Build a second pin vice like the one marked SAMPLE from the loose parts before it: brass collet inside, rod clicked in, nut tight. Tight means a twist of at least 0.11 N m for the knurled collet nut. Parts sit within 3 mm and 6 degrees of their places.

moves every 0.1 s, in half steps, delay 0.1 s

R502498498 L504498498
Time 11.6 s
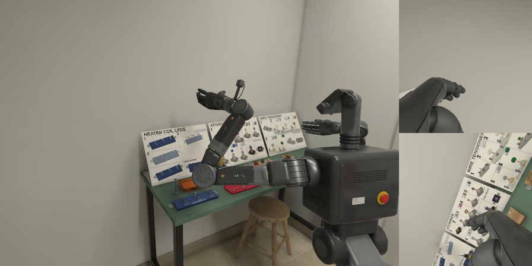C516 R650569542401483500494536593096t515488623i521606624m504606625r487607622l472604602e716645521 L515527518493483598600503508096t515512623i521394624m504394625r487393622l472396602e507602452

B500502501
B499508505
B498517511
B497526516
B497534521
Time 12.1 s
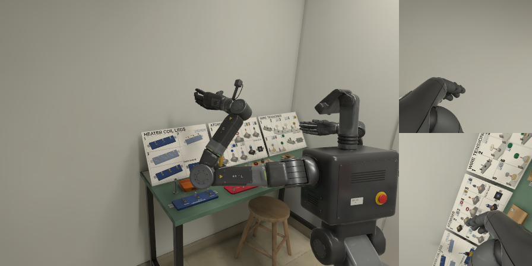C516 R644569541402483498491536593096t515488623i521606624m504606625r487607622l472604602e712644521 L510527514491483598599504510096t515512623i521394624m504394625r487393622l472396602e504602449

B496541526
R498498498 B494547530
B493553534
L500496494 B493558537
B493561539
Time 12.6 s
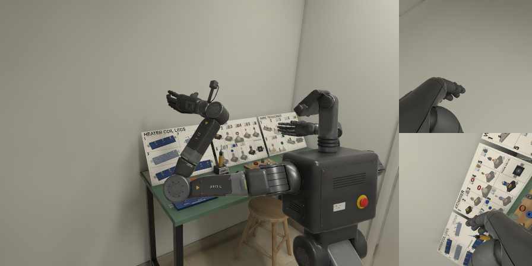C516 R609569532402483487482536591096t515488623i521606624m504606625r487607622l472604602e682644520 L479527491480483597598503521096t515512623i521394624m504394625r487393622l472396602e482602427

B492564540
B491566542
B491566543
B491566543
B492564540
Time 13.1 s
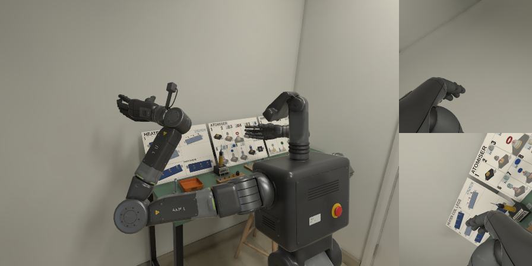C516 R558569511406483471467536587096t515488623i521606624m504606625r487607622l472604602e627644510 L436527449464483592593503537096t515512623i521394624m504394625r487393622l472396602e448602383

B493561538
B493558537
B493553534
B494547530
B496540525
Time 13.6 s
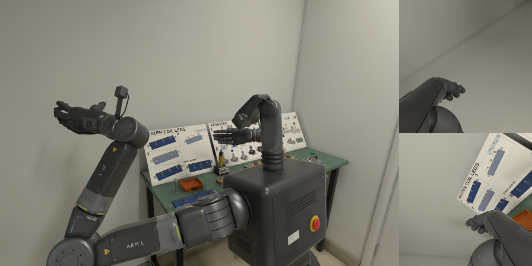C516 R523569491410483460457536582096t515488623i521606624m504606625r487607622l472604602e596645500 L410527415454483587588503547096t515512623i521394624m504394625r487393622l472396602e431602354

B497534521
B497525516
B498517511
B499508506
hold
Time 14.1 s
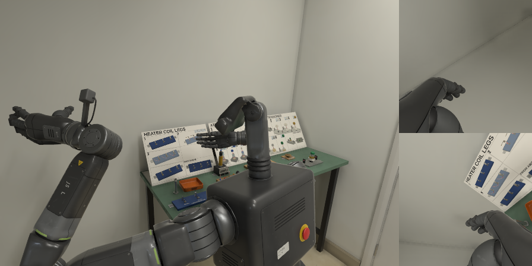C516 R507568479413483455452536580096t515488623i521606624m504606625r487607622l472604602e576645491 L398527395449483584585503553096t515512623i521394624m504394625r487393622l472396602e422602334

hold
hold
hold
hold
hold
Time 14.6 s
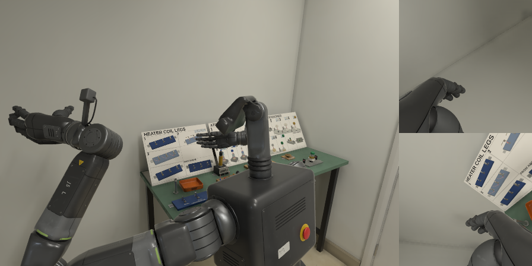C516 R507569479413483454451536580096t515488623i521606624m504606625r487607622l472604602e575644491 L398527396448483584585503553096t515512623i521394624m504394625r487393622l472396602e422602333

hold
hold
hold
hold
R504500498496498500500
R506500496494496500500e508502500
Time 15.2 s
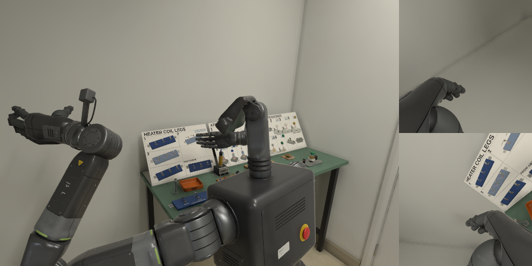C516 R507569479413483454451536580096t515488623i521606624m504606625r487607622l472604602e575644491 L398527396448483584585503553096t515512623i521394624m504394625r487393622l472396602e422602333

R506500492490492501500e514502501
R507500490488490501500e518502501
R509502489484488501500e520506499
R511502487480488501500e522506499
R513502485476484501500e526506499
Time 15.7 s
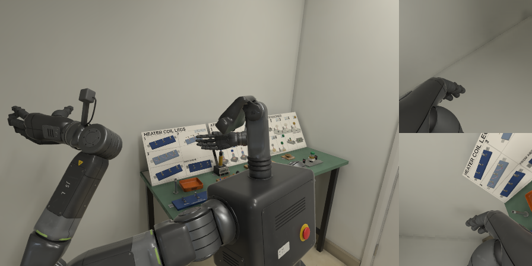C516 R508569477416479451446543573096t515488623i521606624m504606625r487607622l472604602e578645491 L398527396448483584585503553096t515512623i521394624m504394625r487393622l472396602e422602333

R515500483472482502500e530506498
R517500483468480502500e536506498
R521498481462478500500e538504498
R523498479458476498500e542504498
R527494478454476499500e544502496
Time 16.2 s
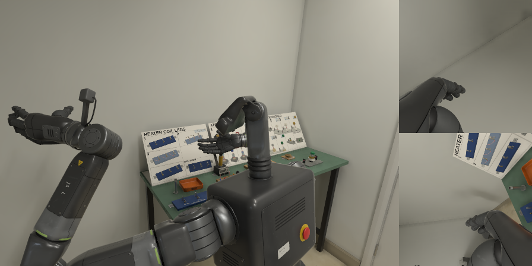C516 R511569473424465446437558551096t515488623i521606624m504606625r487607622l472604602e586646491 L398527396448483584585503553096t515512623i521394624m504394625r487393622l472396602e422602333

R529492480450474497500e548502493
R533488482446472497500e548500493
R535486484442470495500e552500493
R539482486438470494500e554498493
R542478492433470492500e556494491
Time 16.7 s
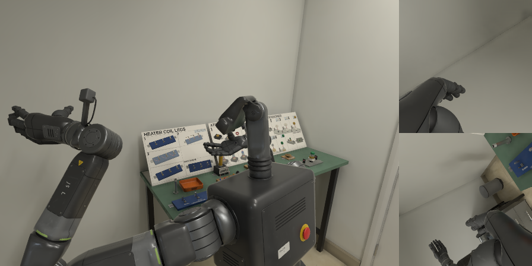C516 R519566468435441452433574500096t515488623i521606624m504606625r487607622l472604602e600646489 L398527396448483584585503553096t515512623i521394624m504394625r487393622l472396602e422602333

R544472500427468490500e555494487 L502498500
R549466511421468492500e557494485
R554460525418470495500e559496481
R556456541414472497500e559496477
R561450557410472499500e557494473
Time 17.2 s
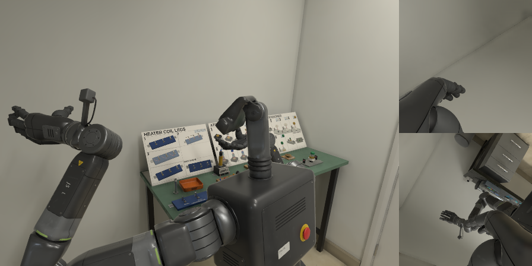C516 R530558470439424477444562445096t515488623i521606624m504606625r487607622l472604602e612645486 L398527396448483584585503553096t515512623i521394624m504394625r487393622l472396602e422602333

R566450570408472501500e556494471
R573452584406472503500e556492469
R575454594404472505500e556490469
R576458600402472510500e556486469
R576464604401470512500e554482469
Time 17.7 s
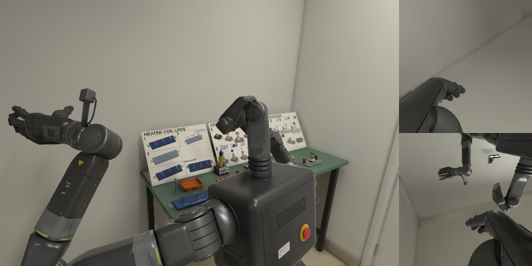C516 R546547489438425524463500407096t515488623i521606624m504606625r487607622l472604602e627642480 L398527396448483584585503553096t515512623i521394624m504394625r487393622l472396602e422602333

R574472604401468514500e552478471
R572476604403468516500e551472473
R568484604403466518500e549470475
R564490599403466520500e545466477
R559498595403464522500e541464480
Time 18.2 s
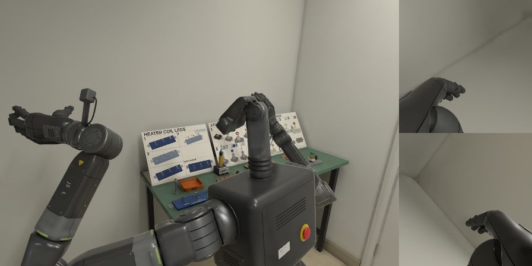C516 R564541519431459560494421439096t515488623i521606624m504606625r487607622l472604602e643633472 L398527396448483584585503553096t515512623i521394624m504394625r487393622l472396602e422602333

R553502587405464523500
R545506580407462525500
R536510570409462525500
R528514563409462527500e529454490
R519516551409462527500e522456495
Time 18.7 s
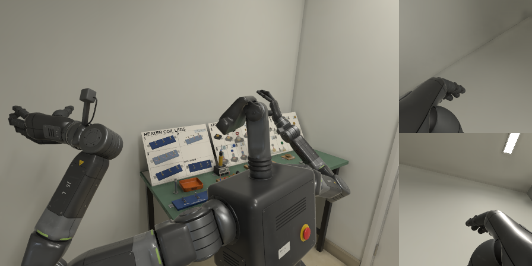C516 R574543537417490555518402509096t515488623i521606624m504606625r487607622l472604602e650624469 L399527396448483584585503553096t515512623i521394624m504394625r487393622l472396602e422602333

R508516540413462527500e516460499
R500516530415460527500e516458499
R493518522415460527500e514458501
R491518515417464523500e512454503
R501522514421470515500e510460501
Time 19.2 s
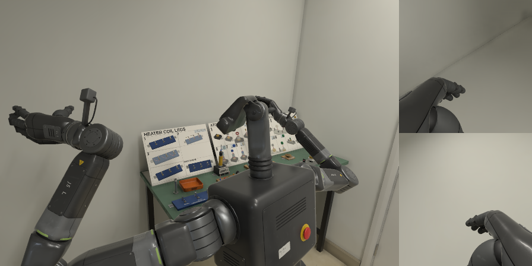C516 R575549546403500523520448583096t515488623i521606624m504606625r487607622l472604602e656611468 L399527396448483584585503553096t515512623i521394624m504394625r487393622l472396602e422602333

R525530517434482498500e508468500
R555536519457496478500e508482494
R581546521478506465500e507494490
R599548518490510457500e507502486
R607552512493510454500e507506484
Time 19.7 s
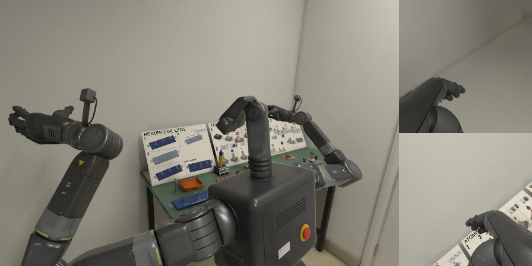C516 R586558550403518513511485598096t515488623i521606624m504606625r487607622l472604602e658607467 L399527396448483584585503553096t515512623i521394624m504394625r487393622l472396602e422602333

R610552502494508456500e507506484
R608554494492504458500e507506484
R599550484492500462500e507504484
R593546477492498466500
R586544471490496471500
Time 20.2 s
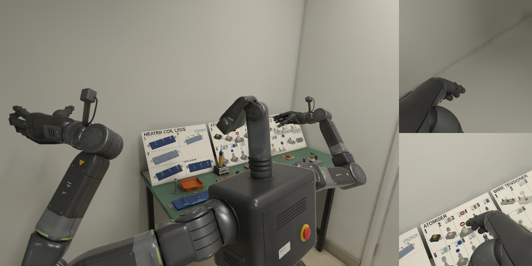C516 R613573549415551515510487599096t515488623i521606624m504606625r487607622l472604602e659608462 L399527396448483584585503553096t515512623i521394624m504394625r487393622l472396602e422602333

R578540468491494474500
R570536466491492478500
R562534464491492480500
R554530465491492482500
R546526467491492484500
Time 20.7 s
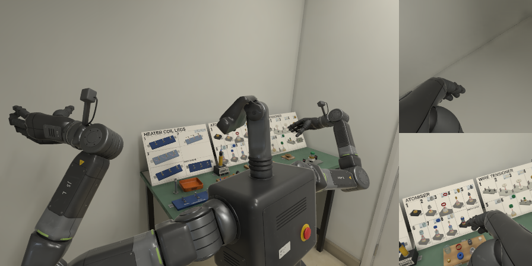C516 R632583541426567506503494600096t515488623i521606624m504606625r487607622l472604602e660610460 L399527396448483584585503553096t515512623i521394624m504394625r487393622l472396602e422602333

R540520468493492488500
R532516472493492490500
R527514476496494492500
R519510481496494494500
R513506485
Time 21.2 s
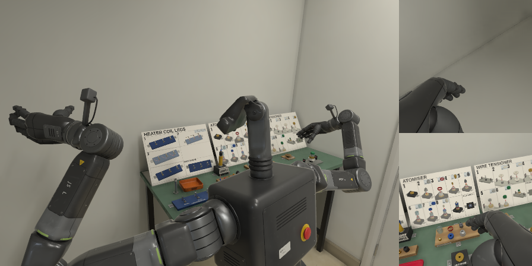C516 R641588533432573499497499600096t515488623i521606624m504606625r487607622l472604602e661610458 L399527396448483584585503553096t515512623i521394624m504394625r487393622l472396602e422602333

R508502492498498498500
hold
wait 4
R496498500
R496496500
hold
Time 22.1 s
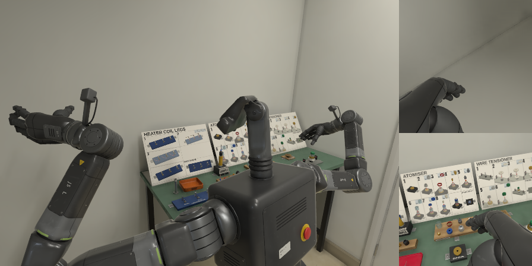C516 R643589532432574497495500600096t515488623i521606624m504606625r487607622l472604602e661610458 L399527396448483584585503553096t515512623i521394624m504394625r487393622l472396602e422602333

hold
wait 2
Ri499500500m500487500r500495501
Ri496500500m500461491r500472499l501485506
Ri495500500m501444468r501440477l505454502
Ri496500500m502455454r502443452l507438477
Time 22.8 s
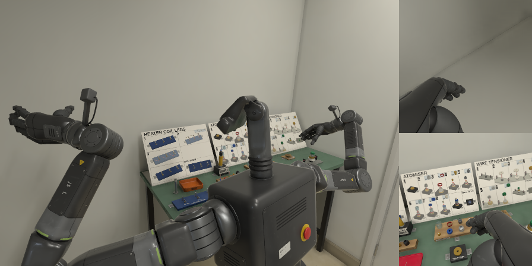C516 R643589532432574497495500600094t515488623i520606624m504588624r487596623l472600604e661610458 L399527396448483584585503553096t515512623i521394624m504394625r487393622l472396602e422602333

Rm502479461r505469449l506455454
Rm501495481l504484459
Rl501499482
Rm500500498
Rm500500499r500500499l501500498
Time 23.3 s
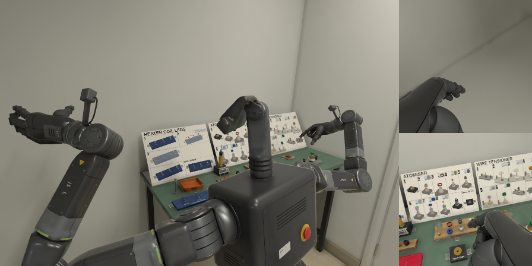C516 R643589532432574497495500600072t515488623i516605624m506543575r490540567l478539563e661610458 L399527396448483584585503553096t515512623i521394624m504394625r487393622l472396602e422602333

Li498500500m500513500r500505501
Li496500500m500539491r500528499l501515506
Rl500500499 Li495500500m501556468r501560478l505546502
Lm502544454r502557452l507562477
Li498500500m502521461r505531448l505545454
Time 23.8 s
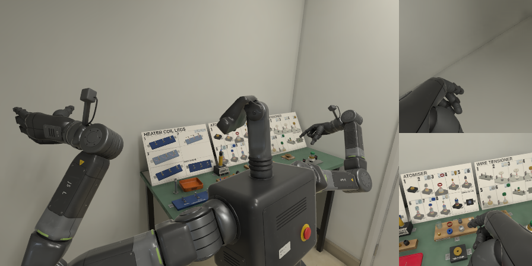C516 R643589532432574497495500600072t515488623i516605624m506543574r490540566l479538560e661610458 L399527396448483584585503553073t515512623i516396624m505452594r489454598l475445602e422602333

Lm501505481r502506469l504516459
Rl500501499 Lm500501494r500500490l501501482
Lr500500498l500499494
R498506504t500504501i499491501 L500504504498502500500t500496501i500504501m500500499r500500499l500500497
R505522514t500510501i499485501 L507518516496508500500t500490502i500510502
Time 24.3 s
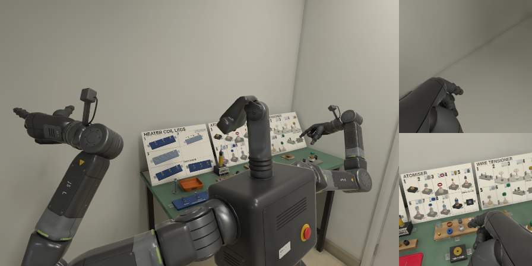C516 R643589532432574497495500600071t515488623i516605624m506543574r490540566l478539560e661610458 L399527396448483584585503553072t515512623i515395624m506457575r490460567l478461561e422602333

R511544525t500511501i500485496 L514536533492516500500t500488501i500511501
R520570541t500511500i500487489 L523556553488524501500t500489500i500513496
R525588551t500510495i501488484e500510496 L530570564486528503500t500490495i500511491
R529598556t500512488i501489488e498508500 L534578570484532503500t500490488i500512484
R529600556t501512484i501497494e497504510 L534578570484534503500t501489483i501511486
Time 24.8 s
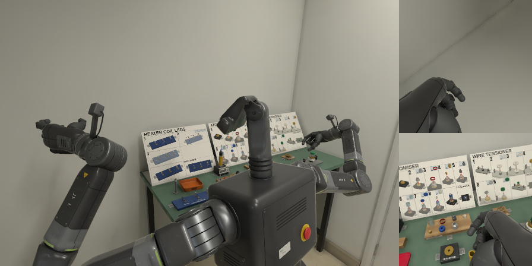C516 R647604540432574496495500600040t516506622i516579611m506543574r490540566l478539559e660612457 L405539407464490593592509537043t515494622i516416619m506456574r490460566l478461560e423610335

R529600556t500510487i500497498e491504521 L536578572482534501500t501491487i501509492
R521594549t499503498i500497499e493500520 L536578572484534501500i501503498
R506584534t499506502i501489497m500500498r500501498l501500499e493512510 L534578572484534503500t500496498i500502500
R491574519500500498500t500501498i500499500m500501500r500500499l501500500e494520500 L534582572484534503500t500497499
R480558507m500500501e496526492 L534578570482532503500t500495499i501505499m500500499r500500499l500499499
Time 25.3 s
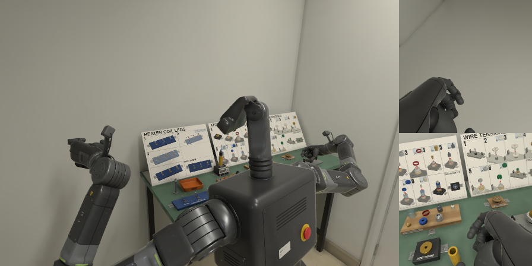C516 R652628552432573496495500600023t515519610i517569606m506544573r490540565l479539559e659613461 L415559425492503600599514508026t517482607i517426608m506456574r490460566l478461560e427626339

R480542501m500500501r500500501e499518488 L534578572482534501500t500498500i500501500m501500500l500499500
R488522499t501502499i500501500e499512490 L534578572482534501500i500499500m500500501
Rt501509498i502491497m500500498r500500499l500500499 L534580574484534503500m500500501
Rt500499500i500500501m500499500r500499500l500499500 L536580574484534503500r500500501
Rt500499500i499503501m500500501r500500501 L534580574484534503500
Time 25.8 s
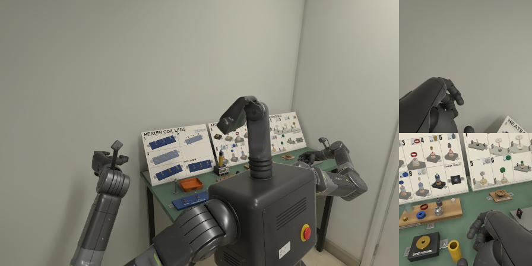C516 R650635552433574496495500600018t517523606i518569606m506544573r490540566l479539559e658617459 L426579443519517597596515478023t516479607i517427608m506457575r490460566l478461560e431634340

Rt500497501m500500501r500500501l500500501 L534578574482534503500
L534578574482534503500
L536578576482534501500
L536578574484532501500
L536578574484532503500
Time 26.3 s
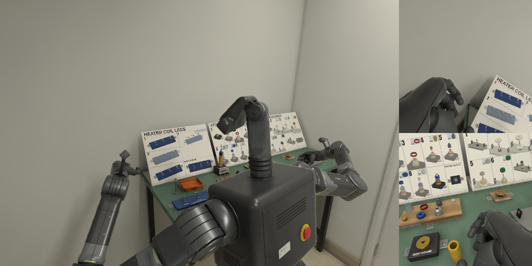C516 R650635552433574496495500600023t517520607i516574608m506543574r490540566l479539560e658617459 L437601463548532582584511447023t516479607i517427608m506457575r490460566l478460560e431638348

L534578576484532503500
L536578578482534503500
L536578576482534503500
L536576574484532503500
L534574568486528503500
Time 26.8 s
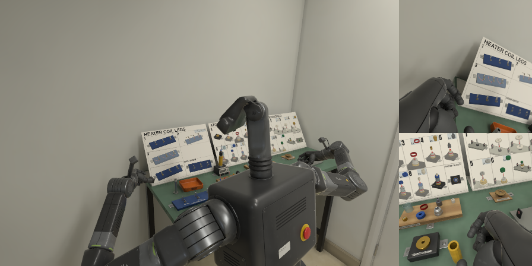C516 R649635552433574496495500600023t517520607i516574608m506543574r490540566l479539560e658617459 L447621481567543560565504424023t516479607i517427608m506457575r490460566l478460560e431639364

L533568556488520503500
L530560540492512502500
L527548524
L521536515
L510520505
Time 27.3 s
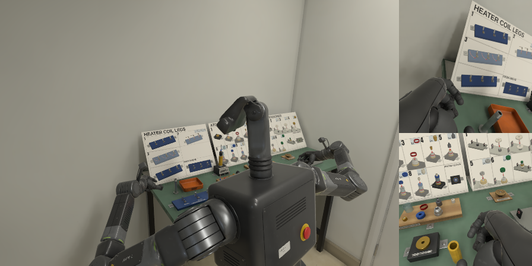C516 R649635552433574496495500600023t517520607i516574608m506543574r490540566l479539560e658617459 L455634490572547550557500418023t516479607i517427608m506457575r490460566l478460560e435642372

hold
hold
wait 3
R500496496 L498496498
hold
hold
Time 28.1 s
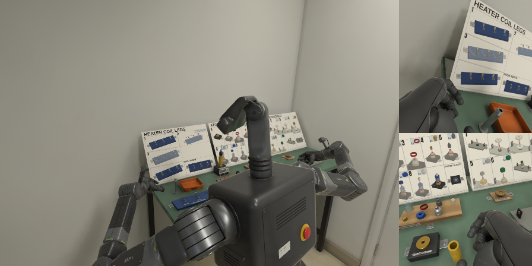C516 R650635552433574496495500600023t517520607i516574608m506543574r490540566l479539560e658617459 L455636491572547551557500418023t516479607i517427608m506457575r490460566l478460560e436643373

R500498498 L498498498
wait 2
R490506505
R480516509
R471526512
R467530512
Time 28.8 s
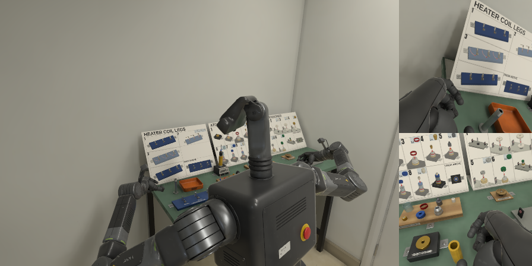C516 R648637553433574496495501600023t517520607i516574608m506543574r490540566l479539560e658618459 L455636491572547551557500418023t516479607i517427608m506457575r490460566l478460560e436643373

R470528506
R476522501
R482516497
R486510497
hold
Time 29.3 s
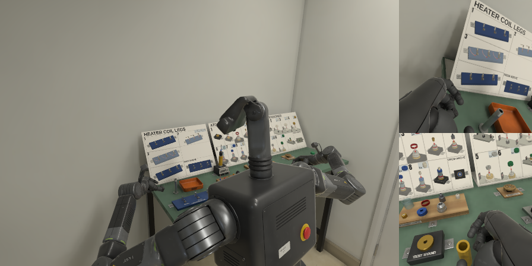C516 R641644555433574496495500600023t517520607i516574608m506543574r490540566l479539560e657622458 L455636491572547551557500418023t516479607i517427608m506457575r490460566l478460560e436643373

R498500498
hold
Rt501505500i501495500
hold
Ri500495500
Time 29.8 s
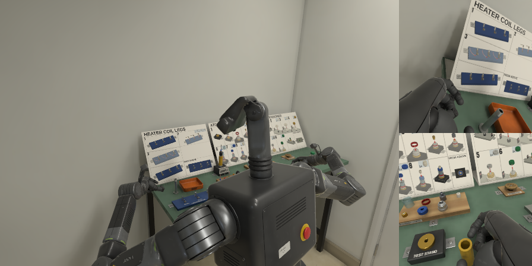C516 R641645555433574496495500600022t517521607i517573608m506543574r490540566l479539560e657622458 L455636491572547551557500418023t516479607i517427608m506457575r490460566l478460560e436643373

Rt500502500i501495500
Ri501495500
Rt500502500i501495500
Rt500503500i500495500
Rt500504500i500495500
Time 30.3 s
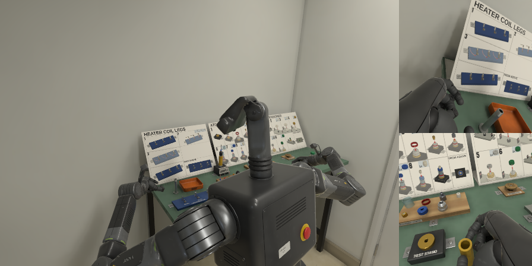C516 R641645555433574496495500600013t517526607i518564608m506543574r490540566l479539560e657622458 L455636491572547551557500418023t516479607i517427608m506457575r490460566l478460560e436643373

Rt500500499i500499500
Rt500501499i500498499m500500499r500500499l500500499
Rt500504498i501496497m500500497r500500497l500500497
Rt500506498i501494497l501500497
Rm500500497r500500497
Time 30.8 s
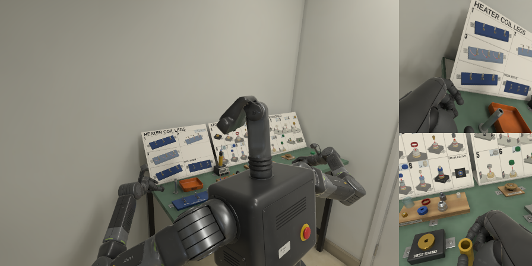C516 R641645555433574496495500600009t517528606i518562608m506543573r490540565l478539559e657622458 L455636491572547551557500418023t516479607i517427608m506457575r490460566l478460560e436643373

Rt500506498i501493497m500500497r500500497l501501497
Rm500500497r500500497
Rm500500497r500500497l500500498
Rm500500497r500500497l500500498
R498494498
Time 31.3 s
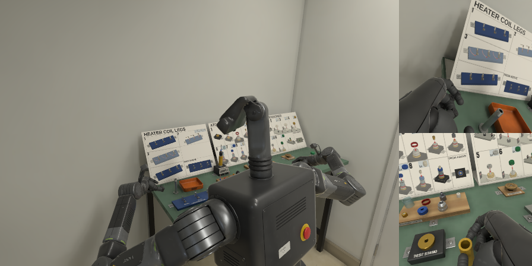C516 R641644555433574496495500600009t517529607i518562608m506543568r490540560l479540554e657622458 L455636491572547551557500418023t516479607i517427608m506457575r490460566l478460560e436643373

R498478498m500500497r500501498l500501498
R496456498
R486430495
R467418490m500501498r500501499l500501499
R435434480e509494481
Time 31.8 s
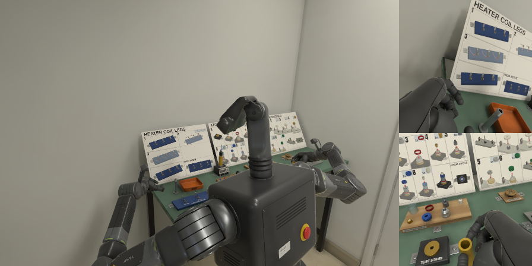C516 R639635554433574496495500600009t517529607i518562608m506544564r490541558l478541552e658620458 L455636491572547551557500418023t516479607i517427608m506457575r490460566l478460560e436643373

R404464469e508508469
R388486464m500501500r499501499e506516466
R384490465502500502500e502518472
R386490464e503510480
R384488465e503502488
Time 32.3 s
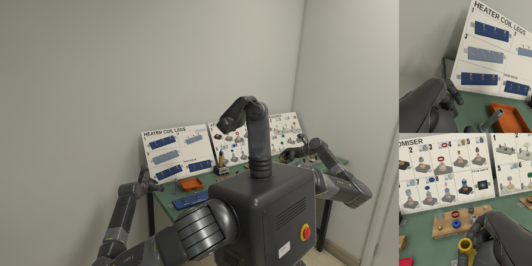C516 R616628547433574497495500600009t517529607i518562608m506545563r490542556l478542551e659621452 L455636491572547551557500418023t516479607i517427608m506457575r490460566l478460560e436643373

R384490465
R384490465
R386490464
R384490465
R384490465e500470532
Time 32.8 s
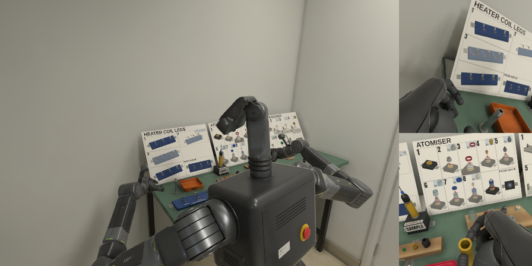C516 R585627538433574497495500600009t517529607i518562608m506545563r490542556l478542551e660620453 L455636491572547551557500418023t516479607i517427608m506457575r490460566l478460560e436643373

R384488465
R384490463
R384490465502500500500
R384490465
R386488464
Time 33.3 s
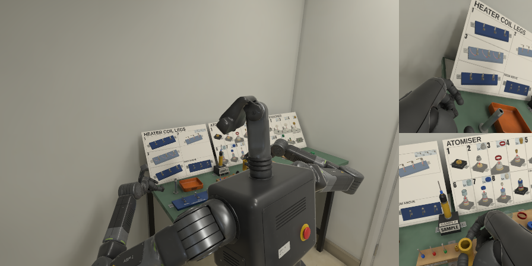C516 R556625530433574497495499600009t517529607i518562608m506545563r490542556l478542551e657609467 L455636491572547551558500418023t516479607i517427608m506457575r490460566l478460560e436643373

R386488462
R384488463500500502500
R386490464
R384490465e403382590
R386488464e386396579
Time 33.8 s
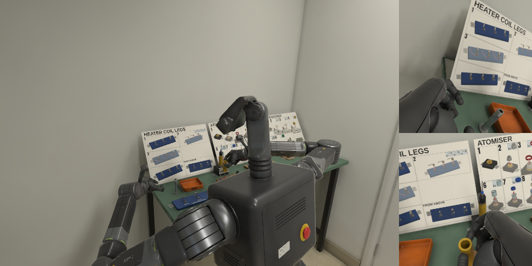C516 R528623522433574498495498600009t517529607i518562608m506545563r490542556l478542551e640583490 L455636491572547551558500418023t516479607i517427608m506457575r490460566l478460560e436643373

R386488462e374414569 L500498496
R386488462e365426558
R384488463
R386492462
R386490464502500500500
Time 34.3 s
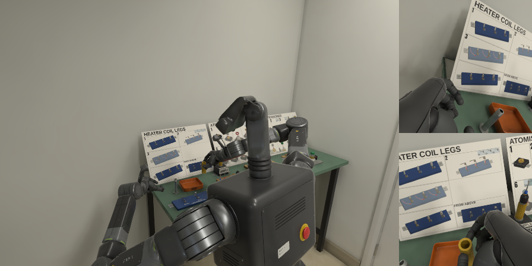C516 R500621513433574497495499600009t517529607i518562608m506545563r490542556l478542551e608565503 L455636491572547551558500418023t516479607i517427608m506457575r490460566l478460560e436643373

R388490464
R394492466
R410496471e400502504
R427504476e425536512
R445510481e449576523
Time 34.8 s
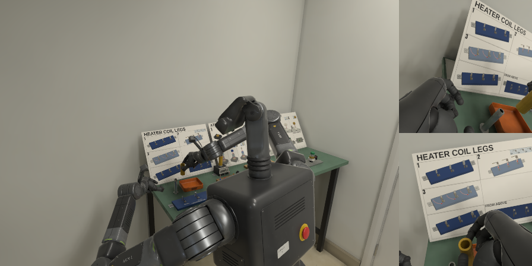C516 R477620506433574498495498600009t517529607i518562608m506545563r490542556l478542551e584561504 L455636491572547551558500418023t516479607i517427608m506457575r490460566l478460560e436643373

R461512486e465602526
R480508493e483582519
R494500498e494534506
hold
hold
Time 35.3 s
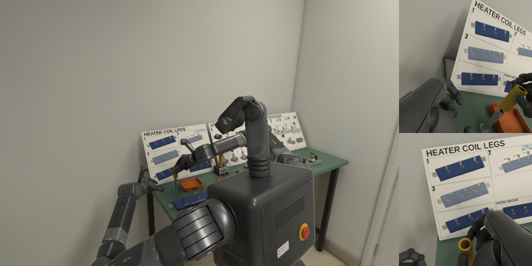C516 R470622504433574498495498600009t517529607i518562608m506545563r490542556l478542551e576576509 L455636491572547551557500418023t516479607i517427608m506457575r490460566l478460560e436643373

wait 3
R502498500
hold
hold
R502504498
R504508496498500500500
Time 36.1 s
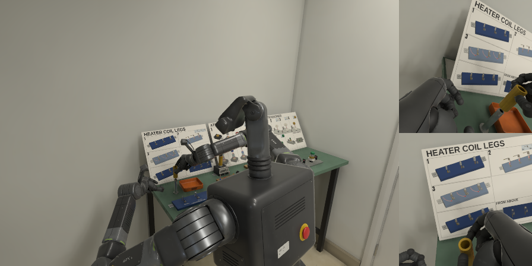C516 R470623504433574498495498600009t517529607i518562608m506545563r490542556l478542551e576577509 L455636491572547551557500418023t516479607i517427608m506457575r490460566l478460560e436643373

hold
hold
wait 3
R500498498498500502500
R498498496496500502500
R500500496496500502500
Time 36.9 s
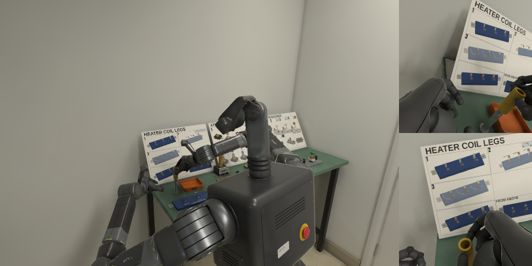C516 R470624503433574497495499600009t517529607i518562608m506545563r490542556l478542551e576577509 L455636491572547551557500418023t516479607i517427608m506457575r490460566l478460560e436643373

R500498498
hold
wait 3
R504496498
hold
hold
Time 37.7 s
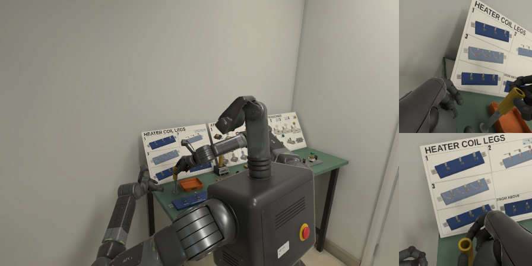C516 R470624503432573496495501600009t517529607i518562608m506545563r490542556l478542551e576577509 L455636491572547551557500418023t516479607i517427608m506457575r490460566l478460560e436643373

hold
R502502500e496496498
R502506500e500496500
R502510500498500500500e500498500
R502514500e498502500
R504524500e498500500
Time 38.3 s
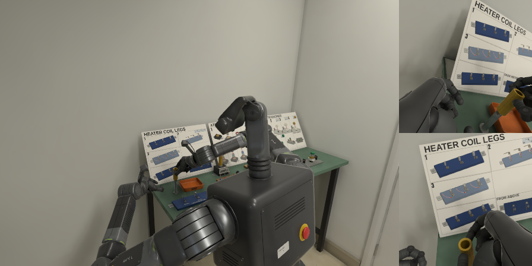C516 R470625503432573495495501600009t517529607i518562608m506545563r490542556l478542551e576577509 L455636491572547551557500418023t516479607i517427608m506457575r490460566l478460560e436643373

R504520500
hold
R502500498
hold
hold
R502502500 L502496500
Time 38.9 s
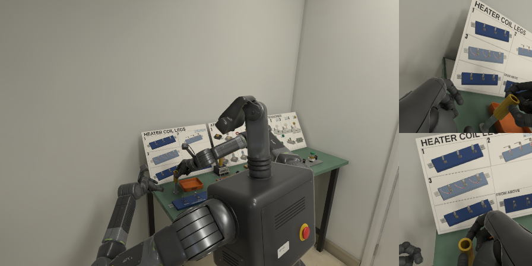C516 R470629503432573495495502600009t517529607i518562608m506545563r490542556l478542551e576577509 L455636491572547551557500418023t516479607i517427608m506457575r490460566l478460560e436643373

R500510500e498510504 L502494498e492504504
R500520500e496518506 L502494498e486514507
R500530500e494526508 Le483524511
R500534500e493528510 Le483528515
R502536498e493530510 Le481532517
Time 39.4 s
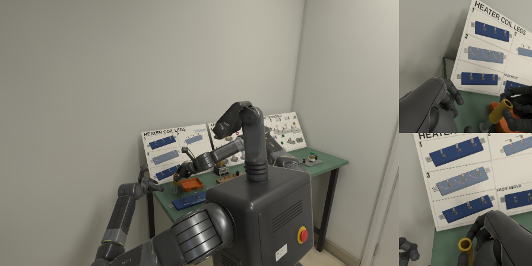C516 R470635504432573495495502600009t517529607i518562608m506545563r490542556l478542551e575582510 L455636491572547551558500418023t516479607i517427608m506457575r490460566l478460560e433647374

R502536498e493530512 Le479534519
R502534498e493528510 Le479534519
R502526500e494522508 L502498500e481528517
R502518498e496514506 L502498500e487522515
L502498498e493516510
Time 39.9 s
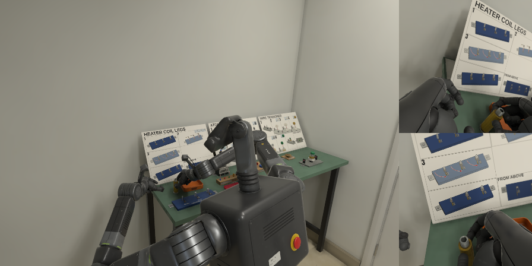C516 R470643504432573495495502600010t517529607i518562608m506545563r490542556l478542551e573588513 L455636491572547551558500418023t516479607i517427608m506457575r490460566l478460560e428654378

R502500496 Le496508506
R502498498
R502498498
hold
hold
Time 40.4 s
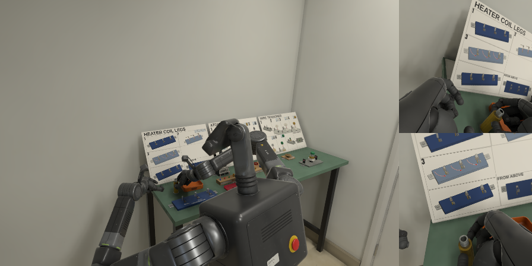C516 R470643503432573495495502600009t517529607i518562608m506545563r490542556l478542551e573588513 L455636491572547551557500418023t516479607i517427608m506457575r490460566l478460560e428655379

hold
Rt499503498i501495498
Rt500501500i500499500
Rt500499500i500501500
Rt500498500i500502500
Rt500497500i500502500
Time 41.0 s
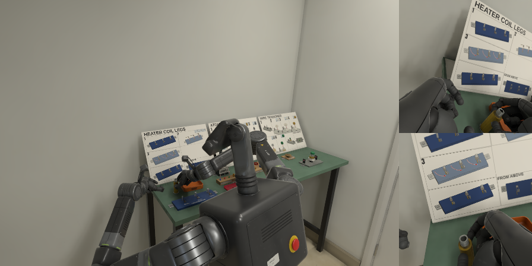C516 R470643503432573495495502600011t517528607i518564608m506545563r490542556l478542551e573588513 L455636491572547551557500418023t516479607i517427608m506457575r490460566l478460560e428655379

Rt500497500i500502500
Rt499494500i499507499m500499503r500499502l500499501
Rt499494499i499508499m500499507l500499504
Rm500498507r500499506l500499503
Rm500500506r500499504l501499505
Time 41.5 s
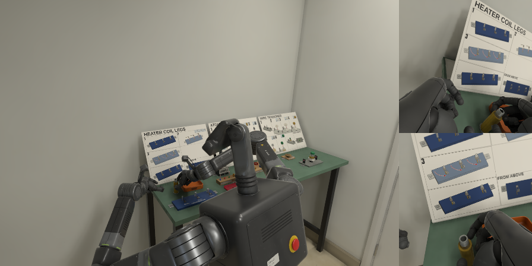C516 R470643503432573495495502600022t517521606i517572607m506544569r490541560l478540554e573588513 L455636491572547551557500418023t516479607i517427608m506457575r490460566l478460560e428655379

Rm500500504
Rm500500503r500500502l501499504
Rm500500502r500500502
Rr500500502
R506496500r500500502l500500501
R522490501r500500502
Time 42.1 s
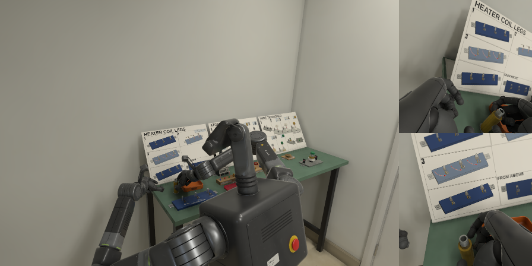C516 R470643503432573495495502600023t517520606i517573607m506544574r490540564l479539559e573588513 L455636491572547551557500418023t516479607i517427608m506457575r490460566l478460560e428655379

R540480500
R554466495
R561450487
R565432478
R563424474
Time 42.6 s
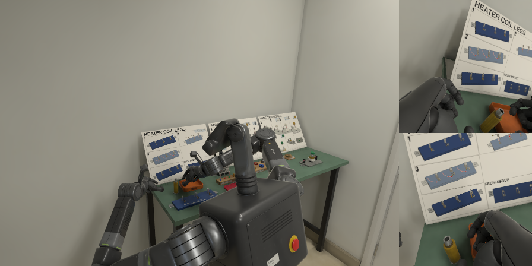C516 R483634502432573495495502600023t517520606i517573607m506544574r490540566l479539560e586583512 L455636491572547551557500418023t516479607i517427608m506457575r490460566l478460560e428655379

R551436475
R535456482500498500500
R518478491
hold
hold
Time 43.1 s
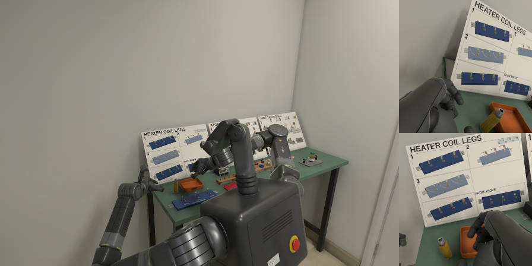C516 R491625498432573495494502600023t517520606i517573607m506544574r490540566l479539560e595579509 L455636491572547551557500418023t516479607i517427608m506457575r490460566l478460560e428655379

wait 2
R502496500
R506496506502502498500
R511494517506504496500
R520492531510504491500
R528488542511506489500e528488490
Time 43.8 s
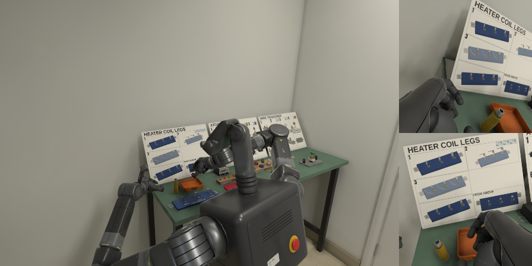C516 R492624501433574497495500600023t517520606i517573607m506544574r490540566l479539560e595578509 L455636491572547551557500418023t516479607i517427608m506457575r490460566l478460560e428655379

R539484554513508485500e537482486
R550480563515510483500e543480482
R560476571515510479500e549482477
R572474576515510477500e555486473
R583472577513512475500e563492472
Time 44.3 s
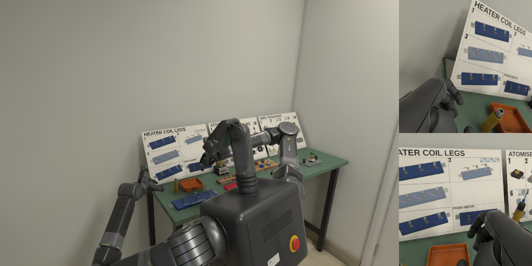C516 R503621516444582510501489599023t517520606i517573607m506544574r490540566l479539560e605575505 L455636491572547551557500418023t516479607i517427608m506457575r490460566l478460560e428655379

R595472579511512473500e564496468
R602472576508512471500e566498466
R610474572504510472500e568506464
R616478566501508474500e566516464
R617486555495506474500e564524466
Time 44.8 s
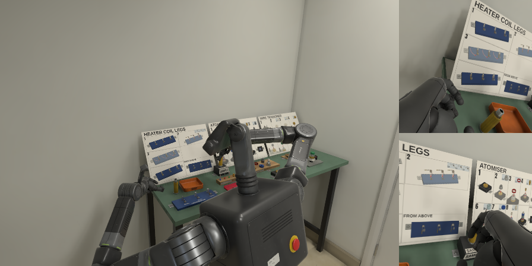C516 R532614537467592520507481598023t517520606i517573607m506544574r490540566l479539560e625576495 L455636491572547551557500418023t516479607i517427608m506457575r490460566l478460560e428655379

R615494548491502476500e562530466
R610502538487496479500e560540469
R602510526483488483500e555550473
R591518517481482485500e547556477
R575526510481476489500e537562484
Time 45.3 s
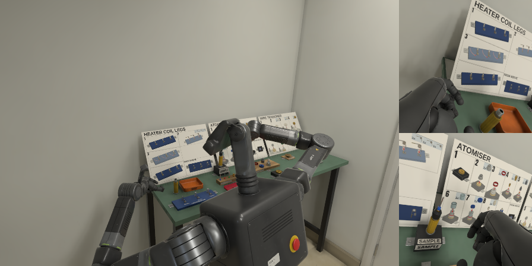C516 R558616546481598507499493600023t517520606i517573607m506544574r490540566l479539560e640587488 L455636491572547551557500418023t516479607i517427608m506457575r490460566l478460560e428655379

R558534505481472491500e528564490
R542536500482466493500e518564497
R526536497484460497500e510564501
R510534493486454501500e499562510
R495530490490452503500e493556514
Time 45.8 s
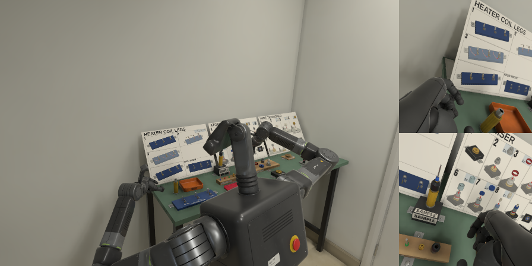C516 R568625546486598487469508595023t517520606i517573607m506544574r490540566l479539560e644604488 L455636491572547551557500418023t516479607i517427608m506457575r490460566l478460560e428655379

R483530489492450502500e485552517 Le498504504
R473526487496448504500
R463514488500446506500e473544526
R461514486500448506500e470544528
R461508488502454508500e468534528
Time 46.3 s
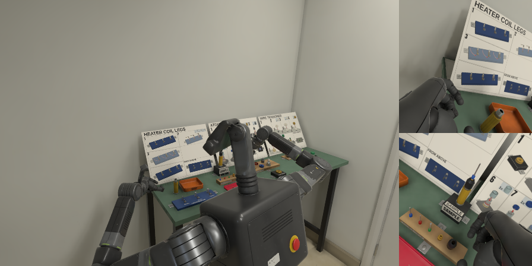C516 R562631543490597479432509572023t517520606i517573607m506544574r490540566l479539560e639615493 L455636491572547551558500418023t516479607i517427608m506457575r490460566l478460560e428655379

R461504490504458508500e471524524
R461500490506462508500e469520524
R465498490506466506500e471516522
R469496490506472504500e473514520 L500498498
R476496493504478504500e479508515
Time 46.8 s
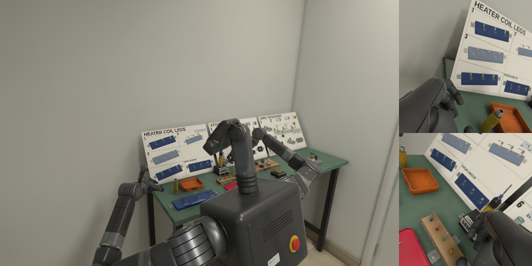C516 R553632541492598480412502548023t517520606i517573607m506544574r490540566l479539560e633620498 L455636491572547551558500418023t516479607i517427608m506457575r490460566l478460560e428655379

R482496493504484504500e485504511
R490496495502490502500e490502507
R496496496
R498496498
hold
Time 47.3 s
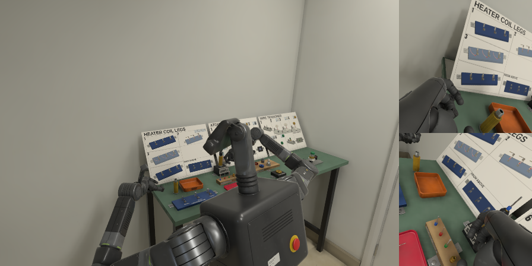C516 R550632541492598481409500541023t517520606i517573607m506544574r490540566l479539560e630621499 L455636491572547551557500418023t516479607i517427608m506457575r490460566l478460560e428655379

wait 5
R500496496
hold
hold
hold
R500518498t500504500i500496500
R500538498t500505500i500495500
R500558498
R502562498t501503500i501495500
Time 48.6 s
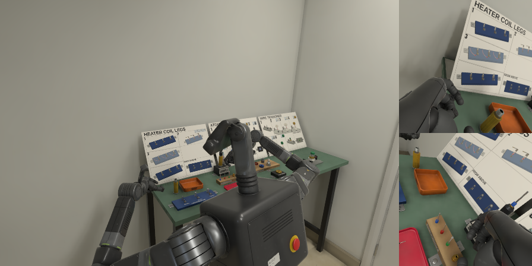C516 R550638541492598481409501541017t517524606i517569607m506544574r490540566l479539560e633621498 L455636491572547551557500418023t516479607i517427608m506457575r490460566l478460560e428655379

R500558498
R500546498t500502500
R500532496t500502500
R500522496t500499500
R500510498t500501499i500497499m500500499r500500499l500500499
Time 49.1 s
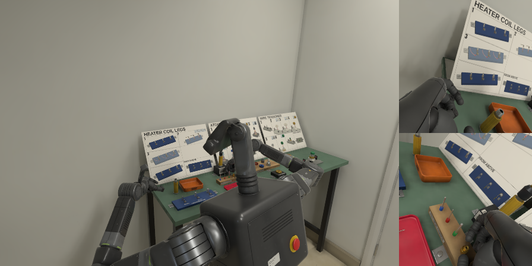C516 R550649541492598481409501541012t517528606i518565607m506544574r490540566l479539560e635621495 L455636491572547551557500418023t516479607i517427608m506457575r490460566l478460560e428655379

R500502498t500499500i499500500m500500501r500501500l501500500
Rt500503500i500498500m500500499r500500499l500500499
Rt500505499i500497499m500500497r500500497l501500497
hold
Rt500504500i500496499m500500497r500500497
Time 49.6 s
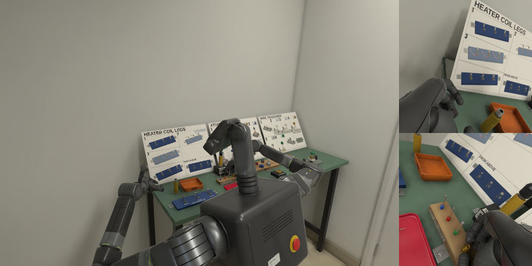C516 R550650541492598481409500541007t518531605i518562606m506544571r490540563l479539557e636621495 L455636491572547551557500418023t516479607i517427608m506457575r490460566l478460560e428655379

Ri500497500m500500497r500500497l501500498
Rt500502500m500500497l500500498
Rt500503500i500497500m500500497r500500497l500500498
Rt500503500m500500497r500501497l500500498
Rt500503500i500497500m500500497l500501498
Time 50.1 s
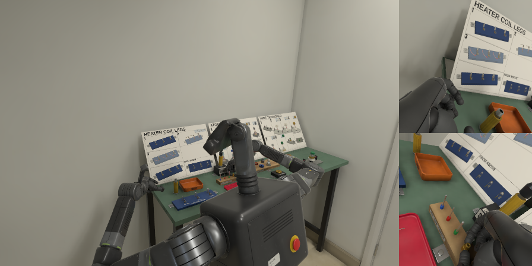C516 R550650541492598481409500541002t518534605i519558606m506544567r490540559l479539554e636621495 L455636491572547551557500418023t516479607i517427608m506457575r490460566l478460560e428655379

Rt500504499i500497499m500500497r500501498l500501498
R500498498t501505499i501496499m500501498r500501498
R500496498l500501499
Rm500501499r500501499l500501499
Rt500505498i500496498r499502499l500501499
Rt500504498
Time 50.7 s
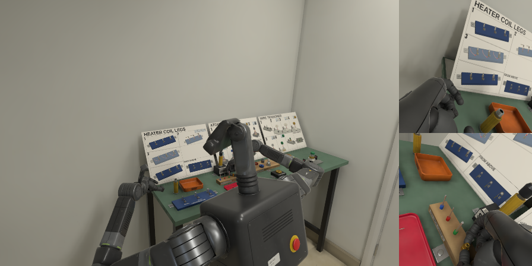C516 R550650541492598481409500541001t518535606i519557607m506545563r490542556l478541551e636621495 L455636491572547551557500418023t516479607i517427608m506457575r490460566l478460560e428655379

Ri500497499
Rt500502499i500498499m500500501r500500501l501500501
Rm500499503r500499502l501499502
R500496498r500499503
R500484498t500502500m500499503l500499502
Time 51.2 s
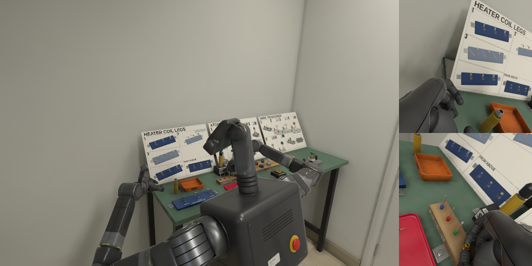C516 R550650541492598481409500541001t518535606i518557607m506544565r490542558l479541553e636621495 L455636491572547551557500418023t516479607i517427608m506457575r490460566l478460560e428655379

R498470498m500500502r500500502
R500448496i500498499m500500502
R496434494
R477422487500502502500
R453422477500504502500
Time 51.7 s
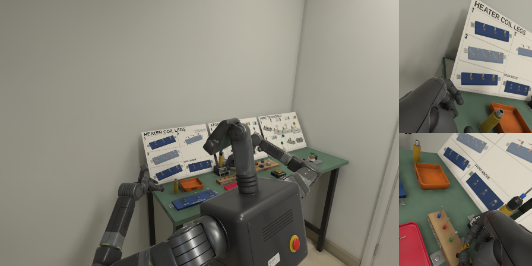C516 R550640541492598481409500541001t517534606i518558607m507544568r490542560l478540554e634621497 L455636491572547551557500418023t516479607i517427608m506457575r490460566l478460560e428655379

R424444462502506500500
R403470451502508500500
R393488446502508502500
R391490446500510502500
R393490446500510502500
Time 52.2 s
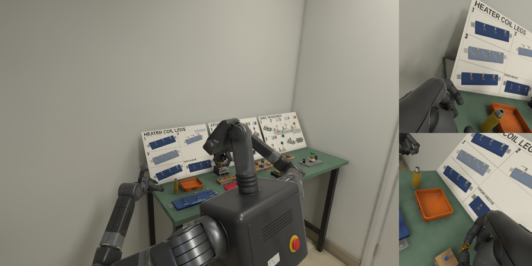C516 R526630530489598482412499547001t517534606i518558607m507544568r490542560l478540554e615627507 L455636491572547551558500418023t516479607i517427608m506457575r490460566l478460560e428655379

R393488444502510502500e410506533
R393488444502510502500e405502527
R393488446502510502500e399500524
R391488446500510504500e393498516
R393490446502510502500
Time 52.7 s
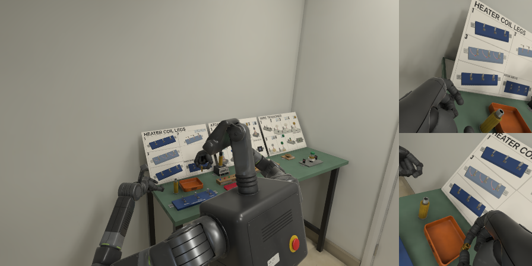C516 R502628518487598484416498554001t517534606i518558607m507544568r490542560l478540554e596627513 L455636491572547551558500418023t516479607i517427608m506457575r490460566l478460560e428655379

R397490448502510502500
R399492450502508502500
R415498457500506502500
R432504464500504502500
R450510475
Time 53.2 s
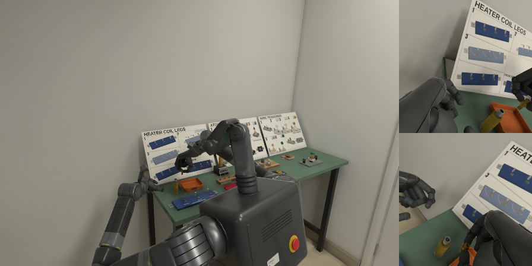C516 R478627507485598485420497559001t517534606i518558607m507544568r490542560l478540554e571625514 L455636491572547551558500418023t516479607i517427608m506457575r490460566l478460560e428655379

R461512480
R477508487
hold
hold
hold
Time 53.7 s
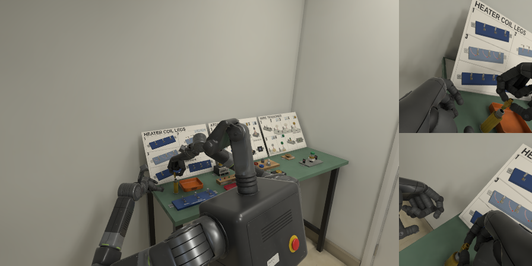C516 R471629504485598486420496560001t517534606i518558607m507544568r490542560l478540554e563626512 L455636491572547551557500418023t516479607i517427608m506457575r490460566l478460560e428655379

hold
hold
R504498500
hold
hold
R502498500
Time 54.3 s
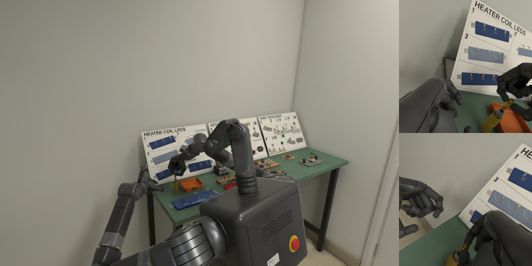C516 R472629504484598486420496560001t517534606i518558607m507544568r490542560l478540554e563626512 L455636491572547551557500418023t516479607i517427608m506457575r490460566l478460560e428655379

hold
hold
R502502500496500500500t501502498i500499500l501500501
R504506502494500500500
R504506502
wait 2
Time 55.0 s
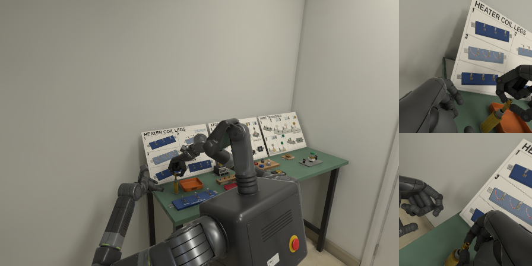C516 R472631504484597483420498560001t518535605i518558608m507544568r490542560l479540555e564627512 L455636491572547551557500418023t516479607i517427608m506457575r490460566l478460560e428655379

hold
R502498498502500504500
R504498496505500510500t500502500i501497499r500499500
R504498496505500512500
R504498498505500512500
R502498498504500508500
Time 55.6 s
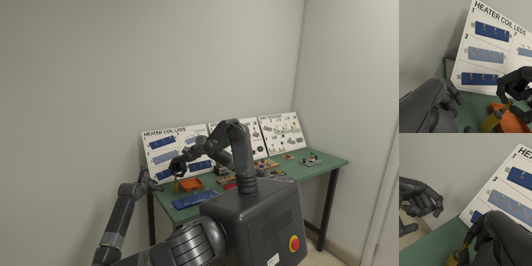C516 R472631504479597485420492560001t518535606i519558608m506544568r490541560l479540555e566629512 L455636491572547551557500418023t516479607i517427608m506457575r490460566l478460560e428655379

R502498498
hold
hold
R502498500498500496500
R500500502496500494500
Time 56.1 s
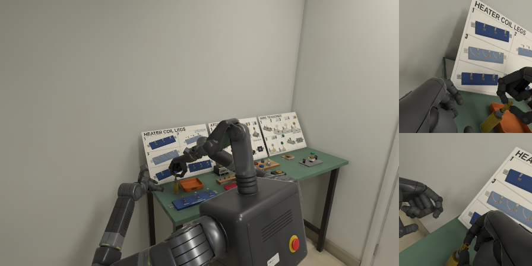C516 R472631504477596486420490560001t518535606i519557608m506544568r490541560l479540555e567630512 L455636491572547551557500418023t516479607i517427608m506457575r490460566l478460560e428655379

R500502500
R500506500
R502508498500500498500
R502510500
R502512498
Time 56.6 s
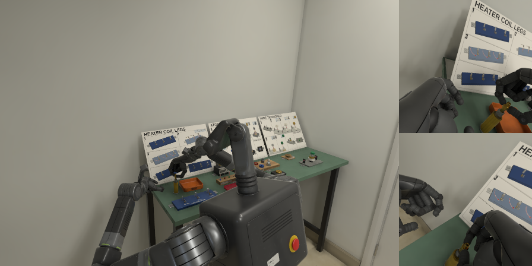C516 R472633504480597485420493560001t518535606i519557608m506544568r490541560l479540555e566630512 L455636491572547551557500418023t516479607i517427608m506457575r490460566l478460560e428655379

R502512498
hold
hold
hold
R500498500i500498499
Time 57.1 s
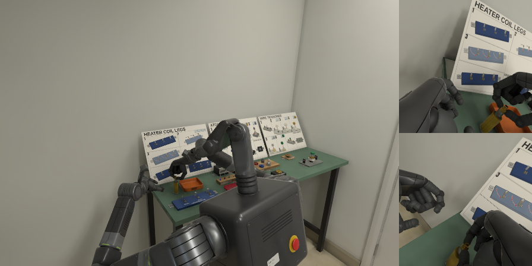C516 R472635504480597485420493560001t518535606i519557608m506544568r490541560l479540555e567631512 L455636491572547551557500418023t516479607i517427608m506457575r490460566l478460560e428655379

Rt500501500i500499500
Rt500499500i500501500
R502498498t500498500
Rt500498500i500502500
Rt500497501i500503500
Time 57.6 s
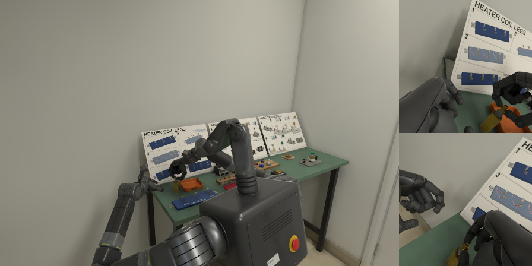C516 R472635504480597485420493560003t518533606i519559608m506544568r490541560l479540555e567631512 L455636491572547551557500418023t516479607i517427608m506457575r490460566l478460560e428655379

Rt500497500i500504500
Rt500499500i499504500m500500503r500500502l500500502
Rm500500505r500500503
Rm500500505
Rr500500502l500500502
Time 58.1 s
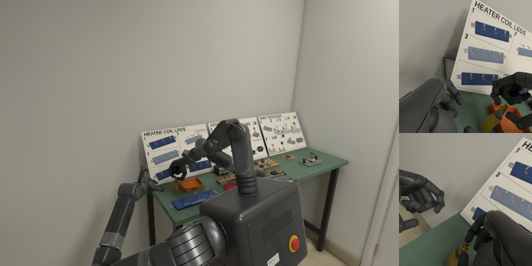C516 R472635504480597485420493560008t518531606i518564608m506544572r490541563l478540557e567631512 L455636491572547551557500418023t516479607i517427608m506457575r490460566l478460560e428655379

Rm500500502r500500502
Rr500500502
Rl500500501
R502494498r500499501
R502478498r500499501
R506460500i500499499l501499501
R527456511502498500500
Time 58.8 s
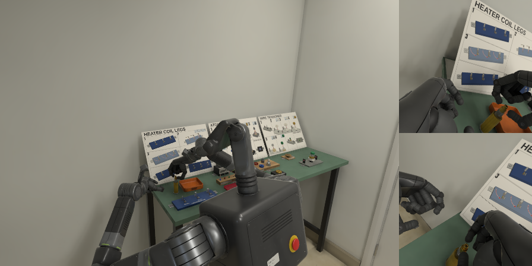C516 R472632504480597485420493560008t518531606i518564608m507543574r490540566l478540559e567631512 L455636491572547551557500418023t516479607i517427608m506457575r490460566l478460560e428655379

R553464523504494498500i500499500e541476514
R584482537506492494500
R601498544506490492500
R611508548506488492500
R611512548506488492500
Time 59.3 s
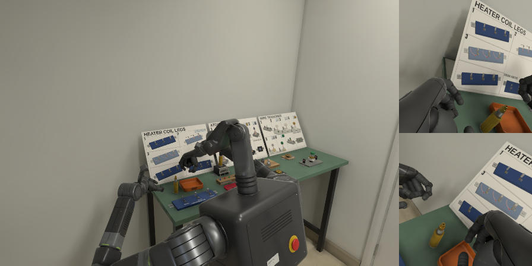C516 R491628513485598488416494554008t518531606i518563608m507543574r490540566l479539560e583627514 L455636491572547551557500418023t516479607i517427608m506457575r490460566l478460560e428655379

R611510548506488492500
R609510546505488490500
R609510546505488490500
R607512544506488492500
R599512542506488492500
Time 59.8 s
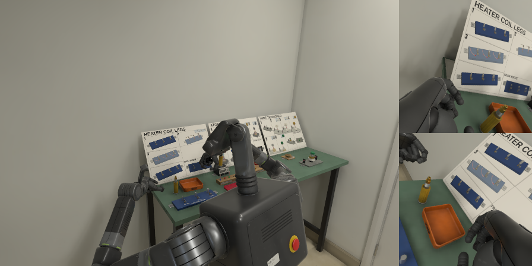C516 R519631525493599492411498545008t518531606i518563608m507543574r490540566l479539560e609626510 L455636491572547551557500418023t516479607i517427608m506457575r490460566l478460560e428655379

R586516537506490494500
R555526523504494496500
R525534509
R504526500
R498510498500500498500
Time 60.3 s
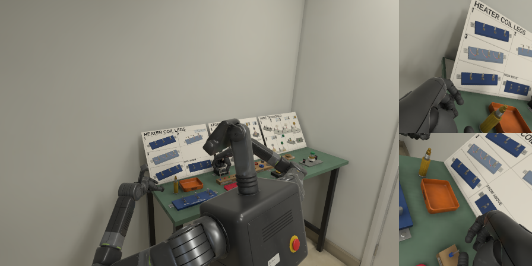C516 R531637530497600494409499541008t518531606i518563608m507543574r490540566l479539560e620625505 L455636491572547551557500418023t516479607i517427608m506457575r490460566l478460560e428655379

hold
R500496496
hold
R500504496
R498516496
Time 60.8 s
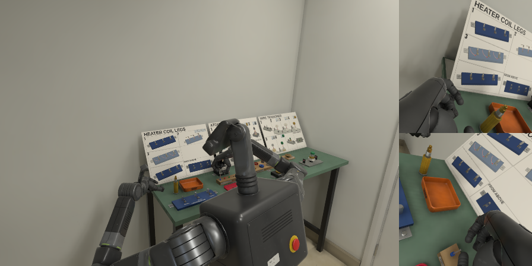C516 R531638530497600494409500541008t518531606i518563608m507543574r490540566l479539560e621626505 L455636491572547551557500418023t516479607i517427608m506457575r490460566l478460560e428655379

R500530496e514504491
R500536496e514502491
R500536496
R500532496
R500526498
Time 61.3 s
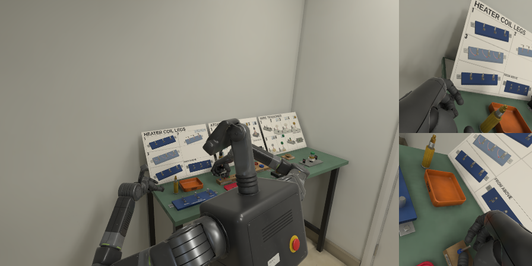C516 R531646530498600493409500541008t518531606i518563608m507543574r490540566l479539560e623627503 L455636491572547551557500418023t516479607i517427608m506457575r490460566l478460560e428655379

R500520498
R500512498
hold
hold
Rt500502500i500497500
Rt500505500i501495500
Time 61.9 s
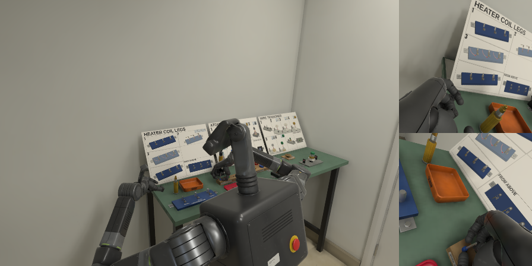C516 R530650530497600494409500541007t518531606i518562608m507543574r490540566l479539560e624627502 L455636491572547551557500418023t516479607i517427608m506457575r490460566l478460560e428655379

hold
Ri501495500
Ri500496500
Rt500501500i500496500
Rt500498500i499500500
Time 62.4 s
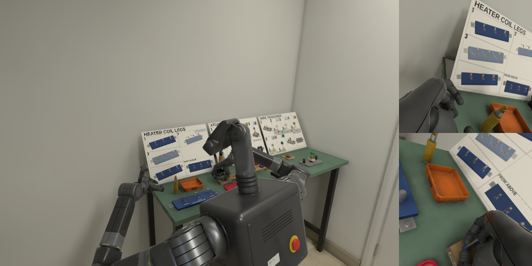C516 R530650530497600494409500541000t518536606i519556608m507544574r490540566l479539560e624627502 L455636491572547551557500418023t516479607i517427608m506457575r490460566l478460560e428655379

Rt500501499i500498499m500500499r500500499l500500499
Rt501503498i501497498m500500497r500500497l500500497
Rt500503498l501500497
Rt500504499i500496499m500500497r500500497
Rm500500497r500500497l501501498
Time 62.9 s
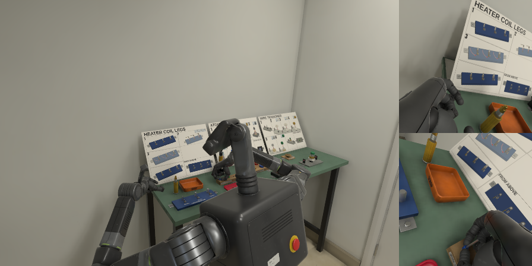C516 R530650530497600494409500541000t518536605i519555607m507544571r490540563l479539557e624627502 L455636491572547551557500418023t516479607i517427608m506457575r490460566l478460560e428655379

Rm500500497l500500498
Rt501504498m500500497r500500497l500500498
R502492498i501496498m500500497r500500497l500500498
R502480498m500500497l500501498
R498464496
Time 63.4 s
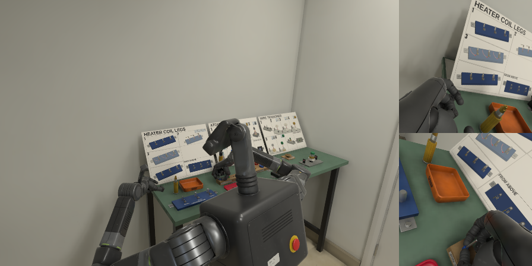C516 R531649530498600493409500541000t518536606i519554607m507544566r490540559l479540553e624627502 L455636491572547551557500418023t516479607i517427608m506457575r490460566l478460560e428655379

R492448494m500500497r500501498l500501498
R469444486500504502500
R438450471502510502500
R412458459502512502500m500501499r499501499l500501499
R401460454502514504500
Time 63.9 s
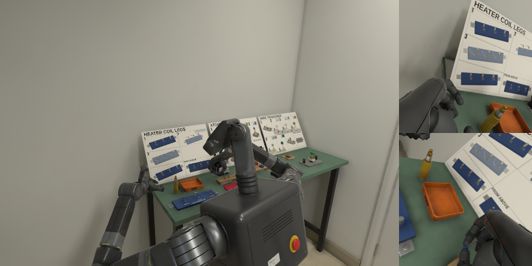C516 R523638527496600494410499544000t518536606i519554607m507544563r490541557l478541551e616627506 L455636491572547551558500418023t516479607i517427608m506457575r490460566l478460560e428655379

R399460454502514504500
R401460454502514504500r500502499
R401460454504514504500
R403462453504516504500
R403462453502514504500
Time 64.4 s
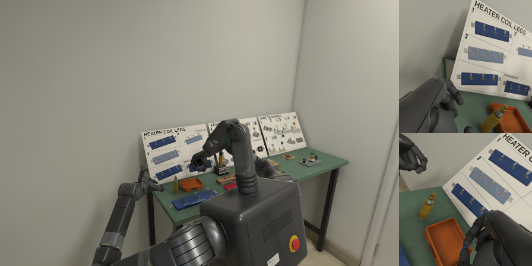C516 R498629516493600497416496555000t518536606i519554607m507545563r490543556l478542551e589627514 L455636491572547551557500418023t516479607i517427608m506457575r490460566l478460560e428655379

R405464455502514504500
R414472459502512504500e405470493
R430486466502508502500
R446500473
R459508480
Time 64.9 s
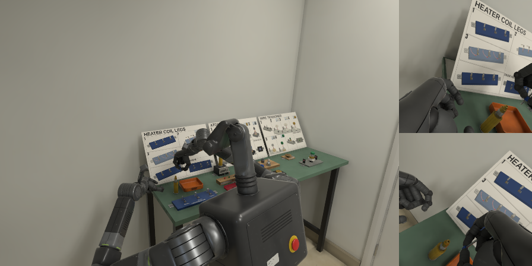C516 R476624506491600499422494563000t518536606i519554607m507545563r490543556l478542551e562620513 L455636491572547551557500418023t516479607i517427608m506457575r490460566l478460560e428655379

R471510486
hold
R498500496
hold
hold
R504504502498500504500
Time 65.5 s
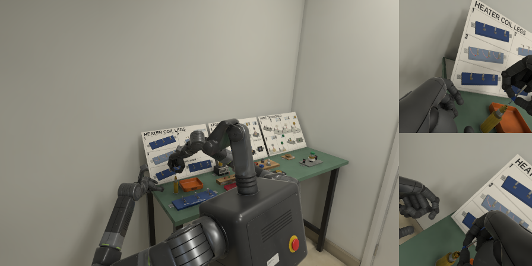C516 R472625504491600499422493563000t518536606i519554607m507545563r490543556l478542551e558621512 L455636491572547551557500418023t516479607i517427608m506457575r490460566l478460560e428655379

R504508502496500508500
R504508502
hold
hold
hold
hold
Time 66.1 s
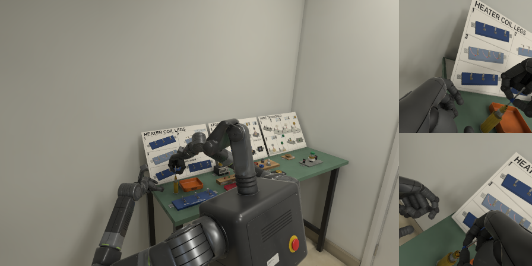C516 R472627504487599497423492563000t518536606i519554607m507545563r490543556l478542551e560623512 L455636491572547551557500418023t516479607i517427608m506457575r490460566l478460560e428655379

R502502500
R502506500498500498500
R502508500
R502508498
R502510498
R502512498
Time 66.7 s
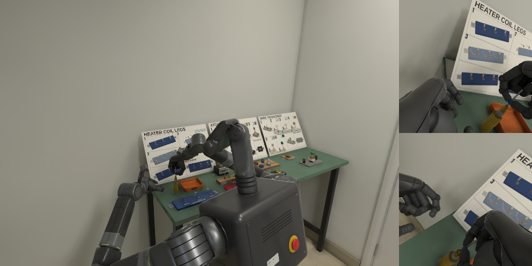C516 R472629504488599497422493563000t518536606i519554607m507545563r490543556l478542551e561624512 L455636491572547551557500418023t516479607i517427608m506457575r490460566l478460560e428655379

R502508500
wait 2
R502498498
hold
Rt500502499i500498499
Rt501500500i500499500
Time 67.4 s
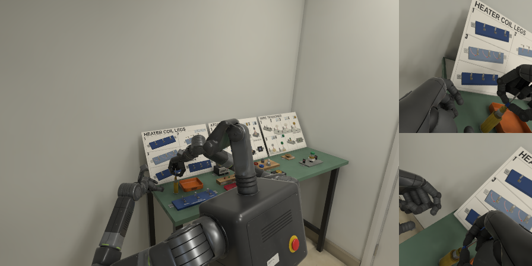C516 R472630504488599496423493563000t518536606i519554607m507545563r490543556l478542551e561625512 L455636491572547551557500418023t516479607i517427608m506457575r490460566l478460560e428655379

Rt500499500i500501500
Rt500498500i500502500
Rt500498500i500503499
Rt500497500i500503500
Ri500505500m500499503r500499502l500499501
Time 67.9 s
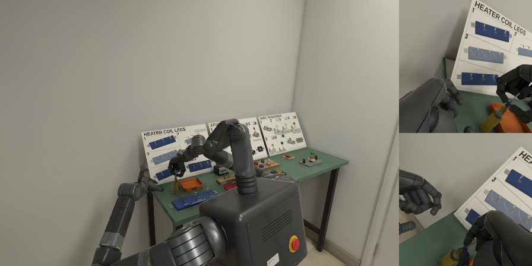C516 R472630504488599496422493563003t518533606i519557607m507545563r490543556l478542551e561625512 L455636491572547551557500418023t516479607i517427608m506457575r490460566l478460560e428655379

Rt500499500i499504500m500499507r500498506l501497503
Ri499502500m500498507r500498506l500499504
Rm500500506r500497504l500499503
R502496500502500500500i500500501m499500505r500500504l501500505
R502490500504500498500m500500502
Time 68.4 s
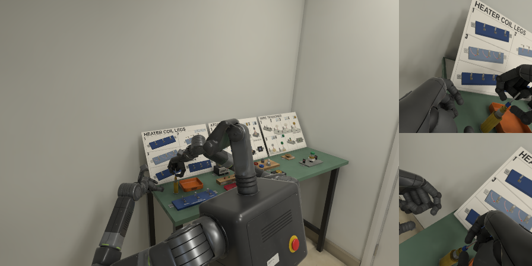C516 R472630505488599497422493563005t518532606i518561608m506543572r490539563l478539556e561625512 L455636491572547551557500418023t516479607i517427608m506457575r490460566l478460560e428655379

R500484500504500496500m500500502r500501503l501500504
R500482500504500494500
R500486500504500494500
hold
R502496498
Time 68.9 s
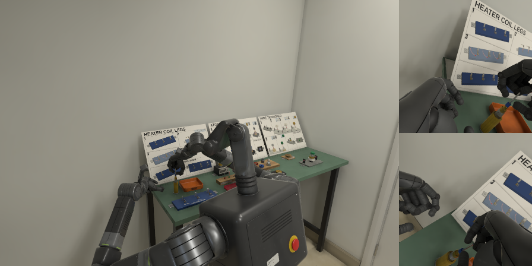C516 R472628505492600500422494563005t518532606i518561608m506543574r490540566l479539560e559622512 L455636491572547551557500418023t516479607i517427608m506457575r490460566l478460560e428655379

hold
Rt499505501i500495500
hold
Rt500504500i501495500
Ri501495500
Ri501495500
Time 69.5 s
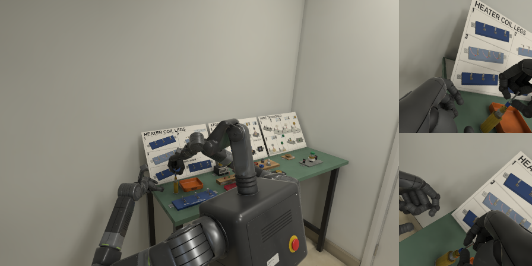C516 R472627505492600500422494563000t517537607i519556608m507543574r490540566l479539560e559622512 L455636491572547551557500418023t516479607i517427608m506457575r490460566l478460560e428655379

Rt500502500i500496499
Rt500503500
Rt500500499
Rt501501498i501497498m500500498r500500498l500500498
Rm500500497r500500497
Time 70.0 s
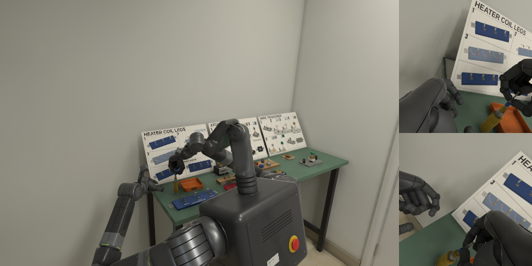C516 R472627505492600500422494563000t518537606i519552608m507543573r490540565l479539559e559622512 L455636491572547551557500418023t516479607i517427608m506457575r490460566l478460560e428655379

R502500500t500503499i500496499m500500497r500500497l500500497
R502506500i500497499m500500497r500500497
R502512500m500500497r500500497l500500498
R502514498m500500497l500501498
R502518498m500501498r500501498l500501498
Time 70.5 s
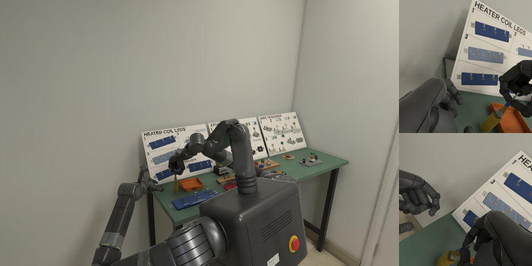C516 R472628505492600500422494563000t517538605i519551607m507543569r490540561l479540556e559622512 L455636491572547551557500418023t516479607i517427608m506457575r490460566l478460560e428655379

R502524500
R502526500
hold
R500518500
R502508500
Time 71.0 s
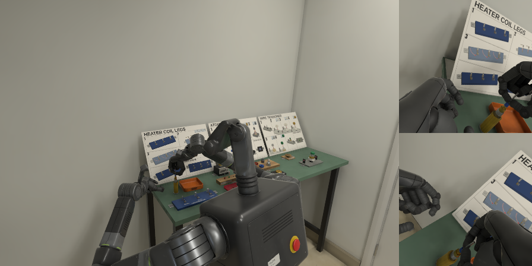C516 R472629505491600500422493563000t517538604i519551606m507544567r490541559l478540554e559623512 L455636491572547551557500418023t516479607i517427608m506457575r490460566l478460560e428655379

R502500498
R502490498
R502488498
hold
Rm500500499
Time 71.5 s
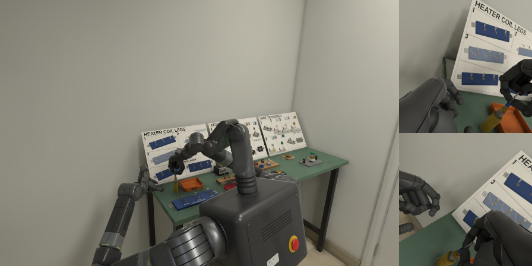C516 R472628505492600500422494563000t517537606i519551608m507544567r490541559l478540554e558622512 L455636491572547551557500418023t516479607i517427608m506457575r490460566l478460560e428655379

Rm499500500
R502496498m500500501
Rr500500501
hold
R502498500
R502500500
R502504500
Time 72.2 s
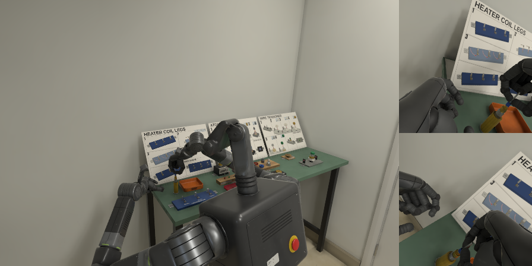C516 R472627505492600500422494563000t517537606i519551608m507544568r490541560l478540554e558622512 L455636491572547551557500418023t516479607i517427608m506457575r490460566l478460560e428655379

R502506500
hold
hold
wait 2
Rt500501499
Ri500499500
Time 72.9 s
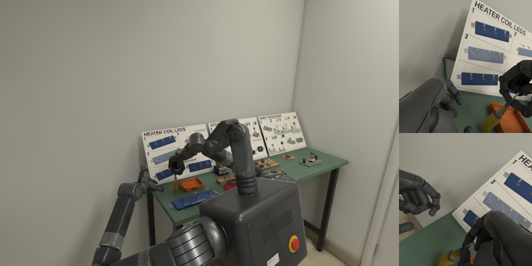C516 R472628505492600500422494563000t517538606i519551608m507544568r490541560l478540554e559622512 L455636491572547551557500418023t516479607i517427608m506457575r490460566l478460560e428655379

Rt500499500i500501500
Rt500499500
Rt500498500i500502500
Rt500497500i499503500
Rt500494502i499507500m500500501r500500501l500500501
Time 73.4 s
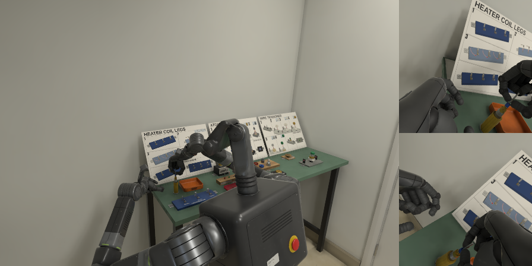C516 R472628505492600500422494563000t517535606i519553608m507544568r490541560l478540554e559622512 L455636491572547551557500418023t516479607i517427608m506457575r490460566l478460560e428655379

Rt501494501i499509500m500500502r500500502l500499502
Rt500498500r500499503l500499504
Rm500500502r500499503l501499503
Rt500501500m499499504r500499503l501499502
Rm499499504l500500502
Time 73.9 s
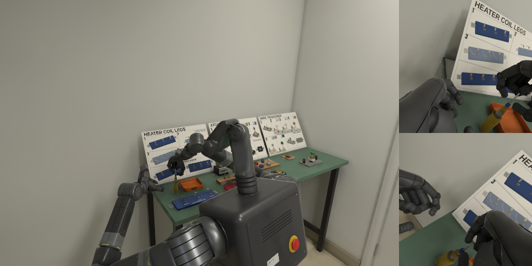C516 R472628505492600500422494563007t517531606i518562608m507544570r490540564l479539558e559622512 L455636491572547551557500418023t516479607i517427608m506457575r490460566l478460560e428655379

Rm500500502r500500502l500500501
Rm500500501
R502494498
R502478498m500500501
R504460500
R520446507
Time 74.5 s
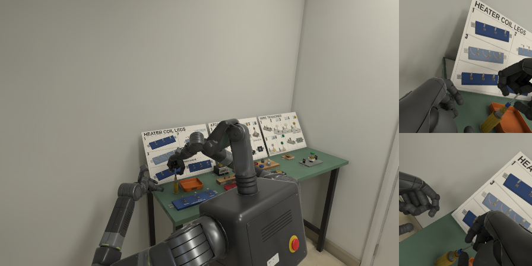C516 R472625505492600500422494563007t517531607i518563608m506543574r490540566l479539559e558620512 L455636491572547551557500418023t516479607i517427608m506457575r490460566l478460560e428655379

R537444516
R547454521
R545470521e535484510
R529486512
hold
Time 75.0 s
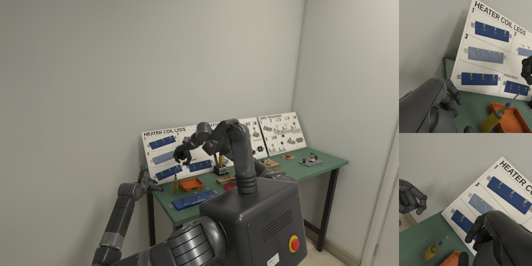C516 R480616509492600500422494563007t517531607i518563608m506543574r490540566l479539559e563616514 L455636491572547551557500418023t516479607i517427608m506457575r490460566l478460560e428655379

hold
hold
hold
Rt500499501i500501502m500500501
Rt501493509i499510511m499501512
Rt501480517i500524517m498512533
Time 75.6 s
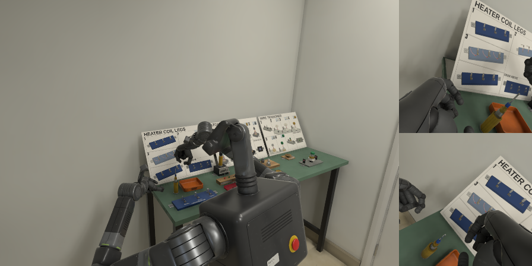C516 R481616509492600500422494563008t517530608i518564610m506543575r490540566l479539559e564616514 L455636491572547551557500418023t516479607i517427608m506457575r490460566l478460560e428655379

Rt501466515i502533513m499542546
Rt498468507i505528505m501554537
Rt497478500i506514500m502547516
Rt497490498i504507499m502526502
Ri502504499
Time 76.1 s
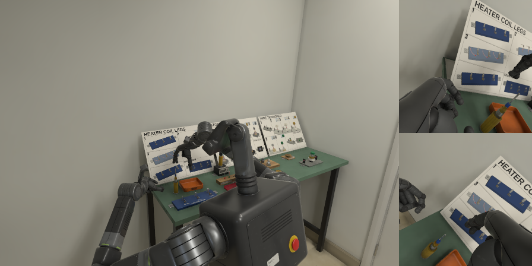C516 R481616509492600500422494563096t516489624i523604625m506602626r490540566l479539559e564616514 L455636491572547551557500418023t516479607i517427608m506457575r490460566l478460560e428655379

Rm500504499
hold
R512498503t500505501i500493501m500495499
R531502512500498500500t500511501i500488501m500489499
R557506525500496498500t500512501i500488500m500488500
R582510537500494498500t500513500i500489500m500487500
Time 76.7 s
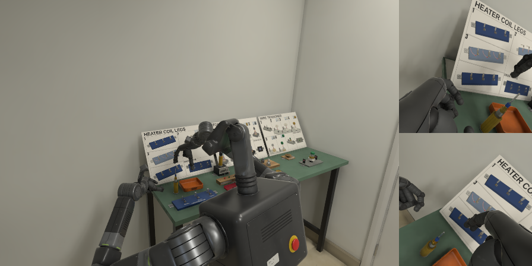C516 R483616510492600500422494562091t515494624i524598626m506600625r490540566l479539559e566616514 L455636491572547551557500418023t516479607i517427608m506457575r490460566l478460560e428655379

R601512546500492498500t500512500i500488500m500487500
R609512550500490496500t500512500i500487500m500488500
R609512550500490496500t500513500i500488500m500488500
R607514550502490496500t500511500i500488500m500488500
R609514550502492496500t500510500i500495500m500490500
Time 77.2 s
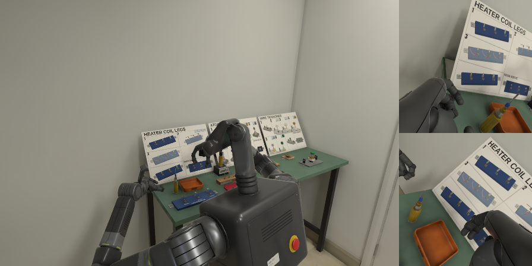C516 R506619521494600499418496557051t515513624i524578625m506580625r490540566l479539559e589621515 L455636491572547551557500418023t516479607i517427608m506457575r490460566l478460560e428655379

R609514550500492496500t500502500i500496500m500495500e611500472
R609512550500492496500t500503500i500498500m500498500
R609514550500490496500m500499500
R607514548500490496500t500505499i500497499m500497499r500500497l500500498
R607514548500490496500t500501500i500499500m500499500r499500500l501500500
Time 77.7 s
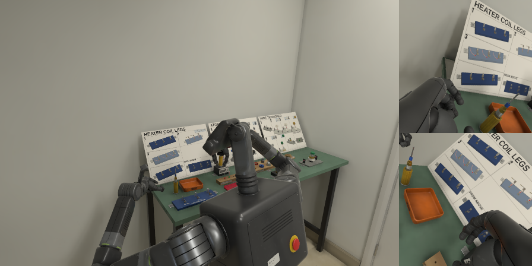C516 R533623534497600500414498550034t515522624i524571625m506571625r490540566l479539559e616621508 L455636491572547551557500418023t516479607i517427608m506457575r490460566l478460560e428655379

R601514546502492496500m500501500r500500501l500500501
R590516541502492498500i500501501
R568524530i500501500
R537532514
R512530503500500498500
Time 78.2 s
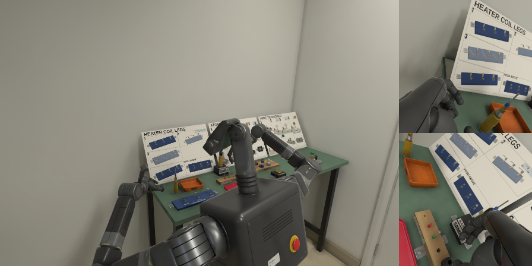C516 R557629545499600500410499544033t515523624i524570625m506571625r490540566l478539560e636616496 L455636491572547551557500418023t516479607i517427608m506457575r490460566l478460560e428655379

R500516498
R498504498
hold
hold
hold
hold
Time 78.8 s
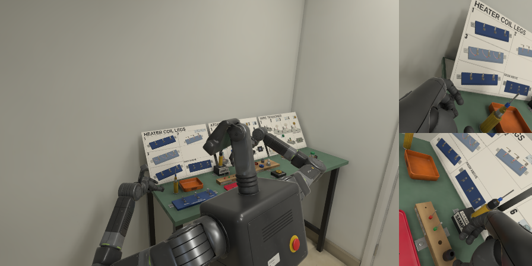C516 R557632546500600500410500544033t515523624i524570625m506571625r490540566l478539560e637615495 L455636491572547551557500418023t516479607i517427608m506457575r490460566l478460560e428655379

R498496496
hold
hold
R500498496
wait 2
R500510496
R500524496
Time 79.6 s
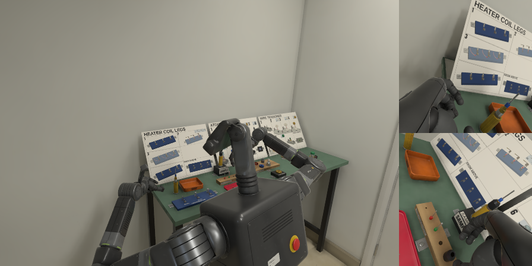C516 R557633545500600500410500544033t515523624i524570625m506571625r490540566l478539560e637615495 L455636491572547551557500418023t516479607i517427608m506457575r490460566l478460560e428655379

R500536496
R500540498
R500536496
R500528496
R500518498
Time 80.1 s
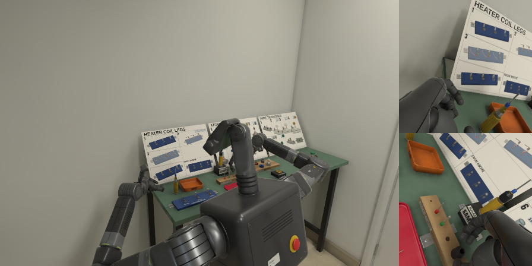C516 R557642545500600500410500544033t515523624i524570625m506571625r490540566l478539560e640613492 L455636491572547551557500418023t516479607i517427608m506457575r490460566l478460560e428655379

R500514498
R500508498
hold
hold
Rt500503500i500497500m500498500
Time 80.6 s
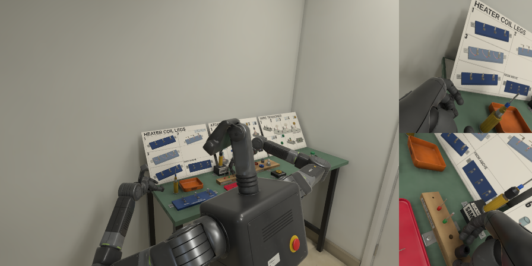C516 R557645545500600500410500544033t515523624i524570625m506571625r490540566l478539560e641613492 L455636491572547551557500418023t516479607i517427608m506457575r490460566l478460560e428655379

Rt500505500i500495500m500496500
Rt500505500
Rt500505500i500495500m500496500
Rt500504500i500495500m500496500
Rt500504500i500495500m500496500
Rt500504500i500495500m500496500
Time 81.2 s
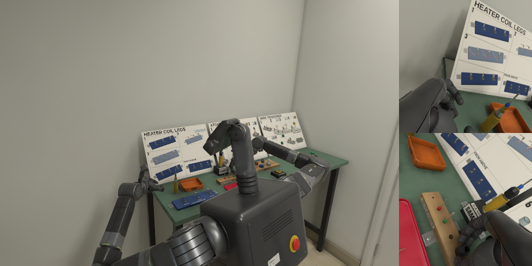C516 R557645545500600500410500544018t515530625i524562625m506564625r490540566l478539560e641613492 L455636491572547551557500418023t516479607i517427608m506457575r490460566l478460560e428655379

Rt499500500i500499500m500496501
Rm500498501
Rt500507498i499496499m500499499r500500499l501500499
Rt501513496i499494498m500497497r500500497l501500497
Rt501509498i499496499m500498498
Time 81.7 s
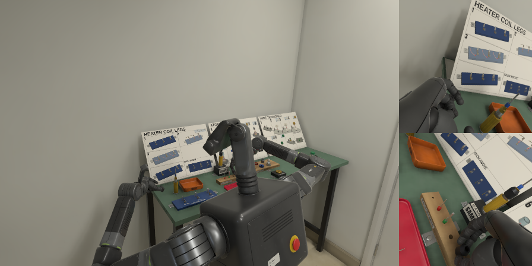C516 R557645545500600500410500544015t515531624i524560626m506562625r490540566l479539559e641613492 L455636491572547551557500418023t516479607i517427608m506457575r490460566l478460560e428655379

Rt501509498i499495499m500496499r500500497l501500497
Rt502510497i499495498m500495498r500500497l501500497
Rt502511497i499494498r500500497
Rr500500497l500500498
Rt501511497m499495498r500500497l500500498
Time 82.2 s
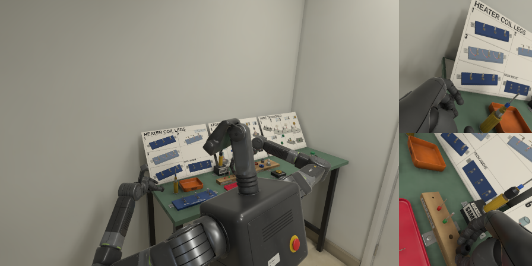C516 R557645545500600500410500544014t515532624i524560625m507562625r491540560l479539554e641613492 L455636491572547551557500418023t516479607i517427608m506457575r490460566l478460560e428655379

Rt501512497i499494498
R500486498r499501498l500501498 L506502504500502500500
R500466498i499493498m500494498 L517508513500506502500
R500438498t502512496 L529514524498508504500
R500408498r500501499l500501499 L538520532496510506500
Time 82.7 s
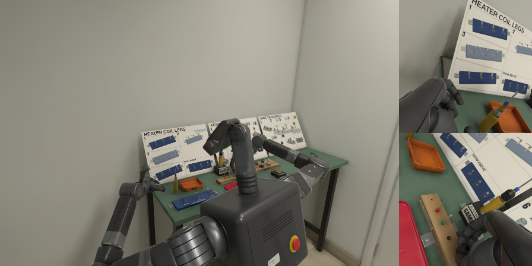C516 R557641545500600500410500544013t515533624i524560625m506562625r490540558l479540552e640613492 L457637493573548549556500417023t516479607i517427608m506457575r490460566l478460560e428655380

R494396494500496500500t502513496e454520539 L540522534496512506500
R481398487500490500500i498492497m500493497r500501499l500501499 L540520534496512506500
R463422478500480500500t501514495r500502499 L536514528498508504500
R444450471500470500500l500501500 L531510520
R432476466500462498500t501515495 L525504515
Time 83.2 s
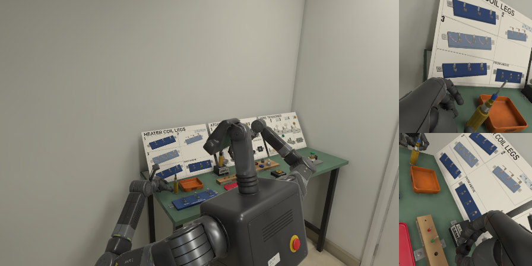C516 R551619542500600500406500533013t515533624i524559625m506562625r490543556l478542551e625618503 L467643501575553541548500412023t516479607i517427608m506457575r490460566l478460560e432656391

R426486460500458500500 L525502513
R426488460500458500500 L525502511
R426488460500458500500 L525502511
R424488460500458500500 L520500507t501495500i501505500
R424488460500458500500 L512500503
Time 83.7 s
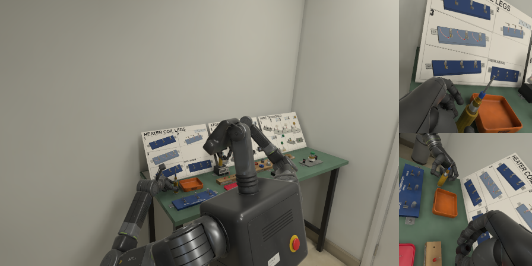C516 R534617534500600500400500501013t515533624i524559625m506562625r490543556l478542551e610620510 L473644504574553541548500412023t516479607i517427608m506457575r490460566l478460560e434657394

R426488460500458502500 Li500505500
R426488460500458502500e423490516 Lt500498500i500505500
R426488460500458500500e431478514 Li500505500
R424488460502458500500e429470512 Lt500498500i501505500
R424488460502458502500e426472508 Lt500497500i500505500
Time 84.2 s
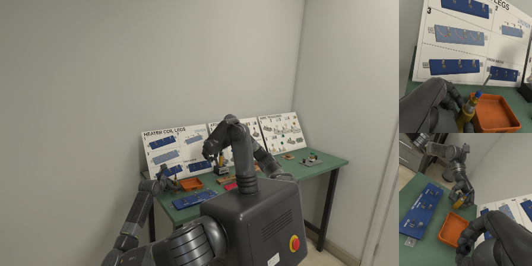C516 R514614524501600500407500463013t515533624i524559625m506562625r490543556l478542551e588617516 L474644505574553541548500413012t517474607i518436608m506457575r490460566l478460560e435658395

R424488460500458502500e426470502 Lt500496500i500505500
R426488460500458500500e420472499 Lt500500499i500501499
R426488458500458500500e414472495 Lt501497498i501504498m500500498r500500498l501500498
R426490458500458500500e417466491 Lt501493497i501507496m500500497r500500497
R426488460500458502500e417462485 Lt501492497m500500497l501500497
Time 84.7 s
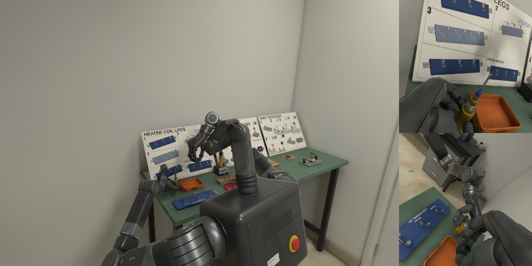C516 R497612516500600500424500435013t515533624i524559625m506562625r490543556l478542551e573611516 L473644505574553541548500413009t518472606i518438608m506456573r490460565l479460559e435658395

R426488460500458502500e415458479 Lt501492497i502509496m500500497r500500497
R428490460500460502500e414458475 L500502498i502510496m500500497r500500497l500500498
R432494464500466500500e420462470 L500504498t500492497m500500497l500500498
R442500469502476500500 L500504498m500500497r500500497l500500498
R450508475 L502504498
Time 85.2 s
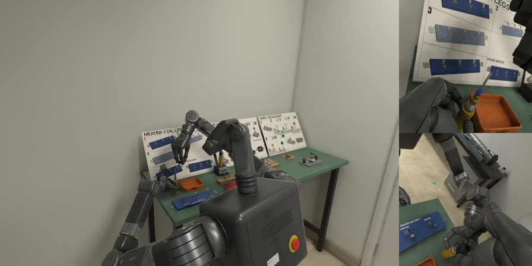C516 R479611507500600500449500414013t515533624i524559625m506562625r490543556l478542551e553601510 L473644505574552541548500412008t518470606i518438608m506456568r491460561l479460555e435658395

R459512478500496502500 Lm500500497r499500497l500499498
R469512484t503514496m500492497
Lm500500497r500499498l500499498
hold
hold
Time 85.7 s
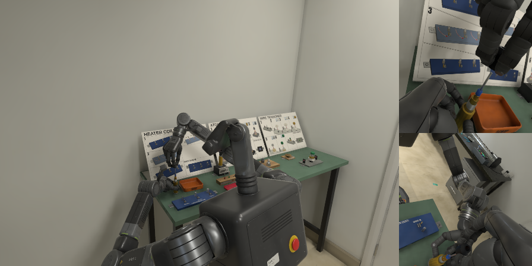C516 R472613503500600500452500412013t516532624i523559625m507561625r490543556l478542551e544601506 L473644505574552542548501413008t518470607i518438608m506456564r490459557l478459552e435658395

Lm500499499r499499499l500499499
hold
hold
R504498500t501515495i499493498m499494497 Lr500498499
hold
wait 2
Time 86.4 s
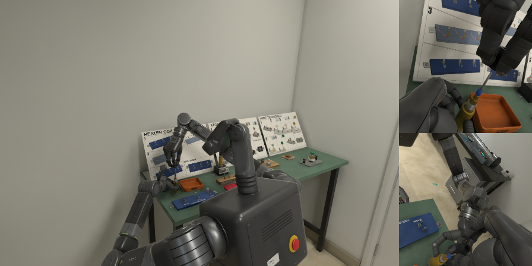C516 R472613503499600500452500412013t516533624i524560625m506561625r490543556l478542551e545601507 L473644505574552542548501413008t518470607i518438608m506455563r490457556l478458551e435658395

hold
R502510500
R502524500
R502542500
R502548500t500514496m500493497
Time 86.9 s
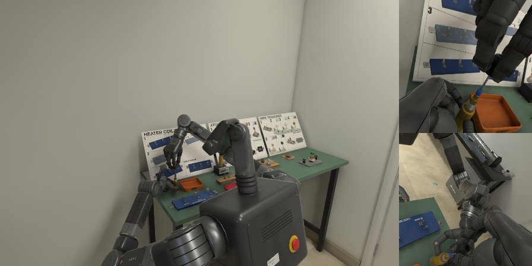C516 R472618504499600500452500412013t516533624i524560625m506561625r490543556l478542551e546604507 L473644505574552542548501413008t518470607i518438608m506455563r490457556l478458551e435658395

R502548500
R502540498
R502530498
R502524498t501510497i499495498m500495498
R502518500
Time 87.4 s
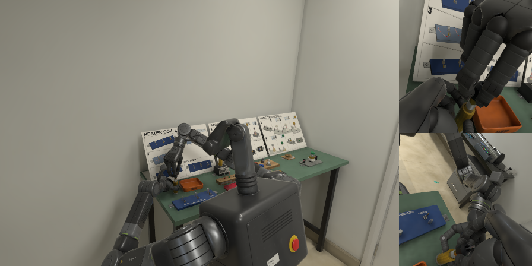C516 R472627504500600500452500412013t515533624i524559625m506561625r490543556l478542551e548611509 L473644505574552542548501413008t518470607i518438608m506455563r490457556l478458551e435658395

R502518498
R502516498e502504502
R502516498
hold
hold
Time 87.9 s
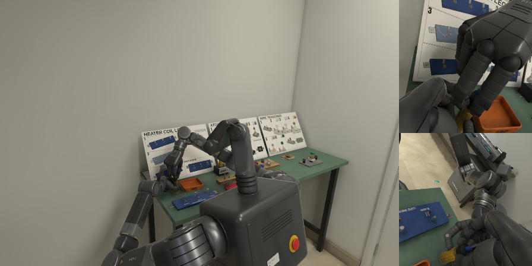C516 R472631504499600500452500412013t515532624i524559625m506561625r490543556l478542551e549612509 L473644505574552542548501413008t518470607i518438608m506455563r490457556l478458551e435658395

Rt501511497
Rt501513496i499494498
Rt502514496m500494497
R500502498500524498500t502515495i498493498m500493497
R500502498500568498500
R502500498500604500500
R502500498500620500500e586508527
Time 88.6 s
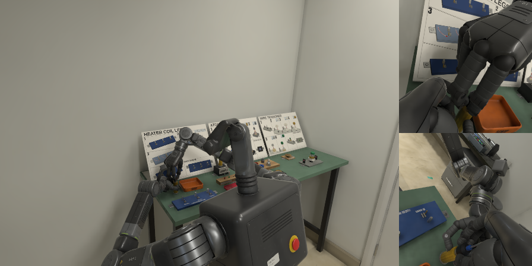C516 R472632504501600500437500422013t515533624i524559625m506561624r490543556l478542551e553614511 L473644505574552542548501413008t518470606i518438608m506455563r490457556l478458551e435658395

R502500498500620500500
R500500496500618500500
R500500496500620502500e516488503
R500500498500620502500
R500500498500618500500
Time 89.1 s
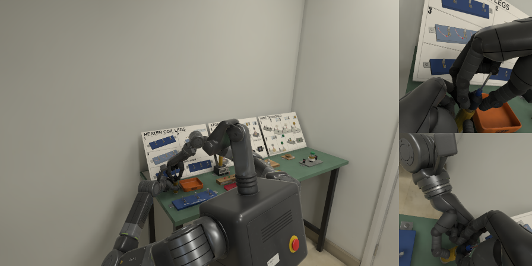C516 R472632503501600500401501511012t514533624i523559625m506562624r490543556l478542551e567613515 L473644505574552541548500412008t518470606i518438608m506455563r490457556l478458551e435658395

R498500498502620500500
R498500498502624498500e421460476 Lt499494497i501510494
R498500496500624498500e418428469
R500502498500624498500e417400457
R500502498502624498500e419392445
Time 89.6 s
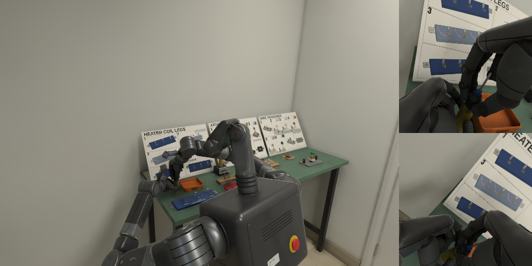C516 R471632503500600499456501590012t514533624i523559625m506562624r490543556l478542551e553604511 L473644505574552541548501412008t518470606i518438608m506455563r490457556l478458551e435658395

R500502500502624496500e416402431
R502502500500626496500e415416421
R502500500500612498500t502509498i499495498m500495498e428440426
R502498498502568500500t501502500i500499500m500499500e455464450
R502498498500514500500t500499500i500501500m500501500e487468477
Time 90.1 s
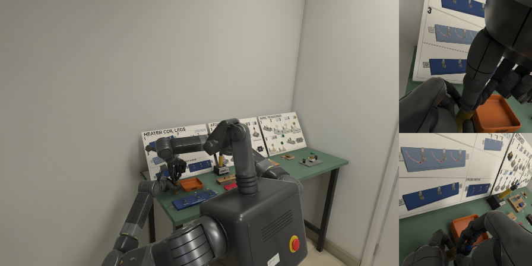C516 R471632504500600500559500581013t514533624i523559625m506562624r490543556l478542551e533580493 L473644505575552541548501412008t518470606i518438608m506455563r490457556l478458551e435658395

R502498498500450500500t500499500i500502500m500501500e530452498
R504498498498404500500t500498500i500502500m500502500e563450520
R506498496500380500500
R506498498500378500500
R504496498500376500500m500499500
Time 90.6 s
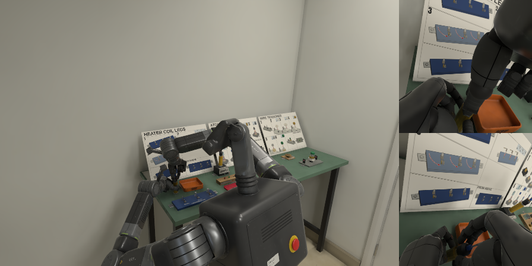C516 R471632503500600500515500599018t514530624i524562625m506565625r490543556l478542551e544572496 L473644504574552541548501412008t518470606i518438608m506455563r490457556l478458551e435658395

R502496498498376500500m500498500
R504496500498378500500
R504498500500380502500e589550545
R504498500500388502500m500499499
R502498500498396502500m500499499
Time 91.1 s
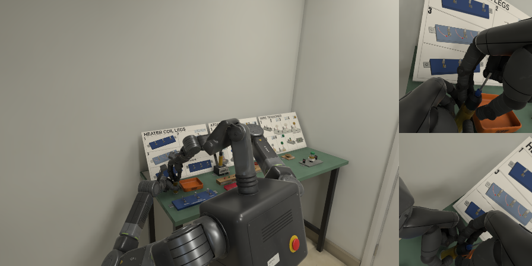C516 R472632503501600500423501563018t514530624i524563626m506564625r490543556l478542551e567579509 L473644505574552542548501413008t518470606i518438608m506455563r490457556l478458551e435658395

R500496502498402502500
R500496502498402502500
R502496500500400502500m500498500e477588515
R502498500500392500500e444608507
R502502502500386500500t501503500i500496500m500498501r500497510l501497509
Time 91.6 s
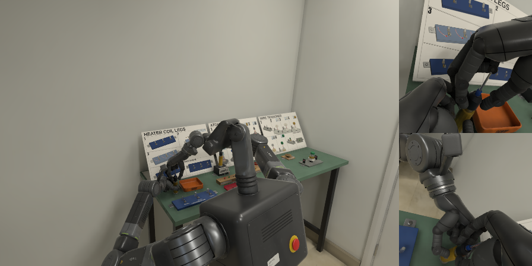C516 R472631503500600500401500483018t514530624i524562626m506563624r490543556l478542551e572594514 L473644505574552542548501413008t518470606i518438608m506455563r490457556l478458551e435658395

R502502502500382500500t501505500m500502501
R502500500500388500500t501502500
R500498498500426500500t501505499i499497499m500497499r500500501l500500501
R500498498500480500500t500510497i499495498m500492497r500501498l500500498
R502498500502546500500t500515495i499493497m500492497r500500497
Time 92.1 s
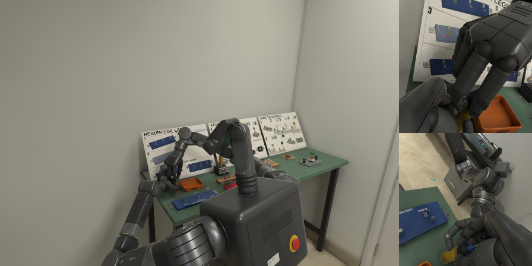C516 R472632504500600499450499413015t515532625i524559626m506564625r490540566l479539560e552606510 L473644505574552542548501413008t518470606i518438608m506455563r490457556l478458551e435658395

R502498498502592500500t499510496i499496498m500496498r500500497l501500497
R502498498502614500500t500510497i499496499m500494498r500500497e590490525
R502496498500616500500t500512497i499495499m500492498r500500497l501501497
R500496498500610502500t501514496i499494498m500492497r500500497
R500498498500606502500t501515495m500491497r500500497l500500498 L500504498
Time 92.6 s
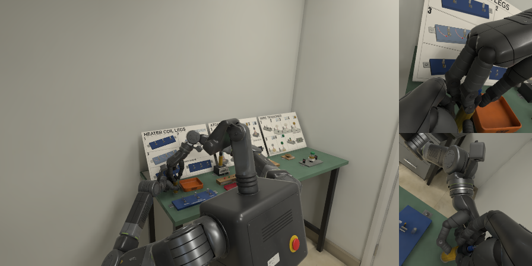C516 R472632503501600501407501463012t515533624i524558625m506563625r490540561l479539555e567604515 L473644505574552541548501413008t518470606i518438608m506455563r490457556l478458551e435658395

R500498496500604502500r500501497l500500498
R498498496500606500500l500500498e478474493
R498498498500608500500
R498498498500616500500m499490496r499501499l500501499
R498498498500620500500e422454472
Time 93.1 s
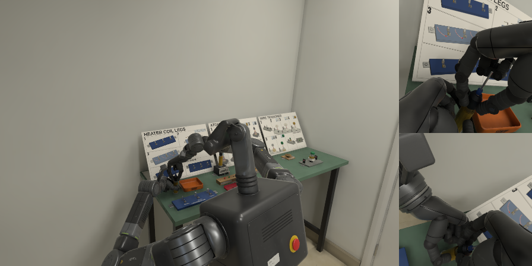C516 R472632503500600500418500557012t515534624i524558625m507563626r491541557l479540552e565595513 L473644505575552541548501412008t518470606i518438608m506455563r490457556l478458551e435658395

R498498498500624500500
R498498498500624500500r500501499l500501499e403444449
R500500498500624498500e404426433
R502498500500624498500e407412419 Lt498494498i502511494
R502498500500626498500e411426407
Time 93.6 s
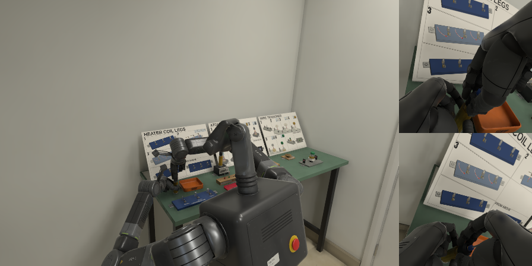C516 R471632503500600499507501600011t515534624i524558625m506563626r490542556l478542551e543580500 L474644505575552541548501412008t518470606i518438608m506455563r490457556l478458551e435658395

R502498500502610500500e419450414
R502498500502568500500
R502498500
R504498500498504500500
hold
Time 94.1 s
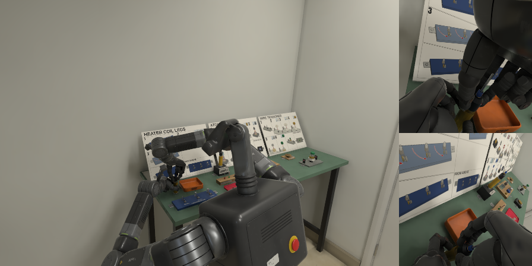C516 R471632504500600500564499577012t515534624i524558625m506563625r490542556l478542551e532573489 L473644504575552541548501412009t517470607i518438607m506455563r490457556l478458551e435658395

hold
R502498498
Rt500513496i499495499m500492497r500501500
Rt500506498i500498499m500496498
R500498500500496500500t500499500i500500499m499500500r500499500
R500500500500464500500t500499500i500501500m500501500r500499500e519488509
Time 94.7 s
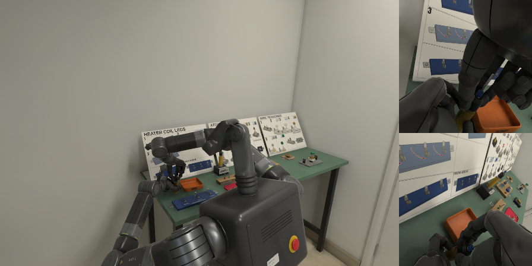C516 R471632503500600500564500577012t515533624i524558625m507563626r490543556l478542551e532573489 L473644504574552541548501412009t517470607i518438607m506455563r490457556l478458551e435658395

R500500498500420500500t500499500i500502500m500502500
R504498498498388502500t500498500i500502500m500503500e582468541
R504496498498376502500i500502500
R504496498500374502500m500501500
R504498498500374502500m500499500e601518558
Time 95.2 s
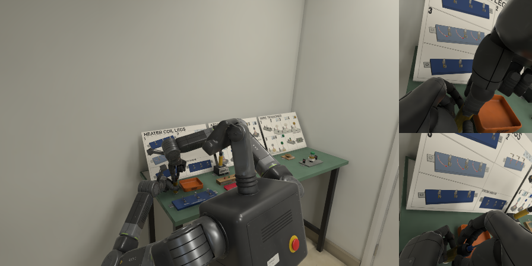C516 R471632503500600500495500600019t515530624i524561625m506567626r490542556l478542551e550569498 L473644505574552542548501413009t517470607i518438607m506455563r490457556l478458551e435658395

R504498498500374500500
R504496498500374502500i500502500r500500501l500499501
R504496498500382502500e583554545
R504496500498392502500r500500503l500500503
R502496500500400502500t500499500i500501500r500499503l501499503
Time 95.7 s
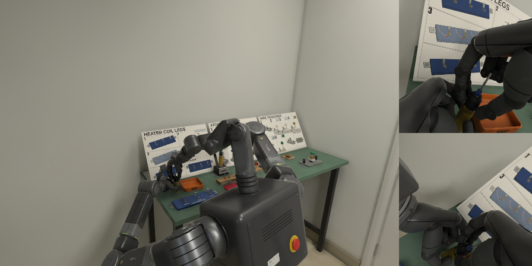C516 R472632503501600500418501557019t515530624i524563625m506565626r490542557l478541552e568576508 L473644505574552542548500413009t517470607i518438607m506455563r490457556l478458551e435658395

R500496500500402504500r500497504l501498504
R500496500498404504500r500499506l501499505e499592526
R500496502498402502500i499501500e471614522
R502500502500392500500e438616510
R502500502500384500500t500505500i500496500m500494499r500500502l500500502
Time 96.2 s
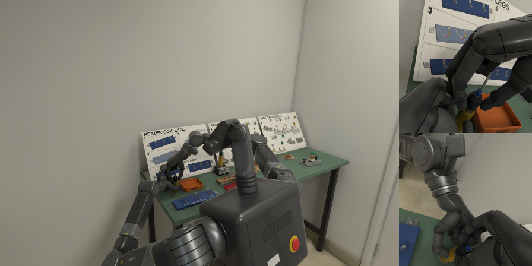C516 R472632503500600500403500477021t515529624i524564625m506565626r490540564l479539558e571595514 L473644505574552542549501413009t517470607i518438607m506455563r490457556l478458551e435658395

R502500500500378500500i500497500
R502498498500398502500i500496500m500495500
R500498498500440500500i500499500m500499500
R502498498500502500500t500508497i499497499m500497498r500500498l500500498
R502498500502562498500t501514495i499495498m500495497r500500497e555498517
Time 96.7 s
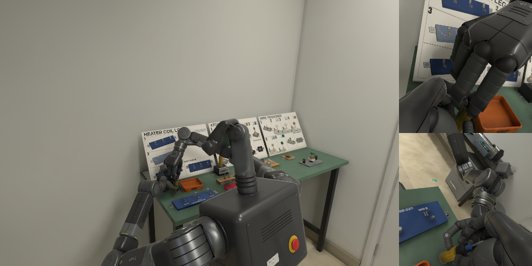C516 R472632504500600500452499413015t516531625i524562625m506561626r490540566l479539560e552605510 L473644505574552541548500413009t517470607i518438607m506455563r490457556l478458551e435658395

R504498498502602500500t501515495i499494498m500494497l501500497
R502496498500614500500i499493498m500493497r500500497
R500496496500614502500r500500497l501501498e569470512
R498496496500608502500r500500497l500500498
R500496496500604502500r500500497l500500498
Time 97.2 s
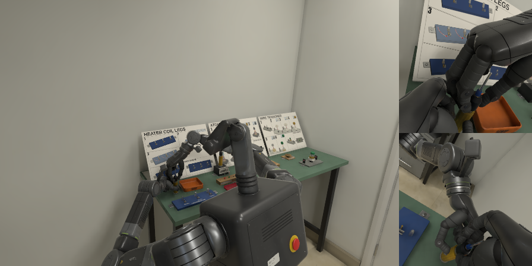C516 R472632504501600500403501477013t515533624i524561625m506561625r490540561l479540556e570600515 L473644505574552541548500412008t517470607i518438607m506455563r490457556l478458551e435658395

R500496496500604502500
R498496496500608500500r500501497l500501498e471472492
R498496496500612500500
R496496498500616500500
R498496498502620500500t503514495r499501499l500501498e412456467
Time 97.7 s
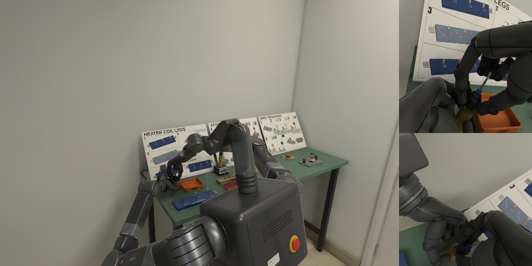C516 R472632503500600499422501562013t514533624i524561625m506561625r491541557l479541553e564592512 L473644505574552541548500412008t517470607i518438607m506455563r490457556l478458551e435658395

R498496498502624500500e401456458
R498498498502626498500e395450444 Lt500493497i502510496
R498498498500626498500t503514496r500502499e398432428
R500498500500626496500e403422411 Le502502500
R502498500500624498500e411438409
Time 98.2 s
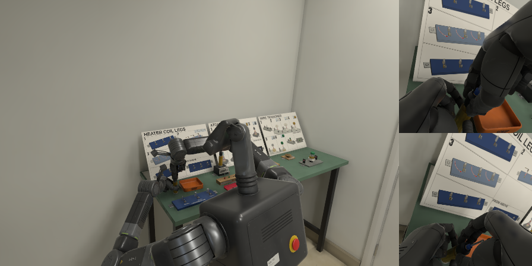C516 R471632503499600500513500599013t515533624i524561625m506561625r490543556l478542551e542578498 L473644505574552541548500412008t517470607i518438608m506455563r490457556l478458551e435658395

R502498500500600498500t501507498i499497499m500496499e426468426
R500496500500554500500t500500499i500501500m500500501r500499500
R502498500500492500500t500499500m500501500
R502498500500434500500t500499500i500502500m500502499
R504498498500396500500e572474538
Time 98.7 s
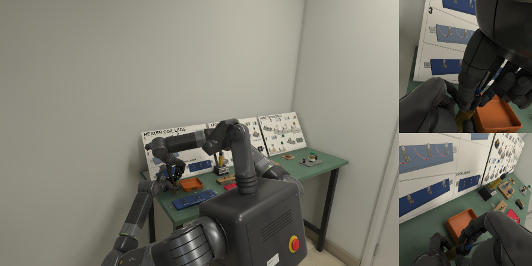C516 R471632504500600500559500580016t514531624i524562625m506562626r490542556l478542551e533573489 L473644505575552541548500412008t517470607i518438608m506455563r490457556l478458551e435658395

R504498496498380500500
R504498496500376500500e599496554
R504496498500376500500
R504496498500376500500e601526554
R504498500498376500500
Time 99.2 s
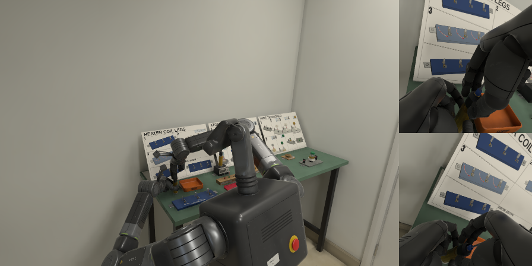C516 R471632503501600500468500595018t515531624i524563625m507564625r490542556l478542551e554570501 L473644505574552541548500413008t517470607i518438608m506455563r490457556l478458551e435658395

R504498500498382502500e583550543
R504500500498390502500
R502498500498398502500
R502498502498402502500
R502498502500404502500e497586524
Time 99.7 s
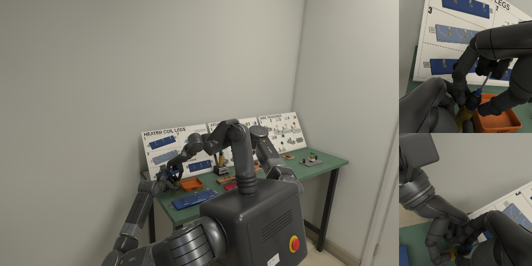C516 R472632503501600500404501527018t515531624i524563625m507564625r490542556l478542551e572582511 L473644505574552541548500413008t517470607i518438608m506455563r490457556l478458551e435658395

R500498502500402500500e471610520
R500500500500394500500e438614508
R502500500498386500500t500499501i500497501m500497501r500498510l501498509
R502500500498380500500i500496501
R502498498500394500500i500495500m500496500
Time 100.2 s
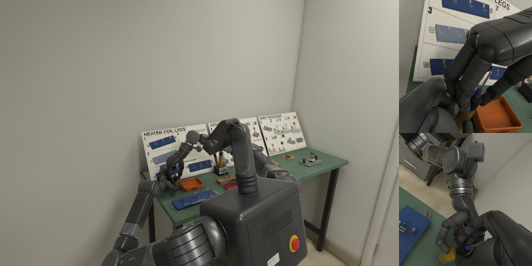C516 R472632504500600500417500445018t514530624i524563625m507564625r490541558l479540553e564604514 L473644505574552541548500413008t517470607i518438608m506455563r490457556l478458551e435658395

R500498498500436500500t501506499i500498499m500499499r500500502l500500501
R502498498502494500500t502512497i499496498m500497498r500501498l500500498
R504498500502556500500t502517495i499494497m499495497r500500497
R504498498502598500500t501514495i499493497m499494497r500500497l501500497e586496527
R502496498500614500500t502515495i499491497m500492497r500500497
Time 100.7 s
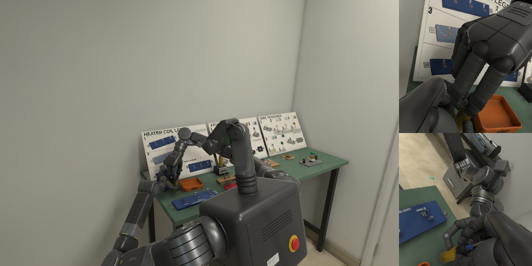C516 R472632504500600500439500420013t515533624i524561625m506562625r490541564l479539558e556606512 L473644505574552541548501412008t517470607i518438608m506455563r490457556l478458551e435658395

R500496496500614500500m500492497r500500497l501500498
R500496496500610502500r500500497l500500498e550462505
R500496496500608502500r500500497l500500498
R500496496500604502500
R498496496500606502500r500501497l500501498e476476493
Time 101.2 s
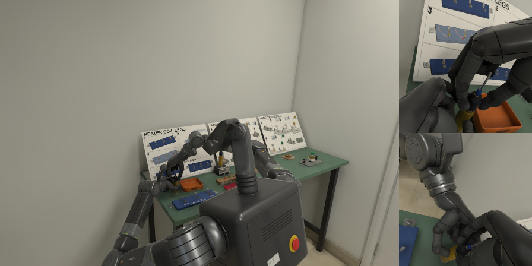C516 R472632503501600500401501510012t514533624i525560625m506561625r490540559l479540554e571597515 L473644505574552541548501412008t517470607i518438608m506455563r490457556l478458551e435658395

R498496496502608500500
R496496498500616500500
R498496498502622500500r499501499l500501499e412452467
R498496498502624500500
R498496498502624498500e395452446
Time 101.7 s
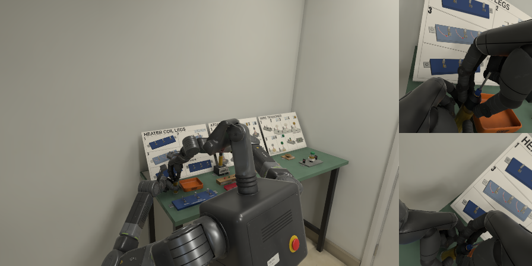C516 R471632503500600499451500587012t514533624i525560625m506561625r490541557l479541552e556589509 L473644505574552541548500412008t517470607i518438608m506455563r490457556l478458551e435658395

R498498498500624498500r500502499l500501499e396434430
R500498500500626498500e403418415
R502498500502626498500e406430405 Le502498498
R502496500502604498500e423462422
R500496500500560498500
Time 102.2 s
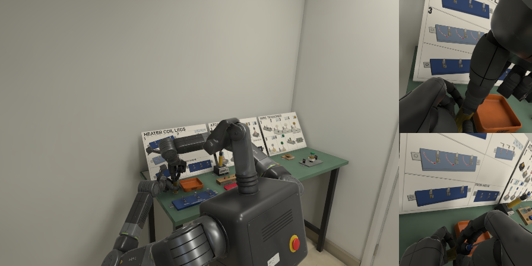C516 R471632504500600500550500587012t514533624i525559625m506561625r490543556l478542551e534574491 L473644505574552541548501412008t517470607i518438608m506455563r490457556l478458551e435658395

R502496500
R504496500500502500500t504515495
R504496498
hold
Rt503512497i498494498m500494498
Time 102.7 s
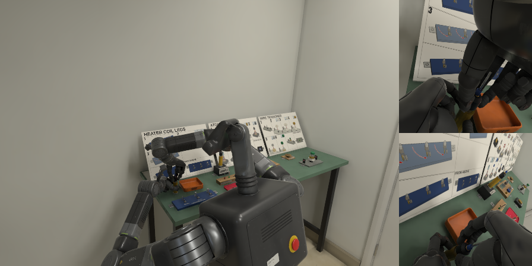C516 R471632504500600500564500577012t515533624i525560625m506561625r490543556l478542551e532574489 L473644505574552541548500412008t517470607i519438608m506455563r490457556l478458551e435658395

Rt501505499i499497499m500498499
R502498500500494500500t500499500i500501500m500501500
R502498500500458500500t500499500m500501500
R502498500500414502500t500498500i500501500m500502500e560476533
R504498498500386502500i500502500m500502500
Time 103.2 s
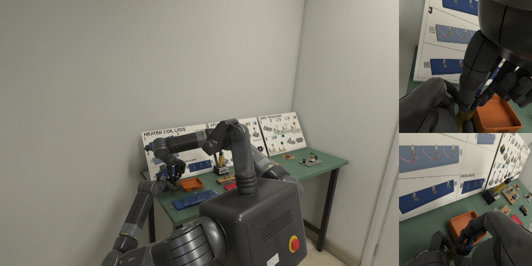C516 R471632504501600500549500587016t515531624i525561625m506563625r490543556l478542551e534574490 L473644505575552541548500412008t517470607i519438608m506455563r490457556l478458551e435658395

R504498498500376500500
R504498498498376500500e597504555
R504498498498376500500t500499500i500501500r500498504l501498503
R504498498498378502500i499501500r500499503l500499503e601532552
R504500500500378502500r500498507l501498505
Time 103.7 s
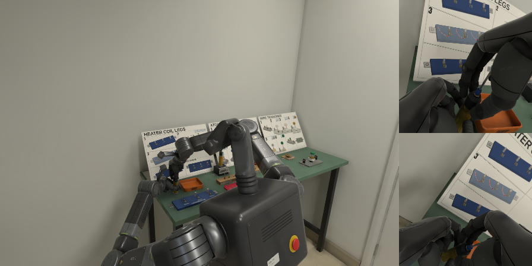C516 R471632503501600500441501581020t515529624i524564625m506565625r490542559l478541553e561573505 L473644505574552542548501413008t517470607i518438608m506455563r490457556l478458551e435658395

R504498500500386502500l500499504
R504498500500394502500r500499503l501499503e552554531
R502498502498402502500r500500501l500500501
R500498502498404502500e509572524
R500498502498404500500e485598523
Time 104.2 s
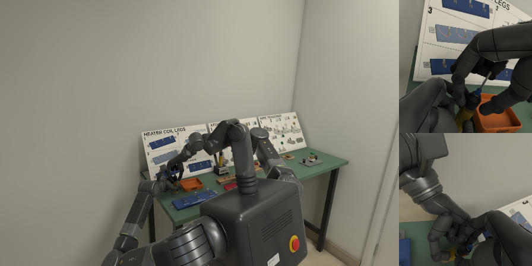C516 R472632503500600500400500505020t515529624i524564625m506565625r490541563l478540557e573587513 L473644505574552541548500413008t517470607i518438608m506455563r490457556l478458551e435658395

R502498500500398500500r500500501l500500501e457616516
R502500500500390500500t500501500i500499500r500500503l501499502e430604502
R502500502500382500500t500505500i500495500m500496500
R500500500500380500500
R502498498500410500500t500505500i500496500m500495500
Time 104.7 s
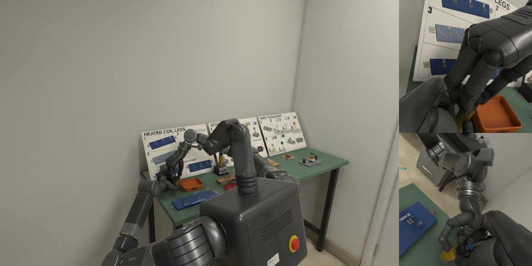C516 R472632504500600500435500424015t515532625i524562626m506563625r490541566l479539559e557606512 L473644505574552541548500413008t517470607i518438608m506455563r490457556l478458551e435658395

R502498498500454500500t501505498i499498499m500499499r500500499
R502498500502520500500t501511496i499496498m500497498r500500497l500501498
R502498498502576498500t502516494i499493497m500494497l500500497e567498522
R504498498500608500500r500500497l501500497
R502496496500616502500i499493498r500500497l501500498 Lt501494498i502510495
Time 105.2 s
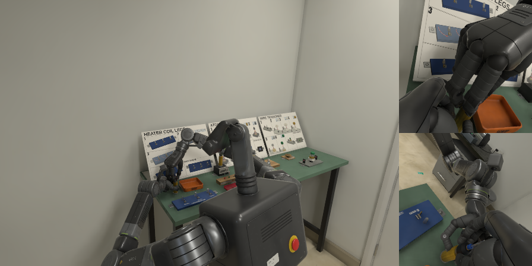C516 R472632504501600500427501431013t515534624i524561625m506562625r490541563l479539557e557606512 L473644505574552541548500413008t517470607i519438608m506455563r490457556l478458551e435658395

R500496496500614502500t502514496m499493497r500500497l501501498e565468510
R500496496500608502500r500500497l500500498
R498496496500604502500
R498498496500604500500r500501497l500500498
R498496496500606500500
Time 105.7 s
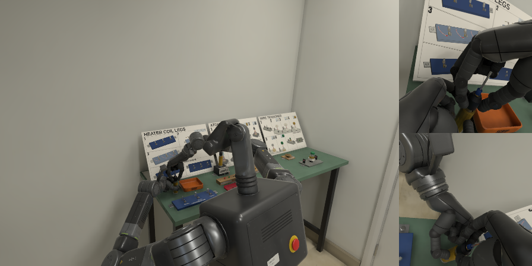C516 R472632503500600500403501525013t515534624i524560625m506562625r490541559l479539553e571597515 L473645505574552541548500413008t518470607i520438608m506455563r490457556l478458551e435658395

R498496498500612500500
R498496498500620500500r499501498l500501499
R498496498500624500500
R498498498502624500500e397472458
R498498498502624498500i498493498r500501499l500501499e397450442
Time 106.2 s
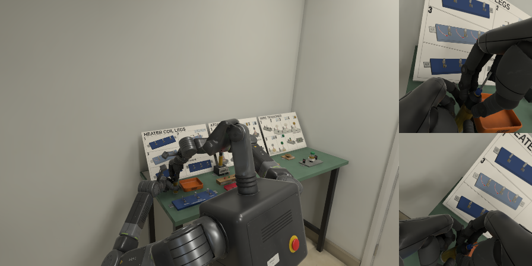C516 R471632503499600499458501591013t514534624i524560625m506562625r490542557l479540552e558590510 L473645505574552541548500412008t518470607i520438608m506455563r490457556l478458551e435658395

R500498498500626496500e402428425
R500498500500626496500e405422411 Le502504500
R502498502500622498500t502512496i499494498m500495498e411444411
R502496500502588500500t501505498i500497499m500498499
R502496500502538500500t500499500i500501500m500501500
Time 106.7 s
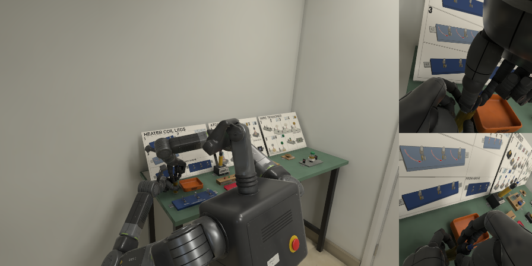C516 R471632504500600500560500580013t514533624i524561625m506562625r490543556l478541551e533575490 L473645504575552541548500412008t518470607i520438608m506455563r490457556l478458551e436658395

R502498500500472500500t500499500m500501500e514486503
R502498500498418500500t500498500i500502500m500501500
R504498498498386500500i500502500m500502500
R504496496500376500500t500499500e595490555
R504496498500376500500m500501500
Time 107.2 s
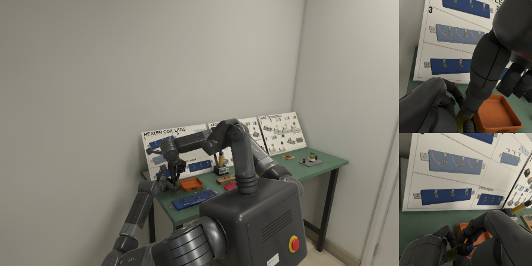C516 R471632503500600499513500599019t514530624i524563625m506565625r490543556l478541551e541572495 L473645505574552541548500413008t518470607i520438608m506455563r490457556l478458551e435658395

R504496498500376502500t500499500i500501500m500499500r500500501l500500501e605514554
R506500498498378502500r500499502
R504498498500378502500t501499500l501497503e593546549
R504496500500384502500r500498506l501498505
R502496500500392502500m501500500r500499505
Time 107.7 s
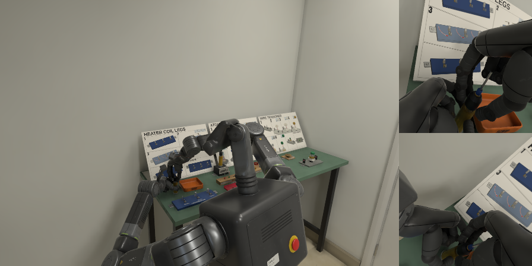C516 R471632503501600500421501562020t514529624i524564625m505565625r490542558l479539553e565576507 L473645505574552541548500413008t519470607i520438608m506455563r490457556l478458551e435658395

R502500502498400502500e533554524
R500500502498404502500l500500501
R500496502498406502500r500500501e491582521
R502498500500400500500r500500502l500500502e463610518
R502500502500394500500r500500502e436602506
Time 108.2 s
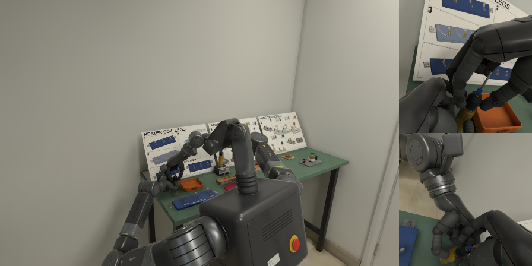C516 R472632503500600500401500483020t515529624i524565625m506565625r490541563l478539557e573590513 L473645505574552541548500413008t519470607i520438608m506455563r490457556l478458551e435658395

R502500502500386500500t500504500i500495500m500496500r500499503l501500502
R502498500500380500500
R502500496500402500500t500504500i500495500m500495500r500500501
R500500496500446500500i500498499m500499499
R502498498500508498500t501509497i499496498m500497498r500501498l500500499
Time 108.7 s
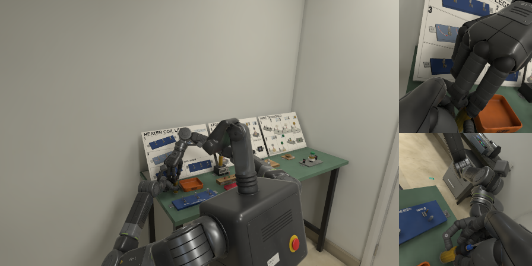C516 R472632504500600500450500414015t515531625i524561626m506561625r490540566l479539559e554605511 L473645505574552541548500413008t519470607i520438608m506455563r490457556l478458551e436658395

R502498500502568498500t501515495i499494498m500495498r500500497l500500497e559494521
R502498500500604500500t501515495i499494498m499495498r500500497
R502496498500612502500i499493498m499493498r500500497l501501497
R500496496500610502500t502514496m499492497r500500497e569466510
R500496496500606502500r500500497l501501498
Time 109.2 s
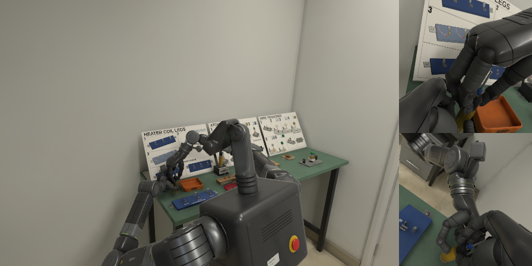C516 R472632504501600500408501460013t515533624i524560625m506561625r490540562l479540556e566603514 L473645505574552541548500413008t519470607i520438608m506455563r490457556l478458551e435658395

R500496496500604502500r500500497l500500498
R500498496500602500500
R498498496500604500500i498493498m500493497r500501497l500500498e473474491
R498498496500608500500 Lt501493497i500510495
R498498498500614500500
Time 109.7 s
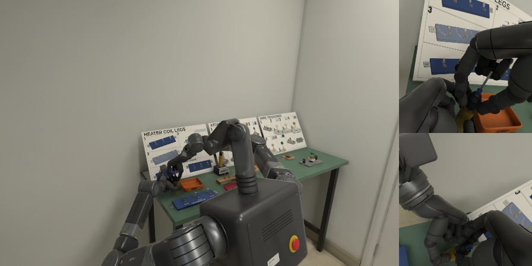C516 R472632503500600500410500544013t515533624i524560625m506561625r490541558l479540553e570593514 L473645505574552541548500412008t519470607i520438608m506455563r490457556l478458551e435658395

R498498498500622500500r499501499l500501499e414454467
R498498498500624500500
R498498498500624498500e397460448
R500498498500624496500r500501499l500501499e398458438
R500498498500624496500e399440422
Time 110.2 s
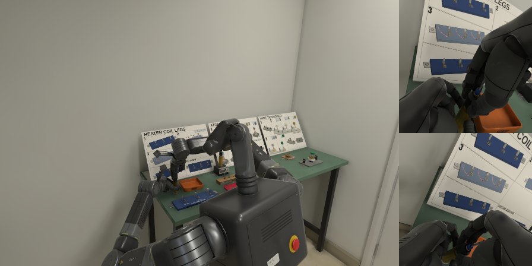C516 R471632504499600499500501600013t515533624i523560625m506561625r490542556l478541551e547582503 L473645505574552541548501412008t519470607i518438608m506455563r490457556l478458551e435658395

R502500498500626496500e405442409 Le500500500
R502498500500606498500e423462422
R502496498500562500500
hold
hold
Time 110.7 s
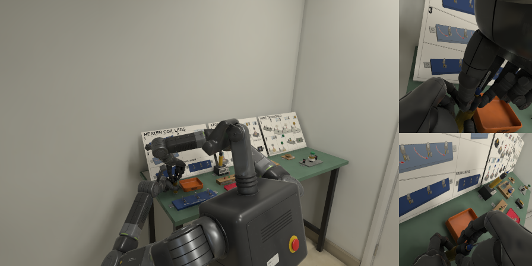C516 R471632504500600500564500577013t515533624i523560625m506561625r490543556l478542551e533574489 L473645505575552541548501412008t519470607i518438608m506455563r490457556l478458551e435658395

R502498498
hold
Lt499493497
hold
Rt501508498i499496499m500496499
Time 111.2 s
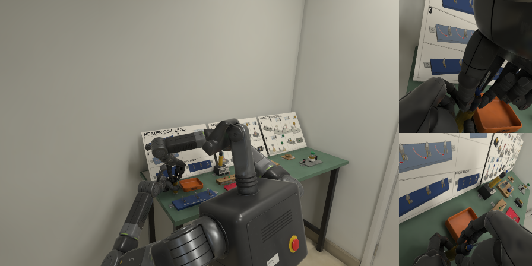C516 R471632503500600500564500577013t515533624i523560625m506561625r490543556l478542551e532574489 L473645505574552541548501412008t519470607i518438608m506455563r490457556l478458551e435658395

Rt500501500i500499500m500499500
R502498500500478500500t500499500i500501500m500501500
R502500498500434500500t500499500i500501500m500502500
R502500498500398500500t500498500i500502500
R504498498500380500500m500502500e589482549
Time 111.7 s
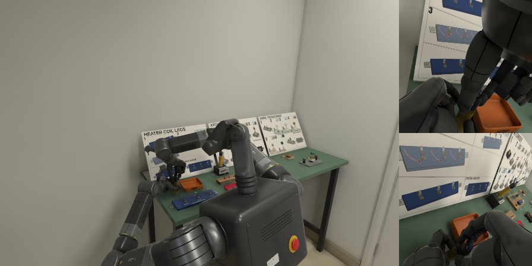C516 R471632503500600500531500595017t515531624i524562626m506564625r490543556l478542551e540572494 L473645504574552541548501412008t519470607i518438608m506455563r490457556l478458551e435658395

R504496500500378500500m500501499
R504496498500376502500i500501500e605506554
R504498498498378502500i500502500r500500503l500498503
R504498498498376500500m500500501r500499504l500499503e601540552
R504498500498382500500r500499503l500499502
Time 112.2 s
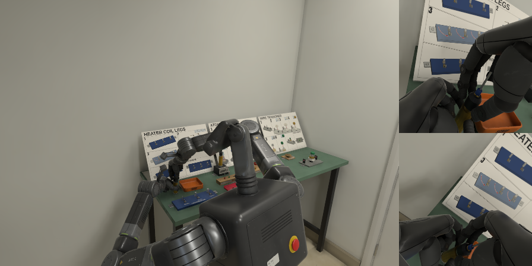C516 R471632503501600500442501581020t514530624i524564626m506565625r490542558l478541552e559573504 L473645505574552542548501413008t519470607i518438608m506455563r490457556l478458551e435658395

R504498502500390502500r500500502l500500502
R504500502498398502500r500500502e546558529
R502498502498402502500
R500496502498406502500r500500502l501500502e499580522
R500496502498404502500e473606520
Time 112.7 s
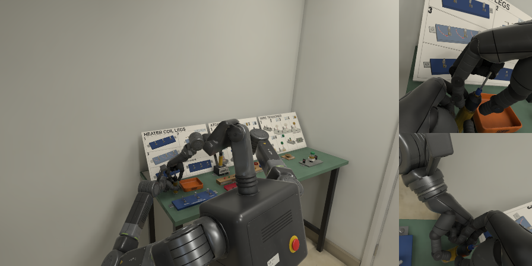C516 R472632503501600500400501505020t514530624i524565626m506565626r490542561l478541555e573585512 L473645505574552542548501413008t519470607i518438608m506455563r490457556l478458551e435658395

R502500502500396500500m501500500r500499503e444616509
R502502502500390500500t501504500i500495500m501496500r500498504l501499504
R502502500500382500500t501505500i500493500m500494500
R500498498500390500500t500505500l500499502
R500498496500428500500t500506498i499497498m500498498 Lt498493497
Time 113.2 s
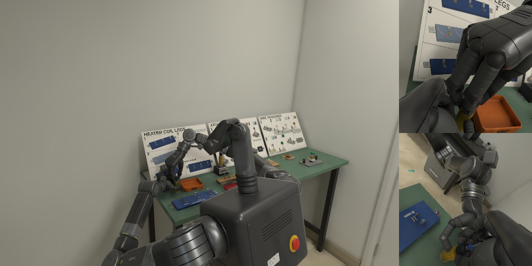C516 R472632504500600500434500425015t516531625i524561626m506562626r490540566l479539560e560605513 L473645505574552541548501413008t519470607i518438608m506455563r490457556l478458551e435658395

R500498498500480500500t500512496i499496497m500496497r500500497l500500497
R502498500502546500500t500515495i499495498m500495497
R504498498502592500500i499494498r500500497
R504496498500614500500t501515495i499492498m500493497r500500497l501501498e592488525
R502496496498614500500m500492497r500500497l501501498
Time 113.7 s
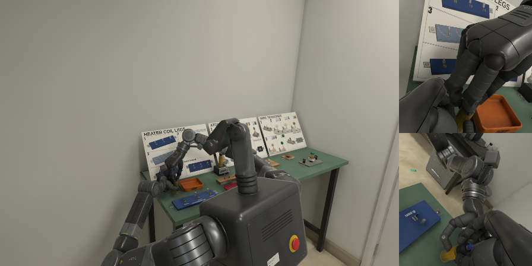C516 R472633504500600501422501438013t514533624i524561625m506562625r490540563l479539557e559606513 L473645505574552541548500412008t518470607i518438608m506455563r490457556l478458551e435658395

R500496496500610502500r500500497l501501498
R498496496500608502500r500500497l500500498
R498496496500606502500
R498496496500606500500r500501498l500500498e478472493
R498496496502608500500
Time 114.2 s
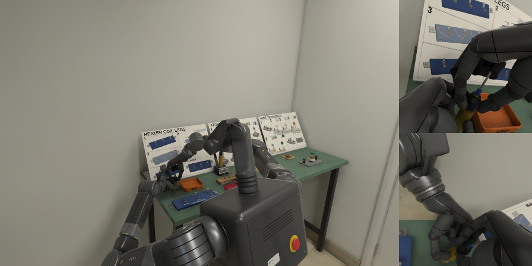C516 R472633503500600499403500524013t514533624i524560625m507562625r490540559l479540553e571599515 L473645505574552541548500412008t518470607i518438608m506455563r490457556l478458551e435658395

R498496498502614500500
R498496498502620500500t503515495r499501499l500501499e416456471
R498496498502624500500e402452460
R496496500502626498500e395456450
R498498500502626498500r500501499l500501499e400438436
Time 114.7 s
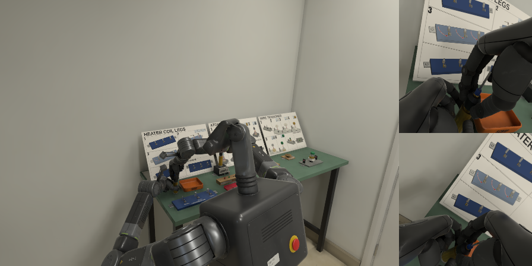C516 R471633503499600499475501597013t514533624i524560625m507562625r490541557l478541552e552588507 L473645505574552541548500412008t518470607i518438608m506455563r490457556l478458551e435658395

R500498500502626498500e403420419
R502498500502626498500e407424407 Le502504502
R500496500502610498500t502510497i499495498m500495498r500501500e419450414
R500496500502568498500t500502500i500499500m500499500r500500501
R500496500502514500500t500499500i500501500m500501500e487488481
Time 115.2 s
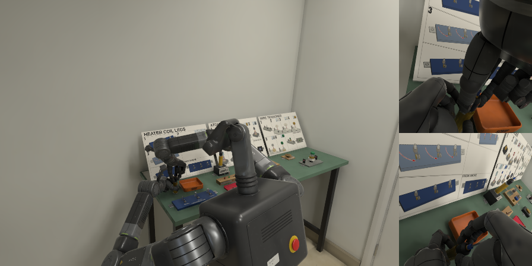C516 R471632503500600500559500581013t515533624i524560625m507562625r490542556l478542551e535575492 L473644505575552541548500412008t517470607i518438608m506455563r490457556l478458551e435658395

R502498500500450500500t500499500i500501500m500501500r500499500
R504498500500404500500t500498500i500502500m500502500e566472534
R504498500500380500500t500498500i500502500m500502500
R504496498500376502500e599488552
R504496498498376500500
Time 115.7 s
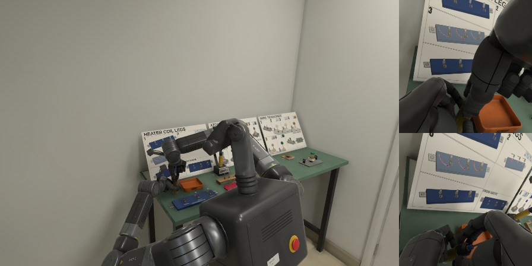C516 R471633503500600500505500600019t514530624i525563626m507565626r490541556l478542551e543570495 L473644504574552541548501412008t517470607i518438608m506455563r490457556l478458551e435658395

R504496498500378500500i499501500r500500503l500500502
R504496500500378502500m500499500r500499504l501498505e597538553
R504498500500380502500t501499500l501497506
R504498502498390502500r500499505
R502500502498400502500r500500504e548558531
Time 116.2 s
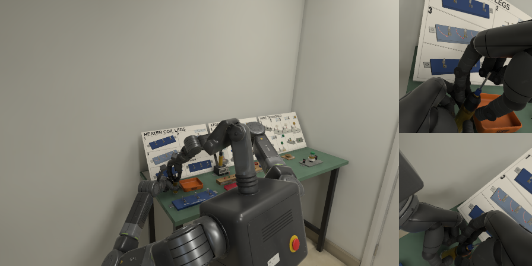C516 R471632503501600501417500556020t515529624i524564626m507565626r490540561l479540556e567576507 L473644505574552541548500413008t517470607i518438608m506455563r490457556l478458551e435658395

R502498502498404502500r500500502l500500502
R502498500500406502500r500500501l500500501e505576524
R500496502500404500500r500500501e479598521
R502498502500398500500e453616515
R502500502498392500500t500502500i500498500m500497500r500500502l500500501e430598500
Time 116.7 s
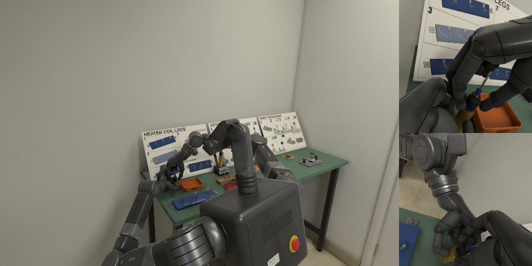C516 R472632503500600500405501469021t515529624i524564626m507565626r490540564l478539558e569598514 L473645505574552542548501413008t518470607i518438608m506455563r490457556l478458551e435658395

R502502502500384500500t500505500i500494500m500494500
R500500500500382500500
R500500496500414500500t500502500i500499499m500500499
R502500498500462500500t500506498i499497498m500497498r500500499
R504498500502528500500t501512496i499495498m499494497r500500497l501500498
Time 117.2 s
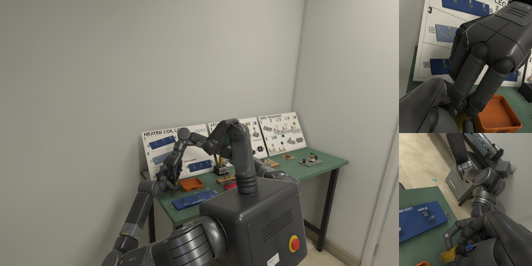C516 R471632504500600500452500412015t515531625i524561625m507561625r490540566l478539559e552606510 L473644505574552542548501413008t518470607i518438608m506455563r490457556l478458551e435658395

R504498500502582500500t501516495i499492498m499492497e574496526
R504498498500610500500r500500497l501501497
R502496496500616500500m500492497r500500497
R500496496500614502500r500500497l500500498
R500496496500608502500r500500497l500500498e540456502
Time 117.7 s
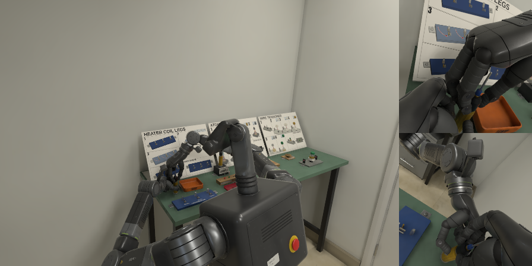C516 R472633503501600500406501465013t514533624i524560625m506561625r490540561l479540556e566604515 L473644505574552541548500412008t518470607i518438608m506455563r490457556l478458551e435658395

R500498496500606502500
R500498496500606502500t503514496r500501497l500501498e488466493
R498498496502608502500e461480490
R498498498502614500500l500501498
R498496496502620500500r499501499l500501498e420462474
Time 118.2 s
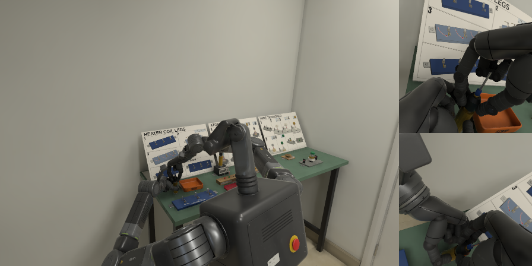C516 R472633503501600499414501552013t514533624i524560625m506561625r490541558l479541553e569596514 L473645505574552541548500412008t518470607i518438608m506455563r490457556l478458551e435658395

R498496498502624500500e408452463
R498498498502626500500e399456454
R498498498502626500500t504514495r500501499e400442440
R498498498502624500500e404430425
R498498500502624498500e407424409 Le502498498
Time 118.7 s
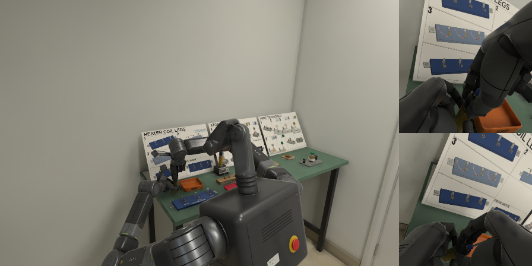C516 R471633503500600499511501599013t515533624i524560625m506561625r490542556l478542551e544582501 L473644505574552541548500412008t517470607i518438608m506455563r490457556l478458551e435658395

R500498500502620498500e413444409
R500496500502584500500
R500496500502540502500
hold
Rt502510497i498494498m500495498r500501499
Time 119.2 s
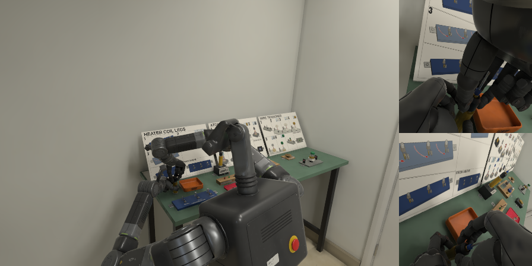C516 R471633503500600500564500577013t515533624i524560625m506561625r490542556l478542551e532575490 L473644505575552541548500412008t517470607i518438608m506455563r490457556l478458551e435658395

hold
hold
Rt501506499i500497499m500497499
R502498500500492500500t500501500i500499500m500499500
R502498500500454500500t500499500i500501500m500501500
R502498498500410500500t500499500i500502500m500502500e560476533
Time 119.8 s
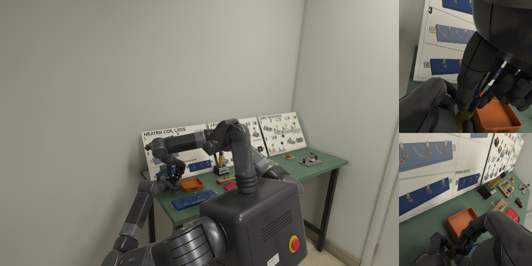C516 R471632503500600500560500580015t515531624i524561626m507561626r490543556l478542551e534574491 L473644504574552541548500412008t517470607i518438608m506455563r490457556l478458551e435658395

R504498498500384500500t500498500i500502500m500502500
R504498498500378500500m500501500e595484549
R504498500500376502500i500501500
R504498498500376502500t500500499
R504498498498378502500e599534552
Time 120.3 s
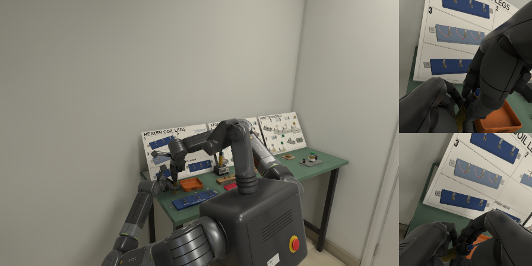C516 R471633503500600500468500595019t515529624i524563626m507564626r490543556l478542551e557572503 L473644504574552542548500413008t517470607i518438608m506455563r490457556l478458551e435658395

R504498500498378500500i500501500m500501500r500499501l500500501
R504496500500388500500m500501499
R504498502500396502500i500501500
R502500502498402502500e531556524
R502500502498404502500t500500501r500500501l500499501e509574524
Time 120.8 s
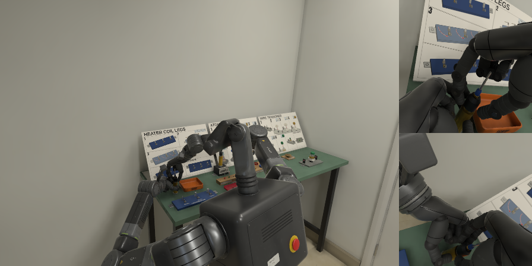C516 R472632503501600501404500528020t515530623i524565626m507565625r490542557l478542552e573584512 L473644505574552542548500413008t517470607i518438608m506455563r490457556l478458551e435658395

R500498500498404500500r500499502l501498503e481596521
R502500502498400500500r500499506l500500503e455616517
R502498502498392500500i500498500r500499508l501498507e430600502
R502500502500386500500t500505500i500494500m500496500
R502498500500382500500
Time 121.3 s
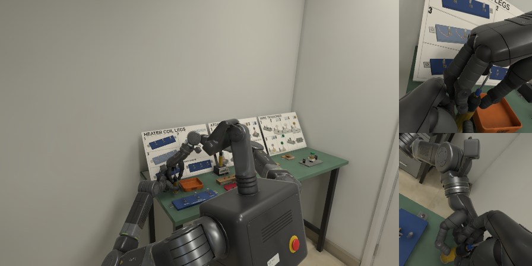C516 R472632504500600500416500446020t515530624i524564626m507565625r490540564l478539558e562605514 L473645505574552541548500413008t517470607i518438608m506455563r490457556l478458551e435658395

R500500498500410500500t500505500m500496501l500500501
R500500496500456500500t500503499i499497499m500499500
R502498498502520500500t500509497i499494498m499497498r500500498l500501498
R504498498502576498500t501516495i498492497m499495497r500500497l501500497e569498522
R504498498502610500500t501516494r500500497l501501497
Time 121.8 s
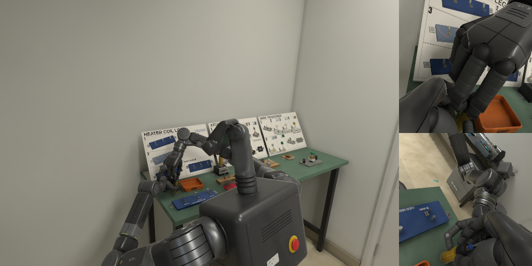C516 R472633503500600500441500419014t515532624i524560626m506562625r490541565l478539559e558606512 L473645505574552541548500413008t517470607i518438608m506455563r490457556l478458551e435658395

R502496498500614502500t502516495i498492498m500493498r500500497l501501497
R500496496500612502500i499491497m500493497r500500497e565470510
R498498496500606502500r500500497l500500498
R498498496500604500500r500500497l500500498
R500498498500606500500e490472495
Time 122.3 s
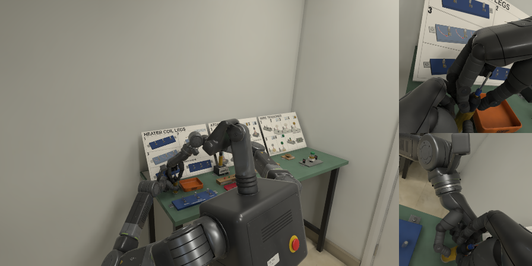C516 R472633503501600500400501490012t514533624i524559625m506562625r490541560l479540555e571601515 L473645505574552541548500412008t517470607i518438608m506455563r490457556l478458551e435658395

R500496498500608500500t503515495r500501497l500501498
R498498498500612502500
R498498498500620500500
R498498498500624500500t504515495r499501499l500501499e408456465
R498498498500626498500
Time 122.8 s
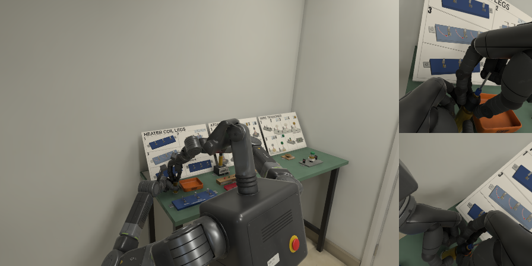C516 R471633503500600499432500573012t513533624i525559625m506562625r490541557l479541552e563593512 L473644505574552541548500412008t517470607i518438608m506455563r490457556l478458551e435658395

R498498498500624498500e399446442
R500498498500624498500e404430427
R502498500502624498500t505515495i498494498m500491496r500501499e407418413
R502498500502620498500t504512496i498495498m500492497e413436407 Le500500498
R502496500502586500500t502505499i499498500m500497499e438462431
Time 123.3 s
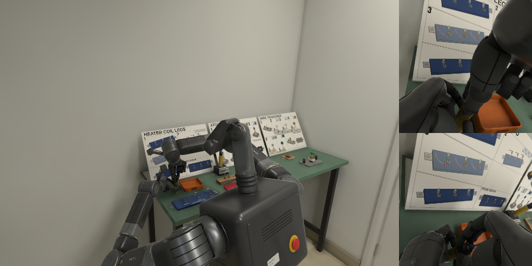C516 R471633503500600500529500596011t514534624i524557625m506563625r490542556l478542551e540579498 L473644505575552541548500412008t517470607i518438608m506455563r490457556l478458551e436658395

R502498500500538500500t499500500i501500500m500501500r500499500
R504498500498472500500t500499500i500501500m500501500
R504498500498418500500t500498500i500502500m500501500e552478529
R504498498500386500500t500498500i500502500m500502500
R504498498500376500500
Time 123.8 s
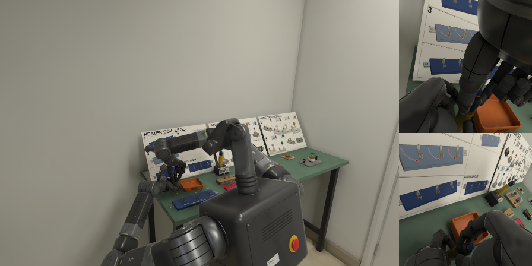C516 R471633503500600500543500590016t514532624i525560625m506565625r490542556l478542551e537572491 L473644504575552541548501412008t517470607i518438608m506455563r490457556l478458551e435658395

R504498498500374502500m499500500e605498556
R504496498500374502500m500498500
R504496498500374502500m500497500
R502496498500376502500e597544551
R502498500500384502500
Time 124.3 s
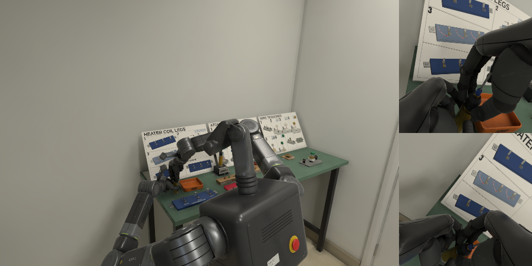C516 R471633503501600500444501583017t514530624i525561625m506565625r490542556l478542551e561573504 L473644504574552541548500412008t517470607i518438608m506455563r490457556l478458551e435658395

R502496500500394502500
R502498500498402502500
R502496500498404502500
R500496500498404502500e495594524
R500496502500400502500e467610518
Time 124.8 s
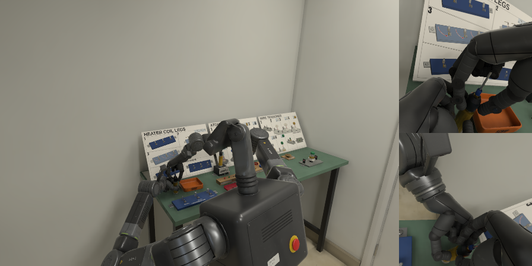C516 R472633503501600500400501508017t514530624i525561625m506564625r490542556l478542551e573586512 L473645505574552541548500413008t517470607i518438608m506455563r490457556l478458551e435658395

R502500502500394502500e440612507
R502500502500388502500t501500500i499498500m500495500r500498510l501497508
R502502500500382500500
R500498500500398500500t501501500i499500500m501500500
R500498498500440500500t501507499i499497499m500499499r500501501
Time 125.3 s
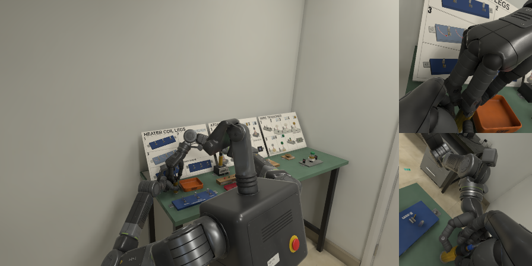C516 R472633504500600500439500421016t515530624i524560626m506561626r490540565l479539558e554606511 L473644505574552541548500412008t517470607i518438608m506455563r490457556l478458551e435658395

R502498498500500500500t501513497i499494498m500496498r500501498l500501498
R504498498502562498500t501516495i498492497m499493497r500500497l501500497e555498519
R502498498500602498500t501509497i499494498m500496498r500500497l501500497
R502496498500616500500t502510497r500500497l501501498
R500496496500616502500t504511496i499494498m500494497r500500497l500500498e571468512
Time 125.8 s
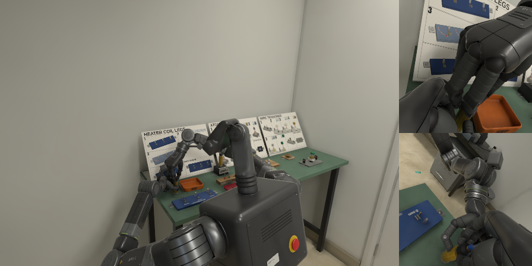C516 R472633503501600500419501442013t513532624i524559625m506561625r490540562l479539556e565605514 L473645505574552541548500412008t517470607i518438608m506455563r490457556l478458551e435658395

R500496496500608502500t505513496r500500497l500500498
R500496496500606502500i498494498m499493497l500500498
R500496496502604502500r500501497l500501498
R498496496502606500500i499493498l500501498e474476493
R498496496502612500500
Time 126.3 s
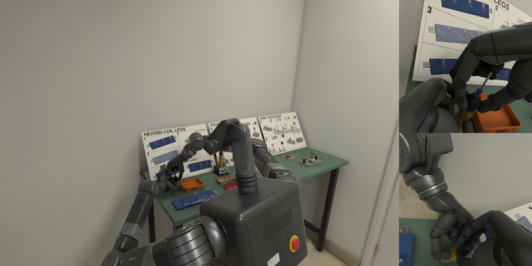C516 R472633503501600500402501520013t513533624i523559625m506561625r490540559l479540553e572597515 L473644505575552541548500412008t517470607i518438608m506455563r490457556l478458551e435658395

R496496498500618500500
R496496498502622500500t506513496r500501499l500501499e412456467
R498496498502624500500
R500496498502624498500e399450446
R500498498500624498500r499501499e400432430
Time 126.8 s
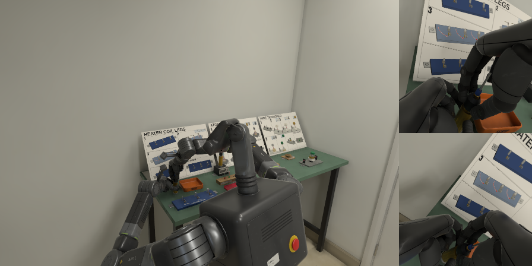C516 R471633503499600499472501596013t514533624i524559625m505561625r490542557l478541551e550587507 L473644505574552541548500412008t517470607i518438608m506455563r490457556l478458551e435658395

R500498500502624496500e403416413
R502498500502624498500e406432405 Le500500500
R502496500502600498500e430464426
R500496500500554500500
hold
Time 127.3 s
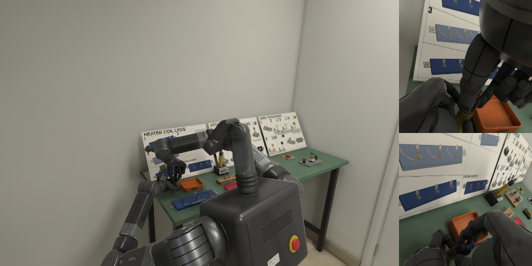C516 R471633503500600500558500582012t514533624i524559625m505561624r490542556l478542551e534574491 L473645504575552541548501412008t517470607i518438608m506455563r490457556l478458551e435657395

R504496500500502500500
hold
hold
hold
R502498500t504510498i498494498m500496499r500501500
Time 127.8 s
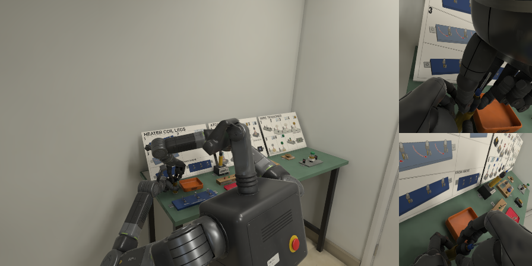C516 R471633503500600500564500577012t514533624i524559625m505561624r490542556l478542551e532574489 L473644505575552541548500412008t517470606i518438608m506455563r490457556l478458551e435657394

R502498500500492500500t501503499i499498499m500499499r500501500
R502498498500452500500t500499500i500501500m500501500r500499500
R502498498500410500500t500499500m500501500r500499500
R504498498498384502500t500498500i500502500m500502500e583476545 L504502500
R504498498498378500500
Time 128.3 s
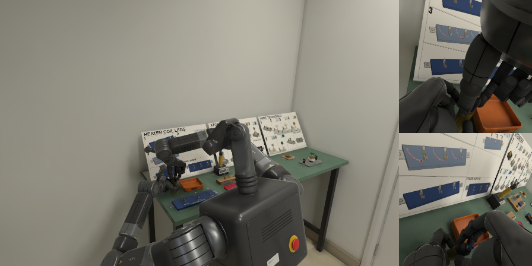C516 R471633503500600500539500592016t514531624i524561625m505562625r490542556l478542551e538572493 L473644504575552541548500412008t517470607i518438608m506455563r490457556l478458551e435657394

R504498498500376500500
R504498498500376502500t500501500e603520556
R504498498498376502500
R506498500498378502500
R504498500500388502500e572552538
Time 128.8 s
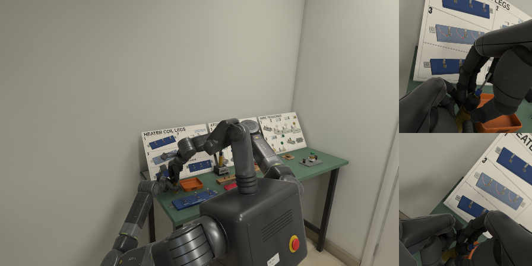C516 R471633503501600500440500580018t514530624i524563625m505564625r490542556l478542551e561573505 L473644504574552541548500413008t517470607i518438608m506455563r490457556l478458551e435657394

R502498502500398502500
R502498500498404500500
R502498502498406500500e509572524
R502498502498406502500e487596523
R502498502500400502500e461614516
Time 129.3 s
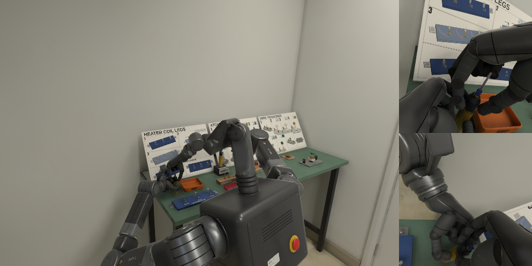C516 R472633503501600500400501505018t514531624i524563625m505564625r490542556l478542551e573587513 L473644505574552541548500413008t517470607i518438608m506455563r490457556l478458551e435657394

R502500502500392500500t501499500i499499500m501501500r500500502l500499502e434604504
R502500500500386500500t501504501i499496500m501497501r500498510l501497509
R500502500500380500500i500496500l501498508
R500498498500406500500t500505500i500499500m500496500
R500498498500450500500t500505498i500497499m500499499
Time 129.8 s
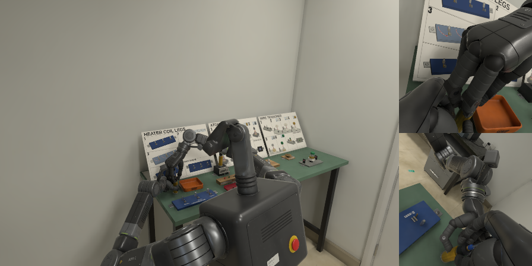C516 R472633504500600500434500425015t515532625i524561626m506563626r490540564l479539558e558606513 L473644505574552541548500413008t517470607i518438608m506455563r490457556l478458551e435658395

R502498498502514498500t500510496i499494498m500497498r500501498l500500498
R504498498502572498500t500511496r500500497l501500497e565498520
R504496498502608500500r500500497
R502496498500616502500t502512497i499494498m500494498r500500497l501501497
R500496496500612502500t503514496i498493498m499492497r500500497e565470510
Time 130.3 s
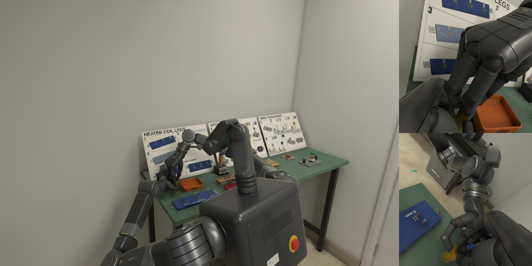C516 R472633503501600501416501446013t513533624i524560625m507563625r490540563l479539556e566605514 L473644505574552541548500412008t517470607i518438608m506455563r490457556l478458551e435658395

R498496496500608502500t504512496m499493497r500500497l500500498
R498496496500606502500t504511497i499495499r500501497l500500498
R500496496500604500500t504512497i499494498l500500498e494474496
R500496498500606500500t504511497i499495498m500494498r500501497l500501498
R498498498500612500500t504513496i499494498
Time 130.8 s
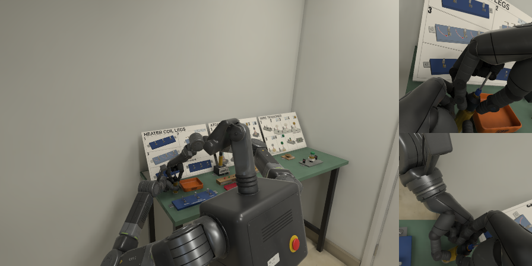C516 R472633503500600500403500523013t514533624i524559626m506562625r490541559l479540553e571598515 L473644505575552541548500412008t517470607i518438608m506455563r490457556l478458551e435657395

R498496498500620500500m500493497r500501498l500501499
R498498498500624500500t503515495m500491496l500501499e408456465
R498498498500626500500t503515495i498494498r500501499
R500498498502624498500r500502499e399448444
R500498498500624496500e402430427
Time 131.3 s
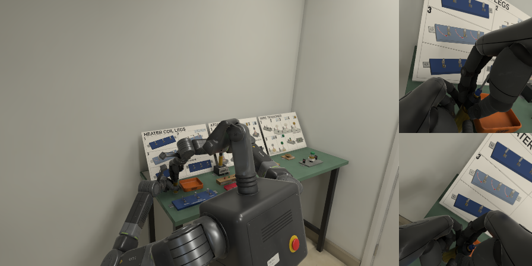C516 R471633503499600499476500597012t515534624i523558625m507563625r490542556l478542551e549587506 L473644505575552541548500412008t517470607i518438608m506455563r490457556l478458551e435657395

R502498498500624496500i499494498e407416413
R502498500500622498500e413440411 Le500500498
R502496500502592500500e436472436
hold
R502498498500512500500
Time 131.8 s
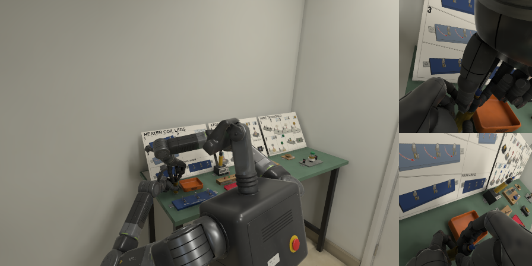C516 R471633503500600500562500578012t515534624i524558625m507563625r490543556l478542551e532575490 L473645504575552541548500412008t517470607i518438608m506455563r490457556l478458551e435657395

hold
R502498498
hold
Rt502510498i499496499m499493498
Rt500502500i500499500m500498500
R502498498500484500500t500499500i500501500m500501500
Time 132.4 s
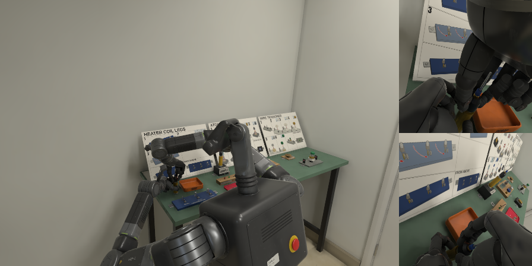C516 R471633503500600500564500577012t515534624i524559625m506564626r490543556l478542551e532575490 L473644504575552541548500412008t517470607i518438608m506455563r490457556l478458551e435657395

R502500498500444500500t500499500i500501500
R504500498498404502500t500498499i500502499m500502499e568472536
R504498500498382502500t500498500m500502500
R504496500500378500500t500498500i500501500m500502500
R504496498500376500500m500501500e601506554
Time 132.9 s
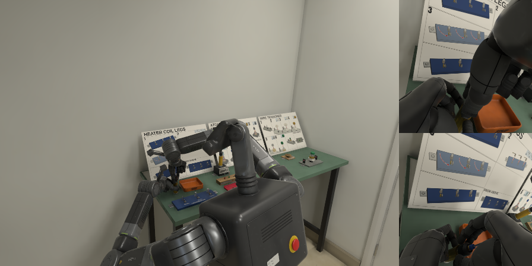C516 R471633503500600500495500600019t515531624i524562625m507567625r490543556l478542551e548571498 L473645504574552541548500412008t517470607i518438608m506455563r490457556l478458551e435658395

R504498498500376502500m500498500
R504496500498378502500i500502500r500498502l500499502
R504498500498380502500t500499500r500499504l500499503e591550547
R504498502500388502500i500502500r500498507l501497504
R502498502500396502500l501499505
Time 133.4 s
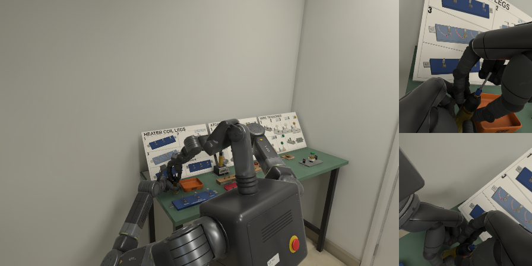C516 R472633503501600500412501547020t515529624i524564625m506565625r490542560l478540554e570579510 L473645505574552541548500413008t517470607i518438608m506455563r490457556l478458551e435658395

R502498502498404502500r500499504
R500498502498406500500l500500503
R500498502498404500500r500500502e483592519
R500498500500398500500e453606511
R502500502498392500500i500497500m500497500r500500502l500500501
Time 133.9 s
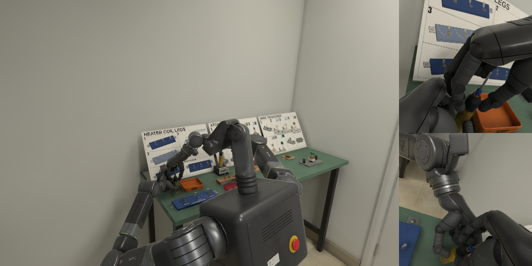C516 R472633503501600500403501476021t515529624i524564626m506565625r490541565l479539559e572593514 L473645505574552541548500413008t517470607i518438608m506455563r490457556l478458551e435658395

R502500502500384500500i500494500m500495500
R500500500500384502500m500495500
R500498498500418502500t500504499i499499499m500499499
R502498498500468500500t501510498i499497498m500498498r500500498l501500498
R504498500502534498500t501515496i498495498m499495497r500500497
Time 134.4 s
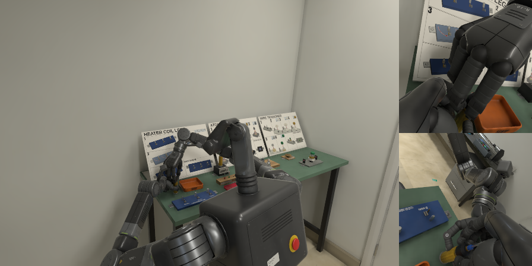C516 R471633503500600500451499413016t515530624i524561625m506561625r490541566l478539559e553605511 L473645505575552541548500412008t517470607i518438608m506455563r490457556l478458551e435657394

R502498498502586498500t501515496i499493498m499494497l501500497e575494524
R502498498500612500500i499493498m500493497r500500497
R502496496500612502500l501500498
R500496496500608502500t505513496r499500497l500500498e558460507
R500498496500606502500m499492497r499500497l500500498
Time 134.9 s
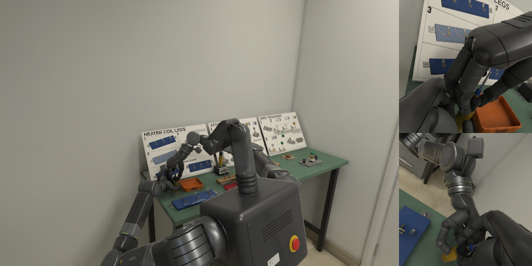C516 R472633503501600500406501466013t512533624i524559625m507561625r491541562l479539555e567602514 L474645505574552541548500412008t517470607i518438608m506455563r490457556l478458551e435657395

R498496496500604502500
R498498496500604502500r500501497l500501498e488466493
R498498496502604500500e463476490
R498498498502610500500
R498496498502616500500t506513496r500501498l500501499
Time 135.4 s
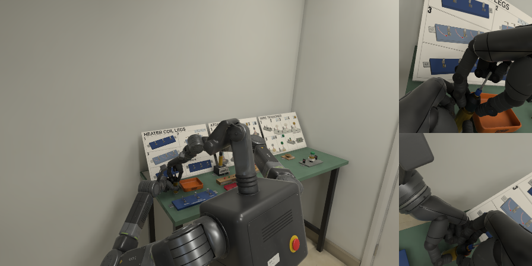C516 R472633503500600499419501559012t513533624i524559625m506561625r490541558l479540552e567592513 L473644505575552541548500412008t517470607i518438608m506455563r490457556l478458551e435657394

R498498498502622500500e406452461
R498498498502624498500
R498498498502626498500e393458442
R498498498500626498500e398454432
R500498500502624498500e403438415 Le500500500
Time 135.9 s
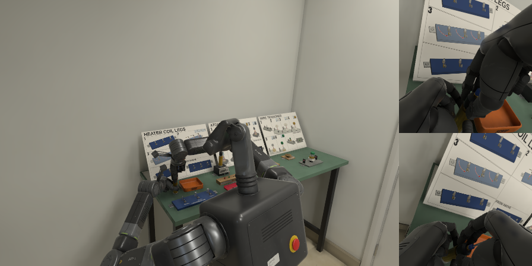C516 R471633503499600499509501600012t514533624i524559625m506561625r490542556l478541552e544582502 L473645504574552541548500412008t517470607i518438608m506455563r490457556l478458551e435657394

R502498500502622498500e409446409
R502496500502588498500
R500496500500542500500
R502498500500510500500
Lt501494498
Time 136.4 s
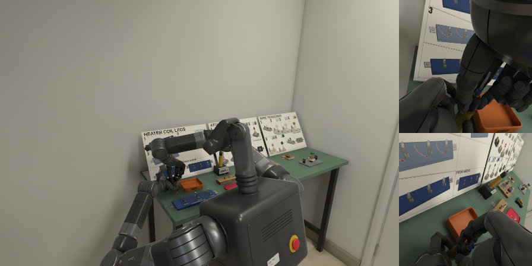C516 R471633503500600500564500577013t515533624i524560625m506561625r490542556l478541552e532575490 L473645504575552541548500412008t517470606i518438608m506455563r490457556l478458551e435657394

hold
hold
R502494500t502508498i499496499m500496499r500501500 Lt501491496i503512493
R502490500500494500500t500501500i500499500m500499500r500501500 Lt501485493i503517489m500500501r500500501
R502490500500460500500t500499500i500501500m500501500r500499500e527482511 Lt501482491i503520487
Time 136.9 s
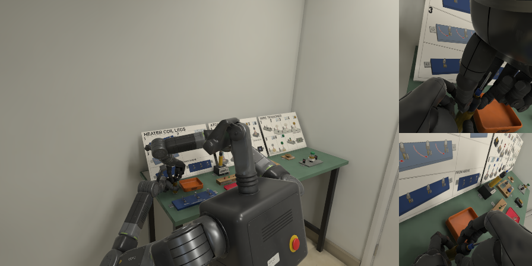C516 R471633503500600500563500577013t515532624i524560625m506561625r490542556l478541552e532575490 L473645504574552541548500412008t518470606i520439607m506455563r490457556l478458551e435657394

R502492500500422500500t500499500i500501500r500499500e554472525 Lt502482491m500499500
R504496500500400500500t500498499i500502499m500502499e574474538 Lr500500499
R504496500498394500500t500498500i500503500 Lm500500499
R504498500498394500500t500497500i500503500m500503500 L502502500
R502498500500402502500t500498500i500503500m500502500e579510546 L502506500
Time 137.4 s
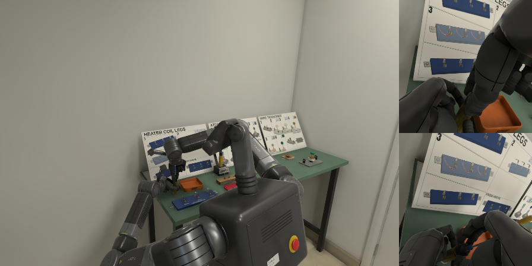C516 R471632503501600500499500600019t515529624i524563625m506564625r490542557l478541552e545570496 L473645504574552541548500413008t518469606i520439607m506455563r490457556l478458551e435657395

R502498498500434502500r500500503l500499504 L502508500
Rt500499500i500502500m501501500r500499504l500499503 L502510498
Rr500499507 L500514498
Rl501498503 L500514498
Rr500500504
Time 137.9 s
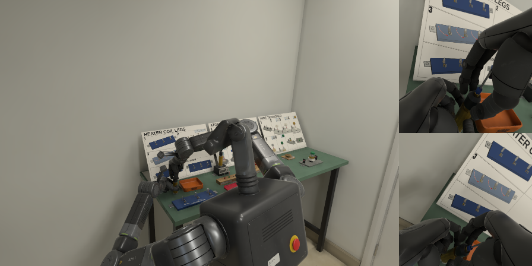C516 R471632503500600500461500592024t515527624i524566625m506566625r490540563l478539555e556572502 L473645504575552542548501412007t519469606i520439607m506455563r490457556l478458551e435658394

Ri499500500l501499503
Rr500500502
hold
Rl500501501 L502514500
R502498500t500501500l500501501
R504498502t501510498i500496499m500496499r500500498l500501500
R506498504t500503500i500496500m500496500r499500500l500500501
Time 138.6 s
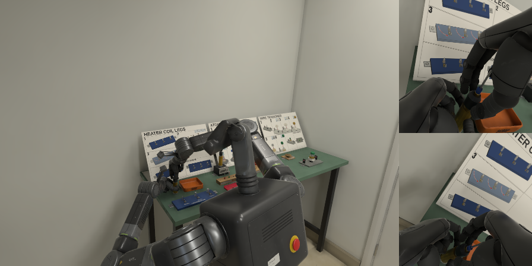C516 R471632503500600500462500592021t515530623i523565625m507565625r490540566l479539559e556572502 L473645505574552542548501412007t519469606i520439607m506455563r490457556l478458551e435658394

Rt500502501m500496501
Rt499495501i500498501m500497501r500500501
Ri500497500m500496500
Ri500496500m500495500
Rt500499500i500499500m500495500
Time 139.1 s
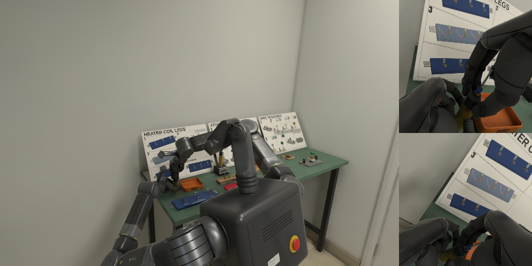C516 R471632504500600500462500592018t515527624i524561626m507559626r490540566l479539560e557572503 L473645505574552542548501412007t520469606i520439607m506455563r490457556l478458551e435658394

Rt501508498i500497499m500497498r500500499l500500499
Rt502520495i499492497m499493496r500500497l500500498
Rt503528490i498487495m499488493l501500497
Rt502520493i498490496m499491495r500500497
R502500500t501517494r500500497l501501497
R502504500i498491497r500500497
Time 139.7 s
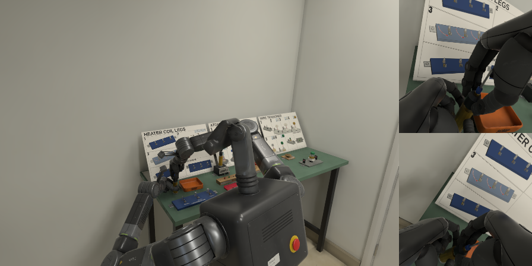C516 R471632504500600500462500592012t516532624i524560625m506558625r490540563l479539557e557572503 L473645505574552542548501412007t520469606i520439607m506455563r490457556l478458551e435658394

R502506500r500500497l500500498
R502510500t502519494i498490497r500500497l500500498
R502510500500508500500t502522492i498489496m500490495l500500498
R502510500500522498500t502524491i498487495m500489495r500501498l500501498
R500510500500534498500t502526490m499488495r500501498
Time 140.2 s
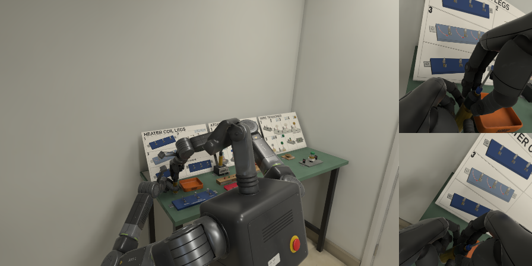C516 R471632504499600500463500593012t515532624i523560625m506558624r490540559l479540553e556572503 L473645505574552542548501413007t520469606i520438607m506455563r490457556l478458551e435658394

R500510500500540498500l500501499
R502508500500540498500r499501499l500501499e463496480
R502508500500540498500t506525490m500488494e465496480
R504508500500540500500e465498480 Lt500483493
R504508500500542500500t508525490r500502499
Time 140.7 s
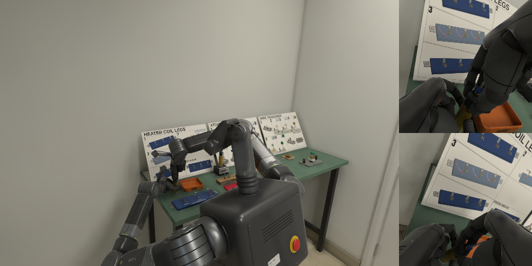C516 R471632504500600500496500600010t511533623i524558624m505558625r490542557l478541551e547571498 L473645505574552542548501412007t520469606i520438607m506455563r490457556l478458551e435658394

R502508500500542498500
R502508500498542498500t510524490
R504508500498542498500
R504508500500542500500t513524490i497488495m500486493
R502508500500540498500
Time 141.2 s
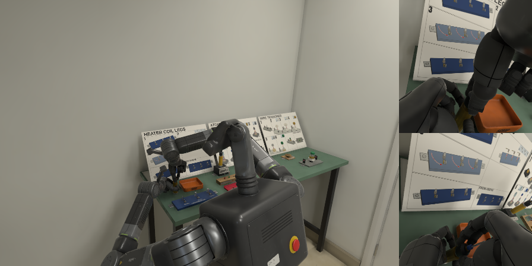C516 R471632504500600500530500595010t509534622i524558624m505559625r490543556l478542551e539572494 L473645505574552542548501412007t519469606i520439607m506455563r490457556l478458551e435658394

R502508500500540498500
R502508500498542500500
R502506500500542500500t514524491i496487495m499487494e469514484
R500506500500534500500
Rt515524490i496485494m500490495
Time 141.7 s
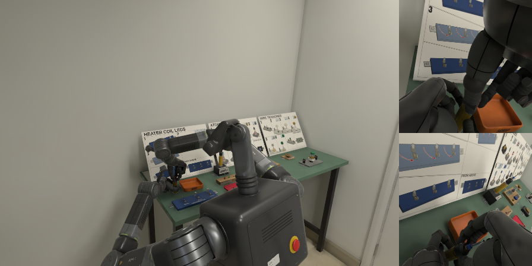C516 R471633503500600500560500580009t510534622i524560625m505556624r490543556l478542551e533575490 L473645505574552542548501412007t519469606i520439607m506455563r490457556l478458551e435658394

hold
hold
hold
Ri498482493m500499500
Ri498481492m500503502
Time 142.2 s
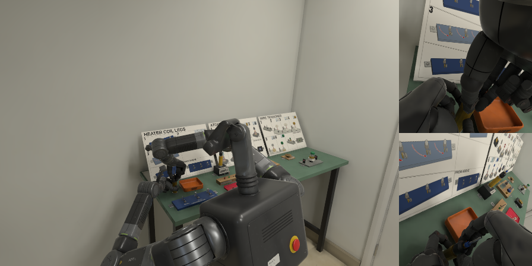C516 R471633503500600500563500577005t514535622i522562625m506549621r490543556l478542551e532575490 L473645505575552542548501412007t519469606i520438607m506455563r490457556l478458551e435658394

Rt509518494i499485495
R500500504t503506499i500495499m500500499
R500498504t500499500i499500500m500499499
R500494504t500499500i499501500m500500499
R500492502500494500500t501498500i499502500m500502500
R500492502500460500500t501498500i500502500m500503500
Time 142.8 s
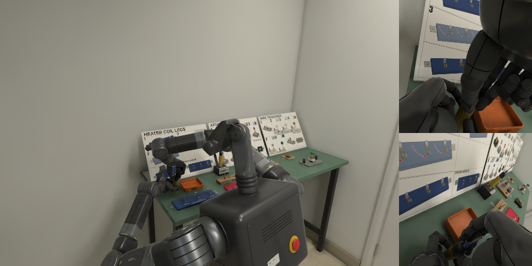C516 R471633503500600500563500577009t512533623i522563626m506550620r490543556l478542551e532575490 L473645505575552542548501412007t519469606i520438607m506455563r490457556l478458551e435658394

R500494502500422502500t501496499i500504499m500505500e554474527
R502496502500398502500
R502496502500398502500t500499500i500501500m501504501
R502498500500432500500i500499500m501503501
R500498500500470500500 L504514498
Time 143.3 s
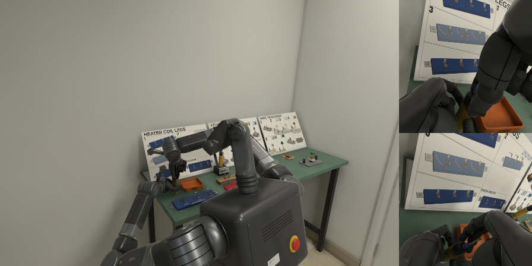C516 R472632504500600500502500600017t513529622i522567625m506554620r490543556l478542551e548571498 L473645505574552542548501413007t519469606i520438607m506455563r490457556l478458551e435657394

R498498498500494500500t500501500i500499500
hold
Rm501500500
Rm500499500
hold
hold
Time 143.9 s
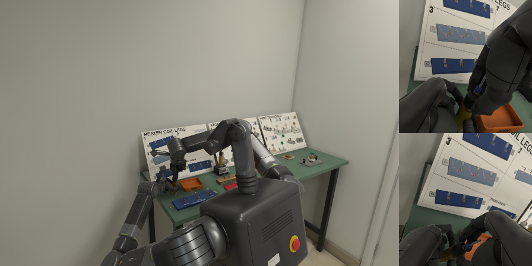C516 R471632504500600500495500600016t513530622i522566625m507556621r490543556l478542551e548571498 L473645504574552542548501413007t519469606i520438607m506455563r490457556l478458551e435658394

R496500498t502498502i501500500m500509504r500497510l501498508
R492500496t503506500i501496499m500503503r500497508l501498507
Rt503517496i500491498m499496500r500499504l500499503
Rt502519494i499490497m499490497r500500497l500500498
R502502500t501513496i499495499m500492497
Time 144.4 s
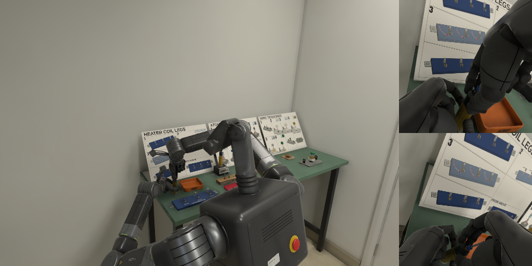C516 R470632503500600500495500600014t515532623i523562624m506561625r490540563l479539557e547571498 L473645504574552542548501413007t519469606i520438607m506455563r490457556l478458551e435658394

R500508500t502515495i499494498m500490496r500500497l501501498
R500510500t502518493i499493498m500489495r500501497l501501498
R500514500498502500500t503522491i499492497m499488494l501501498
R500514500498516500500t503524490i499491497m499487494r500501497l500501498e486502493
R500512500498532500500l500500498
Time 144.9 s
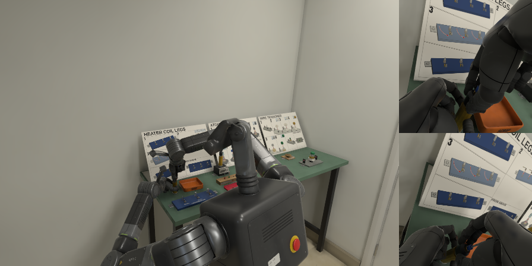C516 R470632503500600501496499600012t515533623i523560624m506560624r490541559l479541553e547572498 L473645504574552542548501413007t519469606i520438607m506455563r490457556l478458551e435658394

R500510500500542500500r500501498l500501498
R502510500500544498500l500501499
R502510500500544498500
R502510500498544498500
R502510500498546500500
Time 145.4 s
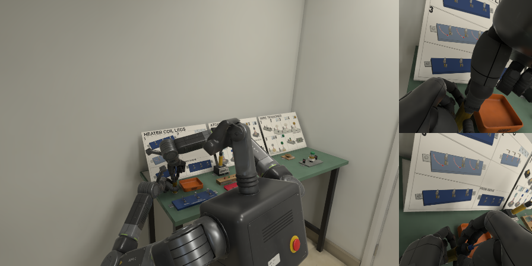C516 R470633503500600501526499596011t511533622i523559624m505561624r490542556l478542551e540572494 L473645504574552542548501412007t519469606i520438607m506455563r490457556l478458551e435658394

R502510500500546500500e465516482
R502510500500544500500t510523491m500485493r499501500e467512480
R502508500500542498500
R504508500498528498500
R504508500498514500500t513522491
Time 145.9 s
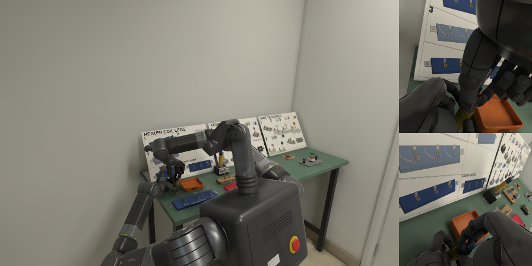C516 R470633503500600501561500579010t508534622i524559624m504561624r490543556l478542551e531575489 L473645504575552542548501412007t519469606i520438607m506455563r490457556l478458551e435658394

hold
hold
R504504500t510517494i498494498m501488494 L502510500
R502500500t503506498i499498499m501496498 L504506500
R502498500t499500500i500501500m500501500 L504504500
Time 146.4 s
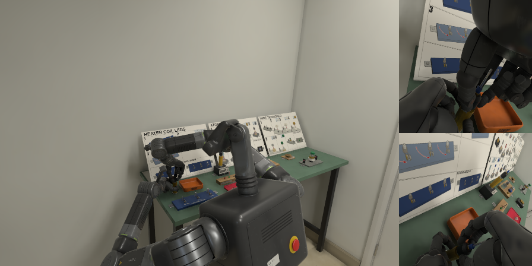C516 R470633503500600500563500578011t509534622i524559624m505561624r490543556l478542551e532575489 L473645504575552542548501412007t519469606i520438607m506455563r490457556l478458551e435658394

R504496500t500499500m499501500 L504502500t501487495i502516491
R504494500t501498500i500502500m499501500 L504500500t500495498i500506497
R504494500t501498500i500502500m500502500 Lt500501500i501500500
R502494498t502494500i500506500m500506500r500499501l500499501 L502500498i502499500
R502494498t504489502i500513501m501510500r500500503l500500503 Lt500502500i501499500
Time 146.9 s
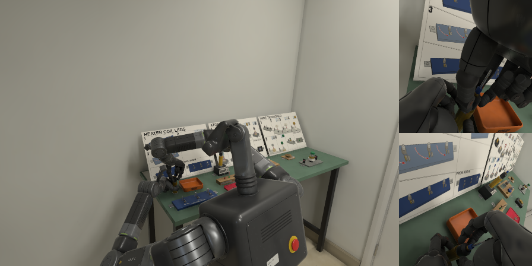C516 R470632504500600500564500577017t508531622i524562624m504564625r490543556l478542551e532575489 L473645504574552541548501412008t519470607i518437607m506455563r490457556l478458551e435658395

R502482500t505490502i500510501m501508500r500499504l500499504e499486490 L504496500t500503500i501498500
R502466500i500506501m502505501r501497505l501498506e499480486 Lt499506500i499494500m500501502r500501501l500501501
R504446500t503497501r501497504l501498503e501474484 L504494500t498512501i498488500m500501506r500501502l500500503
R504440498m501501500r500498503l500500502e499486490 L500496498t498508500i497490500m500502507r500502506l500501504
R502432500r500500502l500500502e501486490 L488486493i498495500m500501507r500501504l501503504
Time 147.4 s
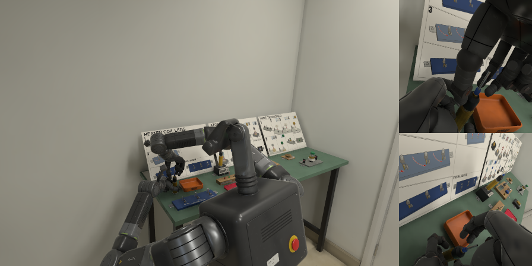C516 R470625503500600500564500577039t514520624i524574625m506574626r491539563l479540557e532570486 L473645504574552541548500413023t517480607i518427608m506456567r490458558l478459553e435657395

R506432500r500500502 L477476485m500500505r500503504l501502505
R524438503 L469466476m500499504r500502503
R546448503r500501501e540458502 L466460470r500501503
R573462508r500501501e566442504 L461446456l500500502
R585472509e576440506 L461436446
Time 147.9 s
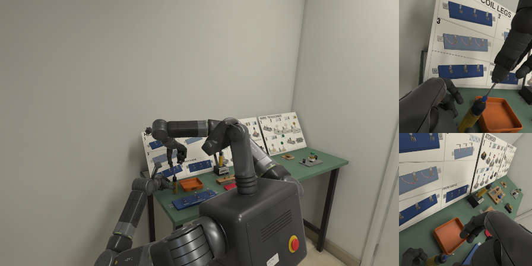C516 R475610504500600500564500577040t515519624i524574625m506574625r490540565l478540559e540561486 L466638499574552541549500413026t517482606i517425607m506456574r490461564l479461559e430653390

R577484508e567460510 L467440446r500499501
R556488505e547480511 L476454459r500499501
R530496502500500498500 L489476479r500499501
hold
hold
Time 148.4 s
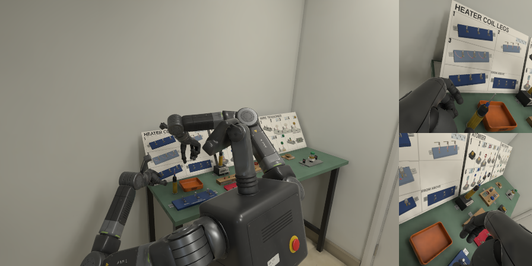C516 R489607505500600500564500577040t515519624i524574625m506574625r490540566l478540559e551555488 L460627490574552542549500413026t517482606i517425607m506456574r490460565l478461560e425649385

L502498498
hold
hold
hold
hold
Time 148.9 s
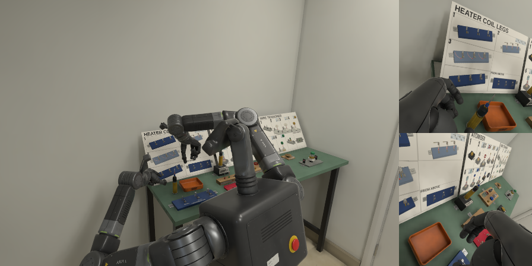C516 R489607505500600500564500577040t515519624i524574625m506574625r490540566l478540559e551555488 L460627490574552541548500413026t517482606i517425607m506456574r490460566l478461560e425648385

hold
hold
hold
hold
hold
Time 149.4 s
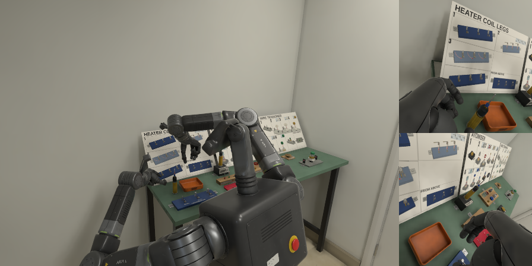C516 R489607505500600500564500577040t515519624i524574625m506574625r490540566l478540559e551555488 L460627490574552541548500413026t517482606i517425607m506456574r490460566l478461560e425648385

done
